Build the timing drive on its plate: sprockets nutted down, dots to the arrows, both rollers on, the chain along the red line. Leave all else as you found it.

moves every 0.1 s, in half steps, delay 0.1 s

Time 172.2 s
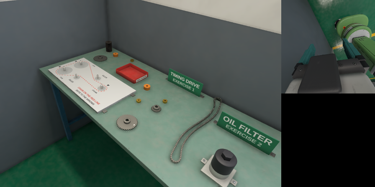C537 R268638430500600500555500416094e246602354

hold
R500496500
R500490500e500490500
R500480500e500480500
R500470500e500468500
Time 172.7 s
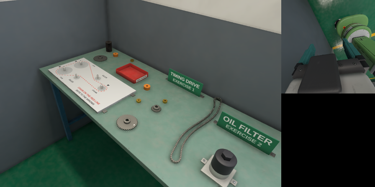C537 R268636431500600500555500416094e246600354

R500460500e500462500
R500452500e500456500
R500444500e500450500
R500446500e500450500
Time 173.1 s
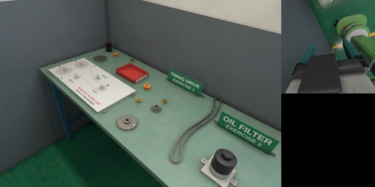C537 R268626431500600500555500417094e246591354

R500450500e500452500
R500456500e500454500
R500460500e500458500
R500462500e500462500
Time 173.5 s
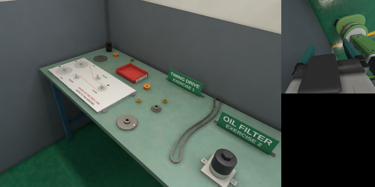C537 R268616431500600500555500416094e246581354

R500462500e500464500
R500462500e500462500
R500462500e500462500
R502462498e502462498
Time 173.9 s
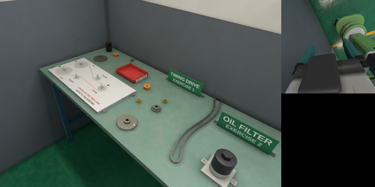C537 R268608431500600500555500416094e246573354

R502458498e502458498
R500456500e500456500
R500456500e500456502
R500454500e500456502
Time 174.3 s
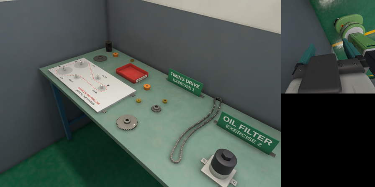C537 R268599430500600500555500417094e246564354

R500452500e500454500
R500454500e500454500
R500456500e500456500
R500458500e500458500
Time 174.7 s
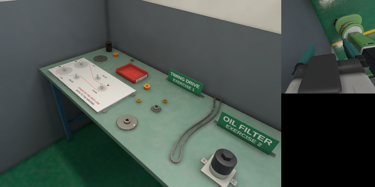C537 R268589430500600500555500416094e246554354

R500458500e500458500
R500460500e500460500
R500466500e502464498
R500478500e502470498
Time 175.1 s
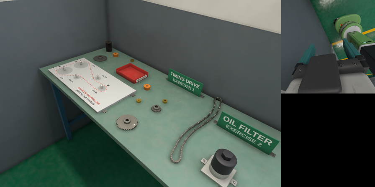C537 R268581431500600500555500417094e246546354

R500488500e500484498
Re500496500
hold
hold
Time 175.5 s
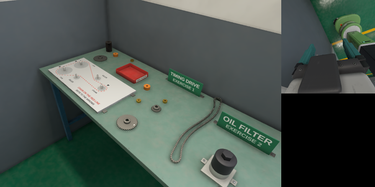C537 R268580431500600500555500417094e246544354

hold
hold
B501500500
B505499502
B511498504
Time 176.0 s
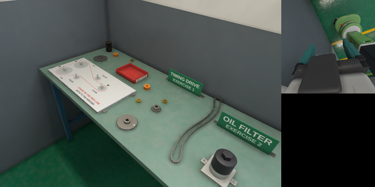C537 R268580431500600500555500417094e247544354

B516497505
R502500500 B521496506
B525495508
B530495510
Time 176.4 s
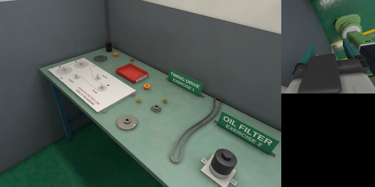C537 R273580434500600500557500417094e254544357

B534494511
B537493512
B540493512
B543493513
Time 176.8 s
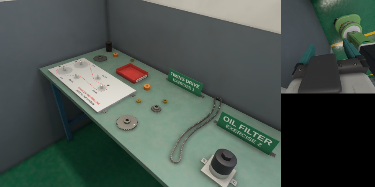C537 R283580440500600500559500420094e267544363

B545492514
B547492515
B548492515
B548492515
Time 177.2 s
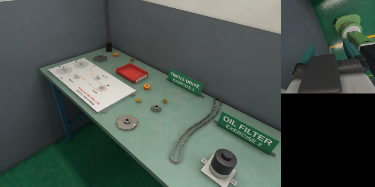C537 R296580449500600500563500422094e284544372

B547492515
B546492515
B545492514
B543492514
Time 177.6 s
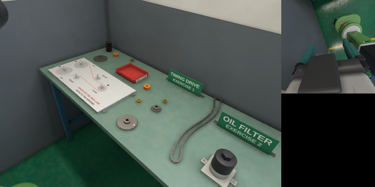C537 R309580458500600500566500425094e300544381

B540493513
B537494512
B533494510
B529494509
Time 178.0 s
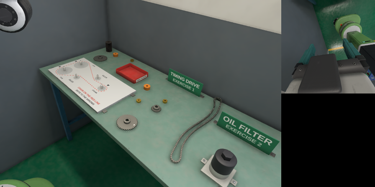C537 R320580467500600500569500428094e313544389

B525495508
B521497507
B515498505
B510498503
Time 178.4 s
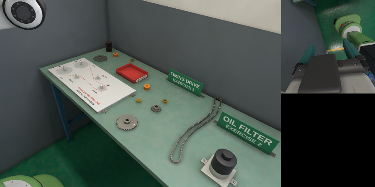C537 R326580472500600500571500429094e320544393

hold
hold
hold
hold
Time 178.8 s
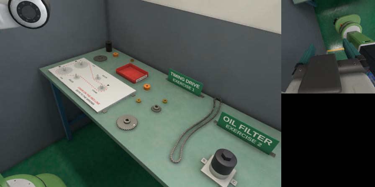C537 R327580473500600500571500430094e321544394

hold
hold
R528504508500498500500e498486509
R559508520500496500500e494486520
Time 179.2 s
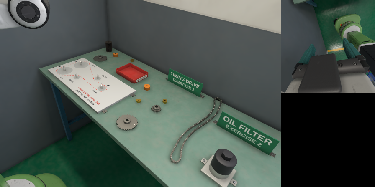C537 R327580473500600500571500430094e321543394

R584512530500494500500
R597514533500492500500
R603514536500492500500
R603514536500492500500e492500579
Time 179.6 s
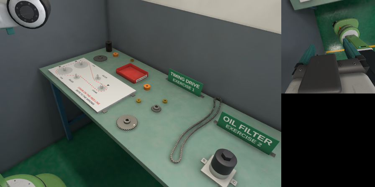C537 R345583479499600500575501433094e319543405

R603514536500490498500e492500581
R603514536500490498500e496500591
R603516536500492498500e505502603
R603514536500492500500
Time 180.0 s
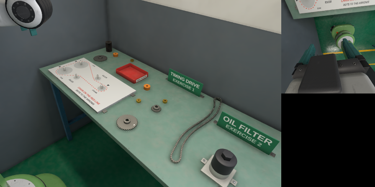C537 R367586486500600500579500438094e319543425

R603516534500492500500
R603516532500492500500
R604514528502490500500e533502612
R607514523502490498500e541496608
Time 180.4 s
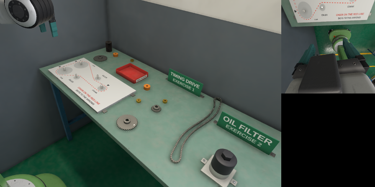C537 R389589493499600500582500443094e324544449

R608514517500492498500e549500608
R608516508500492500500
R609518502500490500500
R609514496500490498500
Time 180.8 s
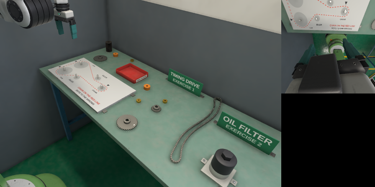C537 R412593496499600500586501449094e337544472

R608516488500490498500
R607516482502492500500e589528586
R605516474502492500500e596542578
R604516468500490498500
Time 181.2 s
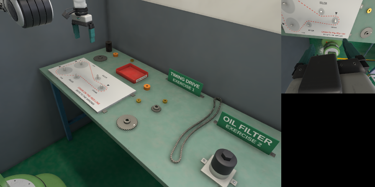C537 R435596493500600500589500455094e356550490

R601516463500490500500
R600514459500492500500
R600514453500492500500
R599514453500492498500e617506541
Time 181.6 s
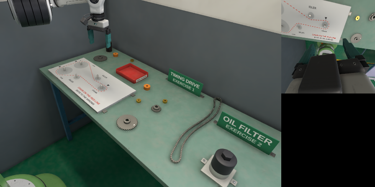C537 R456600484499600500592501461094e380554503

R599514453500492498500
R597514453500492498500
R599514453500492500500
R599516453500490500500
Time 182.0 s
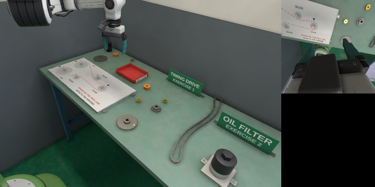C537 R477603474500600500594500467094e406555508

R599516453500490500500e616506498
R595518454500492498500
R587518457502494498500
R574518464502494498500
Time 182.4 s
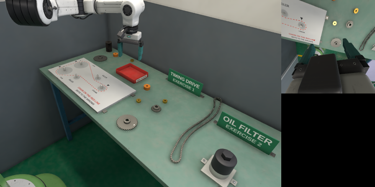C537 R497607464500600500596500473094e430557506

R550520475
R526522486500498500500
R509516496
hold
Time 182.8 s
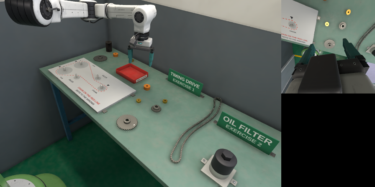C537 R507611459499600500597501475094e437560503

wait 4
R500498500
hold
hold
hold
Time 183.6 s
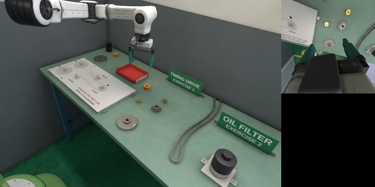C537 R507611460500600500597500475094e437560503

R517524492500500500460
R538550484500500500460e534520485
R556572476500500500460e550530475
R564580474e555536468
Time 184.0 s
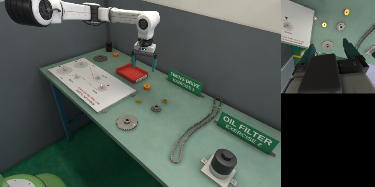C537 R514620457499600500597501475085e444564500

R566588474500500498466e555542462
R562592475e553544458
R556596476e546546458
R549600480e540546457
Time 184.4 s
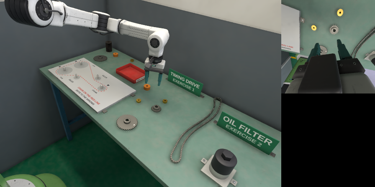C537 R527639451499600500597500475051e455573491

R538604484e530548457
R526604488e521546461
R513594493e510542467
R504572497e501534477
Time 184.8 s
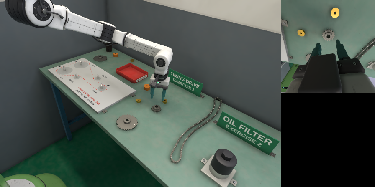C537 R533661449499600500597500475051e460582483

R500540500e498518488
hold
hold
hold
R498518502
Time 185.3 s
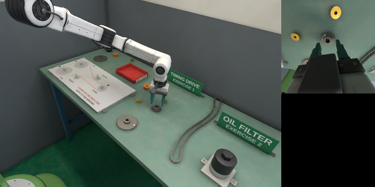C537 R533666449500600500597500475051e460584481

R498536502
R500544500
R500538500
R500522498
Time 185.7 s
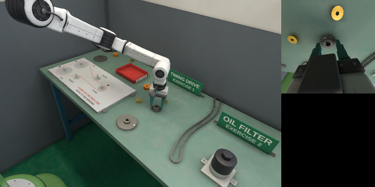C537 R533673449500600500597500475051e460588478

R500506500
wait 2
R500500500500500500460
R500500500500500500460
R500500500500500500460
hold
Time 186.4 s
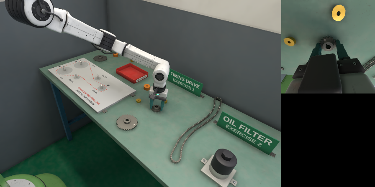C537 R533675449500600500597500475051e460589478

hold
R500500498500500500460
R500500498500500500463
hold
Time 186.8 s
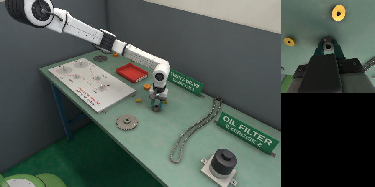C537 R533675449500600500597500475036e460589478

R500486500
R498458500e498478519
R489430506500502500500e487466535
R470414514500508500500e471462547
R450420525500514500500e450464553
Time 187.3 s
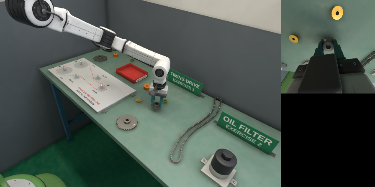C537 R531665450500600500597500474036e457583484

R429436533500520500500e432468555
R414456538498524500500e419474553
R407470544498526502500e410476549
R403482545500528502500e407480542
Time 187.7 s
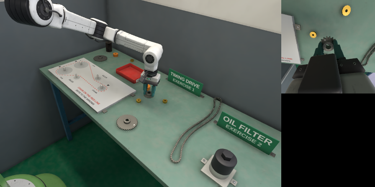C537 R516653457501600500592499460036e441577496

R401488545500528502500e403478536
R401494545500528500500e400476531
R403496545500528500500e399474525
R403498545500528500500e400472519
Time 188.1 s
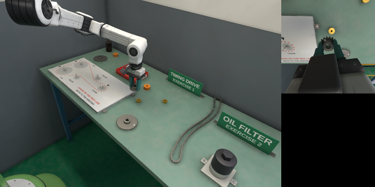C537 R495651467501600500581499442036e420572503

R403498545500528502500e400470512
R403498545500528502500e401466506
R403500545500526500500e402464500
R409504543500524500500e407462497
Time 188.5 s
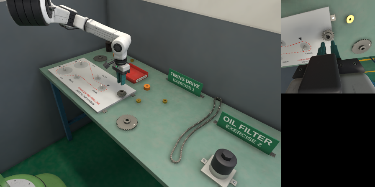C537 R475651477500600500568500427011e398565504

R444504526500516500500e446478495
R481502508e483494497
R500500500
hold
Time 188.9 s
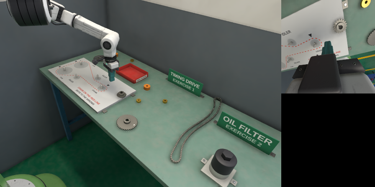C537 R465652481501600500561500420000e391563504

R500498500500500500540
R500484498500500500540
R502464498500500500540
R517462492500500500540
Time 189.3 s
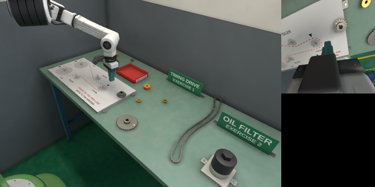C537 R465649481501600500561500421000e391561504

R534476485500500500540
R552496475500500500540
R561512471500500502534
R554540475e567532500
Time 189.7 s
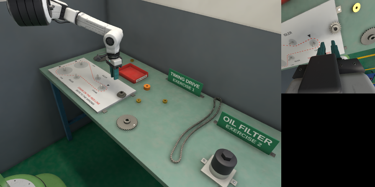C537 R473646478501600500561500420031e401563505

R535566483e549542492
R517574492e526546486
R505566497e512538487
R500542500
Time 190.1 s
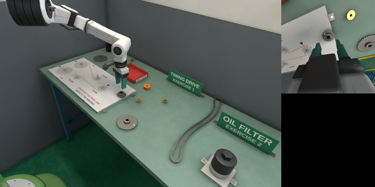C537 R480659475500600500561500421051e408572503

hold
R500502500
hold
hold
hold
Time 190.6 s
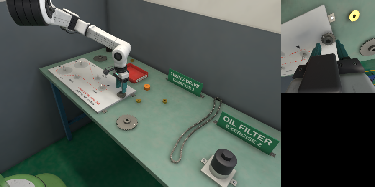C537 R480663474500600500561500420051e409573503

R500516498
R502534498
R502542498
R500538498
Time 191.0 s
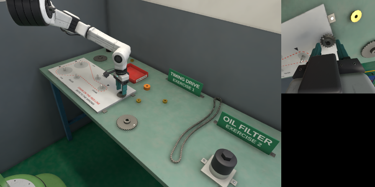C537 R480669474500600500561500421051e409576501

R500522500
hold
hold
hold
R498500500498500500460
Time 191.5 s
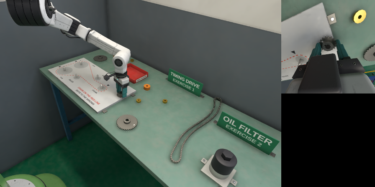C537 R480671474500600500561500420051e410578501

R498500500498500500460
R500500500500500500460
R500500500500500500460
R500498500500500500461
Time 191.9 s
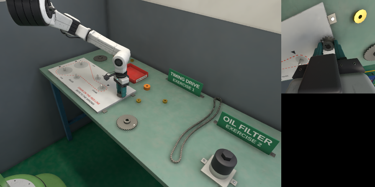C537 R480672474500600500561500420036e409578501

R500498500
R500484500
R500458500e499472513
R493432504500504500500
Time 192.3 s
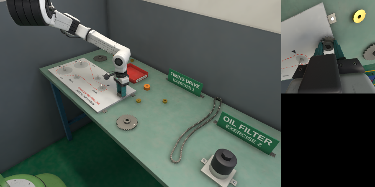C537 R480668474500600500561500421036e409576502

R477418509500512500500
R455424520500524500500
R435442532500536500500
R420464539500544500500e423438504
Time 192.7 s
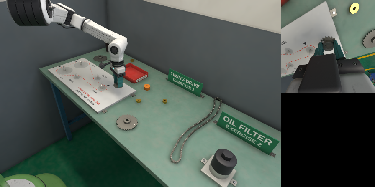C537 R471653479500600500547500412036e399563505

R411482543500548500500e418440497
R408498541500550500500e420448490
R412506541498548500500e418474478
R429514533500538500500e427502472
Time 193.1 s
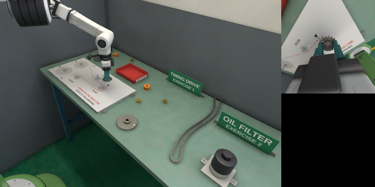C537 R453652488500600499513499401036e382554503

R453522522500526500500e453512479
R476532511500514500500e486514491
R491542504500506502500e501524496
R498536500e505526497
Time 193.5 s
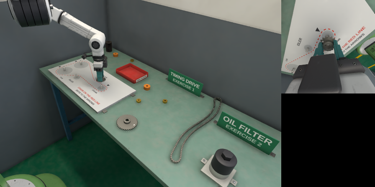C537 R446658491500600499501499400036e376557500

R500518500e504512499
hold
hold
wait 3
R502498498
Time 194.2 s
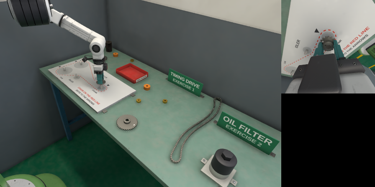C537 R446661491500600500501500400036e376559500

hold
hold
hold
R500500502
R500504502500500498500
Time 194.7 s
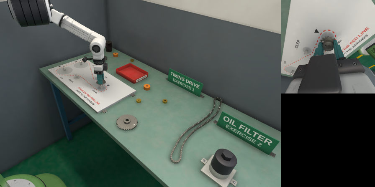C537 R446661491500600500501500400036e377559500

R500508502
R498508500
R500508500
R500508500
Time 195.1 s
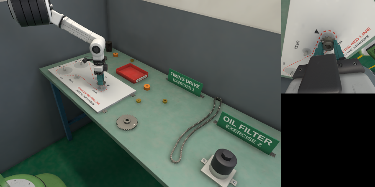C537 R446663491500600499501499400036e376561500

R500510500
R500510498
R500508498
R500508500
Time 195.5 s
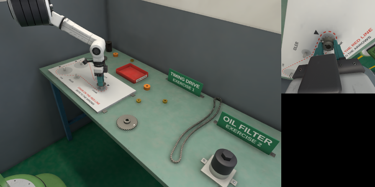C537 R446665491500600499500499400036e377562499

R500508500
R500510500
R500508500
R500508500
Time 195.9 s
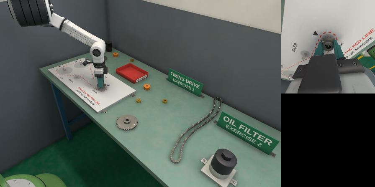C537 R446668491500600499500499400036e377564499

R500508500
R500510500
R500510500
R500508500
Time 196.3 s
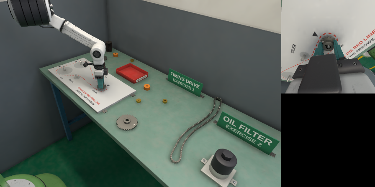C537 R446670491500600499501499400036e378565499

R500508500
R500508500
R500506500
hold
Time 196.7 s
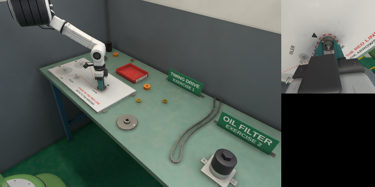C537 R446672491500600500500500400036e378567498

R500502500
hold
hold
R500498500
hold
hold
hold
R500500500500500500514
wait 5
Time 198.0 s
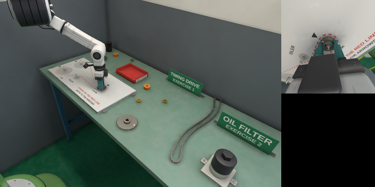C537 R446671491500600499500499400046e378567498

hold
hold
R500492500
R502470500
R511452496500492500500
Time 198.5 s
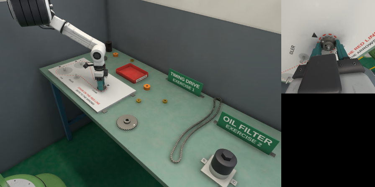C537 R446670491500600499501499400050e377565499

R532448485500478500500
R558456474500462500500
R581468467500448500500
R594480460500440502500e576542511
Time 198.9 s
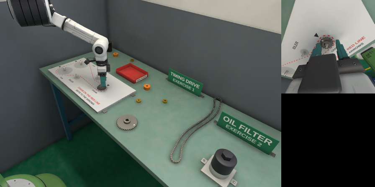C537 R455660487501600500520500402050e383566500

R599488457500436502500e587550506
R599494457500434500500e588552500
R600498459500432500500e588554492
R600500459500432500500e593552485
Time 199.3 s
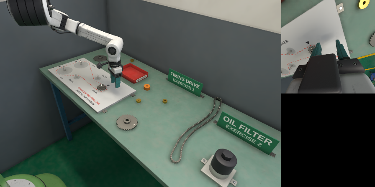C537 R476658478500600500563500422050e402577500

R599502457500434500500e594550481
R598504459500436500500e593546475
R592506461500438500500e588540472
R579512467502446500500
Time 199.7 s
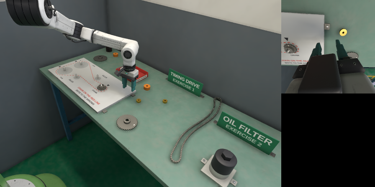C537 R496659469499600499592500460050e422587495

R554520476502462498500
R532526487502480498500
R513538495500492498500
R504540499
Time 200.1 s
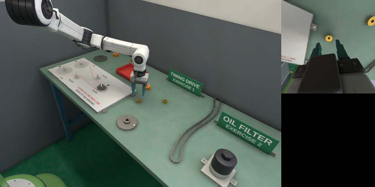C537 R507664465500600500599500483050e429592490

R498524498500500500500
hold
hold
R500516500
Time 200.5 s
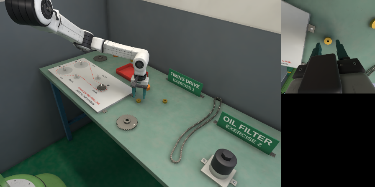C537 R507668465500600500599500483050e429594489

R500534500e503508493
R500542500
R500536500
R500522500
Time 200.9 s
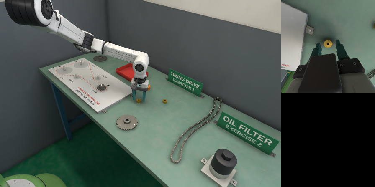C537 R507675465500600500599500483050e430596487

hold
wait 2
R500498500500500500460
R500500500500500500460
R500500500500500500460
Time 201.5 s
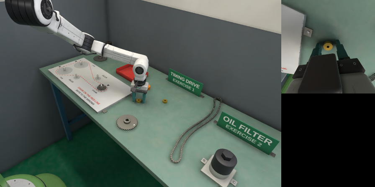C537 R507677465500600500599500483050e430596487

hold
R500498498500500500460
hold
hold
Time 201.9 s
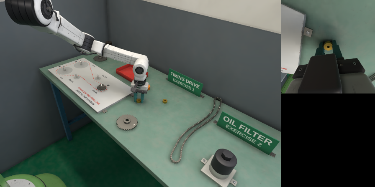C537 R507677465500600500599500483029e430596487

hold
R498482500
R498454500
R489428506500492500500e483474524
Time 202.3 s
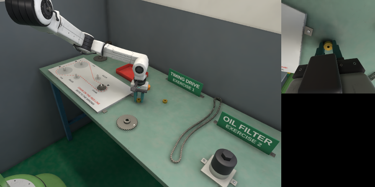C537 R507672465500600500599500483029e429595488

R470412512500478500500e463470528
R446416524500460500500e438478525
R423434532500446500500
R408458537500436502500
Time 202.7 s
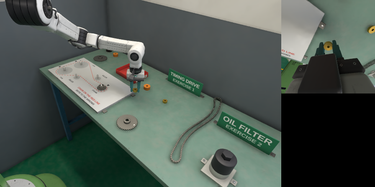C537 R496656470501600500600499509029e416591493

R400474541498430502500
R398486541498426500500e387514476
R398494541500426500500e387512468
R398500541500426502500e393514457
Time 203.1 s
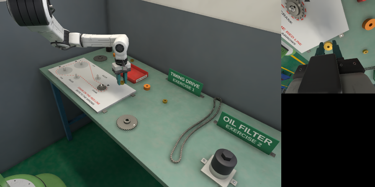C537 R475652479501600500581499558029e392594489

R398502541500426502500e397514448
R400506541500430500500e404512442
R404508538500432500500e414512440
R421514533498444500500e436510448
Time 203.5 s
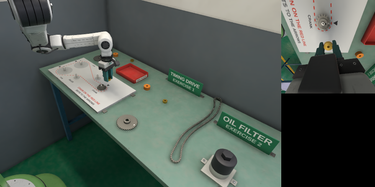C537 R454653488501600500541499591029e371597477

R445520522498462502500
R470530512500478502500
R489542504
R498538500
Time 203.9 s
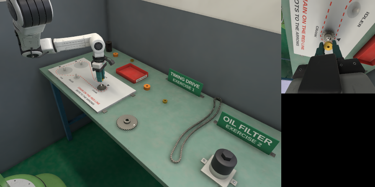C537 R446660491500600500523500597029e366599470

R500520500
hold
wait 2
R500500500
R500504500
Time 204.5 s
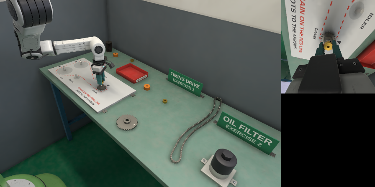C537 R446663491500600500523500597029e366600469

R500508500
R498510500
R498510500
R500508500
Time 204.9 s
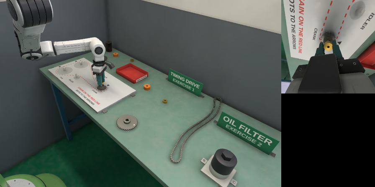C537 R446664491500600500523500597029e366601469

R500508500
R500510500
R500508500
hold
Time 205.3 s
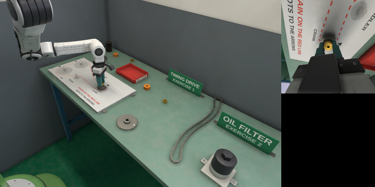C537 R446667491500600500523500597029e366601468

R500500500
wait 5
R500500502500546500500
R500500502500592500500
R500500502500612500500e496438560
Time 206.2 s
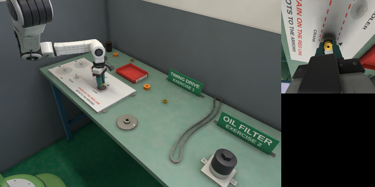C537 R446667491500600500544500590029e366597473

R500500502502614500500
R500500500502616500500
R500500500502616500500e511438553
R500500500500616500500
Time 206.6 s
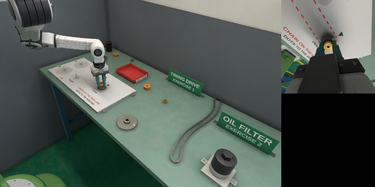C537 R446667491500600500596500529029e367584484

R498500500500614500500
R498500500500614500500e521442545
R498500500500614500500
R498500500500614500500
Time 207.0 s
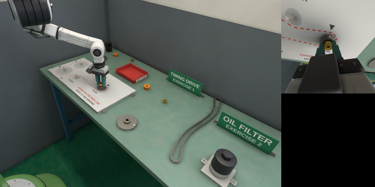C537 R446667491500600500586500448027e371572493

R498500500500616500500e530446535
R498500500500616500500
R498500500500614500500
R498500500502614500500e537450529
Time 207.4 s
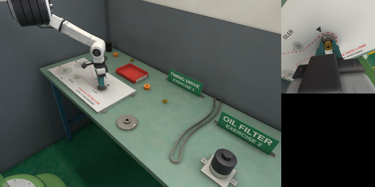C537 R446667491500600500519499402027e378562500

R496500501502614500500
R496500501502614500500
R496500501502614500500e523476512
R496500503502616500500e504496501
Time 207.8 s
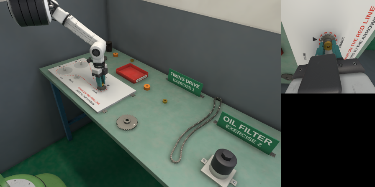C537 R446667491501600499440500420027e385554504

R496500503502616500500e500498500
R498500502502614500500e496502499
R498500502502614500500e493506497
R498500502502614500500e500500500
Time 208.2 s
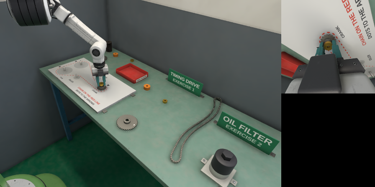C537 R446667491500600499400500491027e385554504

R498500502502614498500e498496500
R498500502502614498500e495504497
R498500502502616498500e498502498
R498500502500616500500e496502499
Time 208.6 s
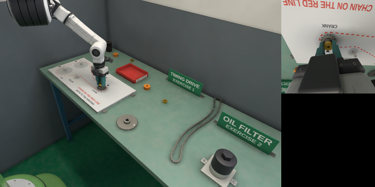C537 R446667491500600500426500567027e385554504

R498500502500608500500
R498500502500568500500
R498500502500526500500
hold
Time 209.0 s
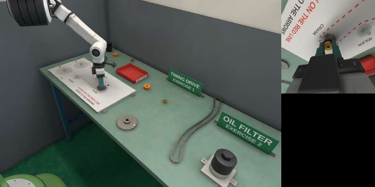C537 R446667491500600500479500598027e387552505

hold
R500500500500500500500
hold
hold
hold
R500500500500500500500
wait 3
R500500500500500500510
hold
hold
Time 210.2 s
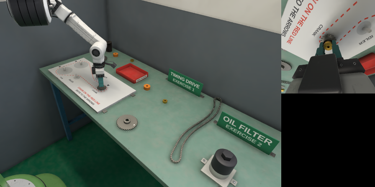C537 R446667491500600500480500598027e387552505

hold
hold
R500500500500470500500
R498500500500424500500
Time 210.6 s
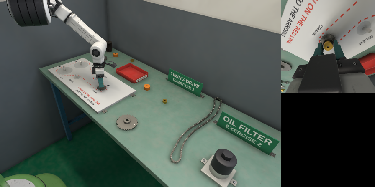C537 R446667491500600500473500596037e387553505

R496500501500394500500
R498500498500386500500
R500500500500386500500
R500498500500386500500
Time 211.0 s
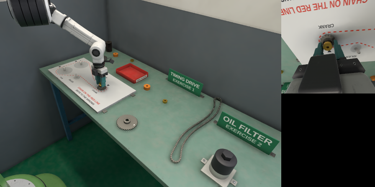C537 R446667491501600500412501548037e378562500

R500498500500386502500
R500500500500386502500
R500500500500386500500
R500500500500386500500
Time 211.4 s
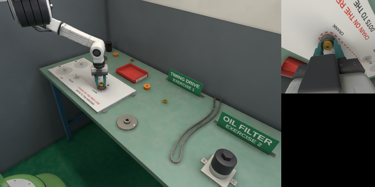C537 R446667491500600500406500467037e371572493

R500500500500386500500
R500500500500386500500
R500500500500386502500
R500500500500384502500
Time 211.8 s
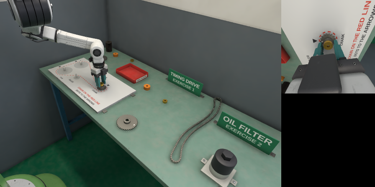C537 R446667491500600500461500408037e367584484

R502500500500384500500
R500498500500386500500
R500498498500386500500
R502500498500386500500
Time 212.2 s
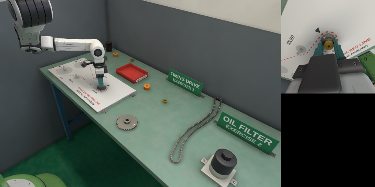C537 R446667491500600500543500410037e365597473

R502500500500386500500
R500500500498386500500
R500500500498386500500
R500500500500386502500
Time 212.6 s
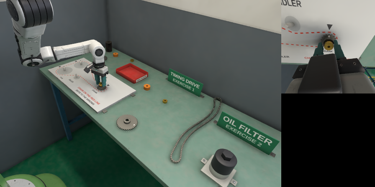C537 R446667491501600499596499471037e369610459

R500500500500386502500
R500498500500388500500
R500498500500416500500
R500500500500460500500
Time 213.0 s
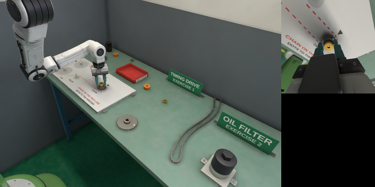C537 R446667491501600500590500544037e376620446

hold
R500500500
R502500500500500502463
hold
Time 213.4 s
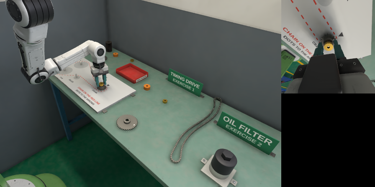C537 R446667491500600500587500549037e377620445

R500498500
hold
R500498500
hold
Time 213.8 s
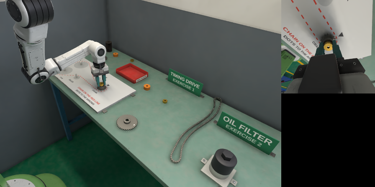C537 R446667491500600500587500549029e377620445

hold
R502498498500530500500
R502498498500574500500
R503498495500604500500
R501498496500614500500
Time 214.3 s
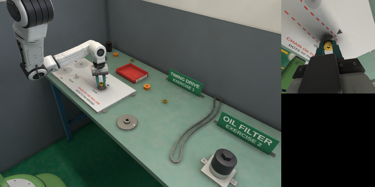C537 R446667491500600500600500507029e372615453

R501498496500614500500
R500498498500614500500
R500498500500614500500
R500498500500614500500
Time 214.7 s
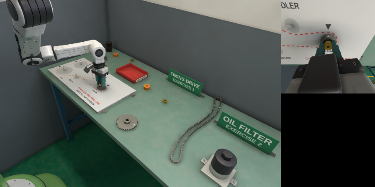C537 R446667491500600500572500430027e366602467

R500500500500614500500
R502500500500614500500
R502500498500614500500
R500500498500614500500
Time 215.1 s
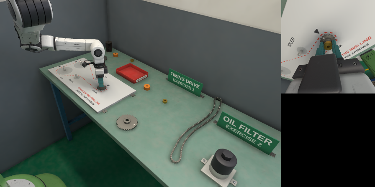C537 R446667491500600500497500400027e366589480

R500500498500614500500
R500500498500612500500
R500500498500612500500
R500500498500614500500
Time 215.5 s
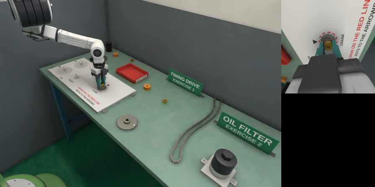C537 R446667491500600500425500434027e369577490

R500500498500614500500
R500500498500614500500
R500500498500614500500
R500500498500614500500
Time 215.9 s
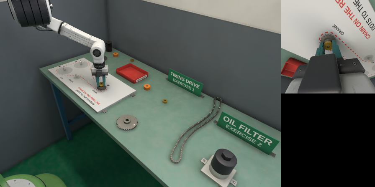C537 R446667491500600500401500511027e376566498

R500500498500614500500
R500500498500614500500
R498500498500614500500
R498500498500614500500e530468516
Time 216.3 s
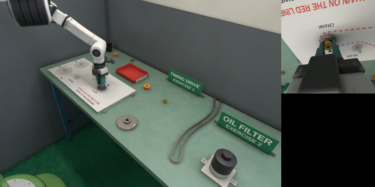C537 R446667491500600500441500581027e383556503

R498500498500584500500e507490505
R498500498500540500500
hold
hold
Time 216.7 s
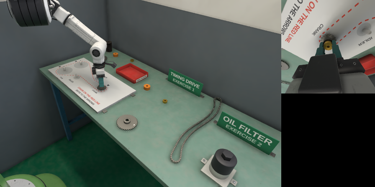C537 R446667491500600500476500597027e385555504

R500500500500500500500
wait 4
R500500500500500500510
hold
hold
hold
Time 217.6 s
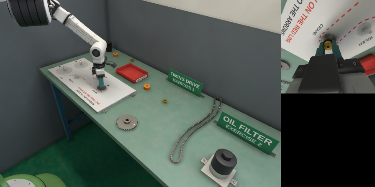C537 R446667491500600500477500597032e385555504

hold
hold
R498498498500478500500
R496498499500434500500
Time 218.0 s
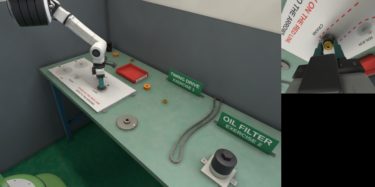C537 R446667491500600500471500596037e384555504

R494500499500400500500
R498500498500388500500
R500500498500386500500
R500500498500384500500
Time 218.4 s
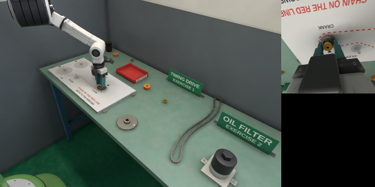C537 R446667491500600500413500549037e376564498

R500500500500384500500
R500498502500386502500
R500500500500386502500
R500500500500386500500
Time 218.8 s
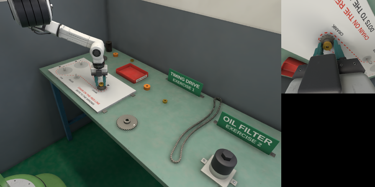C537 R446667491500600500405500468037e370575491

R500500500500386500500
R500500500500386500500
R502500500500386500500
R502498500500386500500
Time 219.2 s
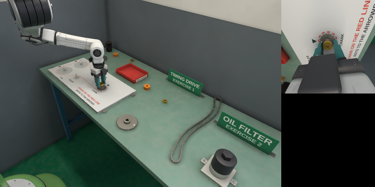C537 R446667491501600500460500408037e366587481

R500498500500386502500
R500500498500386502500
R500500498500386500500
R500500500500386500500
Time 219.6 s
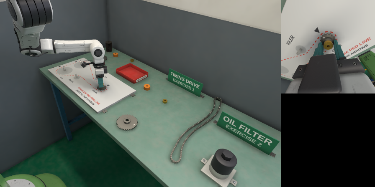C537 R445667491500600500541500409037e366600469

R500500500500386500500
R502500500500386500500
R502500500500386500500
R500500500500386502500
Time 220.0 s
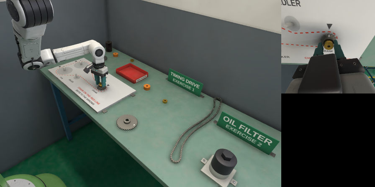C537 R446667491501600500595499470037e370612455

R500498500500386502500
R500498500500386500500
R500500500500408500500
R500500500500450500500
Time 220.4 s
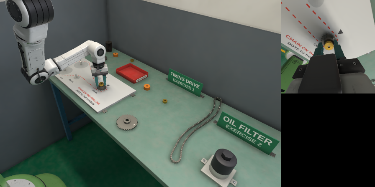C537 R445667491500600500589500546037e379622442

hold
hold
hold
R500500500500502500463
hold
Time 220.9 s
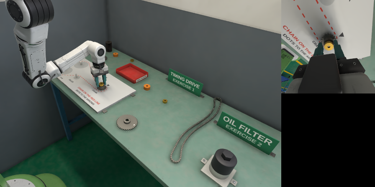C537 R446667491500600500586500551037e380623441

hold
hold
hold
hold
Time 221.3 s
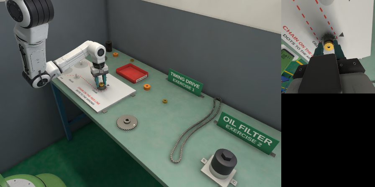C537 R446667491501600500586499551030e380623441

hold
hold
R500500498498520502500
R500500498498564502500
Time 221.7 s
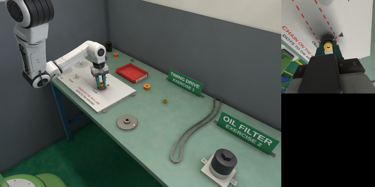C537 R446667491500600500588500547029e379622442

R502500498500600500500
R502500498500612500500
R500500498500614500500
R500500498500616500500
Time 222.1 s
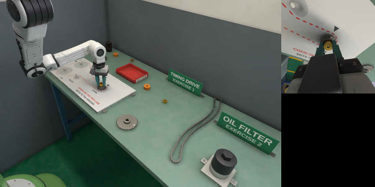C537 R446667491500600500596500473029e371613455

R500500498500616500500
R500500498500616500500
R500500498500616500500
R498500498500616502500
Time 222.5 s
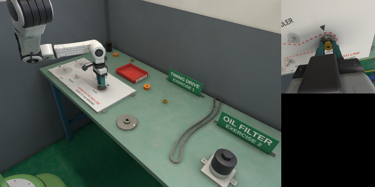C537 R446667491501600500545499411029e366600469

R498500498500614502500
R500500498500614500500
R500500498500614498500
R500500498500614500500
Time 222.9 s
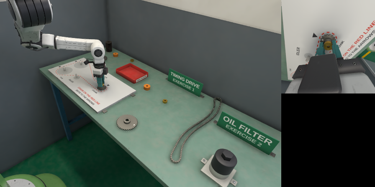C537 R446667491500600500464500407027e366587482

R500500498500614500500
R500500498500614500500
R500500498500614500500
R500500498500614500500
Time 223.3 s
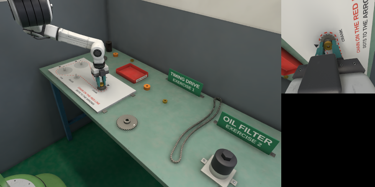C537 R446667491500600500407500463027e370575491

R500500498500614500500
R500500498500614500500
R498500498500614500500
R498500498500614500500
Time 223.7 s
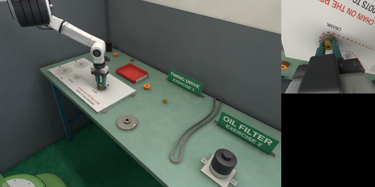C537 R446667491500600500410500544027e377564499

R498500498500614500500
R498500498500614500500
R498500498500592500500
R498500498500550500500
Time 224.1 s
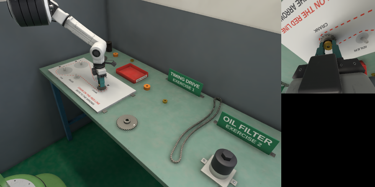C537 R446667491500600500466500594027e384555504

hold
hold
R500500500500500500500
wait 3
R500500500500500500510
hold
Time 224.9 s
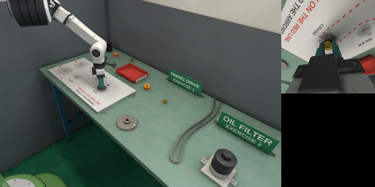C537 R446667491500600500474500596027e385555504

hold
hold
hold
hold
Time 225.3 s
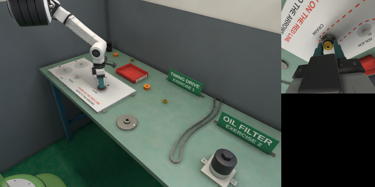C537 R446668491500600500474500596037e385555504

R500498500500498500500
R498498498500466500500
R493500497500420500500
R496500499500394500500
R498500498498386500500
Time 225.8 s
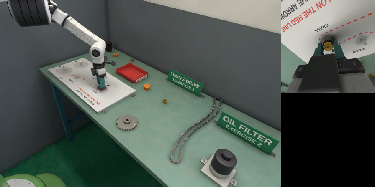C537 R446667491500600500432500574037e380560501

R500500500500386500500
R500500500500386502500
R502500500500386502500
R500500500500386500500
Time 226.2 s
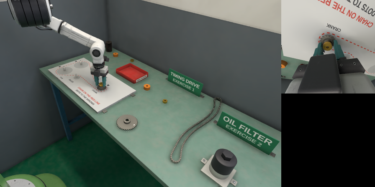C537 R446667491500600500400500500037e373570495

R500500500500386500500
R500500500500386500500
R500500500500384502500
R500500500500384502500
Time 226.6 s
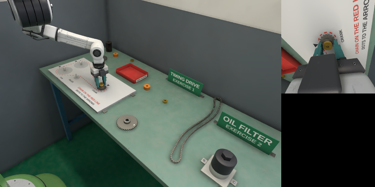C537 R445668491500600499433500425037e367582486

R500500500500386502500
R500500500500386500500
R502498500500386500500
R502498498500386502500
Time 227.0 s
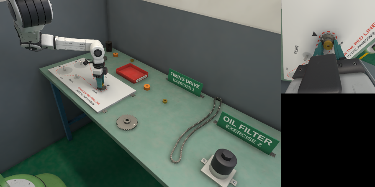C537 R445667491500600499511499401037e365594475

R502500498500386502500
R500500500500386500500
R500500500500386500500
R500500500500386502500
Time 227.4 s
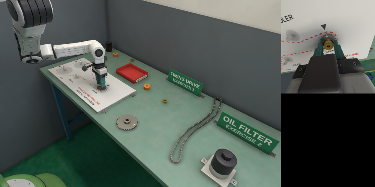C537 R445667491500600499581499441037e367607462

R500500500500386502500
R500500500500386500500
R500498500500386500500
R500498500500388502500
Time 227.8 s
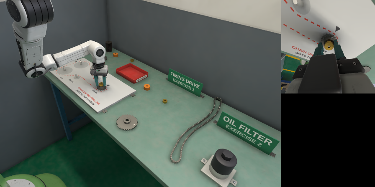C537 R445667491501600500598500521037e375618448

R500500500500420502500
R502500500500464500500
hold
hold
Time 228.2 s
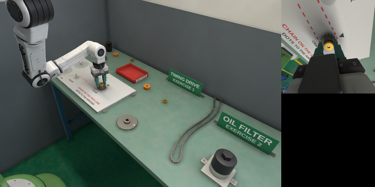C537 R446668491500600500584500554037e380622442

R500500500500502502463
hold
R500500500500500500500
hold
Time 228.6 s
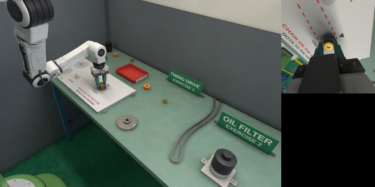C537 R446668491500600500584500554030e380622442

R498498498
hold
R498498498500502500500
R498498498500534500500
R500498498500578500500
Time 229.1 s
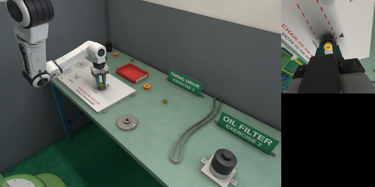C537 R446668491500600500589500546029e379622443

R500498498500606500500
R500498498500616500500
R500500498500616500500
R498500498500616500500
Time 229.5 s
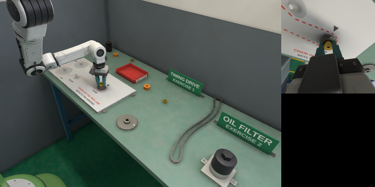C537 R446668491500600500595500470029e370611457

R498500498500616500500
R498500498500616500500
R498500498500616500500
R498500498500618502500
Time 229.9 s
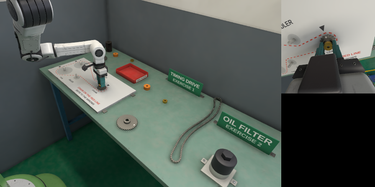C537 R446668491501600500542499409029e366599471

R498500498500618502500
R498500498500616500500
R498500498500616500500
R498500498500616500500
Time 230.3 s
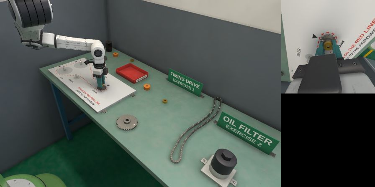C537 R446668491500600500460500408028e367586483

R500498498500614500500
R498498498500614500500
R498498498500616500500
R498498498500616500500
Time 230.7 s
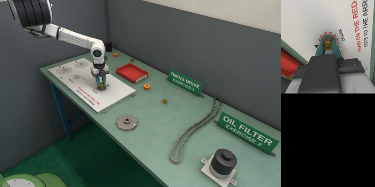C537 R446668491500600500405500468027e371574493

R498498498500614500500
R497498496500614500500
R497498496500614500500
R497498496500616500500
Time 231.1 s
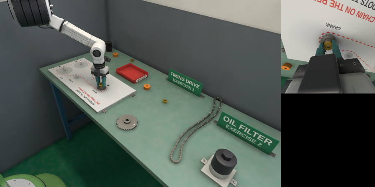C537 R446668491500600500413500549027e378563500

R495498497500616500500
R495498497500614500500
R496498499500582500500
R496498499500536502500
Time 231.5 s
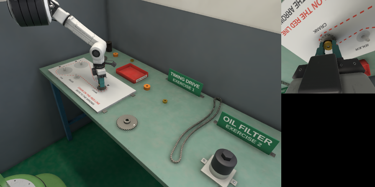C537 R446668491501600500470500595027e385555504

hold
hold
R500500500500500500500
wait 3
R500500500500500500510
hold
hold
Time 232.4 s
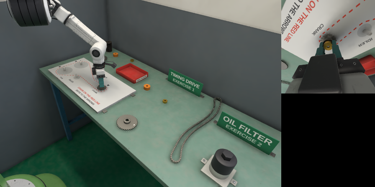C537 R446668491501600500474500596027e386554504

hold
hold
hold
R498498498500492500500
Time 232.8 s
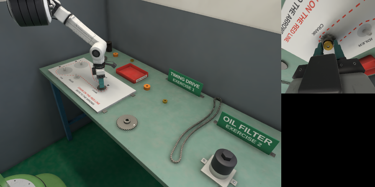C537 R447668491501600500473500596037e386554504

R496498499500454502500
R493498497500414502500
R494498499500394500500
R498500498500390500500
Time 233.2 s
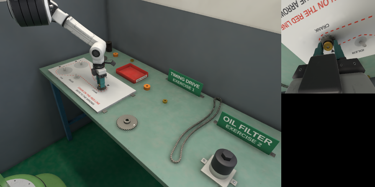C537 R445668491500600500429500571037e380560501

R500500500500390500500
R502500500500390500500
R500498500500390500500
R500498500500390502500
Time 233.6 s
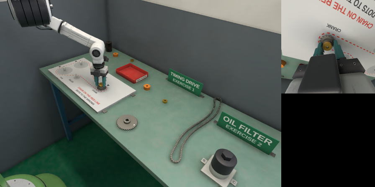C537 R445668491500600500400500498037e373570495

R500500500500392502500
R500500500500392500500
R500500500500390500500
R500500500500390502500
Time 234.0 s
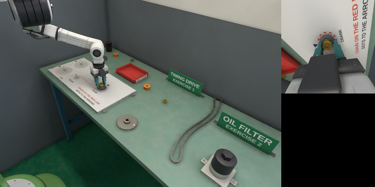C537 R445668491500600499431500427037e367581487

R502500500500390502500
R500500500502390500500
R500500500502390500500
R500500498500390502500
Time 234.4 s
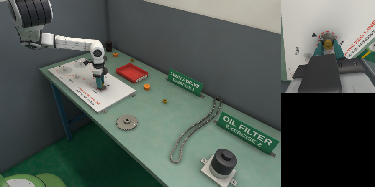C537 R445668491500600500505500400037e365593477

R502498500500390502500
R500498500500392500500
R500500500500392500500
R500500500500390500500
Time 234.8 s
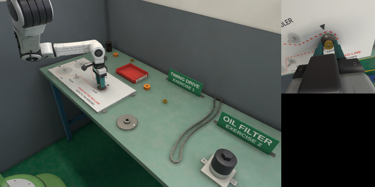C537 R445668491500600500575500434037e367605464

R500500500500390500500
R500500500500390502500
R502500500500390502500
R502500500500392500500
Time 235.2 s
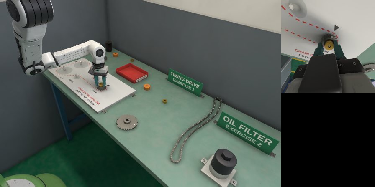C537 R445668491500600500600500508037e373616451

R500498500500392500500
R500498500500398502500
R500498500500434502500
hold
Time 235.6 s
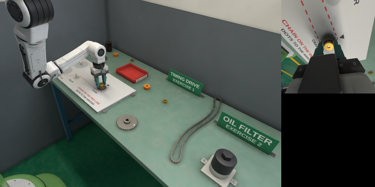C537 R445667491500600499573501569037e382624439

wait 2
R500500498500500500463
hold
R500500500
hold
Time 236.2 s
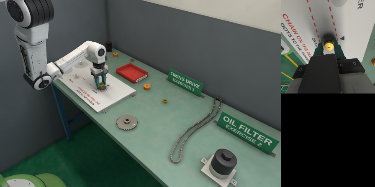C537 R445667491500600500572501570037e382624439

hold
hold
hold
hold
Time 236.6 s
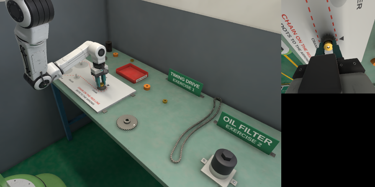C537 R446668491500600500572500570029e382624439

R498500498500508500500
R499500496500546500500
R501502496500586500500
R501502496500608500500
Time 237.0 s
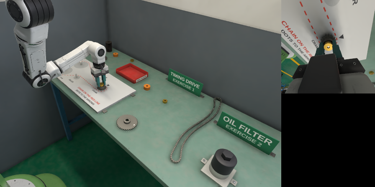C537 R446668491500600500589500545029e377621444

R501502496500612500500
R501502496498612502500
R499502494498614502500
R499502494498614502500
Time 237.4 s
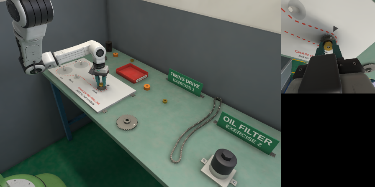C537 R446668491500600500594500467029e369610459

R497502495500612502500
R497502495500612502500
R497502495498614502500
R495502495498614502500
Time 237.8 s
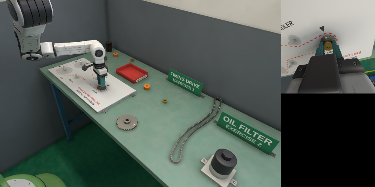C537 R447668491501600501541500409029e366598472

R495502497498612502500
R495502497500612502500
R495502497500612502500
R496502499500612502500
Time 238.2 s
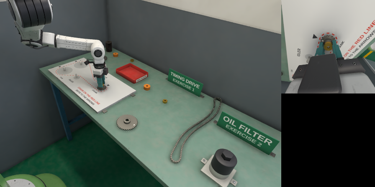C537 R447668491501600500462500407029e367586483

R496502499500614502500
R496502499500614502500
R496502501500610502500
R496502501500592500500
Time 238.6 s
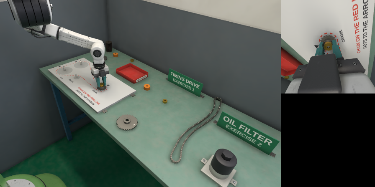C537 R446668490500600500407500463029e371574493

R496502501500574500500
R496502501502566502500
R496502501502564502500
R498502500500564500500
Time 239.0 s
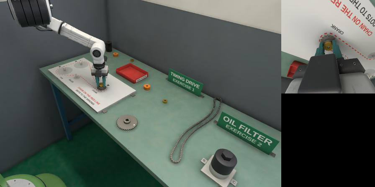C537 R446668490500600500401500512029e375567497

R498502502500562500500
R498502502500562500500
R498502502500564500500
R498502502500564500500
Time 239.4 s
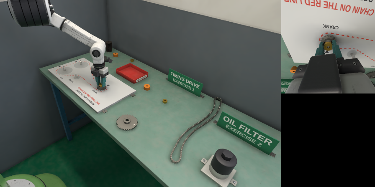C537 R446668491500600500416500554029e379562500

R498502500500564500500
R500502500500564500500
R500502500500564500500
R500502500500562500500
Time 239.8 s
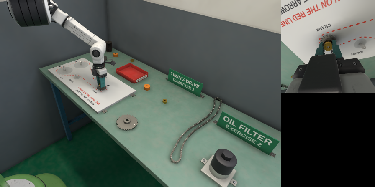C537 R446668491500600500449500586029e384556503

R500502500500558500500
R500502500500538500500
hold
hold
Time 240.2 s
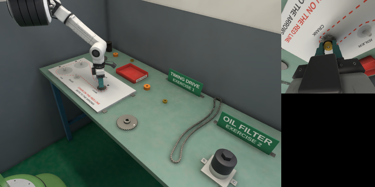C537 R446668491500600500474500597029e387553505

hold
R500500500
hold
hold
hold
R500500500500500500510
R500500500500500500508
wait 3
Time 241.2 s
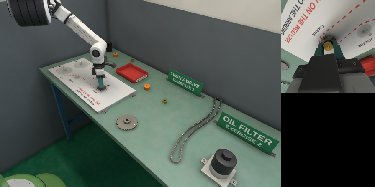C537 R446668491500600500474500597039e387553505

hold
R500500500500484500500
R502502500500442500500
R502502500502406500500
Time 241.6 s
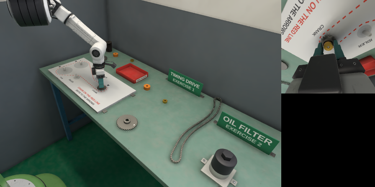C537 R446668491500600500465500594037e385555504

R500500500502392500500
R500500498500388500500
R502500500500388500500
R502500500500388500500
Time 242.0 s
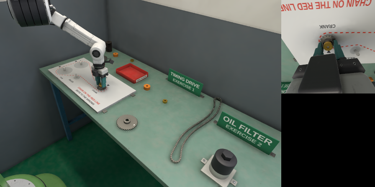C537 R446668491500600500409500541037e377565499

R502500500500388500500
R500500500500388500500
R500500500500390500500
R502500500500390502500
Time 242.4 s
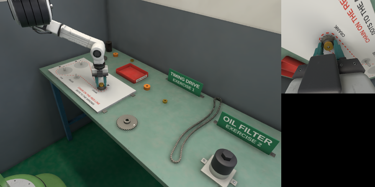C537 R446668491500600500407500462037e370576491

R502500500500388502500
R502498500500404500500
R500498500500446500500
R500500500
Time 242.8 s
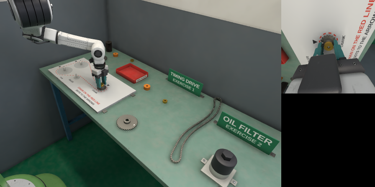C537 R447668491500600500455500411037e368585484

hold
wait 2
R500500500500500500463
hold
hold
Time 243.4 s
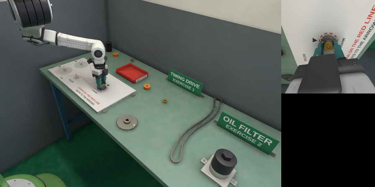C537 R447668491500600500458500409037e368585484

hold
hold
hold
R500498500502502500500
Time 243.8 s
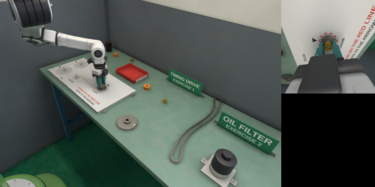C537 R446668491500600500458500409029e368585484

R500498500502522500500
R498496500500544500500
R498496500500558500500
R498496500500562500500
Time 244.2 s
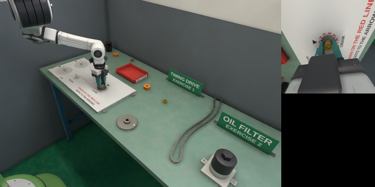C537 R446668491500600500435500424029e369581487

R498496500500564500500
R500496500500562500500
R500496498500550500500
R500498498500534500500
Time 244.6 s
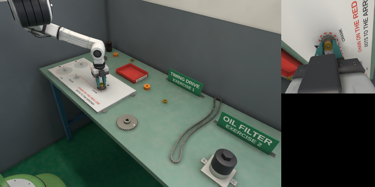C537 R446668491500600500410500457029e371575492

R500498500500524500500
R500498500500520500500
R500498500500518500500
R500498500500520500500
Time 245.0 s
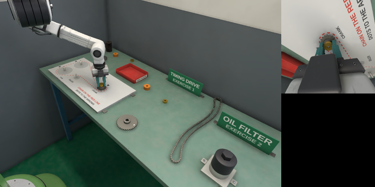C537 R446668491500600500404500472027e372573493

R500498500500534500500
R500498500500550500500
R500500500500496500500
hold
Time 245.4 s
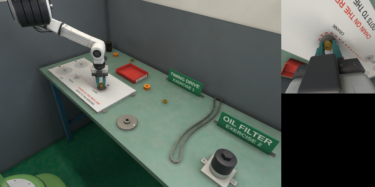C537 R446668491500600500401500487028e373571495

hold
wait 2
R500500500500498500527
hold
hold
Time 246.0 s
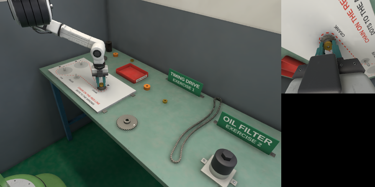C537 R446668491500600500402500481028e373572494

hold
hold
hold
R500496500
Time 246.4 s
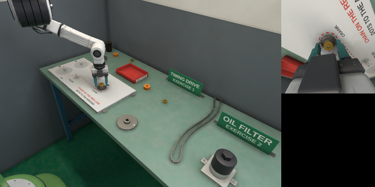C537 R446668491500600500402500480054e373572494

R500480498
R502458498
R518450488
R539454473
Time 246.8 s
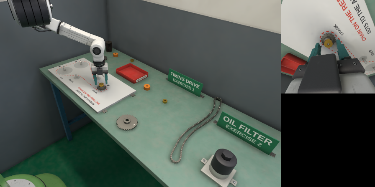C537 R448661490500600500402500480054e372568495

R561468459
R577480449
R588490441
R587496437
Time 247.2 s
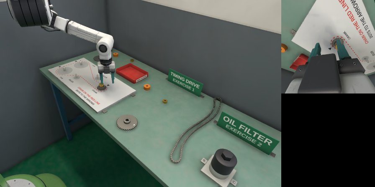C537 R463656480500600500402500480054e387572500

R584498432
R579500428
R572500422
R562498414
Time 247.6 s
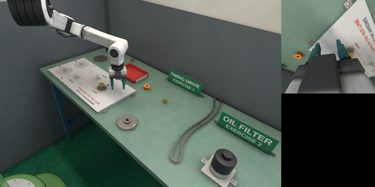C537 R479656464500600500402500480054e407580500

R550498406
R541500402
R532500399
R526500397
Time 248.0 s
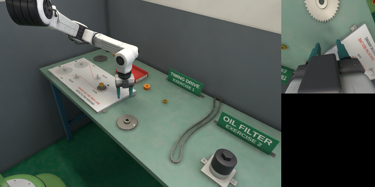C537 R488656444500600500402500480054e424587495

R520504398
R515510403
R511516426
R509524453
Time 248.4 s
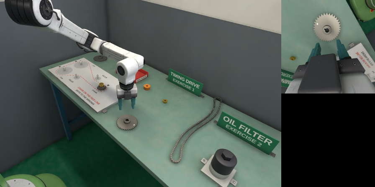C537 R491658424500600500402500480054e437595486

R503534477
R502544489
R500534498
hold
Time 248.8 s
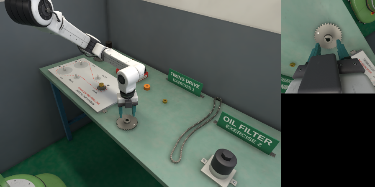C537 R492666421500600500402500480054e438598483

hold
hold
R500518500
R500536498
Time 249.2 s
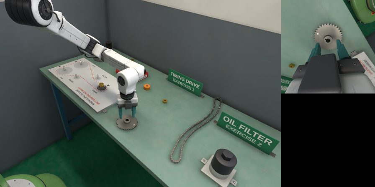C537 R492667421500600500402500480054e437599483

R499542496
R500538498
R500524500
hold
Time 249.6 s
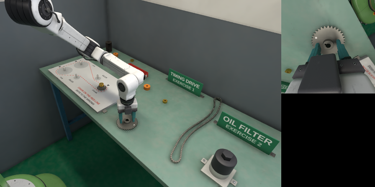C537 R492675421500600500402500480054e437601481

hold
R500500500500500500460
R500500500500500500460
R500500500500500500460
hold
R500500500500500500460
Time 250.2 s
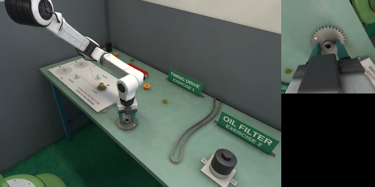C537 R492675421500600500402500480043e436601481

R500500498500500500460
R500500498500500500464
hold
R500494500
R498468500
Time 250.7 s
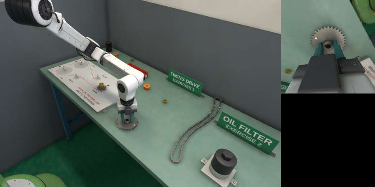C537 R492675421500600500402500480036e437601481

R497434505500498500500
R492410522500490500500
R485404546500478500500
R476420570500468500500
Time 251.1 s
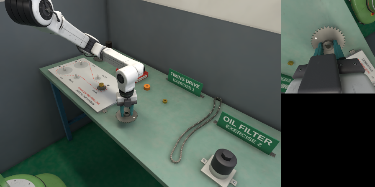C537 R490659425500600500404501472036e434596486

R470444590500460500500
R464466601500454500500e407474534
R461480606500450502500e403476526
R459490607500450502500
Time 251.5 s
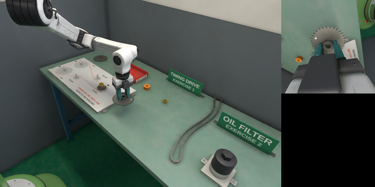C537 R483651446500600500418500443036e415590494

R456496605500450500500
R448498603500448500500
R441498598500446500500
R433498591500446500500
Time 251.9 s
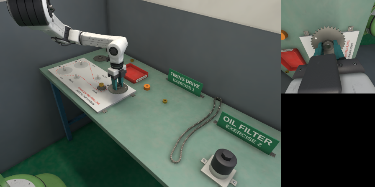C537 R473651468500600500445500416036e394588493

R428496586500446500500
R421496584500444500500
R416496579500444500500
R411498572500446502500
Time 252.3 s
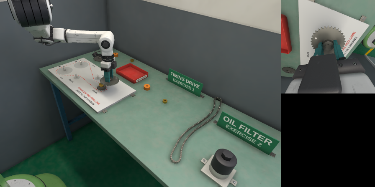C537 R457651486501600500483500401036e374587486

R408498568500446502500
R405496565500446500500
R402496561500446500500
R402498557500446500500e439490451
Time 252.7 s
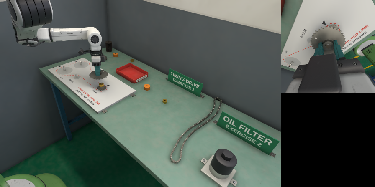C537 R437651500500600500523500403036e357586476

R403498557500446502500e448490456
R402496559500446502500e457492458
R402496557500446500500e463494459
R400496558502446500500e468496462
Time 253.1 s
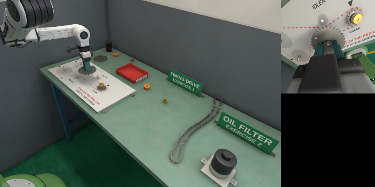C537 R416651513500600499559499419036e348584467

R400496558500446500500e475496468
R402496557500446500500e481496477
R402498557500446502500e487494484
R402500557500446502500e490496490
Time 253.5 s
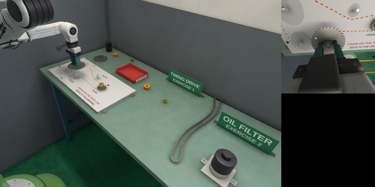C537 R395651525500600499586500448036e343584461

R402500557500448500500e495494497
R405504556502450500500e498496502
R413506553502452502500e502494510
R434512538500464502500
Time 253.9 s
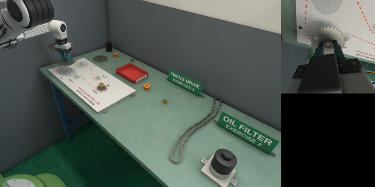C537 R375653537500600500599500484036e343583462

R458518525500476500500
R482532512
R495542503
R502528500
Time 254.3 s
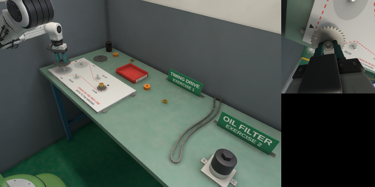C537 R369659540501600500600499494036e345585463

R500508500500500502500
hold
hold
R502496500
R502500500
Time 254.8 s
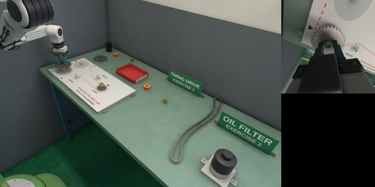C537 R369661541500600500600500494036e346586463

R504504501
R502506502
R502506500
R500506500
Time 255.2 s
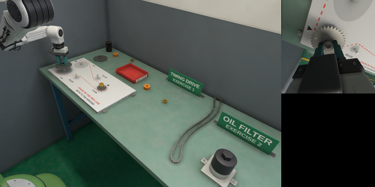C537 R370663541500600500600500494036e347587463

R500508500
R500508500
R500506500
R500506500
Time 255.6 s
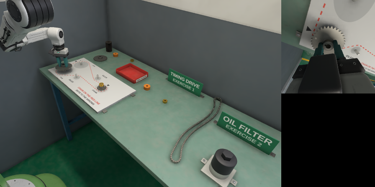C537 R370665541500600500600500494036e348588463

R500506500
R500506498
R500506498
R500508500
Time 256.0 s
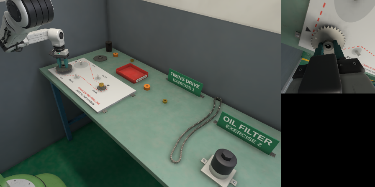C537 R370667541500600500600500494036e348588463

R502508500
R502508500
R502508500
R500508500
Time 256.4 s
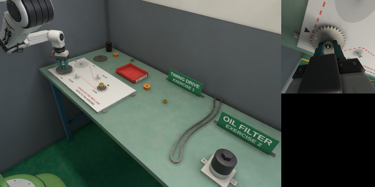C537 R370670541499600500600501494036e349589464

R500506500
R500506500
R502506500
hold
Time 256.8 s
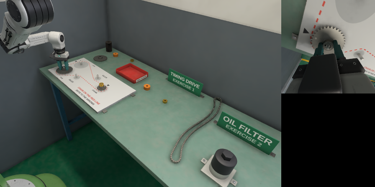C537 R370672541500600500600500494036e350590464

hold
R500496500
hold
hold
hold
R500500500500500500514
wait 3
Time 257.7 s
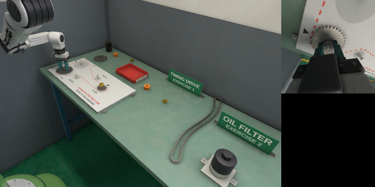C537 R370671541500600500600500494042e350590464

hold
hold
R502490500
R502464500
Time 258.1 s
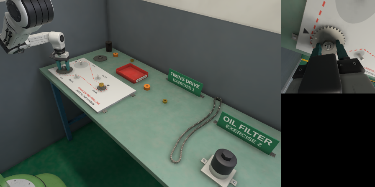C537 R370671541500600500600500494050e350590464

R511440496
R536430484
R564436474
R585452466e493494495
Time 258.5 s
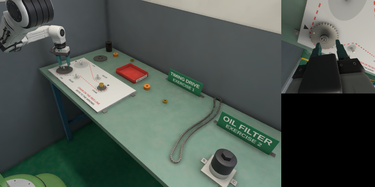C537 R377658538500600500600500494050e346587462

R596468460
R604480458
R606488458
R604494458e525520513
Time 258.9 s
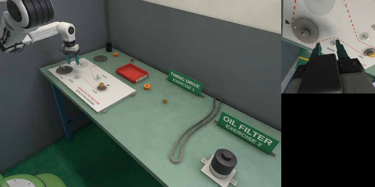C537 R398653529499600500600501494050e349590463

R606496458e530518518
R606498458e535520521
R606500458e541524522
R603500456e546524525
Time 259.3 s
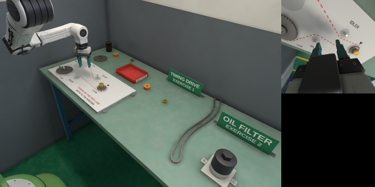C537 R420653520500600500600500494050e356594467

R606500458e551522528
R606498458e557522529
R606500458e561522528
R605498456e567520529
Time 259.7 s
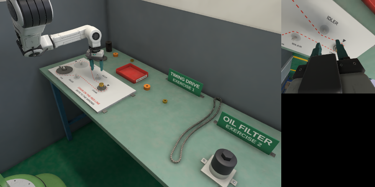C537 R442652510500600500600500494050e369599473

R606500458e571520528
R604498458e575518527
R604500458e579516527
R604500458e584512523
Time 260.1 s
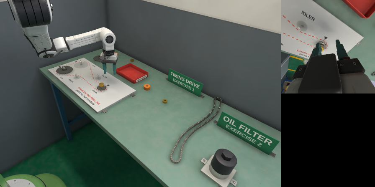C537 R464652501500600500600500494050e385602479

R606500458e588508521
R606498458e590504518
R604498458e593502514
R604500458e594500511
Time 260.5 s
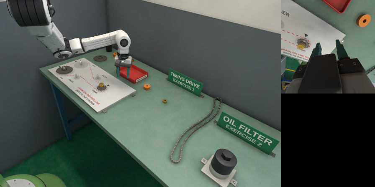C537 R486652492499600500600501494050e405603483

R605500456e596496509
R606500458e597490504
R606498458e598486498
R604500458e599482494
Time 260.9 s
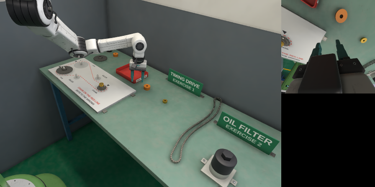C537 R509652483499600500600501494050e426601484

R604502458e600480490
R604504460e601476483
R604508460e599474475
R604516460502500498500e599472467
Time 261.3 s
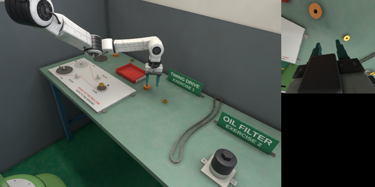C537 R531654473499600499600501494050e448596480

R595526464e592474461
R572536473
R548546484
R521556494
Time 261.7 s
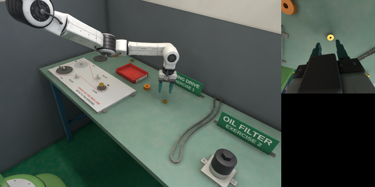C537 R546661467499600500600501494050e464592471

R506550501
R498530502
hold
hold
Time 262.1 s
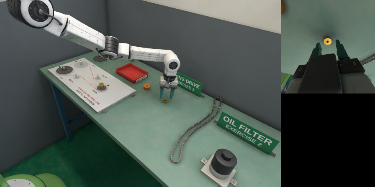C537 R547668466500600500600500494050e465594468

hold
hold
R498516498
R498534498
R498542498
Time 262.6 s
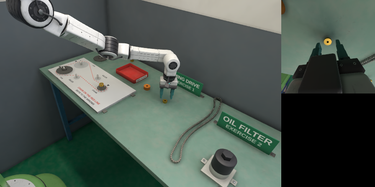C537 R547670466500600500600500494050e466595467

R500536498
R500522498
hold
hold
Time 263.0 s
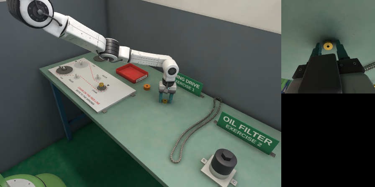C537 R547677466500600500600500494050e466596465

hold
R500500500500500500460
R500500500500500500460
R500498500500500500460
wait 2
R500500500500500500460
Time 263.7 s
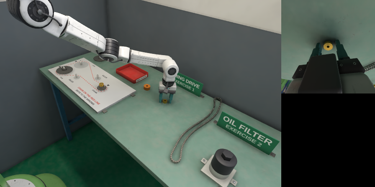C537 R547677466500600500600500494040e466596465

R500500500500500500464
hold
R500494500
R498468500
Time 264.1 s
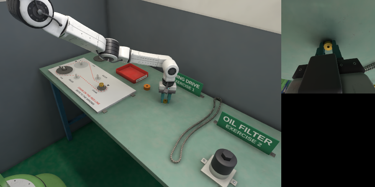C537 R547677466500600500600500494027e466595465

R494436501500498500500e482490530
R474416512500488500500e462494545
R451414518500478500500e441504549
R424428530498466500500
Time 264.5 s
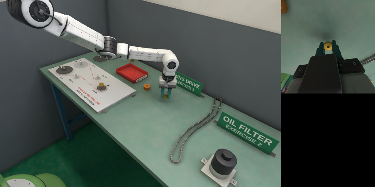C537 R543663468501600501600499500027e458595474

R407448536498458502500
R398466540498454502500
R394480540500452502500e400534512
R392490543500450500500e398536503
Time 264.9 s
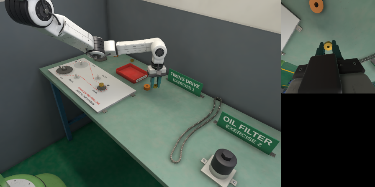C537 R524653476501600500596499529027e438602479

R393496545498450500500e400536492
R390498543498450502500e405538483
R390500543500450502500e408532478
R392500543500450502500e404514491
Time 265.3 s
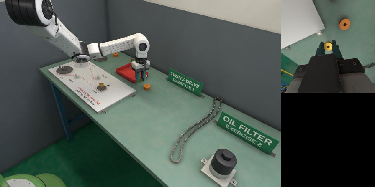C537 R502652485501600500579499561027e417610477

R393500545498452500500e400490509
R391500545498452500500e397480513
R391500545498450502500e403490494
R392500543498450502500e415504473
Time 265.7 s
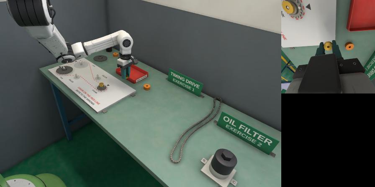C537 R479652495501600500553499585027e396608477

R394500542500450500500e424512459
R392500543500452500500e429512455
R392500543500452502500e438508456
R393500545500452502500e444506458
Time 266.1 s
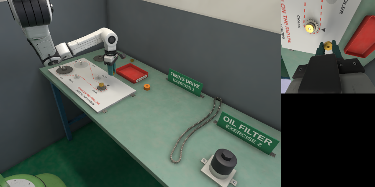C537 R457652504501600500519500598027e381610468

R395500544500450500500e451504459
R393500545498450500500e455502462
R392498543500452500500e460500465
R392498543500452502500e465498470
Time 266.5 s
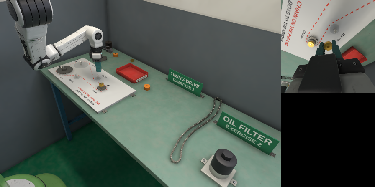C537 R434652514500600500483500599027e371611460

R395498544500452502500e470496475
R395500544500452500500e474494481
R392500543500452500500e474492485
R392500543500452500500e478490490
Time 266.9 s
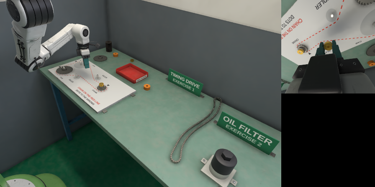C537 R412652523501600500450501587027e365609456

R393500545500452502500e479488496
R395502544500452502500e480486502
R394502542500452500500e481482506
R396506542500452500500e489486508
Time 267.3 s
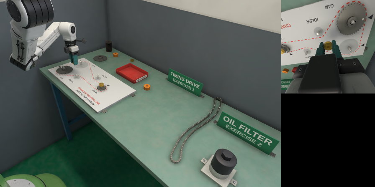C537 R389653533500600499423501564027e361606456

R404510538500456502500
R430518529500468502500
R457522519502480502500
R479536508502490502500
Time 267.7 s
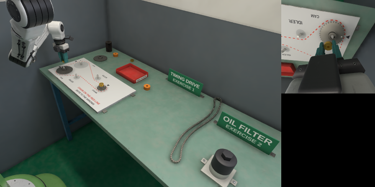C537 R372656540501600499408501540027e360604458

R494544501
R502530500
R502510500
R500500500
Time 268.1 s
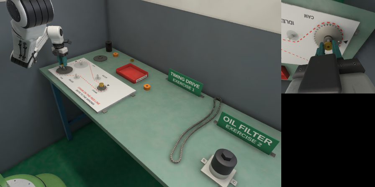C537 R370663541500600500407500537027e362606458

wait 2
R500502500
R500506498
R500508498
R500510498
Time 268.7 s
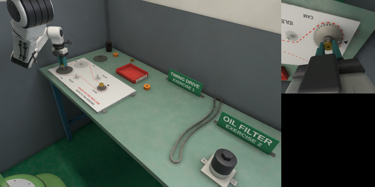C537 R370664541500600500407500537027e362606458

R500510500
R500510500
R500508500
R500508500
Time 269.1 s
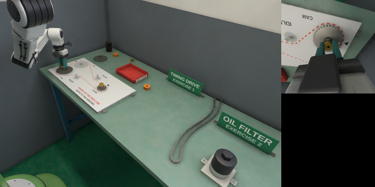C537 R370666541500600500407500537027e363607457

hold
R500498500
hold
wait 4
R502500502500546498500
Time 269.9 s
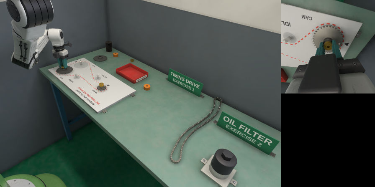C537 R370666541500600500407500537027e363607457

R502500502500592498500
R502500502500612498500e475476505
R502500500500614500500
R502500500500614500500
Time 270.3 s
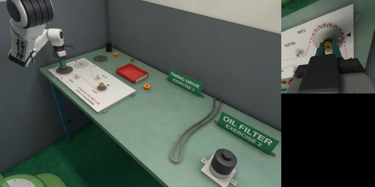C537 R370666541500600500455500589027e359603458

R502500500500614498500e477476507
R502500500500614498500
R502500500500614500500
R502500500500612500500e481476508
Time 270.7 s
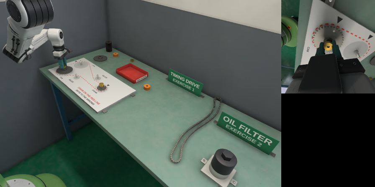C537 R370666541500600500535500593027e355599460

R502500500500612498500
R502500498500614498500
R502500498500614500500e485476507
R502500498500614498500
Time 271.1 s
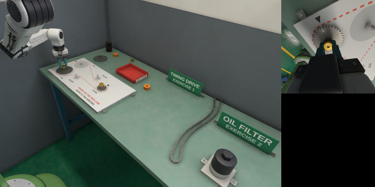C537 R370666541500600500593500538027e351594462

R502500498500614498500
R502500498500612500500e487478507
R502500498500612500500
R502500498500614498500
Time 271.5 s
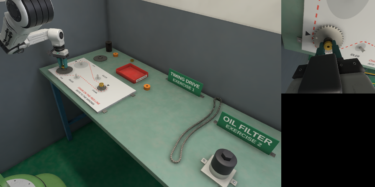C537 R370667541500600500591500458027e349589463

R502500498500614498500
R500500498500612500500e489478508
R500500498500612500500
R500500498500614498500
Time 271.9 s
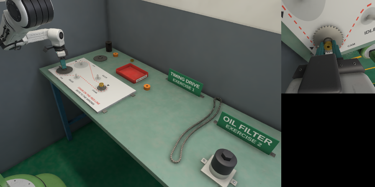C537 R370667541500600500531500405027e347585465

R500500498500614500500
R500500498500612500500e491480508
R500500498500612500500
R500500498500614500500
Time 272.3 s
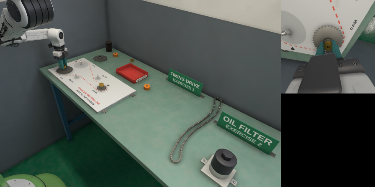C537 R370667541500600500451500413027e345581467

R500500500500614498500
R500500500500614498500e497486507
R500500500502606498500
R500500500502568500500
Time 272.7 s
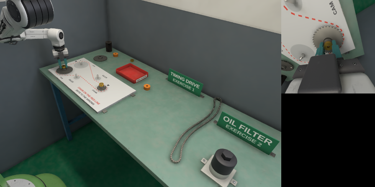C537 R370667541500600499403500475027e345579468

hold
R500500500500504498500
hold
hold
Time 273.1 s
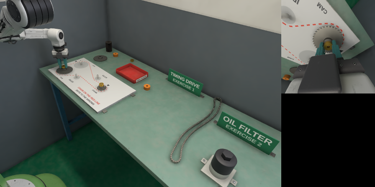C537 R370667541500600500401500486027e345578468

R500500500500500500510
hold
hold
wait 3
R500500500500492500500
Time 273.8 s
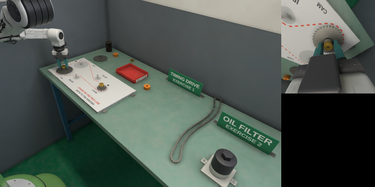C537 R370667541500600500401500486037e345578468

R500500498500454500500e500500498
R500500498500412500500
R500500498500390500500
R500500500500386500500
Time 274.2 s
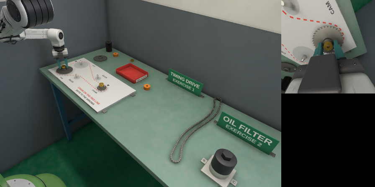C537 R370667541500600500416500446037e345580467

R500500500500386500500e503512495
R500500500498384502500
R500500500498384500500
R502500500500386500500
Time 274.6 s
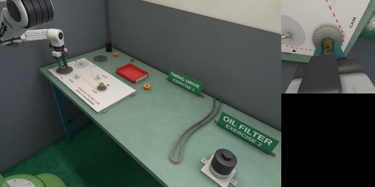C537 R370667541500600499483499401037e346583466

R500498498500386500500e504516491
R500498500500386500500
R500498500498386502500
R502500500498386500500e509518494
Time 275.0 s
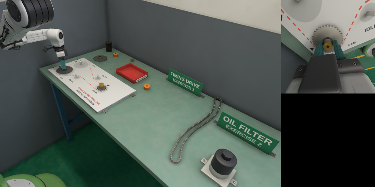C537 R369667541501600500561499421037e348587464

R500500500500386500500
R498500500500384500500
R502500500498384500500e511520494
R502500500498386500500
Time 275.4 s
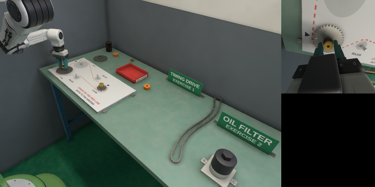C537 R370667541501600500600499493037e350592462

R500498500500386502500
R500500500500386500500e514522491
R500500500500386500500
R500500500498386500500
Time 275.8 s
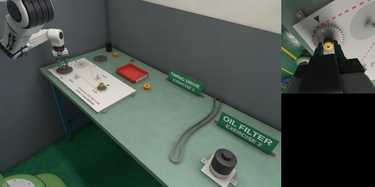C537 R370667541501600500573499569037e353596460

R502500500498384500500e517520494
R500498500500384500500
R500498500500386502500
R500500500500394502500e519520494
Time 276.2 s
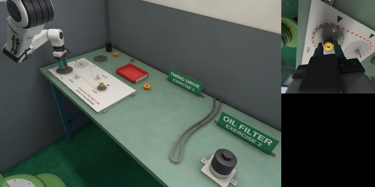C537 R370667541501600500497500600037e357601459

R500500500500432500500
R500500500500474500500
R500500500
hold
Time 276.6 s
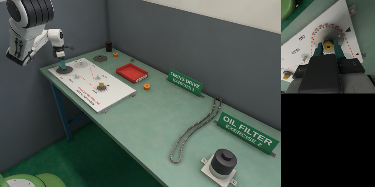C537 R370667541500600500458500591037e358603458

R500498500500500500463
hold
hold
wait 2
R500500498
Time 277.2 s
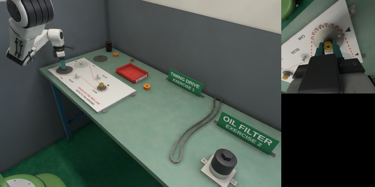C537 R370667541500600500458500591029e358603459

R500500498500508500500
R500498498500546500500
R500498498500588500500
R500498498500612500500e476476505
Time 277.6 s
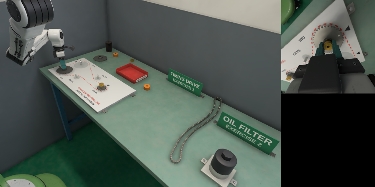C537 R370667541500600500478500598029e357601459

R500498498500616500500
R500498498500616500500
R500498498500616500500e479474506
R500498498500616500500
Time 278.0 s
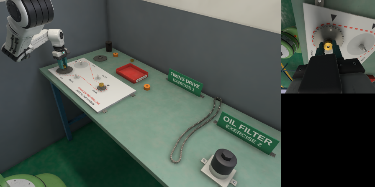C537 R370667541500600500558500582029e353596460

R500498498500616500500
R500498498500616500500e485476507
R500498498500616500500
R500498498500614500500
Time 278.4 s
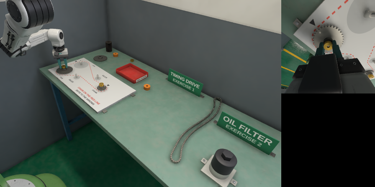C537 R370667541500600500599500512029e350592462

R500498498500614500500e486476509
R500498498500616500500
R500498498500616500500
R500498498500616500500
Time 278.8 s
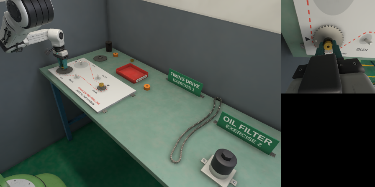C537 R370667541500600500576500435029e348587464

R500498498500616500500e490476510
R500498498500616500500
R500498498500616500500
R500498498500616500500
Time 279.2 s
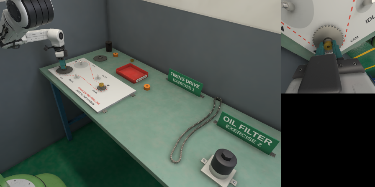C537 R370667541500600500503500400029e346583466

R500498498500616500500e493480507
R500498498500616500500
R500498498500614500500
R500498498500614500500
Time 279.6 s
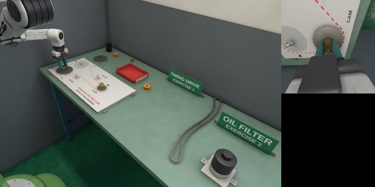C537 R370667541500600500428500431029e345580467

R500498498500608500500e495482507
R500498498500570500500
R500498498500528500500
hold
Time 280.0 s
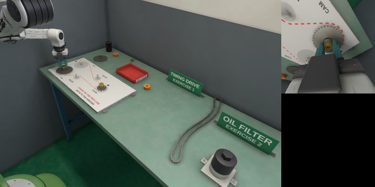C537 R370667541500600500401500485029e345578468

hold
R500498498500500500510
R500498498500500500508
hold
hold
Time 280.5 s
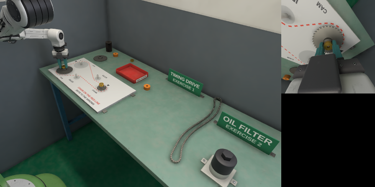C537 R370667541500600500401500486037e345578468

hold
hold
R500500498500492500500
R500500498500454500500
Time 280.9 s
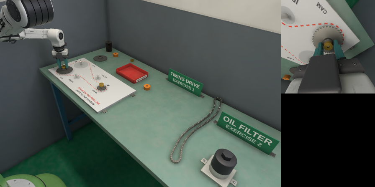C537 R370667541500600500401500484037e344578468

R499498496500412500500
R502498498500390500500e501512494
R500498498500386500500
R500500500500384500500
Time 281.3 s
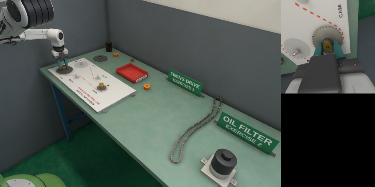C537 R370667540500600500436500423037e345581466

R500500500498384500500e507514494
R500500500498386500500
R500500500500386500500
R500500498500386500500e504516491
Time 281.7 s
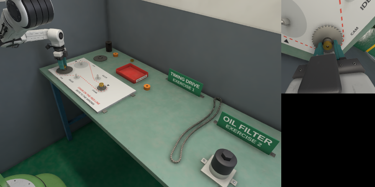C537 R369667540500600500514500401037e346584465

R500500500500386500500
R500498500500384500500
R502500500498384500500
R500500500498386500500e509516494
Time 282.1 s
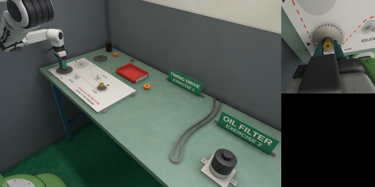C537 R370667540501600500583499444037e348589463

R500500500500386500500
R500498500500386502500
R502500500498386500500e513520493
R500500500498386500500
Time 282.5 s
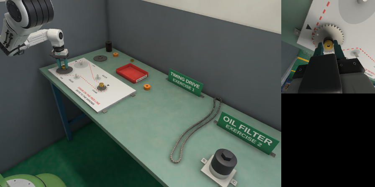C537 R370667540501600500597500524037e350593461

R500500500500386500500
R502498500500386500500e514522491
R500498500500384500500
R500498500498384500500
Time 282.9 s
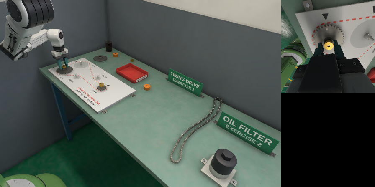C537 R370667540501600500548500588037e353597459

R500500500498386500500e519522494
R500500500500386502500
R500500498500394502500e517520492
R502500498500432500500
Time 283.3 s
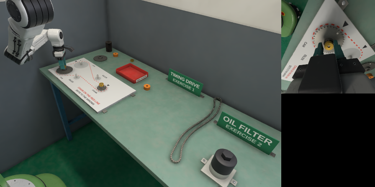C537 R370667540500600500469500595037e358602458

R500500500500474500500
hold
R500498500500500500500
R498498500
R498498500500500500463
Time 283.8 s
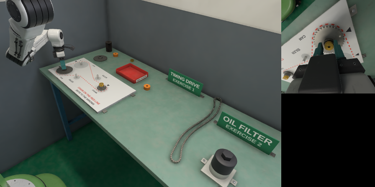C537 R370667540500600500458500591037e358603458

R500500500
hold
hold
hold
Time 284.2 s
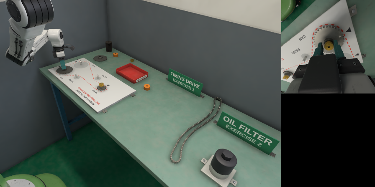C537 R369667541500600500458500591031e358603458

hold
R502498498500508500500
R502500498500546500500
R502500500500588500500
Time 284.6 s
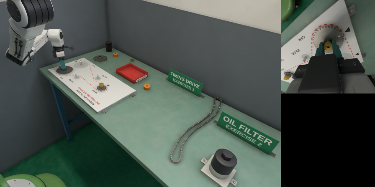C537 R369667541500600501470500595029e358602458

R502500500500612500500e478474511
R502500500500616500500
R502500500500616500500
R502500498500614500500e482476510
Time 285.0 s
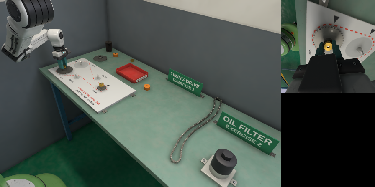C537 R369667541500600501549499587029e354597460

R502500498500614500500
R502500498498616500500
R501500496498616500500
R501500496500614500500e484474510
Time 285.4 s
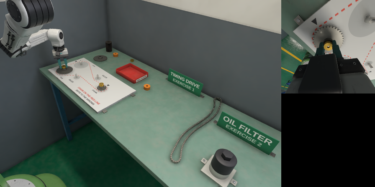C537 R370667541500600500598500522029e351593462

R499500496500614500500
R500500498500616500500
R500500500500616500500
R500500500500614500500
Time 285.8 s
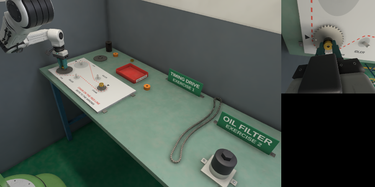C537 R370667541500600500582499443027e348588463

R500500500500614500500e490476510
R500500500500614500500
R500500498500614500500
R500500498502616500500
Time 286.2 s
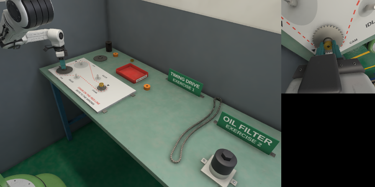C537 R370667541500600500513500401027e346584465

R500500498500616500500e493480507
R500500498500614500500
R500500498500614500500
R500500498500616500500
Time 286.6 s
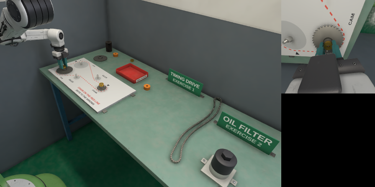C537 R370667541500600500435500424027e345581467

R500500498500616500500e495482507
R500500498500606500500
R500500498500568500500
hold
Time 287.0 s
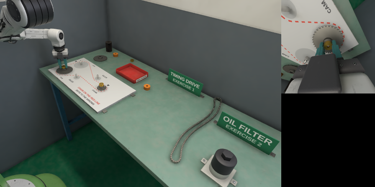C537 R370667541500600500401500484027e345578468

R499500496500504500500
hold
R500500500500500500500
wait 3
R500500500500498500510
hold
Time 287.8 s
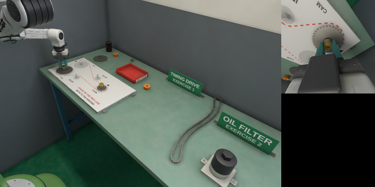C537 R370667541500600500401500486027e345578468

R500500500500500500500
hold
hold
hold
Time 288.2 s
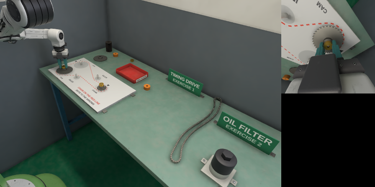C537 R370667541500600500401500486036e345578468

R500498500500496500500
R499498496500462500500
R499500494500420500500
R499500494500394500500e500512490
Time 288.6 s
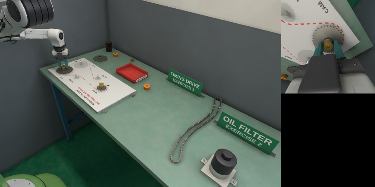C537 R370667541500600500405500468037e345579467

R500500498500386500500
R502500500500384500500
R500500500500384500500e505516493
R500498498498386500500
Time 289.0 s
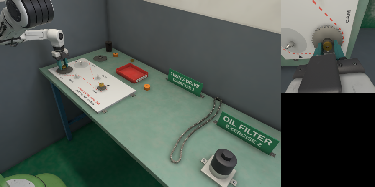C537 R370667540500600500459500409037e346583465

R500498500500386500500
R502500500500386500500e507516493
R500500500500386500500
R498500500498386500500
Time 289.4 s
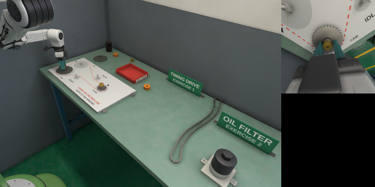C537 R370667540500600500540500408037e347586464

R502500498498384500500
R502500500500384500500e507518493
R500500500500386500500
R498498500500386500500
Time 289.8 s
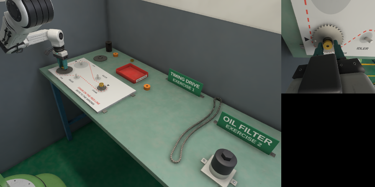C537 R370667540501600500595499468037e349590462

R500500500498386500500
R500500500498386500500e513518493
R500500500500386500500
R500498500500386502500
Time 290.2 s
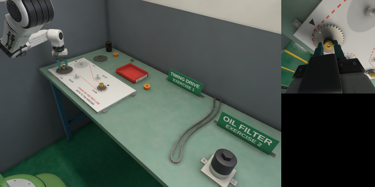C537 R369667540501600500587499549037e352595460

R502500500500386500500e517522492
R502500500500384500500
R500498500500384500500
R502500500498386500500e520522496
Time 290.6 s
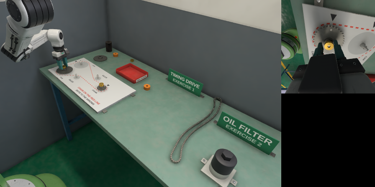C537 R370667540501600500522500598037e356600458

R500500500498390500500
R498500500500422500500
hold
R500498500
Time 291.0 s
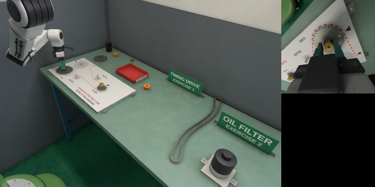C537 R369667540501600500458500591037e359604458

R502498498500500500500
hold
R500500500500500500463
hold
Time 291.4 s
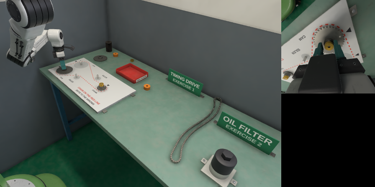C537 R370667540501600500458500591037e359604458

hold
hold
hold
hold
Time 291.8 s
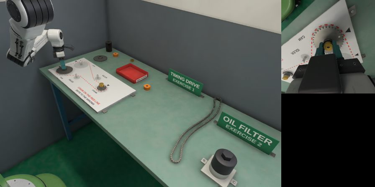C537 R369667541500600500458500591029e359604458

R502500498498504500500
R502500498500538500500e491490504
R504500499500582500500
R504500499500608500500
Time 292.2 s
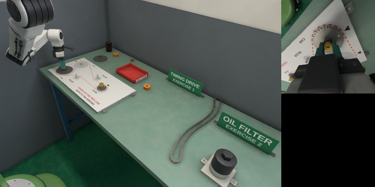C537 R369667541500600500484500599029e357602459

R504500499500616500500e479474508
R504500497500616500500
R500500498500616500500
R500500498500616500500e482476510
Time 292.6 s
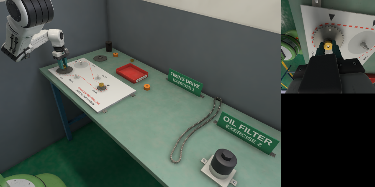C537 R370667541500600500563500578027e354597460

R500500498500614500500
R500500498500614500500
R500500498500614500500e486476511
R500500500500616500500
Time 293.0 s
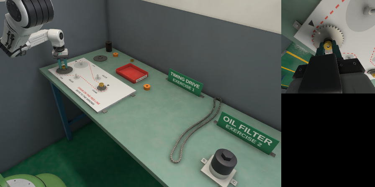C537 R370667541500600500600500506027e350592462

R500500500500616500500
R502500498500614500500
R502500498500614500500e488478511
R502500498500614500500
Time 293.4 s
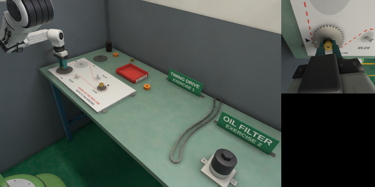C537 R370667541500600500572500430027e348587464

R502500498500616500500
R502500498500616500500
R502502498500614500500e494480509
R502500498500614500500
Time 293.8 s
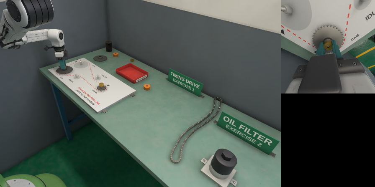C537 R370667541500600500496500400027e346583466

R502500498500616500500
R502500498500616500500
R502500498500614500500e495484507
R502500498500614500500
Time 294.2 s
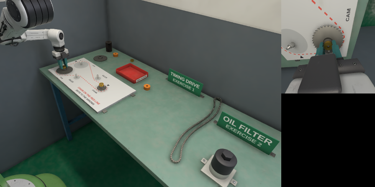C537 R370667541500600500423500436027e345580467

R502500498500612498500
R501500496500578498500
R501500496500534500500
hold
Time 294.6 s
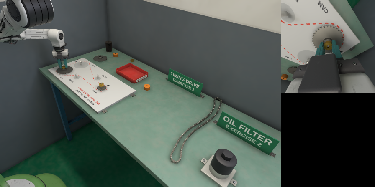C537 R370667541500600500401500486027e345579468

hold
R500498500500500500500
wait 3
R500498500500498500510
hold
hold
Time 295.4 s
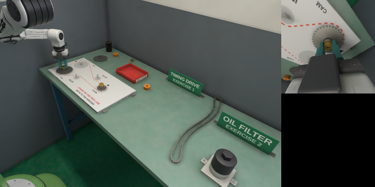C537 R370667541500600500401500486027e345579468

hold
hold
hold
R500500498500490500500
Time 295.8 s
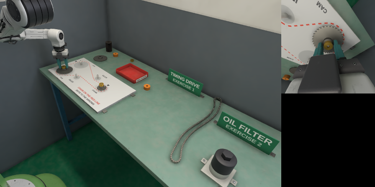C537 R370667541500600500401500486037e345579468

R499502496498450500500
R501502494498412498500
R501502496500394500500e502514491
R500500498500390500500
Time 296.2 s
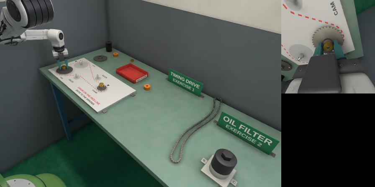C537 R370668540500600500422500438037e345581466

R500498500500390500500
R500500498498390500500
R500500500498390502500e505512495
R500500500500388502500
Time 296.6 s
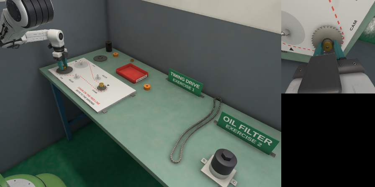C537 R370668540500600499490499400037e347584465

R500500500500390500500
R500498500500390500500e507516493
R502500500500390500500
R500500500500390500500
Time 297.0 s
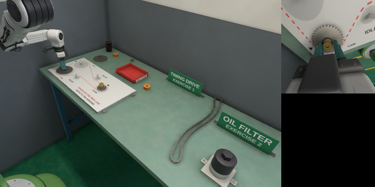C537 R370668540500600500565500424037e348588463

R500500498498390500500e511518494
R500498500498390500500
R502500500500390500500
R502500500500388502500e511520492
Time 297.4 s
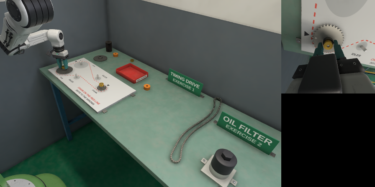C537 R370668540501600500600499494037e350593461

R500500500498388502500
R500498500500390500500
R500500500500390500500e514522491
R500498500500390500500
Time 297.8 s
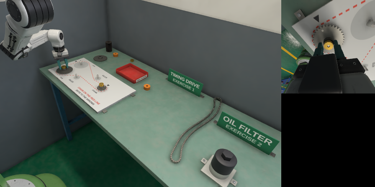C537 R370668540500600500573500568037e353597460

R500500500500390500500
R500500500500390500500e519520494
R500500500498390500500
R500498500498390500500
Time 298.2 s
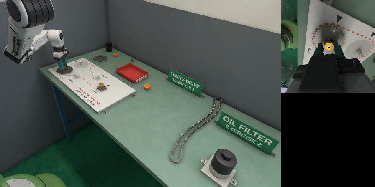C537 R370668540501600500502500600037e357601459

R500500500500390502500e519522494
R500500500500400502500
R500500500500438500500
hold
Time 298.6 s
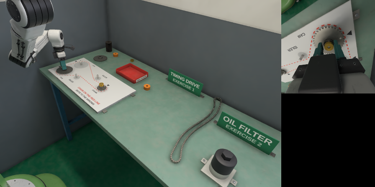C537 R370668540500600500440501580037e361605458

hold
R500500498500500500463
hold
R500498500
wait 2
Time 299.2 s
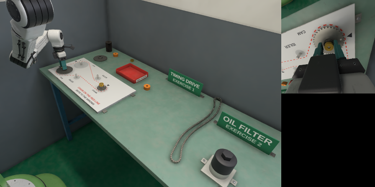C537 R370668540500600500439500579035e361605458

hold
hold
R502500498500528500500
R502498500500572500500e482482504
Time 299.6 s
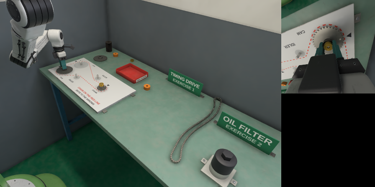C537 R369668541500600500440500580029e361605458

R504498499500602500500
R504498499500612500500
R504498499500614500500e477476507
R504498497500614500500
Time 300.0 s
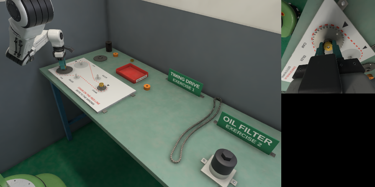C537 R369668541500600500507500600029e356600459

R504498497500614498500
R503498495498614498500e481476508
R503498495498612500500
R503498495500612500500
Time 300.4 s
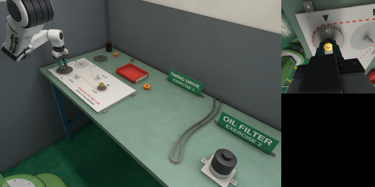C537 R369668541500600500578500563029e353596461

R503498495500614498500e483476508
R502498498498614500500
R500498500500612500500
R502498500500612500500
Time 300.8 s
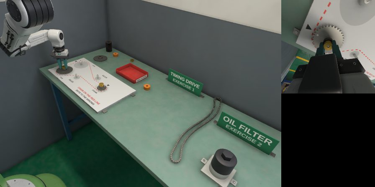C537 R370668541500600500599500486027e350591462

R502498500500612500500e488476511
R502498500500612500500
R502498500500612500500
R502498498500612500500
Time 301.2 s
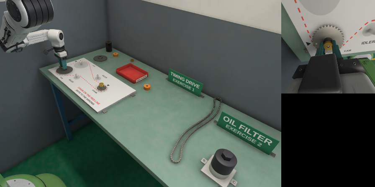C537 R369668541500600500558500419027e348587464

R502498498500600500500e491480508
R504498497500580500500
R504498497500566500500
R504498497500562500500
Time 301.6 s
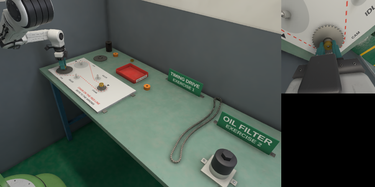C537 R369668541500600500496500400027e347584465

R504498497500562498500
R503498495500562498500
R503498495500562500500
R503498495498564500500e495486507
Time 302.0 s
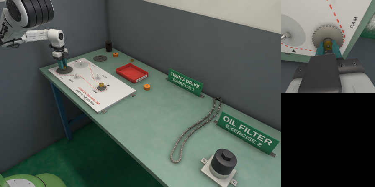C537 R369668541500600501453500412027e346583466

R500498500500494500500
hold
hold
hold
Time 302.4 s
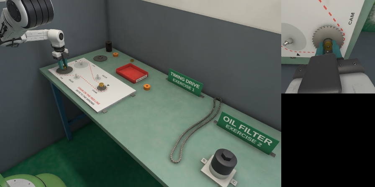C537 R370668541500600501451500413028e346582466

hold
R498500500500502500527
hold
hold
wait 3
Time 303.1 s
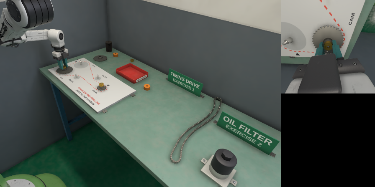C537 R369668541500600500450500413039e346582466

hold
hold
R500498500
R502480500
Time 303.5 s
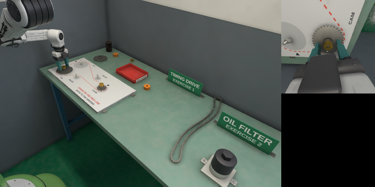C537 R369668541500600501450500413054e346582466

R502460500
R516452501
R537458501
R566468505
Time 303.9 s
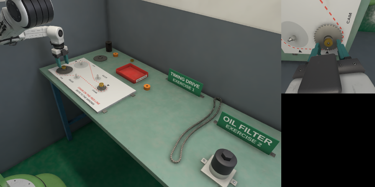C537 R372660541500600501450501413054e344579466

R587478506
R597488506
R599494506
R602498508
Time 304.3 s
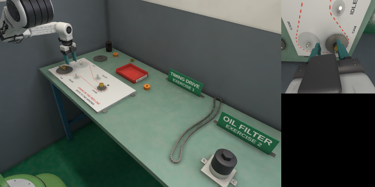C537 R390656542500600501450500413054e350580473

R602500508
R599500506e550502545
R597498506
R585498507
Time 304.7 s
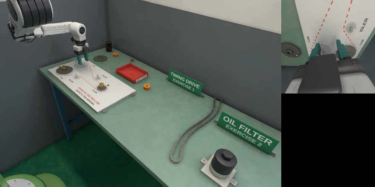C537 R411656543500600500450500413054e361581482

R566500505
R539500502
hold
hold
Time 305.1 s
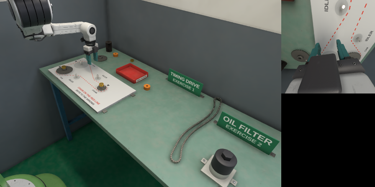C537 R423656544500600500450500413054e367581486

hold
hold
B503503500
B509508500
R500500502 B516515500
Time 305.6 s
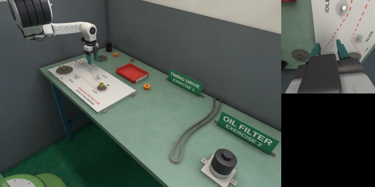C537 R423656545500600501450501413054e367581488

B522521500
B527526500
B531530500
B534533499
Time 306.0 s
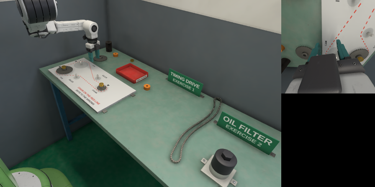C537 R423656560500600501450501413054e367581504

B536535499
B536535500
B535533500
B532530500
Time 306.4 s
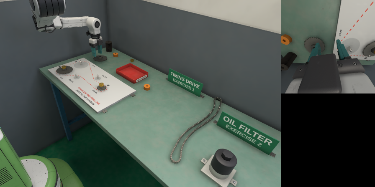C537 R424656582500600501450500413054e367581526

B527526500
B522522500
B516516500
B509508500
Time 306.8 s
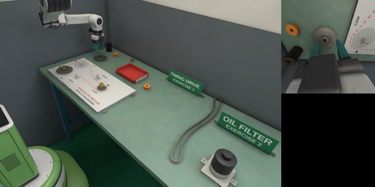C537 R424656597500600500450500413054e368581540

hold
hold
hold
hold
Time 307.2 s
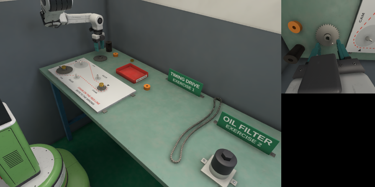C537 R424656599500600501450500413054e368581540

R498520502
R497540507498498500500
R497548505
R498542502
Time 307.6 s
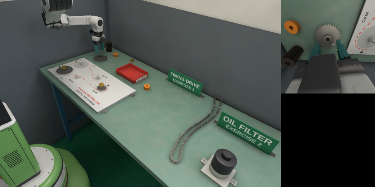C537 R424663600500600499451499413054e370584540

R498526500
hold
R500500500
hold
R500502500
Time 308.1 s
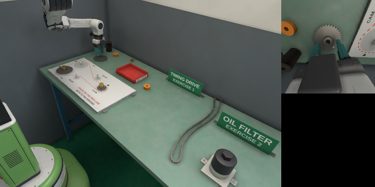C537 R424666600500600500451500413054e372586540

R500516500
R500534500
R500542500
R498538500
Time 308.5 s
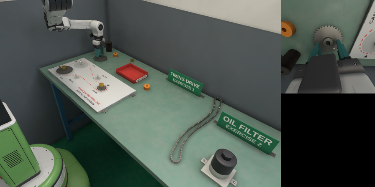C537 R424671600500600499451499413054e374588539

R498522500502500500500
R500508500
hold
hold
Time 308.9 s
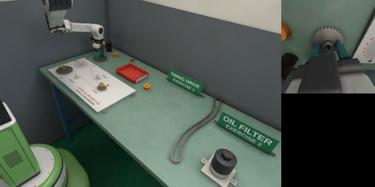C537 R424675600500600500451500413054e375590539

R500500500500500500460
R500500500500500500460
R500500500500500500460
hold
R500500500500500500460
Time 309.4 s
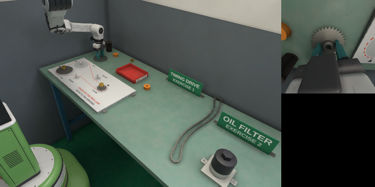C537 R424675600500600500451500413037e375590539

R500500500500500500463
hold
hold
R500486500
R500460500
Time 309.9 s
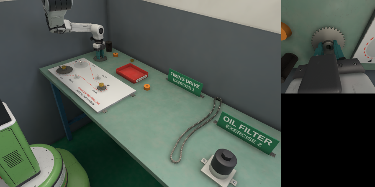C537 R424675600500600500451500413035e374589539

R495430495500502500500e468468503
R487408484500508498500e451458498
R473408469500518500500
R457422452500528500500
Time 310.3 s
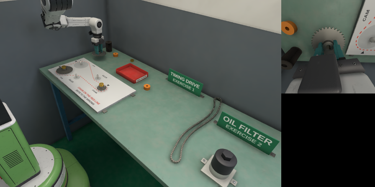C537 R421658597500600500445500416035e365582538

R446446436498536500500
R438468425498542500500
R435484422500546500500e425480434
R433494422500546498500e431480431
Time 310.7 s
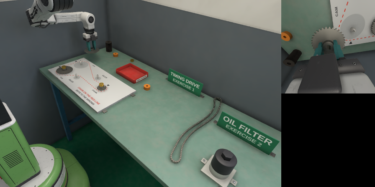C537 R408651582500600501424500436035e349578526

R435500424498544498500e436480429
R440506427498542500500
R451512441500534500500
R468518462500522500500
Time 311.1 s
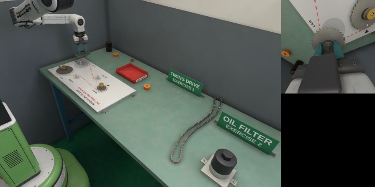C537 R396653568500600500408500461035e337575512

R484528481500510500500
R494540493500504500500
R497536496
hold
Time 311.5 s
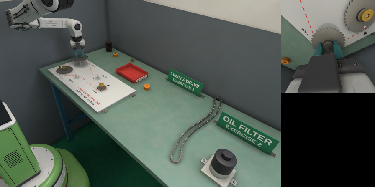C537 R393660565500600500406500465035e337578509

R500500500
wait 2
R500498500
R500502500
R500506502
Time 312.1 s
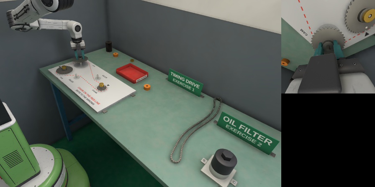C537 R393661565500600500406500465035e337578509

R500506500
R500506500
R500506500
R500508500
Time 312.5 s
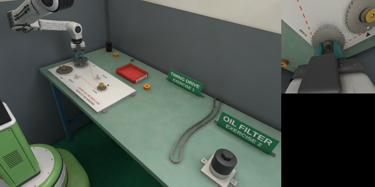C537 R393663566500600500406500465035e338579510

R500508500
R500506500
R500506500
R500506498
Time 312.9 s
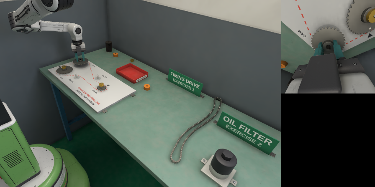C537 R393666566500600500406500465035e339580509

R500508498
R500508500
R500508500
R500506500
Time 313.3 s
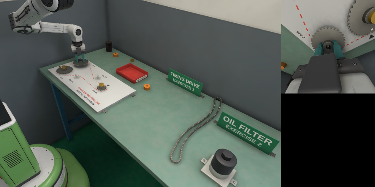C537 R393668566500600500406500465035e339581509

R500508500
R500508500
R500506500
R500506500
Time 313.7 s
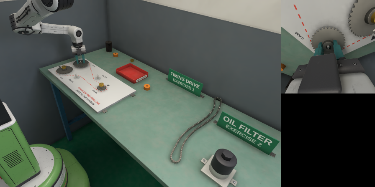C537 R393670566500600500406500465035e340583509

R500506500
R500504500
R500500500
hold
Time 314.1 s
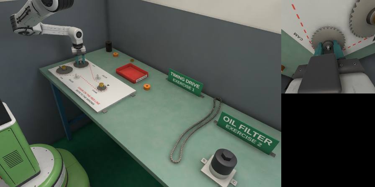C537 R393672566500600500406500465035e340583509

hold
R500496500
hold
hold
hold
R500500500500500500515
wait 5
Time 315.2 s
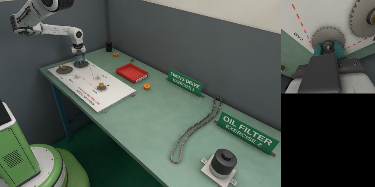C537 R393672566500600500406500465048e340583509

hold
hold
R500492500
R502470500
R513452503500494500500
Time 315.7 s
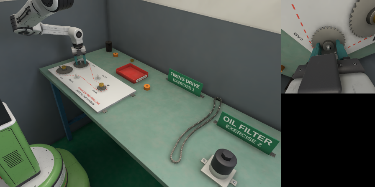C537 R393670566500600500406500465050e340582509

R535450511500478500500
R561458520500462500500
R583468528498448500500
R598478531500440500500
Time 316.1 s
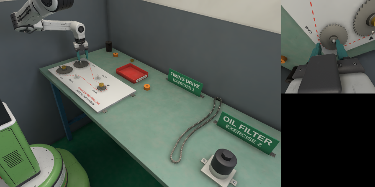C537 R403661568500600500415500448050e344583516

R605488533500436500500
R605492533500434500500
R603496534500434500500
R603498534500434502500
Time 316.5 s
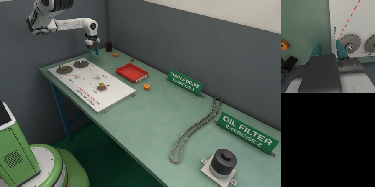C537 R424658575500600500448500415050e360591528

R605498533500436500500
R605500533500436500500
R603500534500434500500
R603500534502434500500e596506541
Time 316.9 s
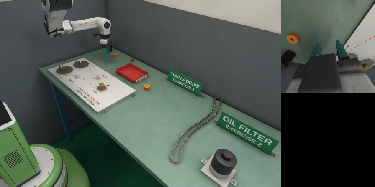C537 R447658582500600499492499400050e381595537

R603500534502434502500e596498539
R603500536502434500500e601492536
R605502535502434500500e605488531
R601504534502436500500
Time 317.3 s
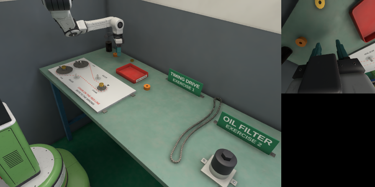C537 R469658589500600499540499408050e402594545

R597506533502440500500
R582510530502448500500
R557516521502464500500
R533524514502480500500
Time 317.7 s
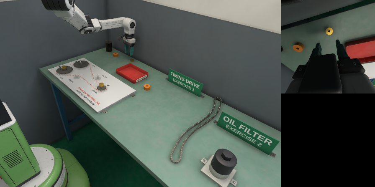C537 R488661594500600499573500431050e422590547

R512538510502490500500
R503540504
R498524500
hold
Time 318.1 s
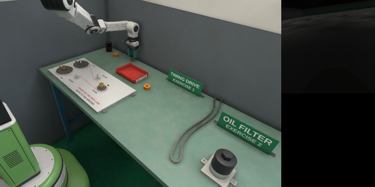C537 R491668596499600499577500437050e427591546

hold
hold
R500516502
R502532502
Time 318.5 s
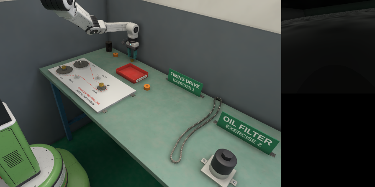C537 R490669596500600500577500436050e427591546

R502540500
R500536500
R498522498
hold
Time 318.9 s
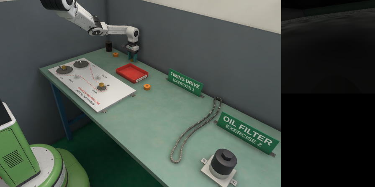C537 R491676596500600500577500436050e431592545

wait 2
R500500500500500500460
R500500500500500498460
R500498500500500498460
R500498500
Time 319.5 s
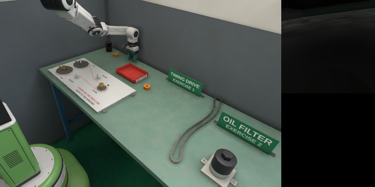C537 R491677596500600500577499436050e430592545

hold
R500500500500500500460
R500500500500500500465
hold
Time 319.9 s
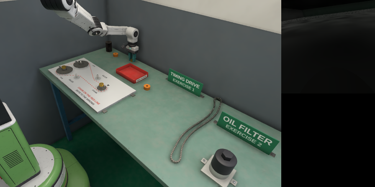C537 R491676596501600499577499436029e430592545

R500494500
R500470500
R496440499500496500500
R480416494500482500500e442494514
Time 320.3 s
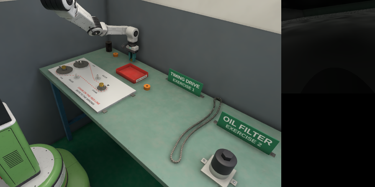C537 R491672596501600500577499437028e427592545

R460412486500464500500
R441426480500446500500
R430448476498434500500
R423468473498428500500
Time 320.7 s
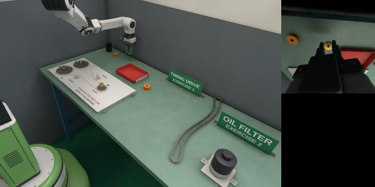C537 R481656593501600501592500462027e411595545

R421480473498426500500
R421490473498426500500e441536459
R421496473498426500500e446534456
R423498473498426500500
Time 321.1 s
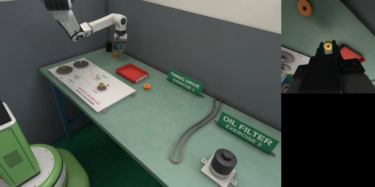C537 R465652588501600500599499514027e397603536

R423500475498428500500
R423500475498428500500
R423500475498428502500
R423500473500428502500e475536440
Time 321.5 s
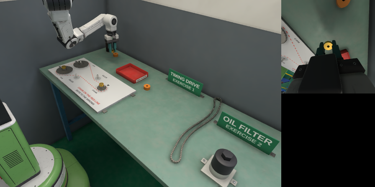C537 R448652583501600500578499563027e390612523

R423500473500428500500e479534437
R423500475498428500500e487532437
R423500475498428500500e496530440
R423500475498428502500e496528442
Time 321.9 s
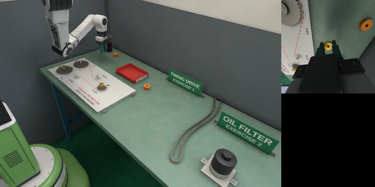C537 R432652578501600500536500593027e386619510

R423500473500428502500e483518448
R423500475500428500500e468506455
R421500475500428500500e463502459
R423502475498428500500e467502460
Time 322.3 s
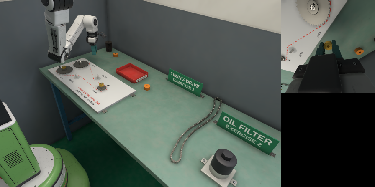C537 R415653573501600501483499599027e381622499

R423504475498428500500e475502458
R426506477498430500500e485504458
R432510477500436500500e496508460
R451516481500454500500e506510468
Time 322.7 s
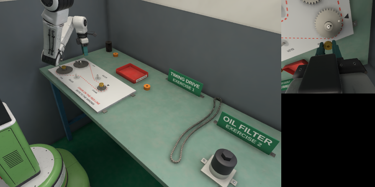C537 R399654568500600500436500577027e378623490

R469522488500470500500
R485534495498484500500
R496542499
R500530500
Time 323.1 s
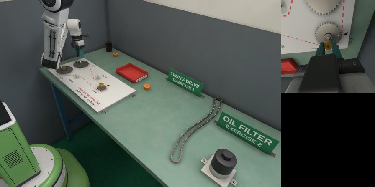C537 R394660566501600500422501563027e381625486

hold
hold
R498498500
hold
hold
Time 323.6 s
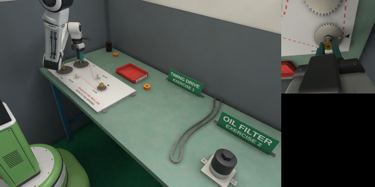C537 R394663566501600500423501563027e382625486

R500502500
R500504498
R500508498
R498508500
R500510500
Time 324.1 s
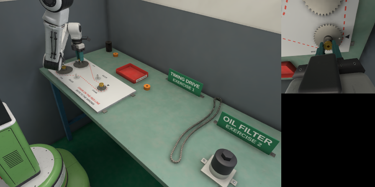C537 R393664565500600500423501563027e382626485

R500510500
R500500500
hold
hold
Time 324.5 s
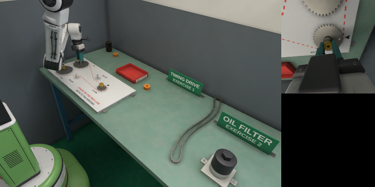C537 R393664566501600500423501563027e383626485

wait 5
R502502500
hold
R502504500
hold
hold
hold
R502502498
R500502498
R500504500
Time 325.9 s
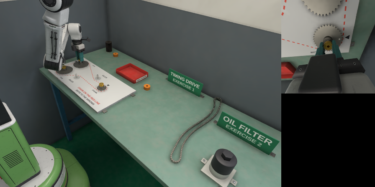C537 R393665565500600499423501563027e383626485

hold
R500500502502500502500
R500502502
hold
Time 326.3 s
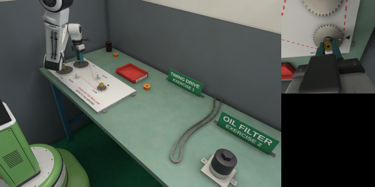C537 R393665565500600500423500563027e383626485

R500504500500500500500
R500504500
R500504500498500500500
R500502500
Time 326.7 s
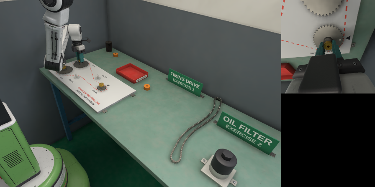C537 R393666565500600499423501563027e384626485

R500502498
R500502500
R500504500
R500506500
hold
R500506498498500500500
R500504498
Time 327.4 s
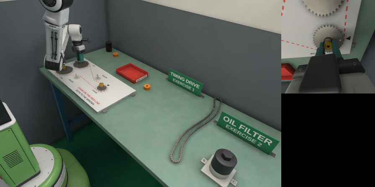C537 R393666565500600499423501563027e384626485

hold
hold
R500500500500500500500
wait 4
R500500500500546500500
R500500500502592500500e445478503
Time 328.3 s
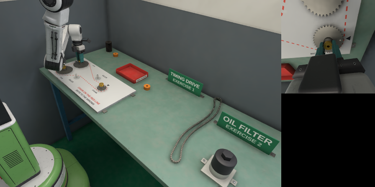C537 R393666565500600499431501572027e382625485

R500500500502614500500
R500500500502616500500e426464509
R500500500500616500500
R500500500500614500500
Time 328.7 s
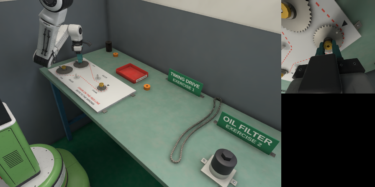C537 R393666565499600500506501600027e367618487

R500500500500614500500e435454520
R500500500500614500500
R500500500500614500500
R500500500500614500500
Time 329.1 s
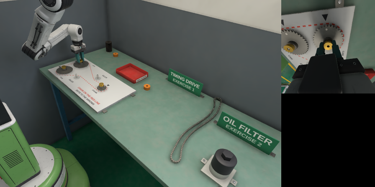C537 R393666565499600500578500563027e355609492

R500500500500616500500e449444529
R500500500500616500500
R500500500500614500500
R500500500500614500500
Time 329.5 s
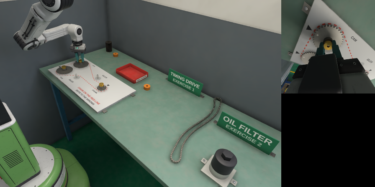C537 R393666565500600500599500484027e346597498

R500502500500614500500
R500502500500614500500
R500502500500614500500
R500500500500614500500
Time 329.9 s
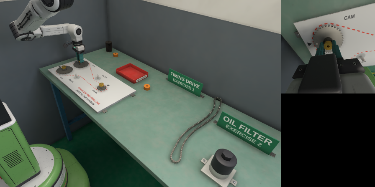C537 R393666565500600500555500416027e341587505

R500502500500614500500e485450534
R502502500500616500500
R502502498500616500500
R502502498500614498500
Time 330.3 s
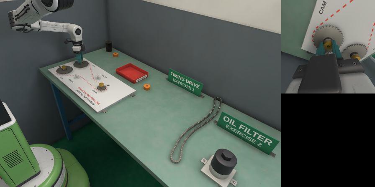C537 R393666565500600500474500403027e338577512

R500502498500614500500
R500502498500616500500
R500502498500616500500
R500502498500614500500
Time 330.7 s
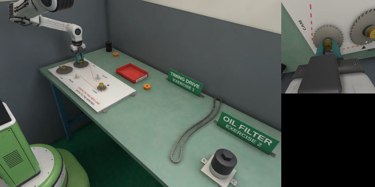C537 R393666566500600500411500454027e338569518

R500502498500614500500
R500502498500608500500
R500502498500568500500
R500502498500526500500
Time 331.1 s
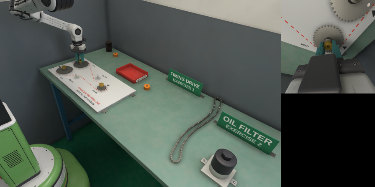C537 R393666566500600500402500522027e339563522

hold
hold
R500500500500500500500
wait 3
R500500500500500500510
hold
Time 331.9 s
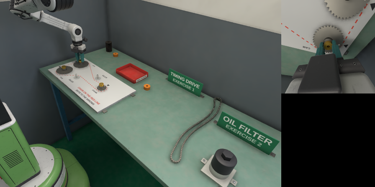C537 R393666566500600499403500525027e339563523

hold
hold
R500500500500496500500
R500500498500462500500
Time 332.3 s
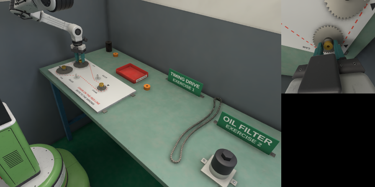C537 R393667566500600499403500524037e339563523

R499502496500418500500
R501502496500392500500
R500500500500386500500
R500500500500386500500
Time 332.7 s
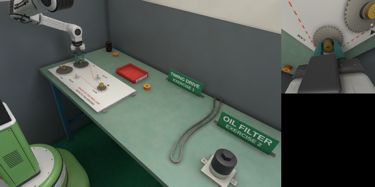C537 R393667565501600500410500456037e338570517

R500500500500386500500
R502500500500384500500e503536475
R500500500500384500500
R500500500500386500500
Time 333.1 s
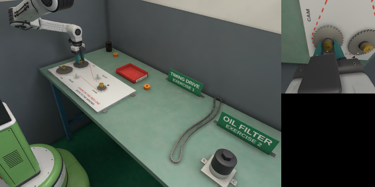C537 R393667565501600500472501404037e338578511

R500498500498386500500
R500498500498386500500
R500500500500386502500
R500500500500386502500
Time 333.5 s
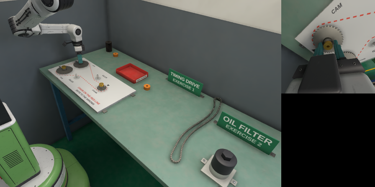C537 R393667565500600501552500415037e340587504

R502500500500386500500
R500500500500386500500
R500500500500386500500e527546474
R500500502500386500500
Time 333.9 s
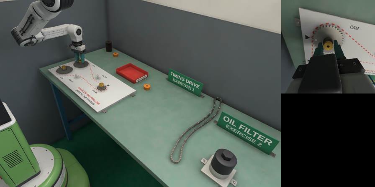C537 R393667565500600501598500481037e346598498

R500500500500386500500
R500500500498386500500
R500500500498386500500
R500500500500386500500
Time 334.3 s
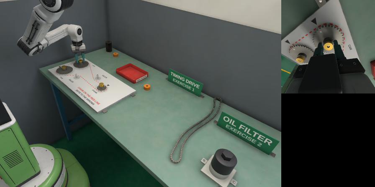C537 R393667565500600500580500560037e355609492

R500500500500386502500e555546478
R500500500500386502500
R502498500500388500500
R500498500500422500500e543526489
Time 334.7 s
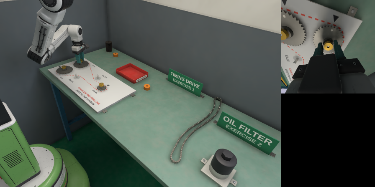C537 R393667565500600500509500600037e368619487

R500500500
R500500500500494502500
R500500500500500500500
hold
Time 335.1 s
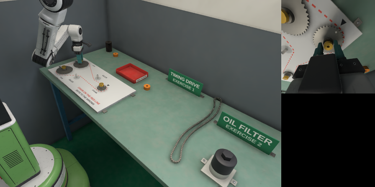C537 R393667565500600500495500600037e370620486

R500500500500500500463
hold
hold
hold
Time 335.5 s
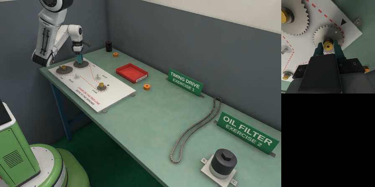C537 R393667565500600500494500600030e370620486

hold
hold
R500498500500504500500
R500498502500538500500
R500498502500582500500
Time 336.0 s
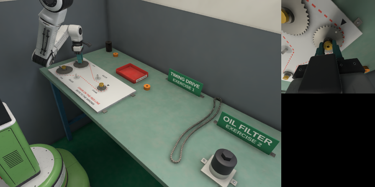C537 R393667565500600500498500600029e368619487

R501498504500608500500e435456524
R500498502500616500500
R500498502502616500500
R501498504502616500500
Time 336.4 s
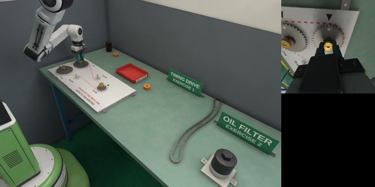C537 R393667565499600500568501573029e356610491

R501498504502616500500e449444531
R501498504502616500500
R500498502502616500500
R500498502500616500500
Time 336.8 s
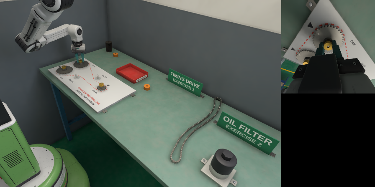C537 R393667566500600500600500499029e346599498

R500498502500616500500
R500498500500616500500
R500498498500614500500
R498498500502614500500
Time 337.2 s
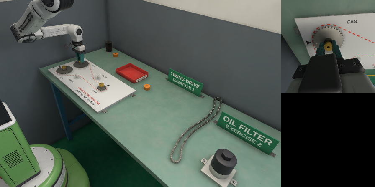C537 R394667566500600500566500425027e341588505

R498498500502614500500e483446534
R498498500500614500500
R498498500500614500500
R498498500502614500500
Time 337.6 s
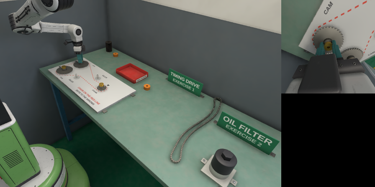C537 R394667565501600500489500401027e339578511

R496498503502616500500
R496498503502616500500
R496498503502614500500
R499498504502614500500
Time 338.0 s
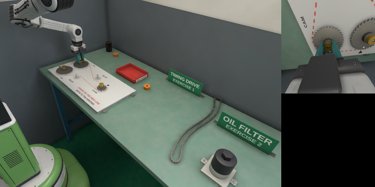C537 R394667565501600499419500442027e338570517

R499498504502614500500
R499498504502612500500
R499498504502578498500
R501498504502534498500
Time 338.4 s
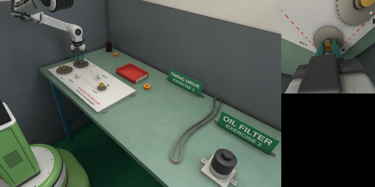C537 R393667565500600499402500517027e339564522

hold
R501498504
R500500500500500500500
hold
hold
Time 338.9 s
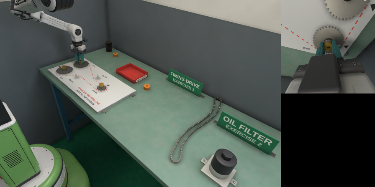C537 R393667565500600499403500525027e339564522

hold
R500500500500500500510
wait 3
R500500500500498500500
R500498502502468500500
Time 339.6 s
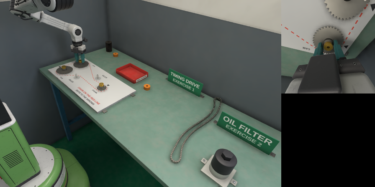C537 R393667565500600499403500525037e339564522

R501496506502424500500
R503498505500396500500
R500498502500388500500
R500500500500386500500
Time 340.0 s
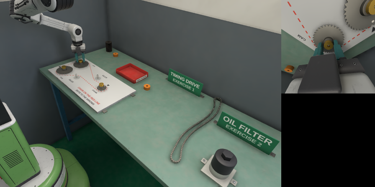C537 R394667566501600500408500460037e338570518

R500500500500386500500
R500500500500386500500
R500498500500386500500e503534475
R500498500500384500500
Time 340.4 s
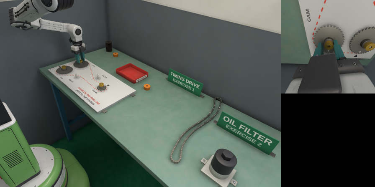C537 R393667566501600500468501405037e338578512

R500500500498384500500
R500500500498386500500
R500500500500386500500
R502500500500386500500
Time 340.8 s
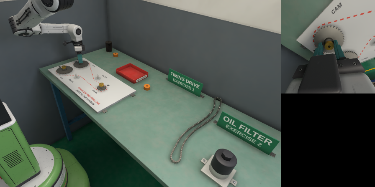C537 R393667566501600501549500413037e341587505

R502500500500386500500
R500500500498386500500
R500500500498386500500
R500500500500386502500e531546473
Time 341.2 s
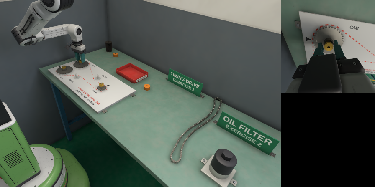C537 R393667566501600500597500477037e346598498

R500500500500386502500
R500498500500386500500
R500498500500386500500
R500500500500386500500e548548478
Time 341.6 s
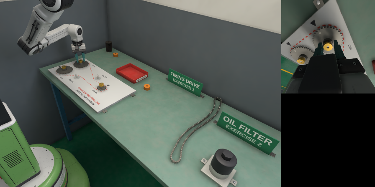C537 R393667566500600501582500557037e355608492

R500500500498386500500
R500500500498386500500
R500500500500386500500e561542481
R500500498500414502500
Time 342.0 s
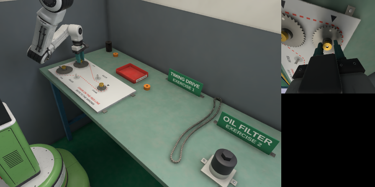C537 R393667566500600499513500599037e367618488

R500500498500460502500
R500500500500490500500
hold
R502498500500502500463
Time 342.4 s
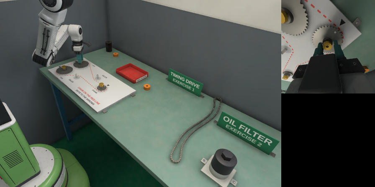C537 R393667566500600499494501600037e370620487

hold
R500500500
hold
hold
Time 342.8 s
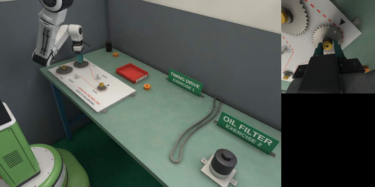C537 R393667566500600499495501600033e369620487

hold
hold
R499498504502528500500
R501500504502572500500
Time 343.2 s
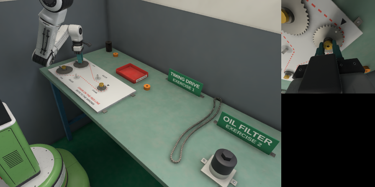C537 R394667565500600499502501600029e368619487

R500500502504604499500e438458515
R500500502504616499500
R501500504502616500500
R501500504502616502500
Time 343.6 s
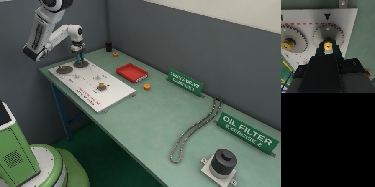C537 R393667565500600500572501569029e356610491

R501500504502616500500
R502500502500616500500
R502500502500616500500e456442536
R502500502500618500500
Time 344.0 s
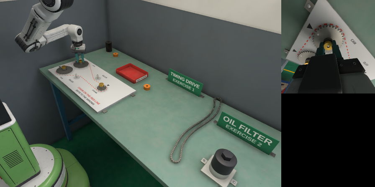C537 R393667565500600500600500494027e347599497

R502500502500618500500
R502500502500616500500
R502500502502616500500
R502500502502616500500
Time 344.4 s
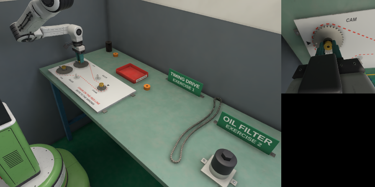C537 R393667565500600501562500421027e341589504

R502500502500616500500
R502500502500616500500
R502500502500616498500
R502500502500616498500
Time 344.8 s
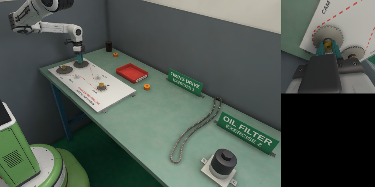C537 R393667565500600500483500401027e339579511

R502500502502616500500
R502500502502616500500
R502500502500616500500e501456535
R502500502502616498500
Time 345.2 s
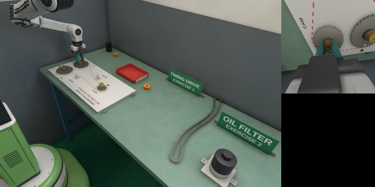C537 R393667565500600499416500446027e338570517

R502500502502616498500
R502500502500614498500
R502500502500586498500
R502500502502542500500
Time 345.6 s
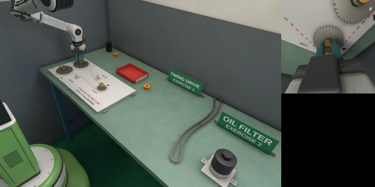C537 R393667565500600499402500519027e339564522

hold
hold
R502500502500500498510
hold
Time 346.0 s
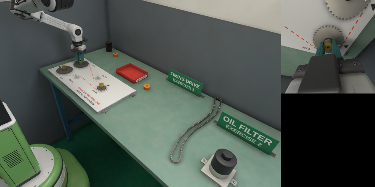C537 R393667565500600499403500524027e339564523

hold
hold
hold
hold
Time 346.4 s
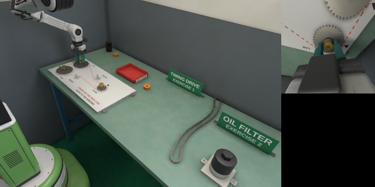C537 R394667566500600499403501524037e339564523

R500498498500488500500
R500498500500448500500
R500500500500408500500
R500500500500390500500
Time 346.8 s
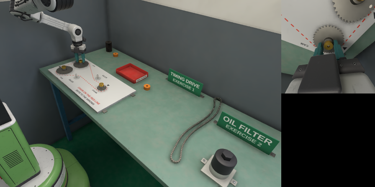C537 R394667566501600499401501490037e339567520

R500500500500386500500e498528478
R500500500500386502500
R500500500498386502500
R500498500500386500500
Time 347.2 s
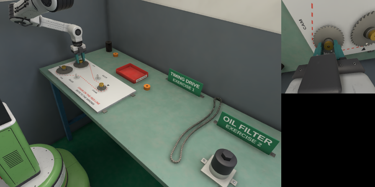C537 R394667566501600500440500420037e338573515

R500500500500386500500
R500500500500386500500
R500500500500384500500
R500500500500384500500
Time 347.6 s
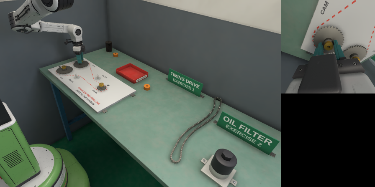C537 R393667566501600501520501402037e339583508

R502500500498386500500
R502500500498386500500
R500500500500386500500
R498500500500386500500e523546473
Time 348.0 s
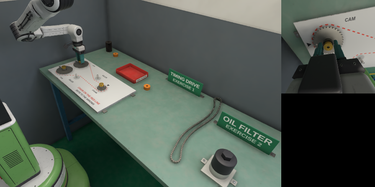C537 R394667566501600501586500449037e343593501

R500500500500386500500
R500498500498386500500
R500498500498386500500
R500500500500386502500
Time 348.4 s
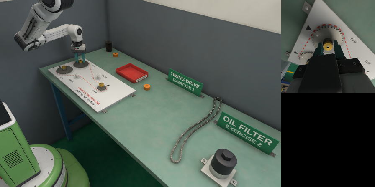C537 R393667566500600500596500529037e350604495

R502500500500386502500
R500500500500386500500e550546477
R500500500500386500500
R500500500500386500500
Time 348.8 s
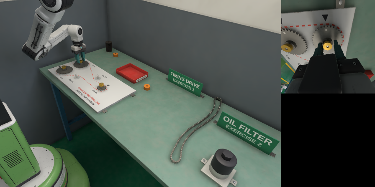C537 R393667566500600500543500590037e361614489

R502500500500396500500e556538484
R500500500498436500500
hold
hold
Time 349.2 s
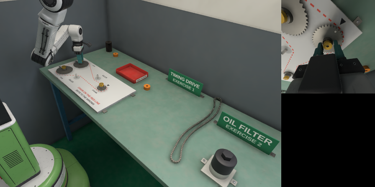C537 R394667566500600499495501600037e368619487

hold
R500498500502500500463
hold
R500500498500500500500
hold
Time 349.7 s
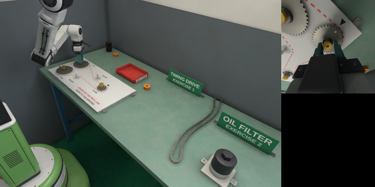C537 R394667566500600500495500600037e368619487

R500500500
hold
R500498502502510500500
R500498502502552500500
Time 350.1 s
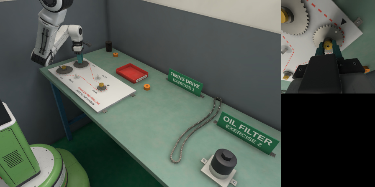C537 R394667565500600499495501600029e368619487

R500498502502592500500
R500498502502612502500e437452521
R498498502502616502500
R500500502502616500500
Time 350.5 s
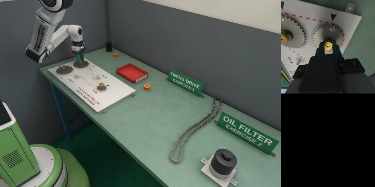C537 R394667565500600500556500583029e357610491

R500500502502616500500
R501500504502616500500
R501500504502616502500e456442536
R503500504502616502500
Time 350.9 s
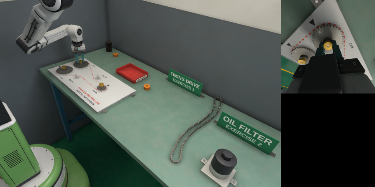C537 R393667565500600500599500514029e347600497

R502500500500618500500
R502498500500616500500
R502498500500614500500
R502498500500614500500
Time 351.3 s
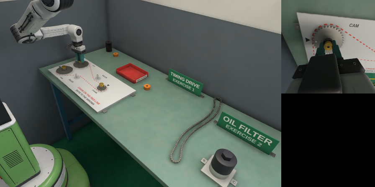C537 R393667566500600501576500435027e341589504

R500498500500614500500
R500498500500616500500
R500498500500616500500
R500498500502614500500
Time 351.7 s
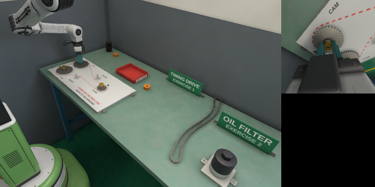C537 R394667565501600500503500400027e339579510

R500498500502614500500
R500498500502614500500e497454535
R500498500502614500500
R500500500502614500500
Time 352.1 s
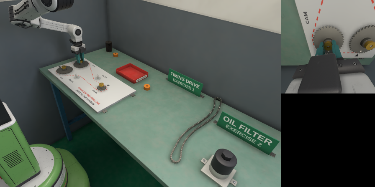C537 R394667565501600500428500430027e338570517

R500500500502616500500
R500500502502616500500
R500500502502604500500
R502498502502564500500
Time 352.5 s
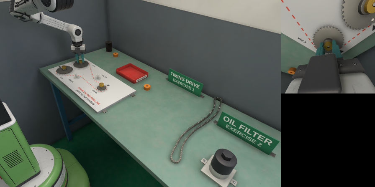C537 R393667565500600499400500506027e339563523

hold
hold
R500500500500500500500
hold
hold
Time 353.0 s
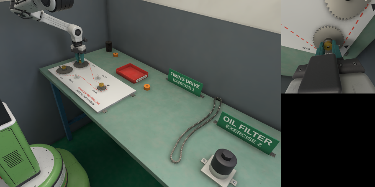C537 R393667565500600499403500525027e339563523

hold
hold
R500500500500500500500
hold
hold
hold
R500500500500500500510
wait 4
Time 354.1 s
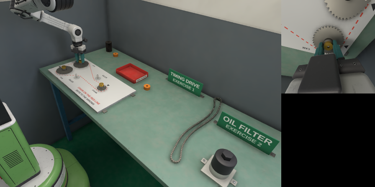C537 R393668565500600499403500525037e339563523

hold
R500498500500486500500
R502498502500448500500
R502498502500412500500
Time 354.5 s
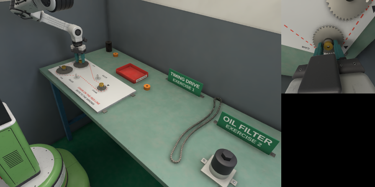C537 R394667566500600499400500509037e339564522

R500500502500396500500
R500500500500394500500
R500500500500392500500
R502500500500392500500
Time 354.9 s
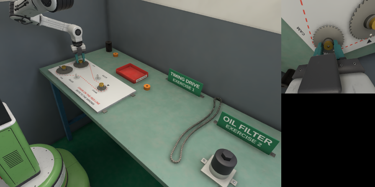C537 R394667566501600500422501437037e338571517

R500500500500394500500
R500500500500394500500e501530477
R500498500500394500500
R500498500500394500500
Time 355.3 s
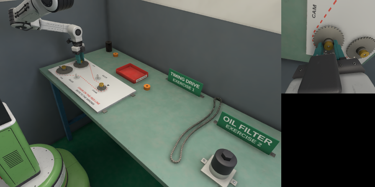C537 R394667566501600501488501401037e338578511

R500500500498392500500
R500500500498392500500
R500500500500394500500
R502500500500394500500
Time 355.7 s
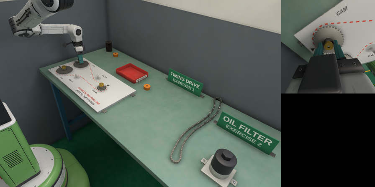C537 R393667566501600501562500421037e341587505

R502500500500394500500
R500500500498394500500
R500500500498394500500
R500500500500392500500
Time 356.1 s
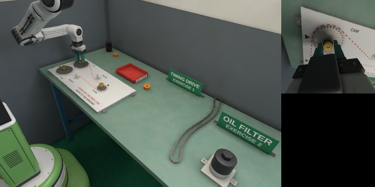C537 R394667566500600500599500487037e346598498

R500498500500394502500
R500498500500394502500e536542476
R500500500500394500500
R500500500500394500500
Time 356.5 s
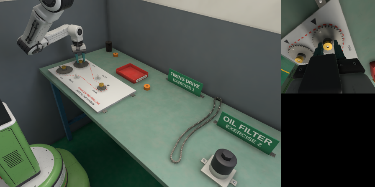C537 R394667566500600501580500560037e354607493

R500500500500394500500
R500500500500394500500e551542481
R500500500500392500500
R500498500500406500500
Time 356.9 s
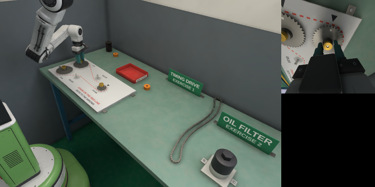C537 R393667566500600500514500599037e365617488

R502500500500446500500
R500500500500482500500
hold
hold
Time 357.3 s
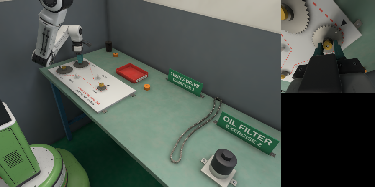C537 R394667566500600500490500599037e369620487

R500500500500502500463
hold
R500500500500500500500
hold
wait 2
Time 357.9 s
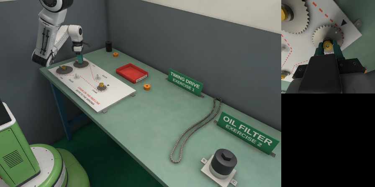C537 R394667565500600499490501599030e369620487

hold
hold
R498498502500514500500
R498498502500552502500e461478510
R498500502502590502500
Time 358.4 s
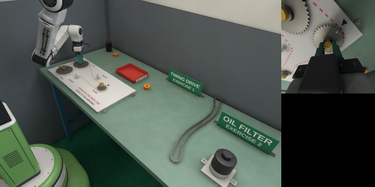C537 R394667565500600499498501600029e366618488

R498500502502608500500
R498500502502610500500e441450522
R498500502502610500500
R499500504502610502500
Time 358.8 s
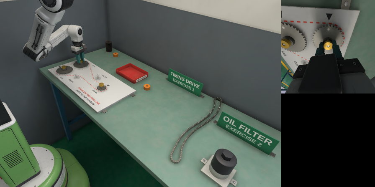C537 R394668565500600500567500574029e354608492

R499500504502610502500
R501500504502610500500
R501500504502612500500
R501500504502612500500e465444536
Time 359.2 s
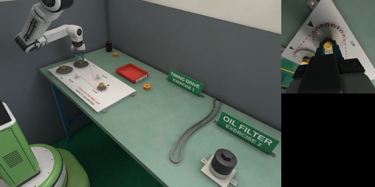C537 R393668565500600500600500505029e346599498

R501500504502610500500
R502500502502610500500
R500500500500610502500
R500500500500610502500
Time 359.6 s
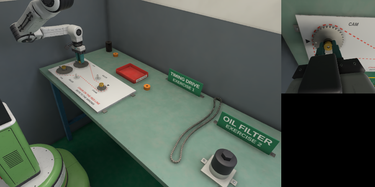C537 R394668566501600501573500432027e341588505

R500500500500610500500
R500500500502610500500
R498500500502608500500
R498500500502602500500
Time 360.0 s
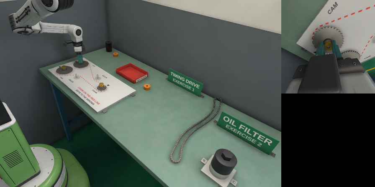C537 R394668565501600500502500400027e339579511

R498500500502586500500
R498500500502572500500
R498500502502564500500
R498500502502562500500e500474520
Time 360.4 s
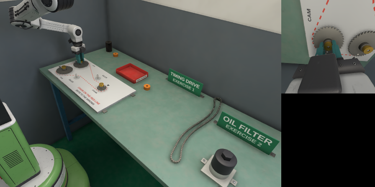C537 R394668565501600499445500417027e338573515

R498500502502562500500
R498500502502562500500
R498500502502562500500
R498500502502562500500
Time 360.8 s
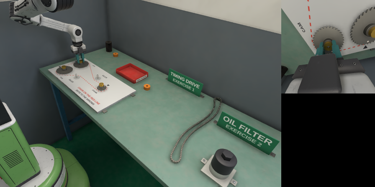C537 R394668565501600499414500450027e339568519

R500500502502562500500
R500498502502562500500
R500498502502562500500
R500498502502562500500
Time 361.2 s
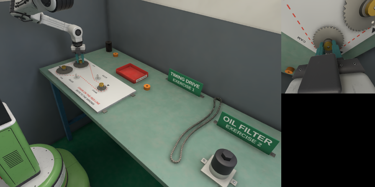C537 R393668565500600499400500493027e339565522

R501498504502562500500
R501498504502554498500
R501498504502532498500
hold
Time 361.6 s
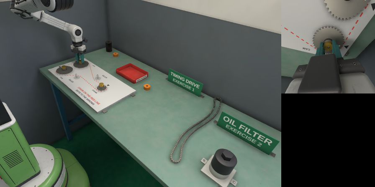C537 R393668565500600499405500533027e340562524

hold
R500500500500500500500
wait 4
R500500500500500500510
hold
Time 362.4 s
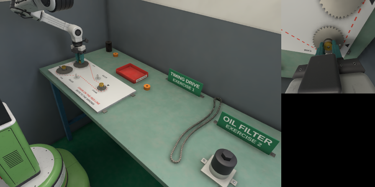C537 R393668565500600499406500535027e340562524

hold
hold
hold
hold
R502498502500474500500
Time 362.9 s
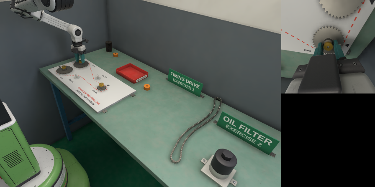C537 R393668565500600499406500535037e340562524

R503498504502430500500
R501498504502400500500
R500498502500390500500
R500500500500388500500
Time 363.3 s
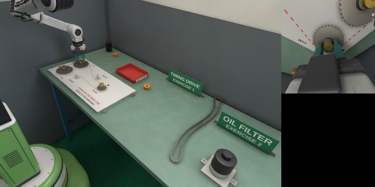C537 R394667566501600500404500473037e339567520

R500500500500388500500
R500500500500388500500e499532476
R500500500500388500500
R500500500500388500500
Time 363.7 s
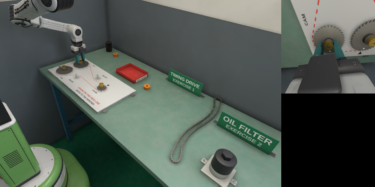C537 R394668566501600500453501412037e338575514

R500498500500388500500
R500500500500388500500
R500500500500388500500
R500500500498412500500
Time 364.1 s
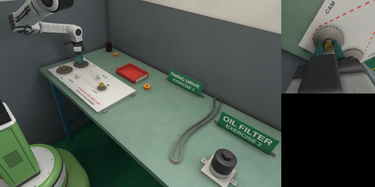C537 R393668566501600501533501405037e340584507

R500500500500456500500
hold
R502498500500500500500
hold
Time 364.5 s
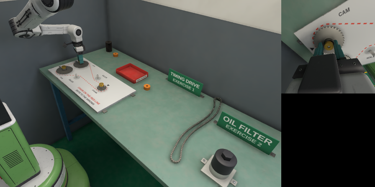C537 R394668566501600501550501414037e340586506

R500500500
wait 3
R500500498
hold
R500500500
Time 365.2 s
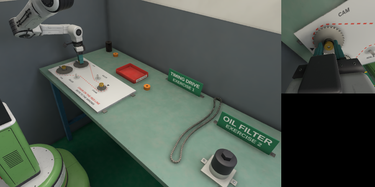C537 R393668566501600501550500414037e340586506

hold
R500500500500500500463
hold
hold
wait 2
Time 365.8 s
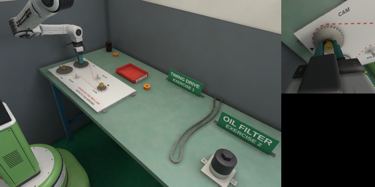C537 R394668566501600501550500413028e340586506

hold
R498500502500504500500
R498500500500526500500e494482511
R498498500500548500500
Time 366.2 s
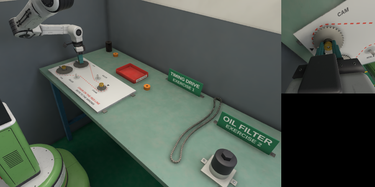C537 R394668566501600501544500410027e340585507

R498498498500560500500
R498498500500562500500
R498498500500564500500
R498498500500564500500
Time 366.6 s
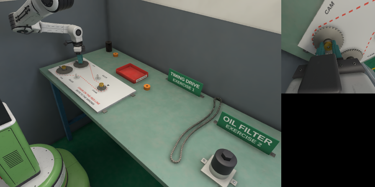C537 R394668565501600500502500400027e339580510

R498498500500564502500
R500500500500498500500
hold
hold
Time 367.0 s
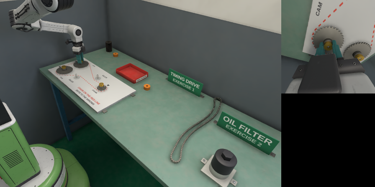C537 R394668565501600500492500400028e339579511

hold
hold
R500500500500502500537
hold
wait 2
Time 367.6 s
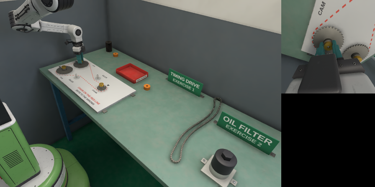C537 R394668566501600500492500400038e339579511

R500498500500500500500
hold
hold
hold
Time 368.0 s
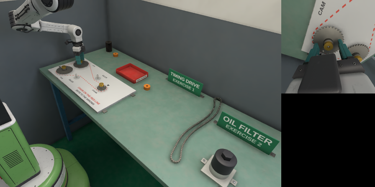C537 R394668566501600500492500400064e339579511

hold
R502484500
R502462500
R515452513
R533456530
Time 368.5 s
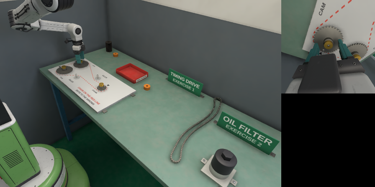C537 R394663566501600500492500400064e338576512

R557468547
R572478563
R582486571
R584492572500500502500e573498585
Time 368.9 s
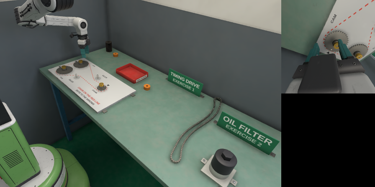C537 R407657577501600500492500400064e348576526

R582494573e578496582
R583496575e582498573
R582500573e587502566
R582500573e592498561
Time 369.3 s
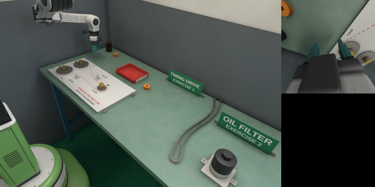C537 R425656592500600499492499400064e366576542

R582502573e600498557
R583502575e605496552
R580506571e609496545
R575508568502500502500
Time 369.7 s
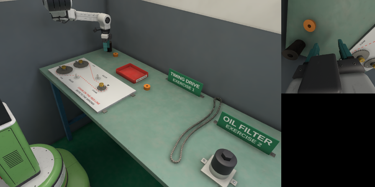C537 R443656607501600499492499400064e388575553

R558514553
R538520535
R516532519
R506544507
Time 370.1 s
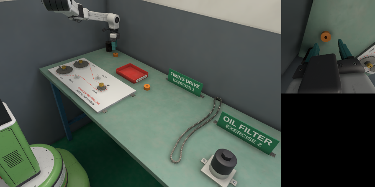C537 R454660617500600499492499400064e405576556

R500536500
R498516500
R498502500
hold
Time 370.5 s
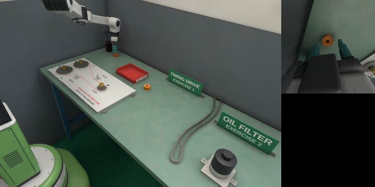C537 R454666617500600500492500400064e408578555

hold
hold
R500498500
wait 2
R500516502
R499534504
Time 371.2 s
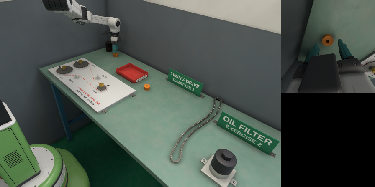C537 R454667617500600500492500400064e409579555

R498544502
R498538502
R500522498
hold
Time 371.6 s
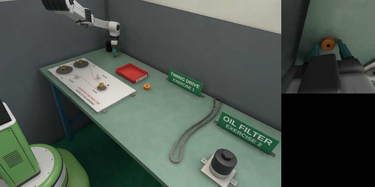C537 R454675617500600500492500400064e414582553

hold
hold
R500500500500500500460
R500500500500500500460
R500500500500500500460
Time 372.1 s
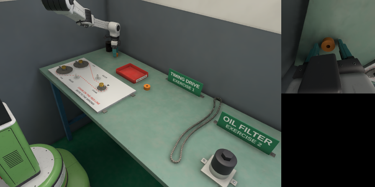C537 R454674617500600500492500400061e414582553

R500500500500500500460
R500498500500500500460
R500498500500500500460
R500494500500500500490
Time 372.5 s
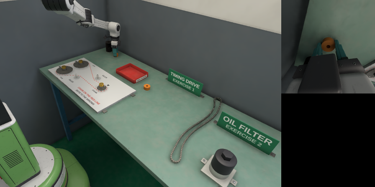C537 R454674617500600500492500400043e415582553

R500470500500500500490
R497440496500500500490
R484420481e414466510
R470416461
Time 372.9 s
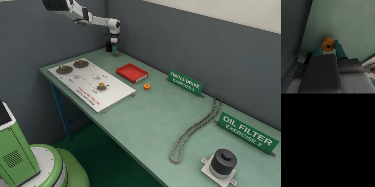C537 R453664616500600501492501400043e404578555

R453430438
R443448424
R437466415e388492464
R435476413e395492456
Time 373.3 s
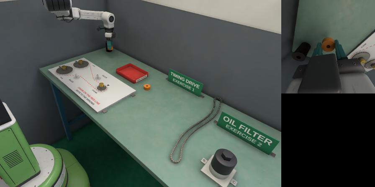C537 R441652602500600501492501400043e379574550

R432486410e404498450
R432494410e411502443
R432498410e416502438
R434500409e419502433
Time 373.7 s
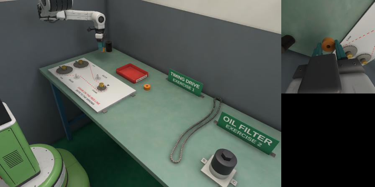C537 R427650584500600501492501400043e360574539

R434500409e424500430
R433500412e427496425
R433500412e430492420
R436500415e436490419
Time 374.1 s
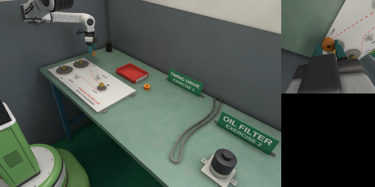C537 R413650565500600500492500400043e344573523

R446500427e449490429
R458500445e462490445
R477500468
hold
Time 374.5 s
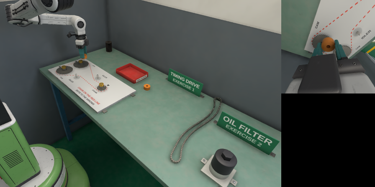C537 R403650553500600500492500400043e335571511

R500500498
hold
hold
B494496500
B483488500
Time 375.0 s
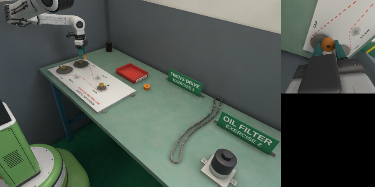C537 R403650553500600500492500400043e335571510

B472481500
B464476499
B460473499
B460473500
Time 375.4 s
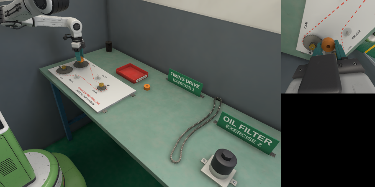C537 R401650537500600500492500400043e332571493

B465476500
B472481500
B482488500
hold
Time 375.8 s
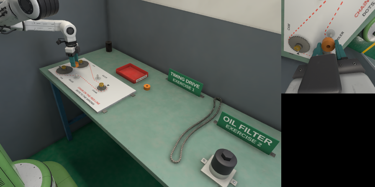C537 R397650520500600500492500400043e329571478

hold
hold
hold
hold
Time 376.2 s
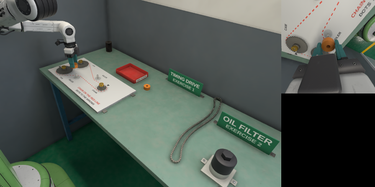C537 R397650520500600500492500400043e329571478

hold
R502520498
R504540497
R504548499
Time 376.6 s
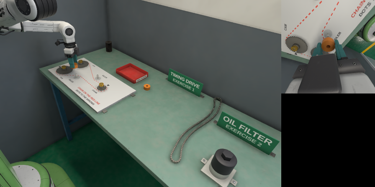C537 R397653519500600500492500400043e330574478

R502542500
R500526500
hold
hold
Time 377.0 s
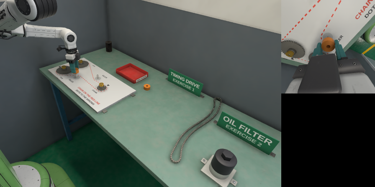C537 R398660519500600500492500400043e331577478

hold
R500500498
R500504500
R500508500
R500510500
R500510500
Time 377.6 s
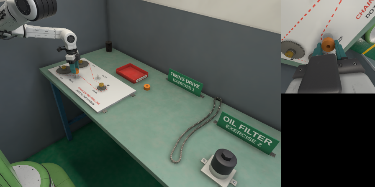C537 R398662519500600500492500400043e331577477

R500510500
R500510500
R500510500
R500510500
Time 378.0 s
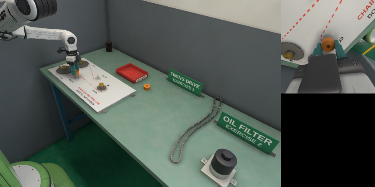C537 R398664519500600500492500400043e332579477

R500510500
R500508500
R502508500
R502510498
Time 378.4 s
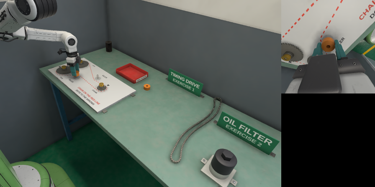C537 R398666520500600500492500400043e332580477

R500510498
R500510498
R500510500
R500510500
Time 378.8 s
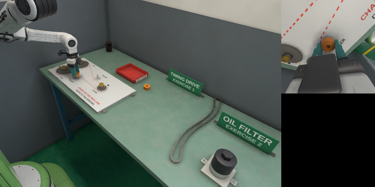C537 R398668519500600500492500400043e333581477

R500510500
R500510500
R500510500
R500508500
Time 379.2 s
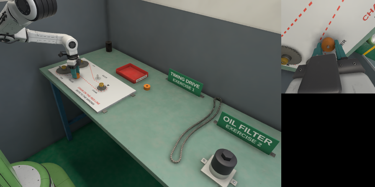C537 R398671519500600500492500400043e334582477

hold
hold
R500500500
hold
hold
hold
R500500500500500500521
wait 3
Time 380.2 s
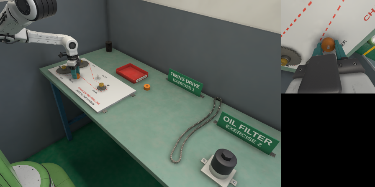C537 R398671520500600500492500400051e334582477

hold
hold
R500490500
R502466498
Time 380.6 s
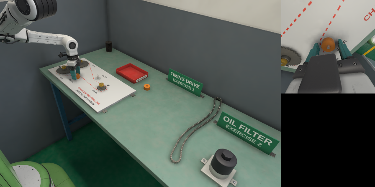C537 R398671520500600500492500400064e334582477

R512448498
R536444495
R563452491
R585464486
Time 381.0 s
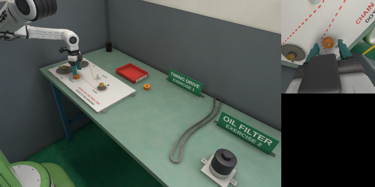C537 R405660518500600500492500400064e334579481

R601476485
R607484484
R607490484
R607494484
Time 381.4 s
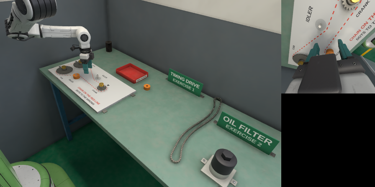C537 R426656515500600500492500400064e348585493

R607496484
R607498486
R607500484
R607500484
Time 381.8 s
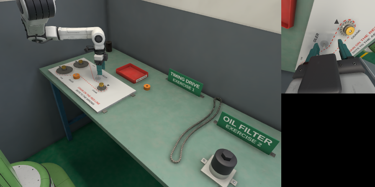C537 R449656511499600500492500400064e367592503

R607500484
R607500484
R607500484
R607498484
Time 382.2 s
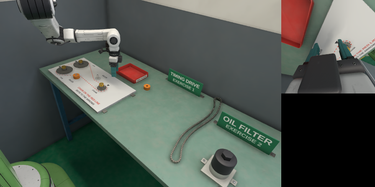C537 R472656508499600500492499400064e389596509

R607498486
R607500484
R607502484e606492507
R607502486e605486503
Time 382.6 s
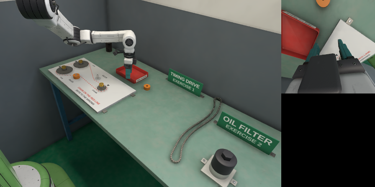C537 R495656504499600499492499400064e412596511

R606504488e603484495
R600508488e598486488
R585512488e583488485
R558516494e556494484
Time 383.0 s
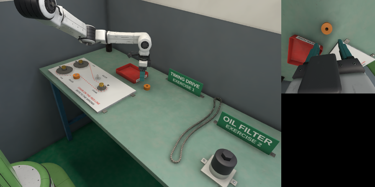C537 R515658501499600499492499400064e433593508

R534524497e530500486
R514538499e512508487
R504540501
R498524502
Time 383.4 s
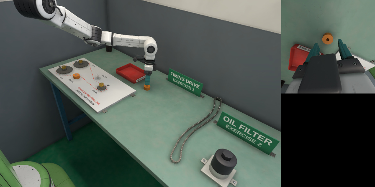C537 R520665500500600500492500400064e438594505

hold
hold
hold
R500516500
R500534500
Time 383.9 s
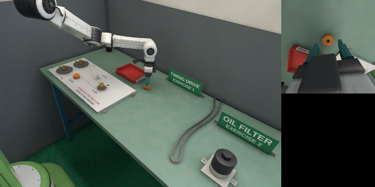C537 R520666500500600500492500400064e438595505

R500542498
R500538500
R500522500
R500508500
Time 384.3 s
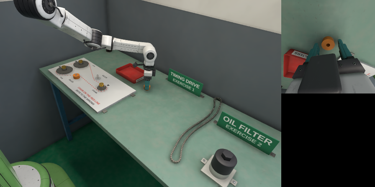C537 R520674500500600500492500400064e439597502

hold
hold
R500498500500498500460
R500498500500498500460
R500498500500500500460
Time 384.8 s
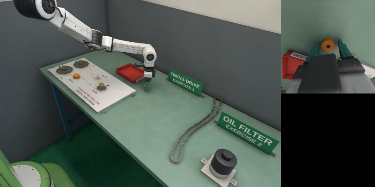C537 R520674500500600500493500400064e439597502

hold
hold
R500500500500500500460
R500500500500500500460
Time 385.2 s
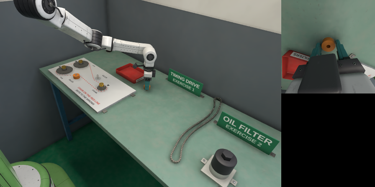C537 R520674500500600500492500400044e439597502

R500500500500500498490
R500496498500500498490
R498470498500500500490
R494440501
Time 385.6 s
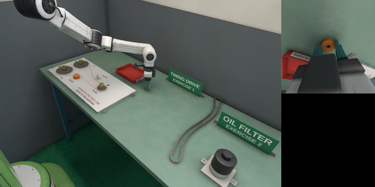C537 R520674500501600500492500400043e438597503

R477420507e470476533
R453418510
R428428515
R410446517
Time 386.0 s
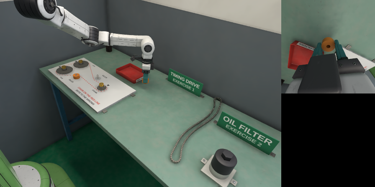C537 R513658502501600500492500400043e428594510

R400464521
R394478520e396502511
R392488520e393500504
R390494521e393500496
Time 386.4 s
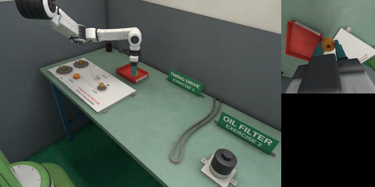C537 R492651506501600500493500400043e406594512

R390498523e393500487
R390500523e392496483
R390500523
R392502522
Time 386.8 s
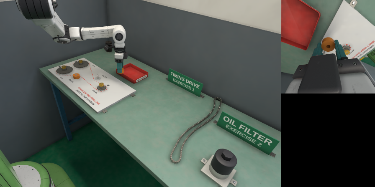C537 R469650511501600500492500400043e383593509

R392504522
R394504522
R398506519500500500500
R408510517
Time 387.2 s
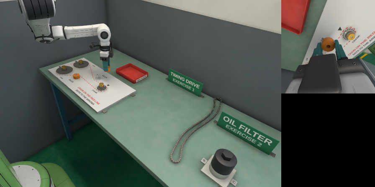C537 R447651516501600500492500400043e362591501

R433516514
R459524509
R480536504
R494542501
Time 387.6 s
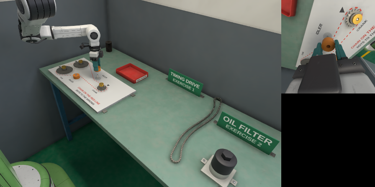C537 R434656519501600500492500400043e355590496

R500528500
R502510500
hold
hold
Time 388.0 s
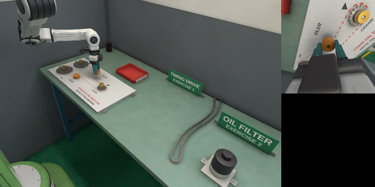C537 R434661519500600500492500400043e355591495

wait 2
R500502500
R500506502
R500510502
R500510500
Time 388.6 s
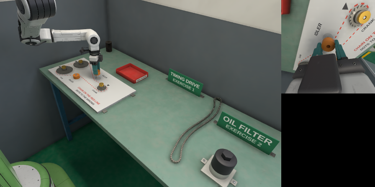C537 R434662520500600500493500400043e356592495

R500510500
R500510500
R500510500
R500508500
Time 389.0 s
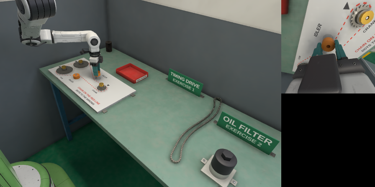C537 R434664520500600500492500400043e356593494

R500508500
R500510498
R500510498
R500510498
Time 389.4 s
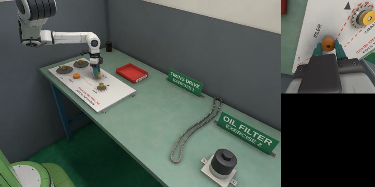C537 R434666520501600500492500400043e356593494

R500510500
R500510500
R500510500
R500510498
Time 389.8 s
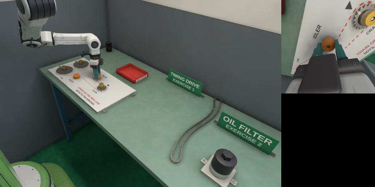C537 R434669520500600500492500400043e357594493

R500510498
R498510498
R498510498
R498508498
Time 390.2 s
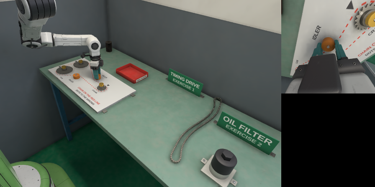C537 R434671520501600500492500400043e357595493

R498506498
hold
hold
R500500500500500500500
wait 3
R500500500500500500510
R500500500500500500509
hold
hold
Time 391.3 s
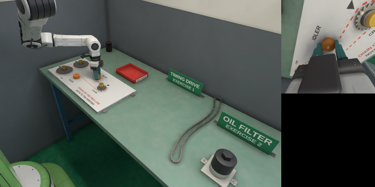C537 R434671520501600500493500400049e357595493

hold
hold
R500488498
R502462498
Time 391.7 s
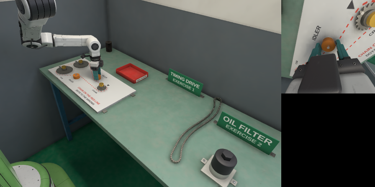C537 R434670519501600500492500400052e357595493

R509438492500498502500
R530428479500494502500
R554436464500488500500
R575454450500484500500
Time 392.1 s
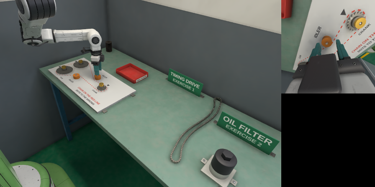C537 R440657515500600500497500400052e359593497

R587474439500482500500
R593488436500480500500
R592496432498480500500
R589500428500480500500
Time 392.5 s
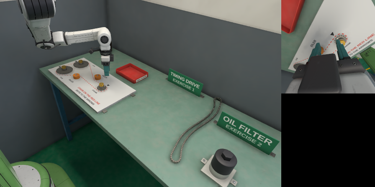C537 R459653502500600500511500401052e376601500

R584500423500480500500e589532504
R581498420500480500500e589514514
R577498417500480500500e592500522
R574500413500480500500e593496517
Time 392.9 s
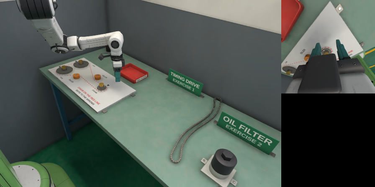C537 R476653485500600500526500403052e396605502

R572500412500480498500e596498509
R569500408500480498500e598502498
R566500407500478500500e598502492
R564500405500478500500e597508476
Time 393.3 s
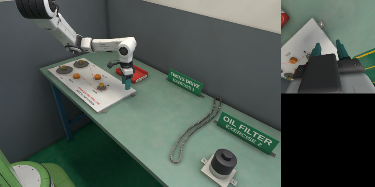C537 R491653466500600500540501408052e417605502

R562500405500480498500e597502474
R560500404500480498500e595500468
R560498406500480498500e593504454
R562498403500480500500e586510441
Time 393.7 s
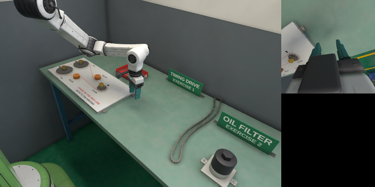C537 R503653445500600500553500415052e437606494

R562500403500480500500e585506436
R562500403500480498500e580500434
R562500405500480498500e578494433
R562500405500478498500e577490429
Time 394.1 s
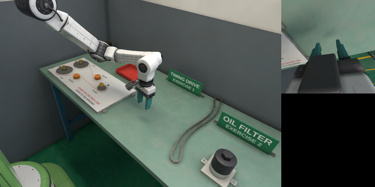C537 R516653425499600500565501424052e455606479

R562500403500478498500e574484425
R562500403500480498500e572478422
R562500405500480498500e567472419
R564502407500480498500e564468415
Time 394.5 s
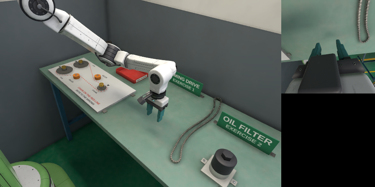C537 R529654404499600501576501435052e471601462

R563506407500480498500e559464410
R563512407500480498500e554460405
R558518416500482498500e542462406
R544526438500486498500e524476419
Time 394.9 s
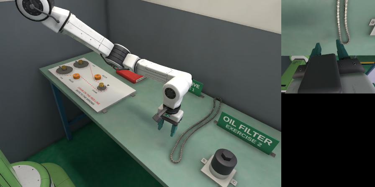C537 R541656384499600501585501447052e482593442

R529536461500492498500
R515548485
R506546499
R501528504
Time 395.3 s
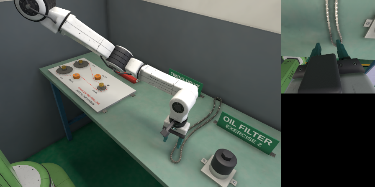C537 R544665379499600501587501450052e483592432

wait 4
R500498500500500500470
hold
hold
hold
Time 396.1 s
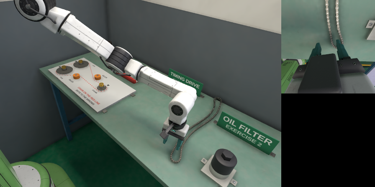C537 R544666379500600500586500450052e482592432

hold
hold
hold
hold
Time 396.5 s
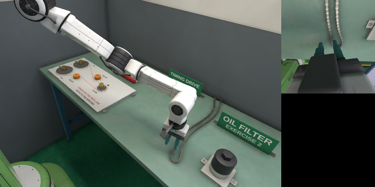C537 R544666379500600500586500450025e482592432

R500502500
R509516496
R516536490
R514546491
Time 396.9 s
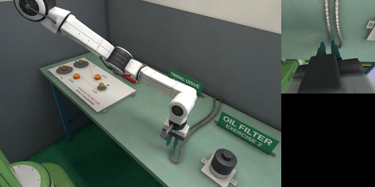C537 R546669378500600500587500450022e483590428

R507548494
R504532499500498498500
R502514500
hold
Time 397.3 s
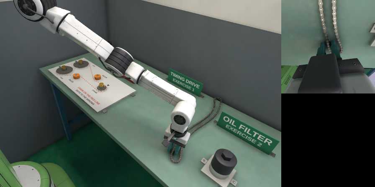C537 R547677377500600500587500450022e483589422

hold
R500500500500500500478
R498500500
hold
hold
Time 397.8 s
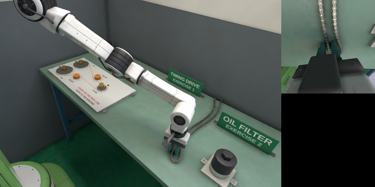C537 R547677377500600500587500450022e483589422

hold
hold
hold
hold
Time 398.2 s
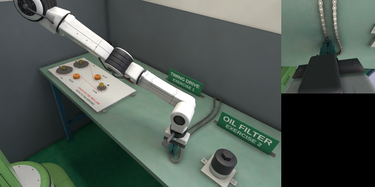C537 R547677377500600500587500450007e483589422

R500498500
R493482507
R484462520
R465462540498498500500
R450474553498494500500
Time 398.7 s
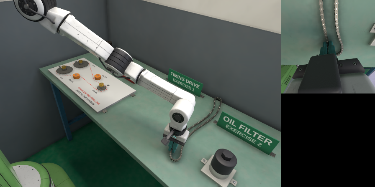C537 R545672380501600500587499451007e480595434

R439486562500492502500e453550589
R439492562500490502500e449544580
R440496564500490502500e443544571
R440496566500492500500e436544564
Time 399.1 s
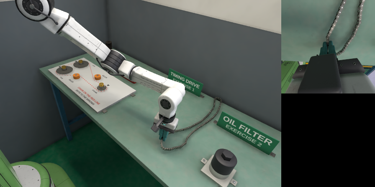C537 R533670394500600499590500456007e470606451

R440496566500492500500e433540559
R440496566500490502500e431538551
R440496566500492502500e428536546
R440496566500492500500e425534540
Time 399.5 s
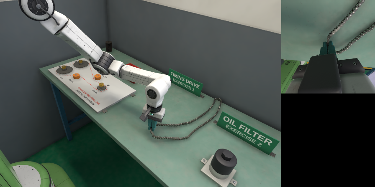C537 R520669408500600499593500462007e455614463

R442498567e424528536
R445500569502500502500e425524534
R445500569502504502500e427518533
R445500571e428514535
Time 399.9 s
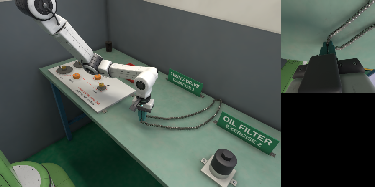C537 R509669422500600500593500464007e438620471

R445498571500504500500e428508537
R447500570500506500500e430502539
R448500572500506502500e433494542
R446500573500506502500e436488546
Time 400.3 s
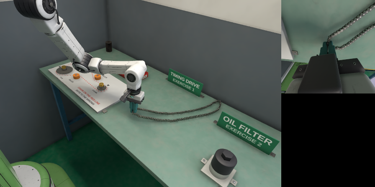C537 R497669437501600499592499461007e423620479

R445500571500506502500e434482548
R445500571500506500500e434478548
R447498570500504500500e434474548
R445498571500504502500
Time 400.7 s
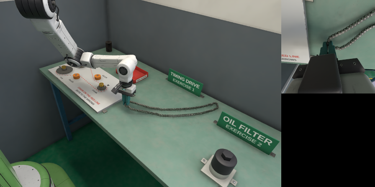C537 R486669452501600500590499457007e409616490

R445496571500504502500
R445494569500506500500
R442488565
R440484564500504500500
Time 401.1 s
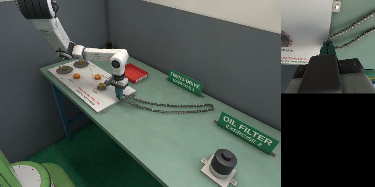C537 R475668467500600500589500454007e395609497

R440482564
R440482564500504500500
R436484558
R431488553
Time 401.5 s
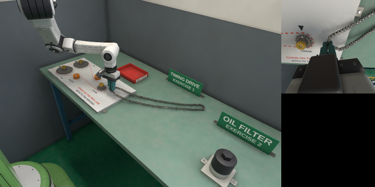C537 R462665481500600500588500452008e379600502

R426494548
R425496544
R427502540
R428510537
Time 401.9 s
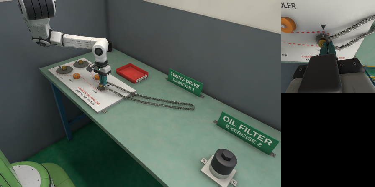C537 R447664491500600500588500452008e363592501

R448524533e457472490
R471538528500502500500e485490495
R490540531500506500500
R497528535500510500500
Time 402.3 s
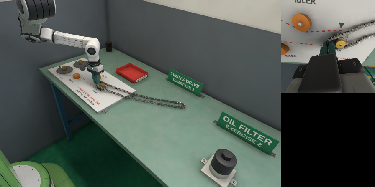C537 R437670497500600500587499451008e357589499

R486514519500510500500
R469506490500510500500
R453502469502510500500
R443500463502512502500
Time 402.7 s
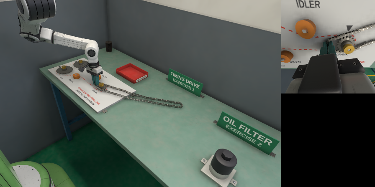C537 R433673499501600499583499444007e353586498

R450498486500512502500
R460496523498512500500
R467496556498512500500
R468494574500512500500
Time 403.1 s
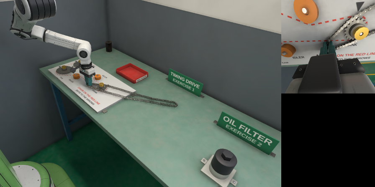C537 R423673499500600499578500437007e347579497

R475492577500512500500
R479492568500512500500
R487494544
R493498518
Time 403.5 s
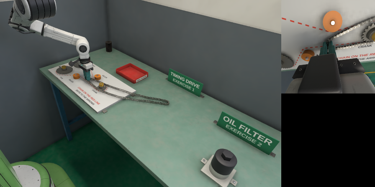C537 R418671514500600499572500431007e347574500

R499500504502500500500
hold
hold
R500498498
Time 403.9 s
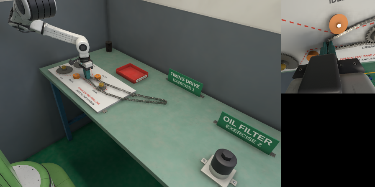C537 R418671515500600500572500431007e347574500

hold
hold
hold
hold
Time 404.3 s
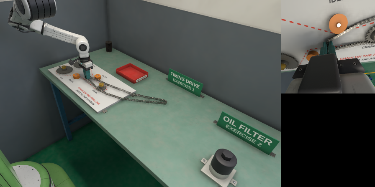C537 R418671515500600500572500431007e346574500

hold
hold
R489496527500510500500
R478492553500518500500
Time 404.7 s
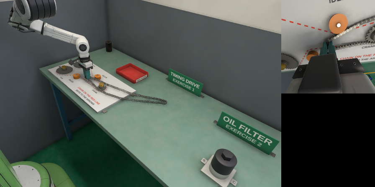C537 R417671517500600500570500429007e347573500

R472488571500522500500e502464520
R472486573500524500500
R470484574500520500500
R468484574500512498500
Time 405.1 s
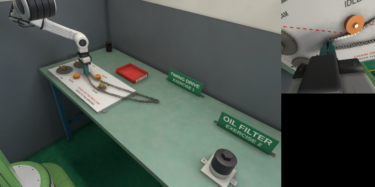C537 R412669532500600500558500419007e347567504

R466482572500506500500
R466482570
R466482570
R466482570e506490509
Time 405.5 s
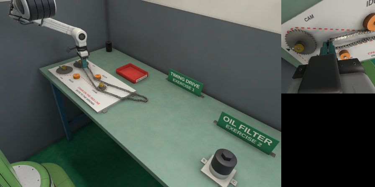C537 R405665547500600499556500417007e348565505

R463486569e508492509
R459492568e510500508
R456498564e512506508
R456500564e514508507
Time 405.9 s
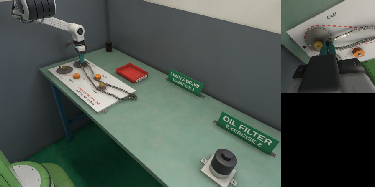C537 R396664562500600499556500417008e350564507

R456502564502500500500e519512510
R459510559502504500500e526518515
R475526548502514500500
R494536538500526500500
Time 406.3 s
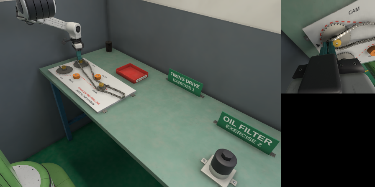C537 R389666574500600500552500415008e355568510

R517528541500546500500
R537516550502564500500
R550512553502572500500
R550514553502568500500
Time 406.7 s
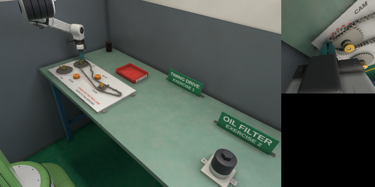C537 R395671584501600500514499401007e370574515

R535514540502550502500
R511512524502528502500
R476506505500494500500
R449504488500464500500
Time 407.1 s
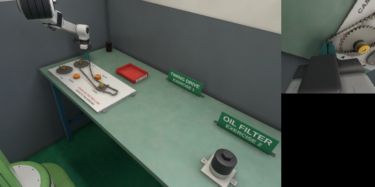C537 R398673589500600499493499400008e380577518

R436502475500440500500e437492480
R438504468500428500500e434490477
R446504466500424500500
R450502465500422500500
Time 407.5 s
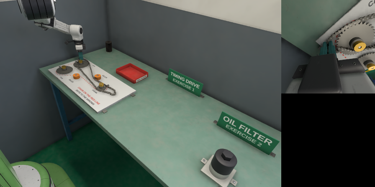C537 R386673584500600500539500408008e368575514

R455502462500422500500
R461504459500424500500
R465504458500428502500e452490473
R470504463498438502500e463488479
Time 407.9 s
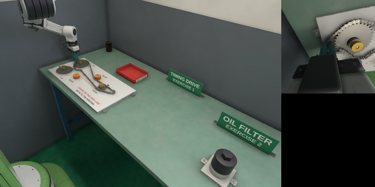C537 R378673577500600501581500441008e357574508

R481504475498460500500
hold
hold
hold
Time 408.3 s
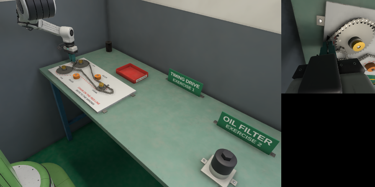C537 R376673574501600500590500456008e354573506

hold
R500500500500500500500
hold
hold
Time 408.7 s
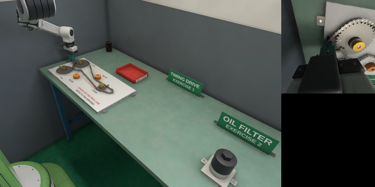C537 R376673575501600500590499456008e354573506

hold
R500500498500500500512
hold
hold
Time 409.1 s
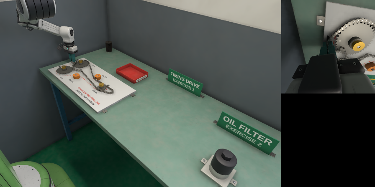C537 R376673575501600500590499456009e354573506

hold
hold
hold
R500496500
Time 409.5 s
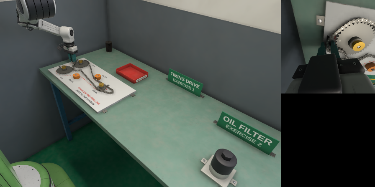C537 R375673574501600500590499456020e354573506

R500476498
R501454496500498502500
R507450486500490502500
R521462473498478500500
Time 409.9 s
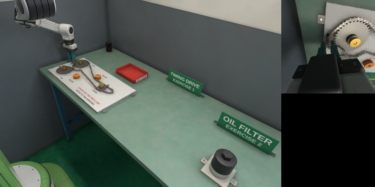C537 R376666573500600500591500458020e350568505

R535474452498456500500e470472484
R551484432500438500500e470474482
R559492420500428500500e471480479
R563496418500426498500e481490486
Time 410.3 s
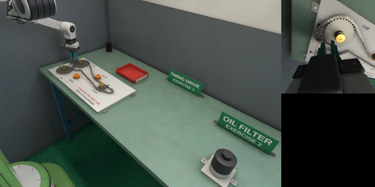C537 R386662560500600500600500497020e344563502

R563498418498424498500
R561500418498424500500
R555500429498434500500
R544500444500448500500
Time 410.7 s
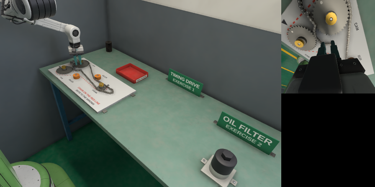C537 R398662544500600500588500547020e341564499

R524500468500470500500
hold
hold
R500500500
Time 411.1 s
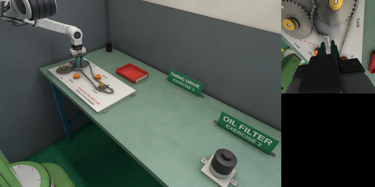C537 R401662540500600500581500558020e341565498

R502502500
R504520497e507508505
R505540495500502500500e513520505
R505552495e515530501
R504550497e514532499
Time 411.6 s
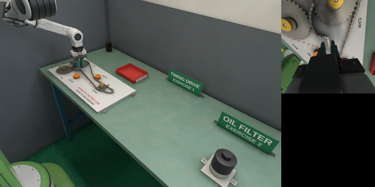C537 R402668539500600500582500558020e343569499

R502532498
hold
hold
hold
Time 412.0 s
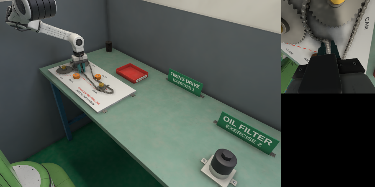C537 R402674539500600500582500558020e344572499

R500500500500500500480
hold
hold
R500498500
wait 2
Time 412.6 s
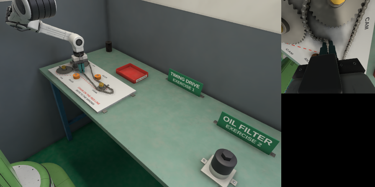C537 R402674539500600500582500558008e344572499

R498498500
R480490510
R458480523500502500500
R441482531
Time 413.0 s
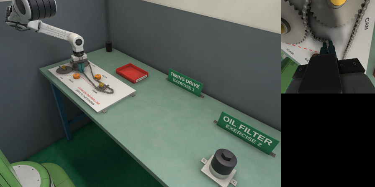C537 R399672540500600500582500557007e342570497

R436490534500504498500e481486486
R432496535500504500500e485490487
R429496533500504500500e485492485
R431498533500504500500e490496490
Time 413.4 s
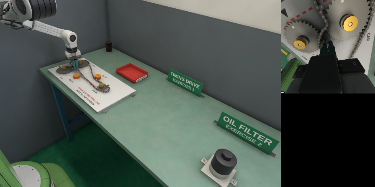C537 R386670547500600500583500555007e339568494

R435496530500504500500
R453486518502506502500
R472474504502510502500
R487468484500518500500
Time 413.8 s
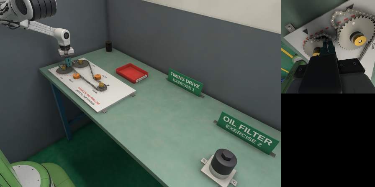C537 R374669552500600500586500552007e336566492

R489468466500524500500
R472478455500532500500
R455490452500540500500
R441504459498544498500e471486457
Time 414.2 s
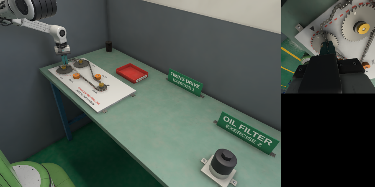C537 R369663545500600500594500534007e329562485

R435512471500546500500e479494466
R435524491500544500500e489508476
R438534509500540500500e500520488
R450538514500530500500
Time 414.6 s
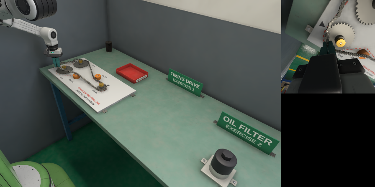C537 R356667541500600500600500502008e327563480

R467536509
R486522491500486502500
R498510472500458502500
R507504464500448502500
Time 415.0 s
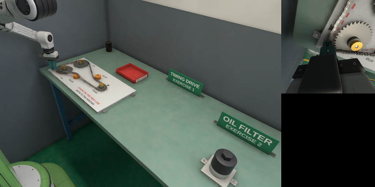C537 R350673541500600500600500501008e327566477

R511504465500452500500e490496482
R514504469498454500500
R512504469498454502500
R514502470500456502500
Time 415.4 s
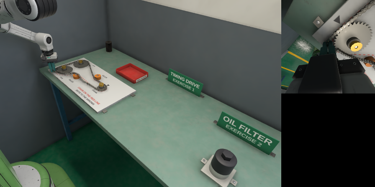C537 R352673535500600500594500535008e325566474

R516502470500456500500
R519502472498454500500
R517502474498454500500e496502491
R518502470496456501500
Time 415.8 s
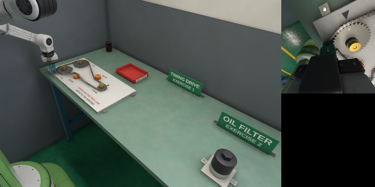C537 R356673531501600502578499562008e323566470

R520502467496456501500
R523500475498456500500
R524500479498456500500
R521500483498464500500
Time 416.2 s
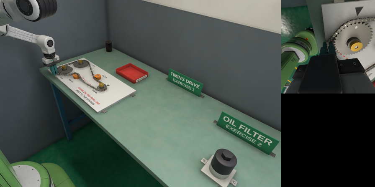C537 R359673525500600500555500584007e323568467

R516500490500476500500
R500500502500502498500
R488500513500524498500e503492516
R486500513500524500500
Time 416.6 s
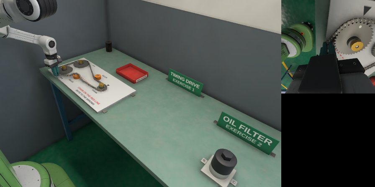C537 R361673524500600500547500588007e323568468

hold
hold
hold
hold
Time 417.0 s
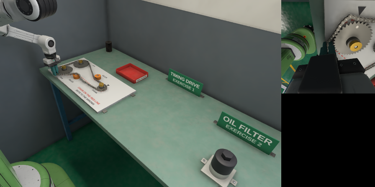C537 R360673526500600500554500584007e323568468

R499478513500518500500
R497458527500534500500
R502450540500540500500
R511456545500536500500
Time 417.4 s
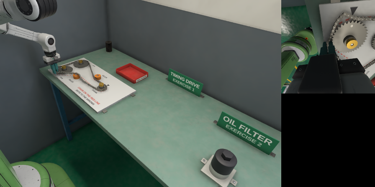C537 R360668529500600500567500575007e323563472

R525472550500526500500
R534488554500514500500e525498554
R542498555500508500500e530506555
R542498555500506500500e531508551
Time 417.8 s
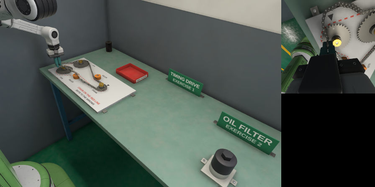C537 R365663540500600500578501562007e328562482

R538502555500506500500e535512550
R532506557502506500500e536514548
R520516559e538520543
R508522558
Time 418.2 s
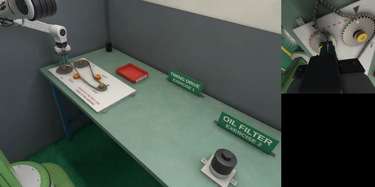C537 R373664552500600500581500559007e336565492

R498524549500502500500
R492522532500504500500
R483516506500504500500
R478510482502506500500
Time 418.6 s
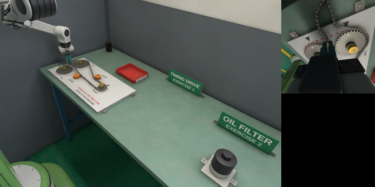C537 R373669560500600499582500558007e341570496

R482502481
hold
hold
hold
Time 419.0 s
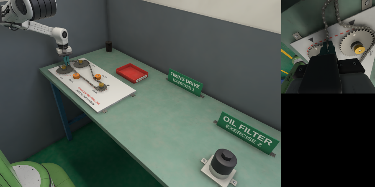C537 R370670558500600500583500556007e339570494

hold
hold
hold
hold
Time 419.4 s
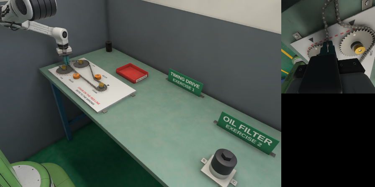C537 R370670558500600500583500556007e339570494

hold
hold
R509482484500506500500
R517466466500514500500
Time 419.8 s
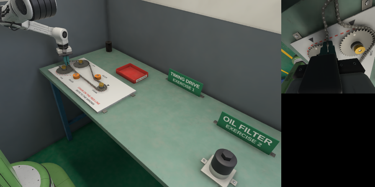C537 R370670557500600500583500555007e338569493

R513462454498522500500e472464481
R500470451498526500500e470466475
R478484452498532498500e468474466
R460494453500536498500
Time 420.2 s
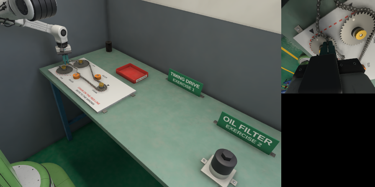C537 R371663548500600500591500541007e331562488

R452502455500538500500
R451508461500538500500
R452522477500534500500
R452536496500532500500
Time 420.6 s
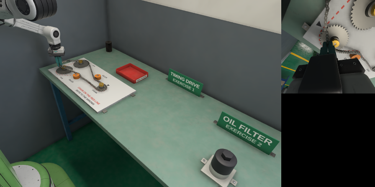C537 R361665540500600500599500514007e326562479

R450534514500534500500
R450526523500530500500
R462520514500514500500
R481518496500492500500e502508498
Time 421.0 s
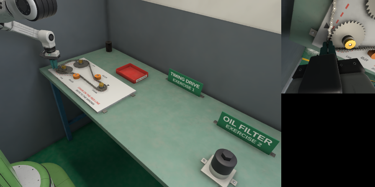C537 R351671542500600499600499493007e327566479

R499512476500464502500e493500487
R508506462500442502500e487496476
R515504456500436502500e486498472
R513504456498440502500e488498474
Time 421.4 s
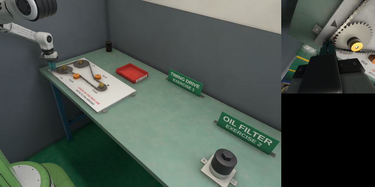C537 R351673538501600500598499521008e325566475

R513504463498446500500e492502479
R514502469498452500500
R516502470498454500500
R519502472498454502500
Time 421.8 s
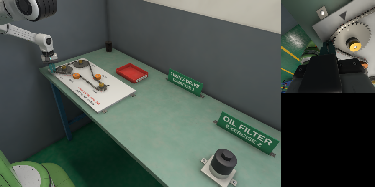C537 R354673531501600501583499555008e323566470

R521502471496454501500
R521502471498454500500
R521502473498454500500e500508488
R523502475498456500500e500508492
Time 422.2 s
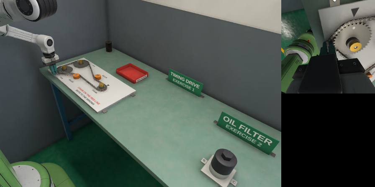C537 R358673527500600501561499579008e323568467

R522502479496464501500
R516500487498476500500
R502500502500502498500
R490500512500524498500
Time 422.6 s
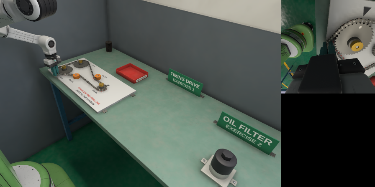C537 R361673524500600500544500590008e323569466

R488500513500522500500
hold
R498500500500502500500
hold
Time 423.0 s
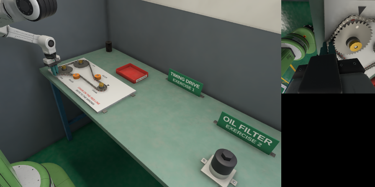C537 R360673526500600500554500584007e323569467

hold
hold
R498500498500500502510
R498500498500500502506
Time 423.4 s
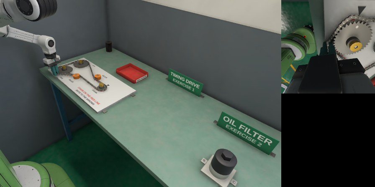C537 R360673526500600500555500584007e323569468

R500500500500500500500
hold
hold
hold
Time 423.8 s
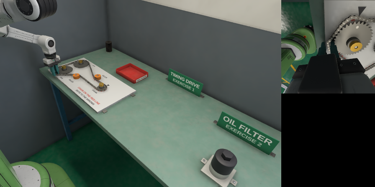C537 R360673526500600500555500584016e323569468

R500490498
R497474495
R491470486
R484482473e485478475
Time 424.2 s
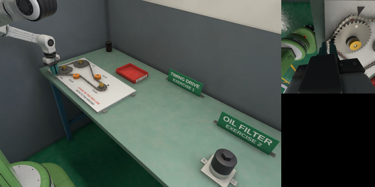C537 R359670525500600500555500584013e322566466

R481502469e488488474
R485520479
R499526496
R511520516
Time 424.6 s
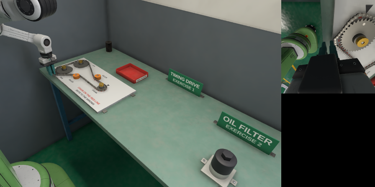C537 R356672520500600500555500584013e321566462

R515508523
hold
hold
hold
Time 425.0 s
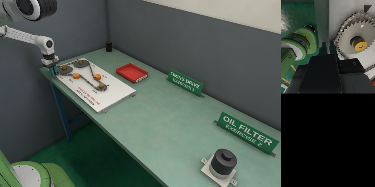C537 R358673523500600499555500584013e322568465

R493480487500500500540
R489460476500500500540
R496448480500506500540
R512444491500518500540e487456499
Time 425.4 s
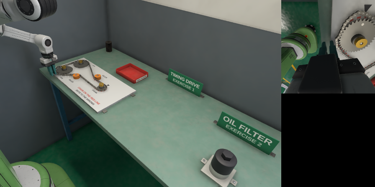C537 R357668520500600500555500584017e319563462

R538436498500536500540e494450522
R562428502500552500540e499446537
R578426502500562500536e506446548
R582426503500566500500e511446555
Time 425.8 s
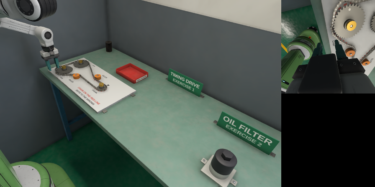C537 R366654520500600500577500564053e319552468

R585428505500568500500
R585428507500568500500
R585428507500570498500
R585430505498570500500
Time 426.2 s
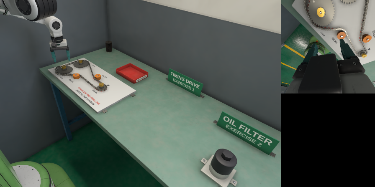C537 R384639521500600501598500519075e324542481

R585432505498568500500
R583432505500566500500e542452565
R569442506500556498500e540456553
R554456503500544498500e532472538
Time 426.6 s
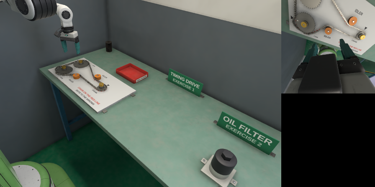C537 R402624522500600500595501470075e333532494

R531476502500524500500
R510490500500508500500
R500498500
hold
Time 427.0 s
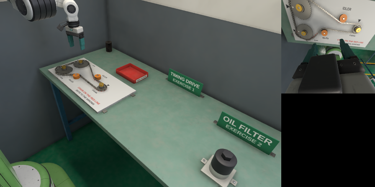C537 R407620522500600500590500456075e335531497

hold
hold
hold
hold
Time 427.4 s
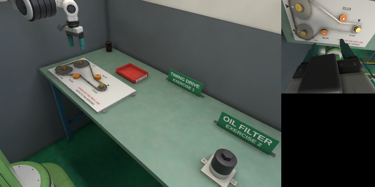C537 R407620522500600500590500456075e335531497

hold
R500500500
hold
hold
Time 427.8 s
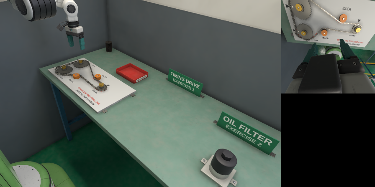C537 R407620522500600500590500456075e335531497

done
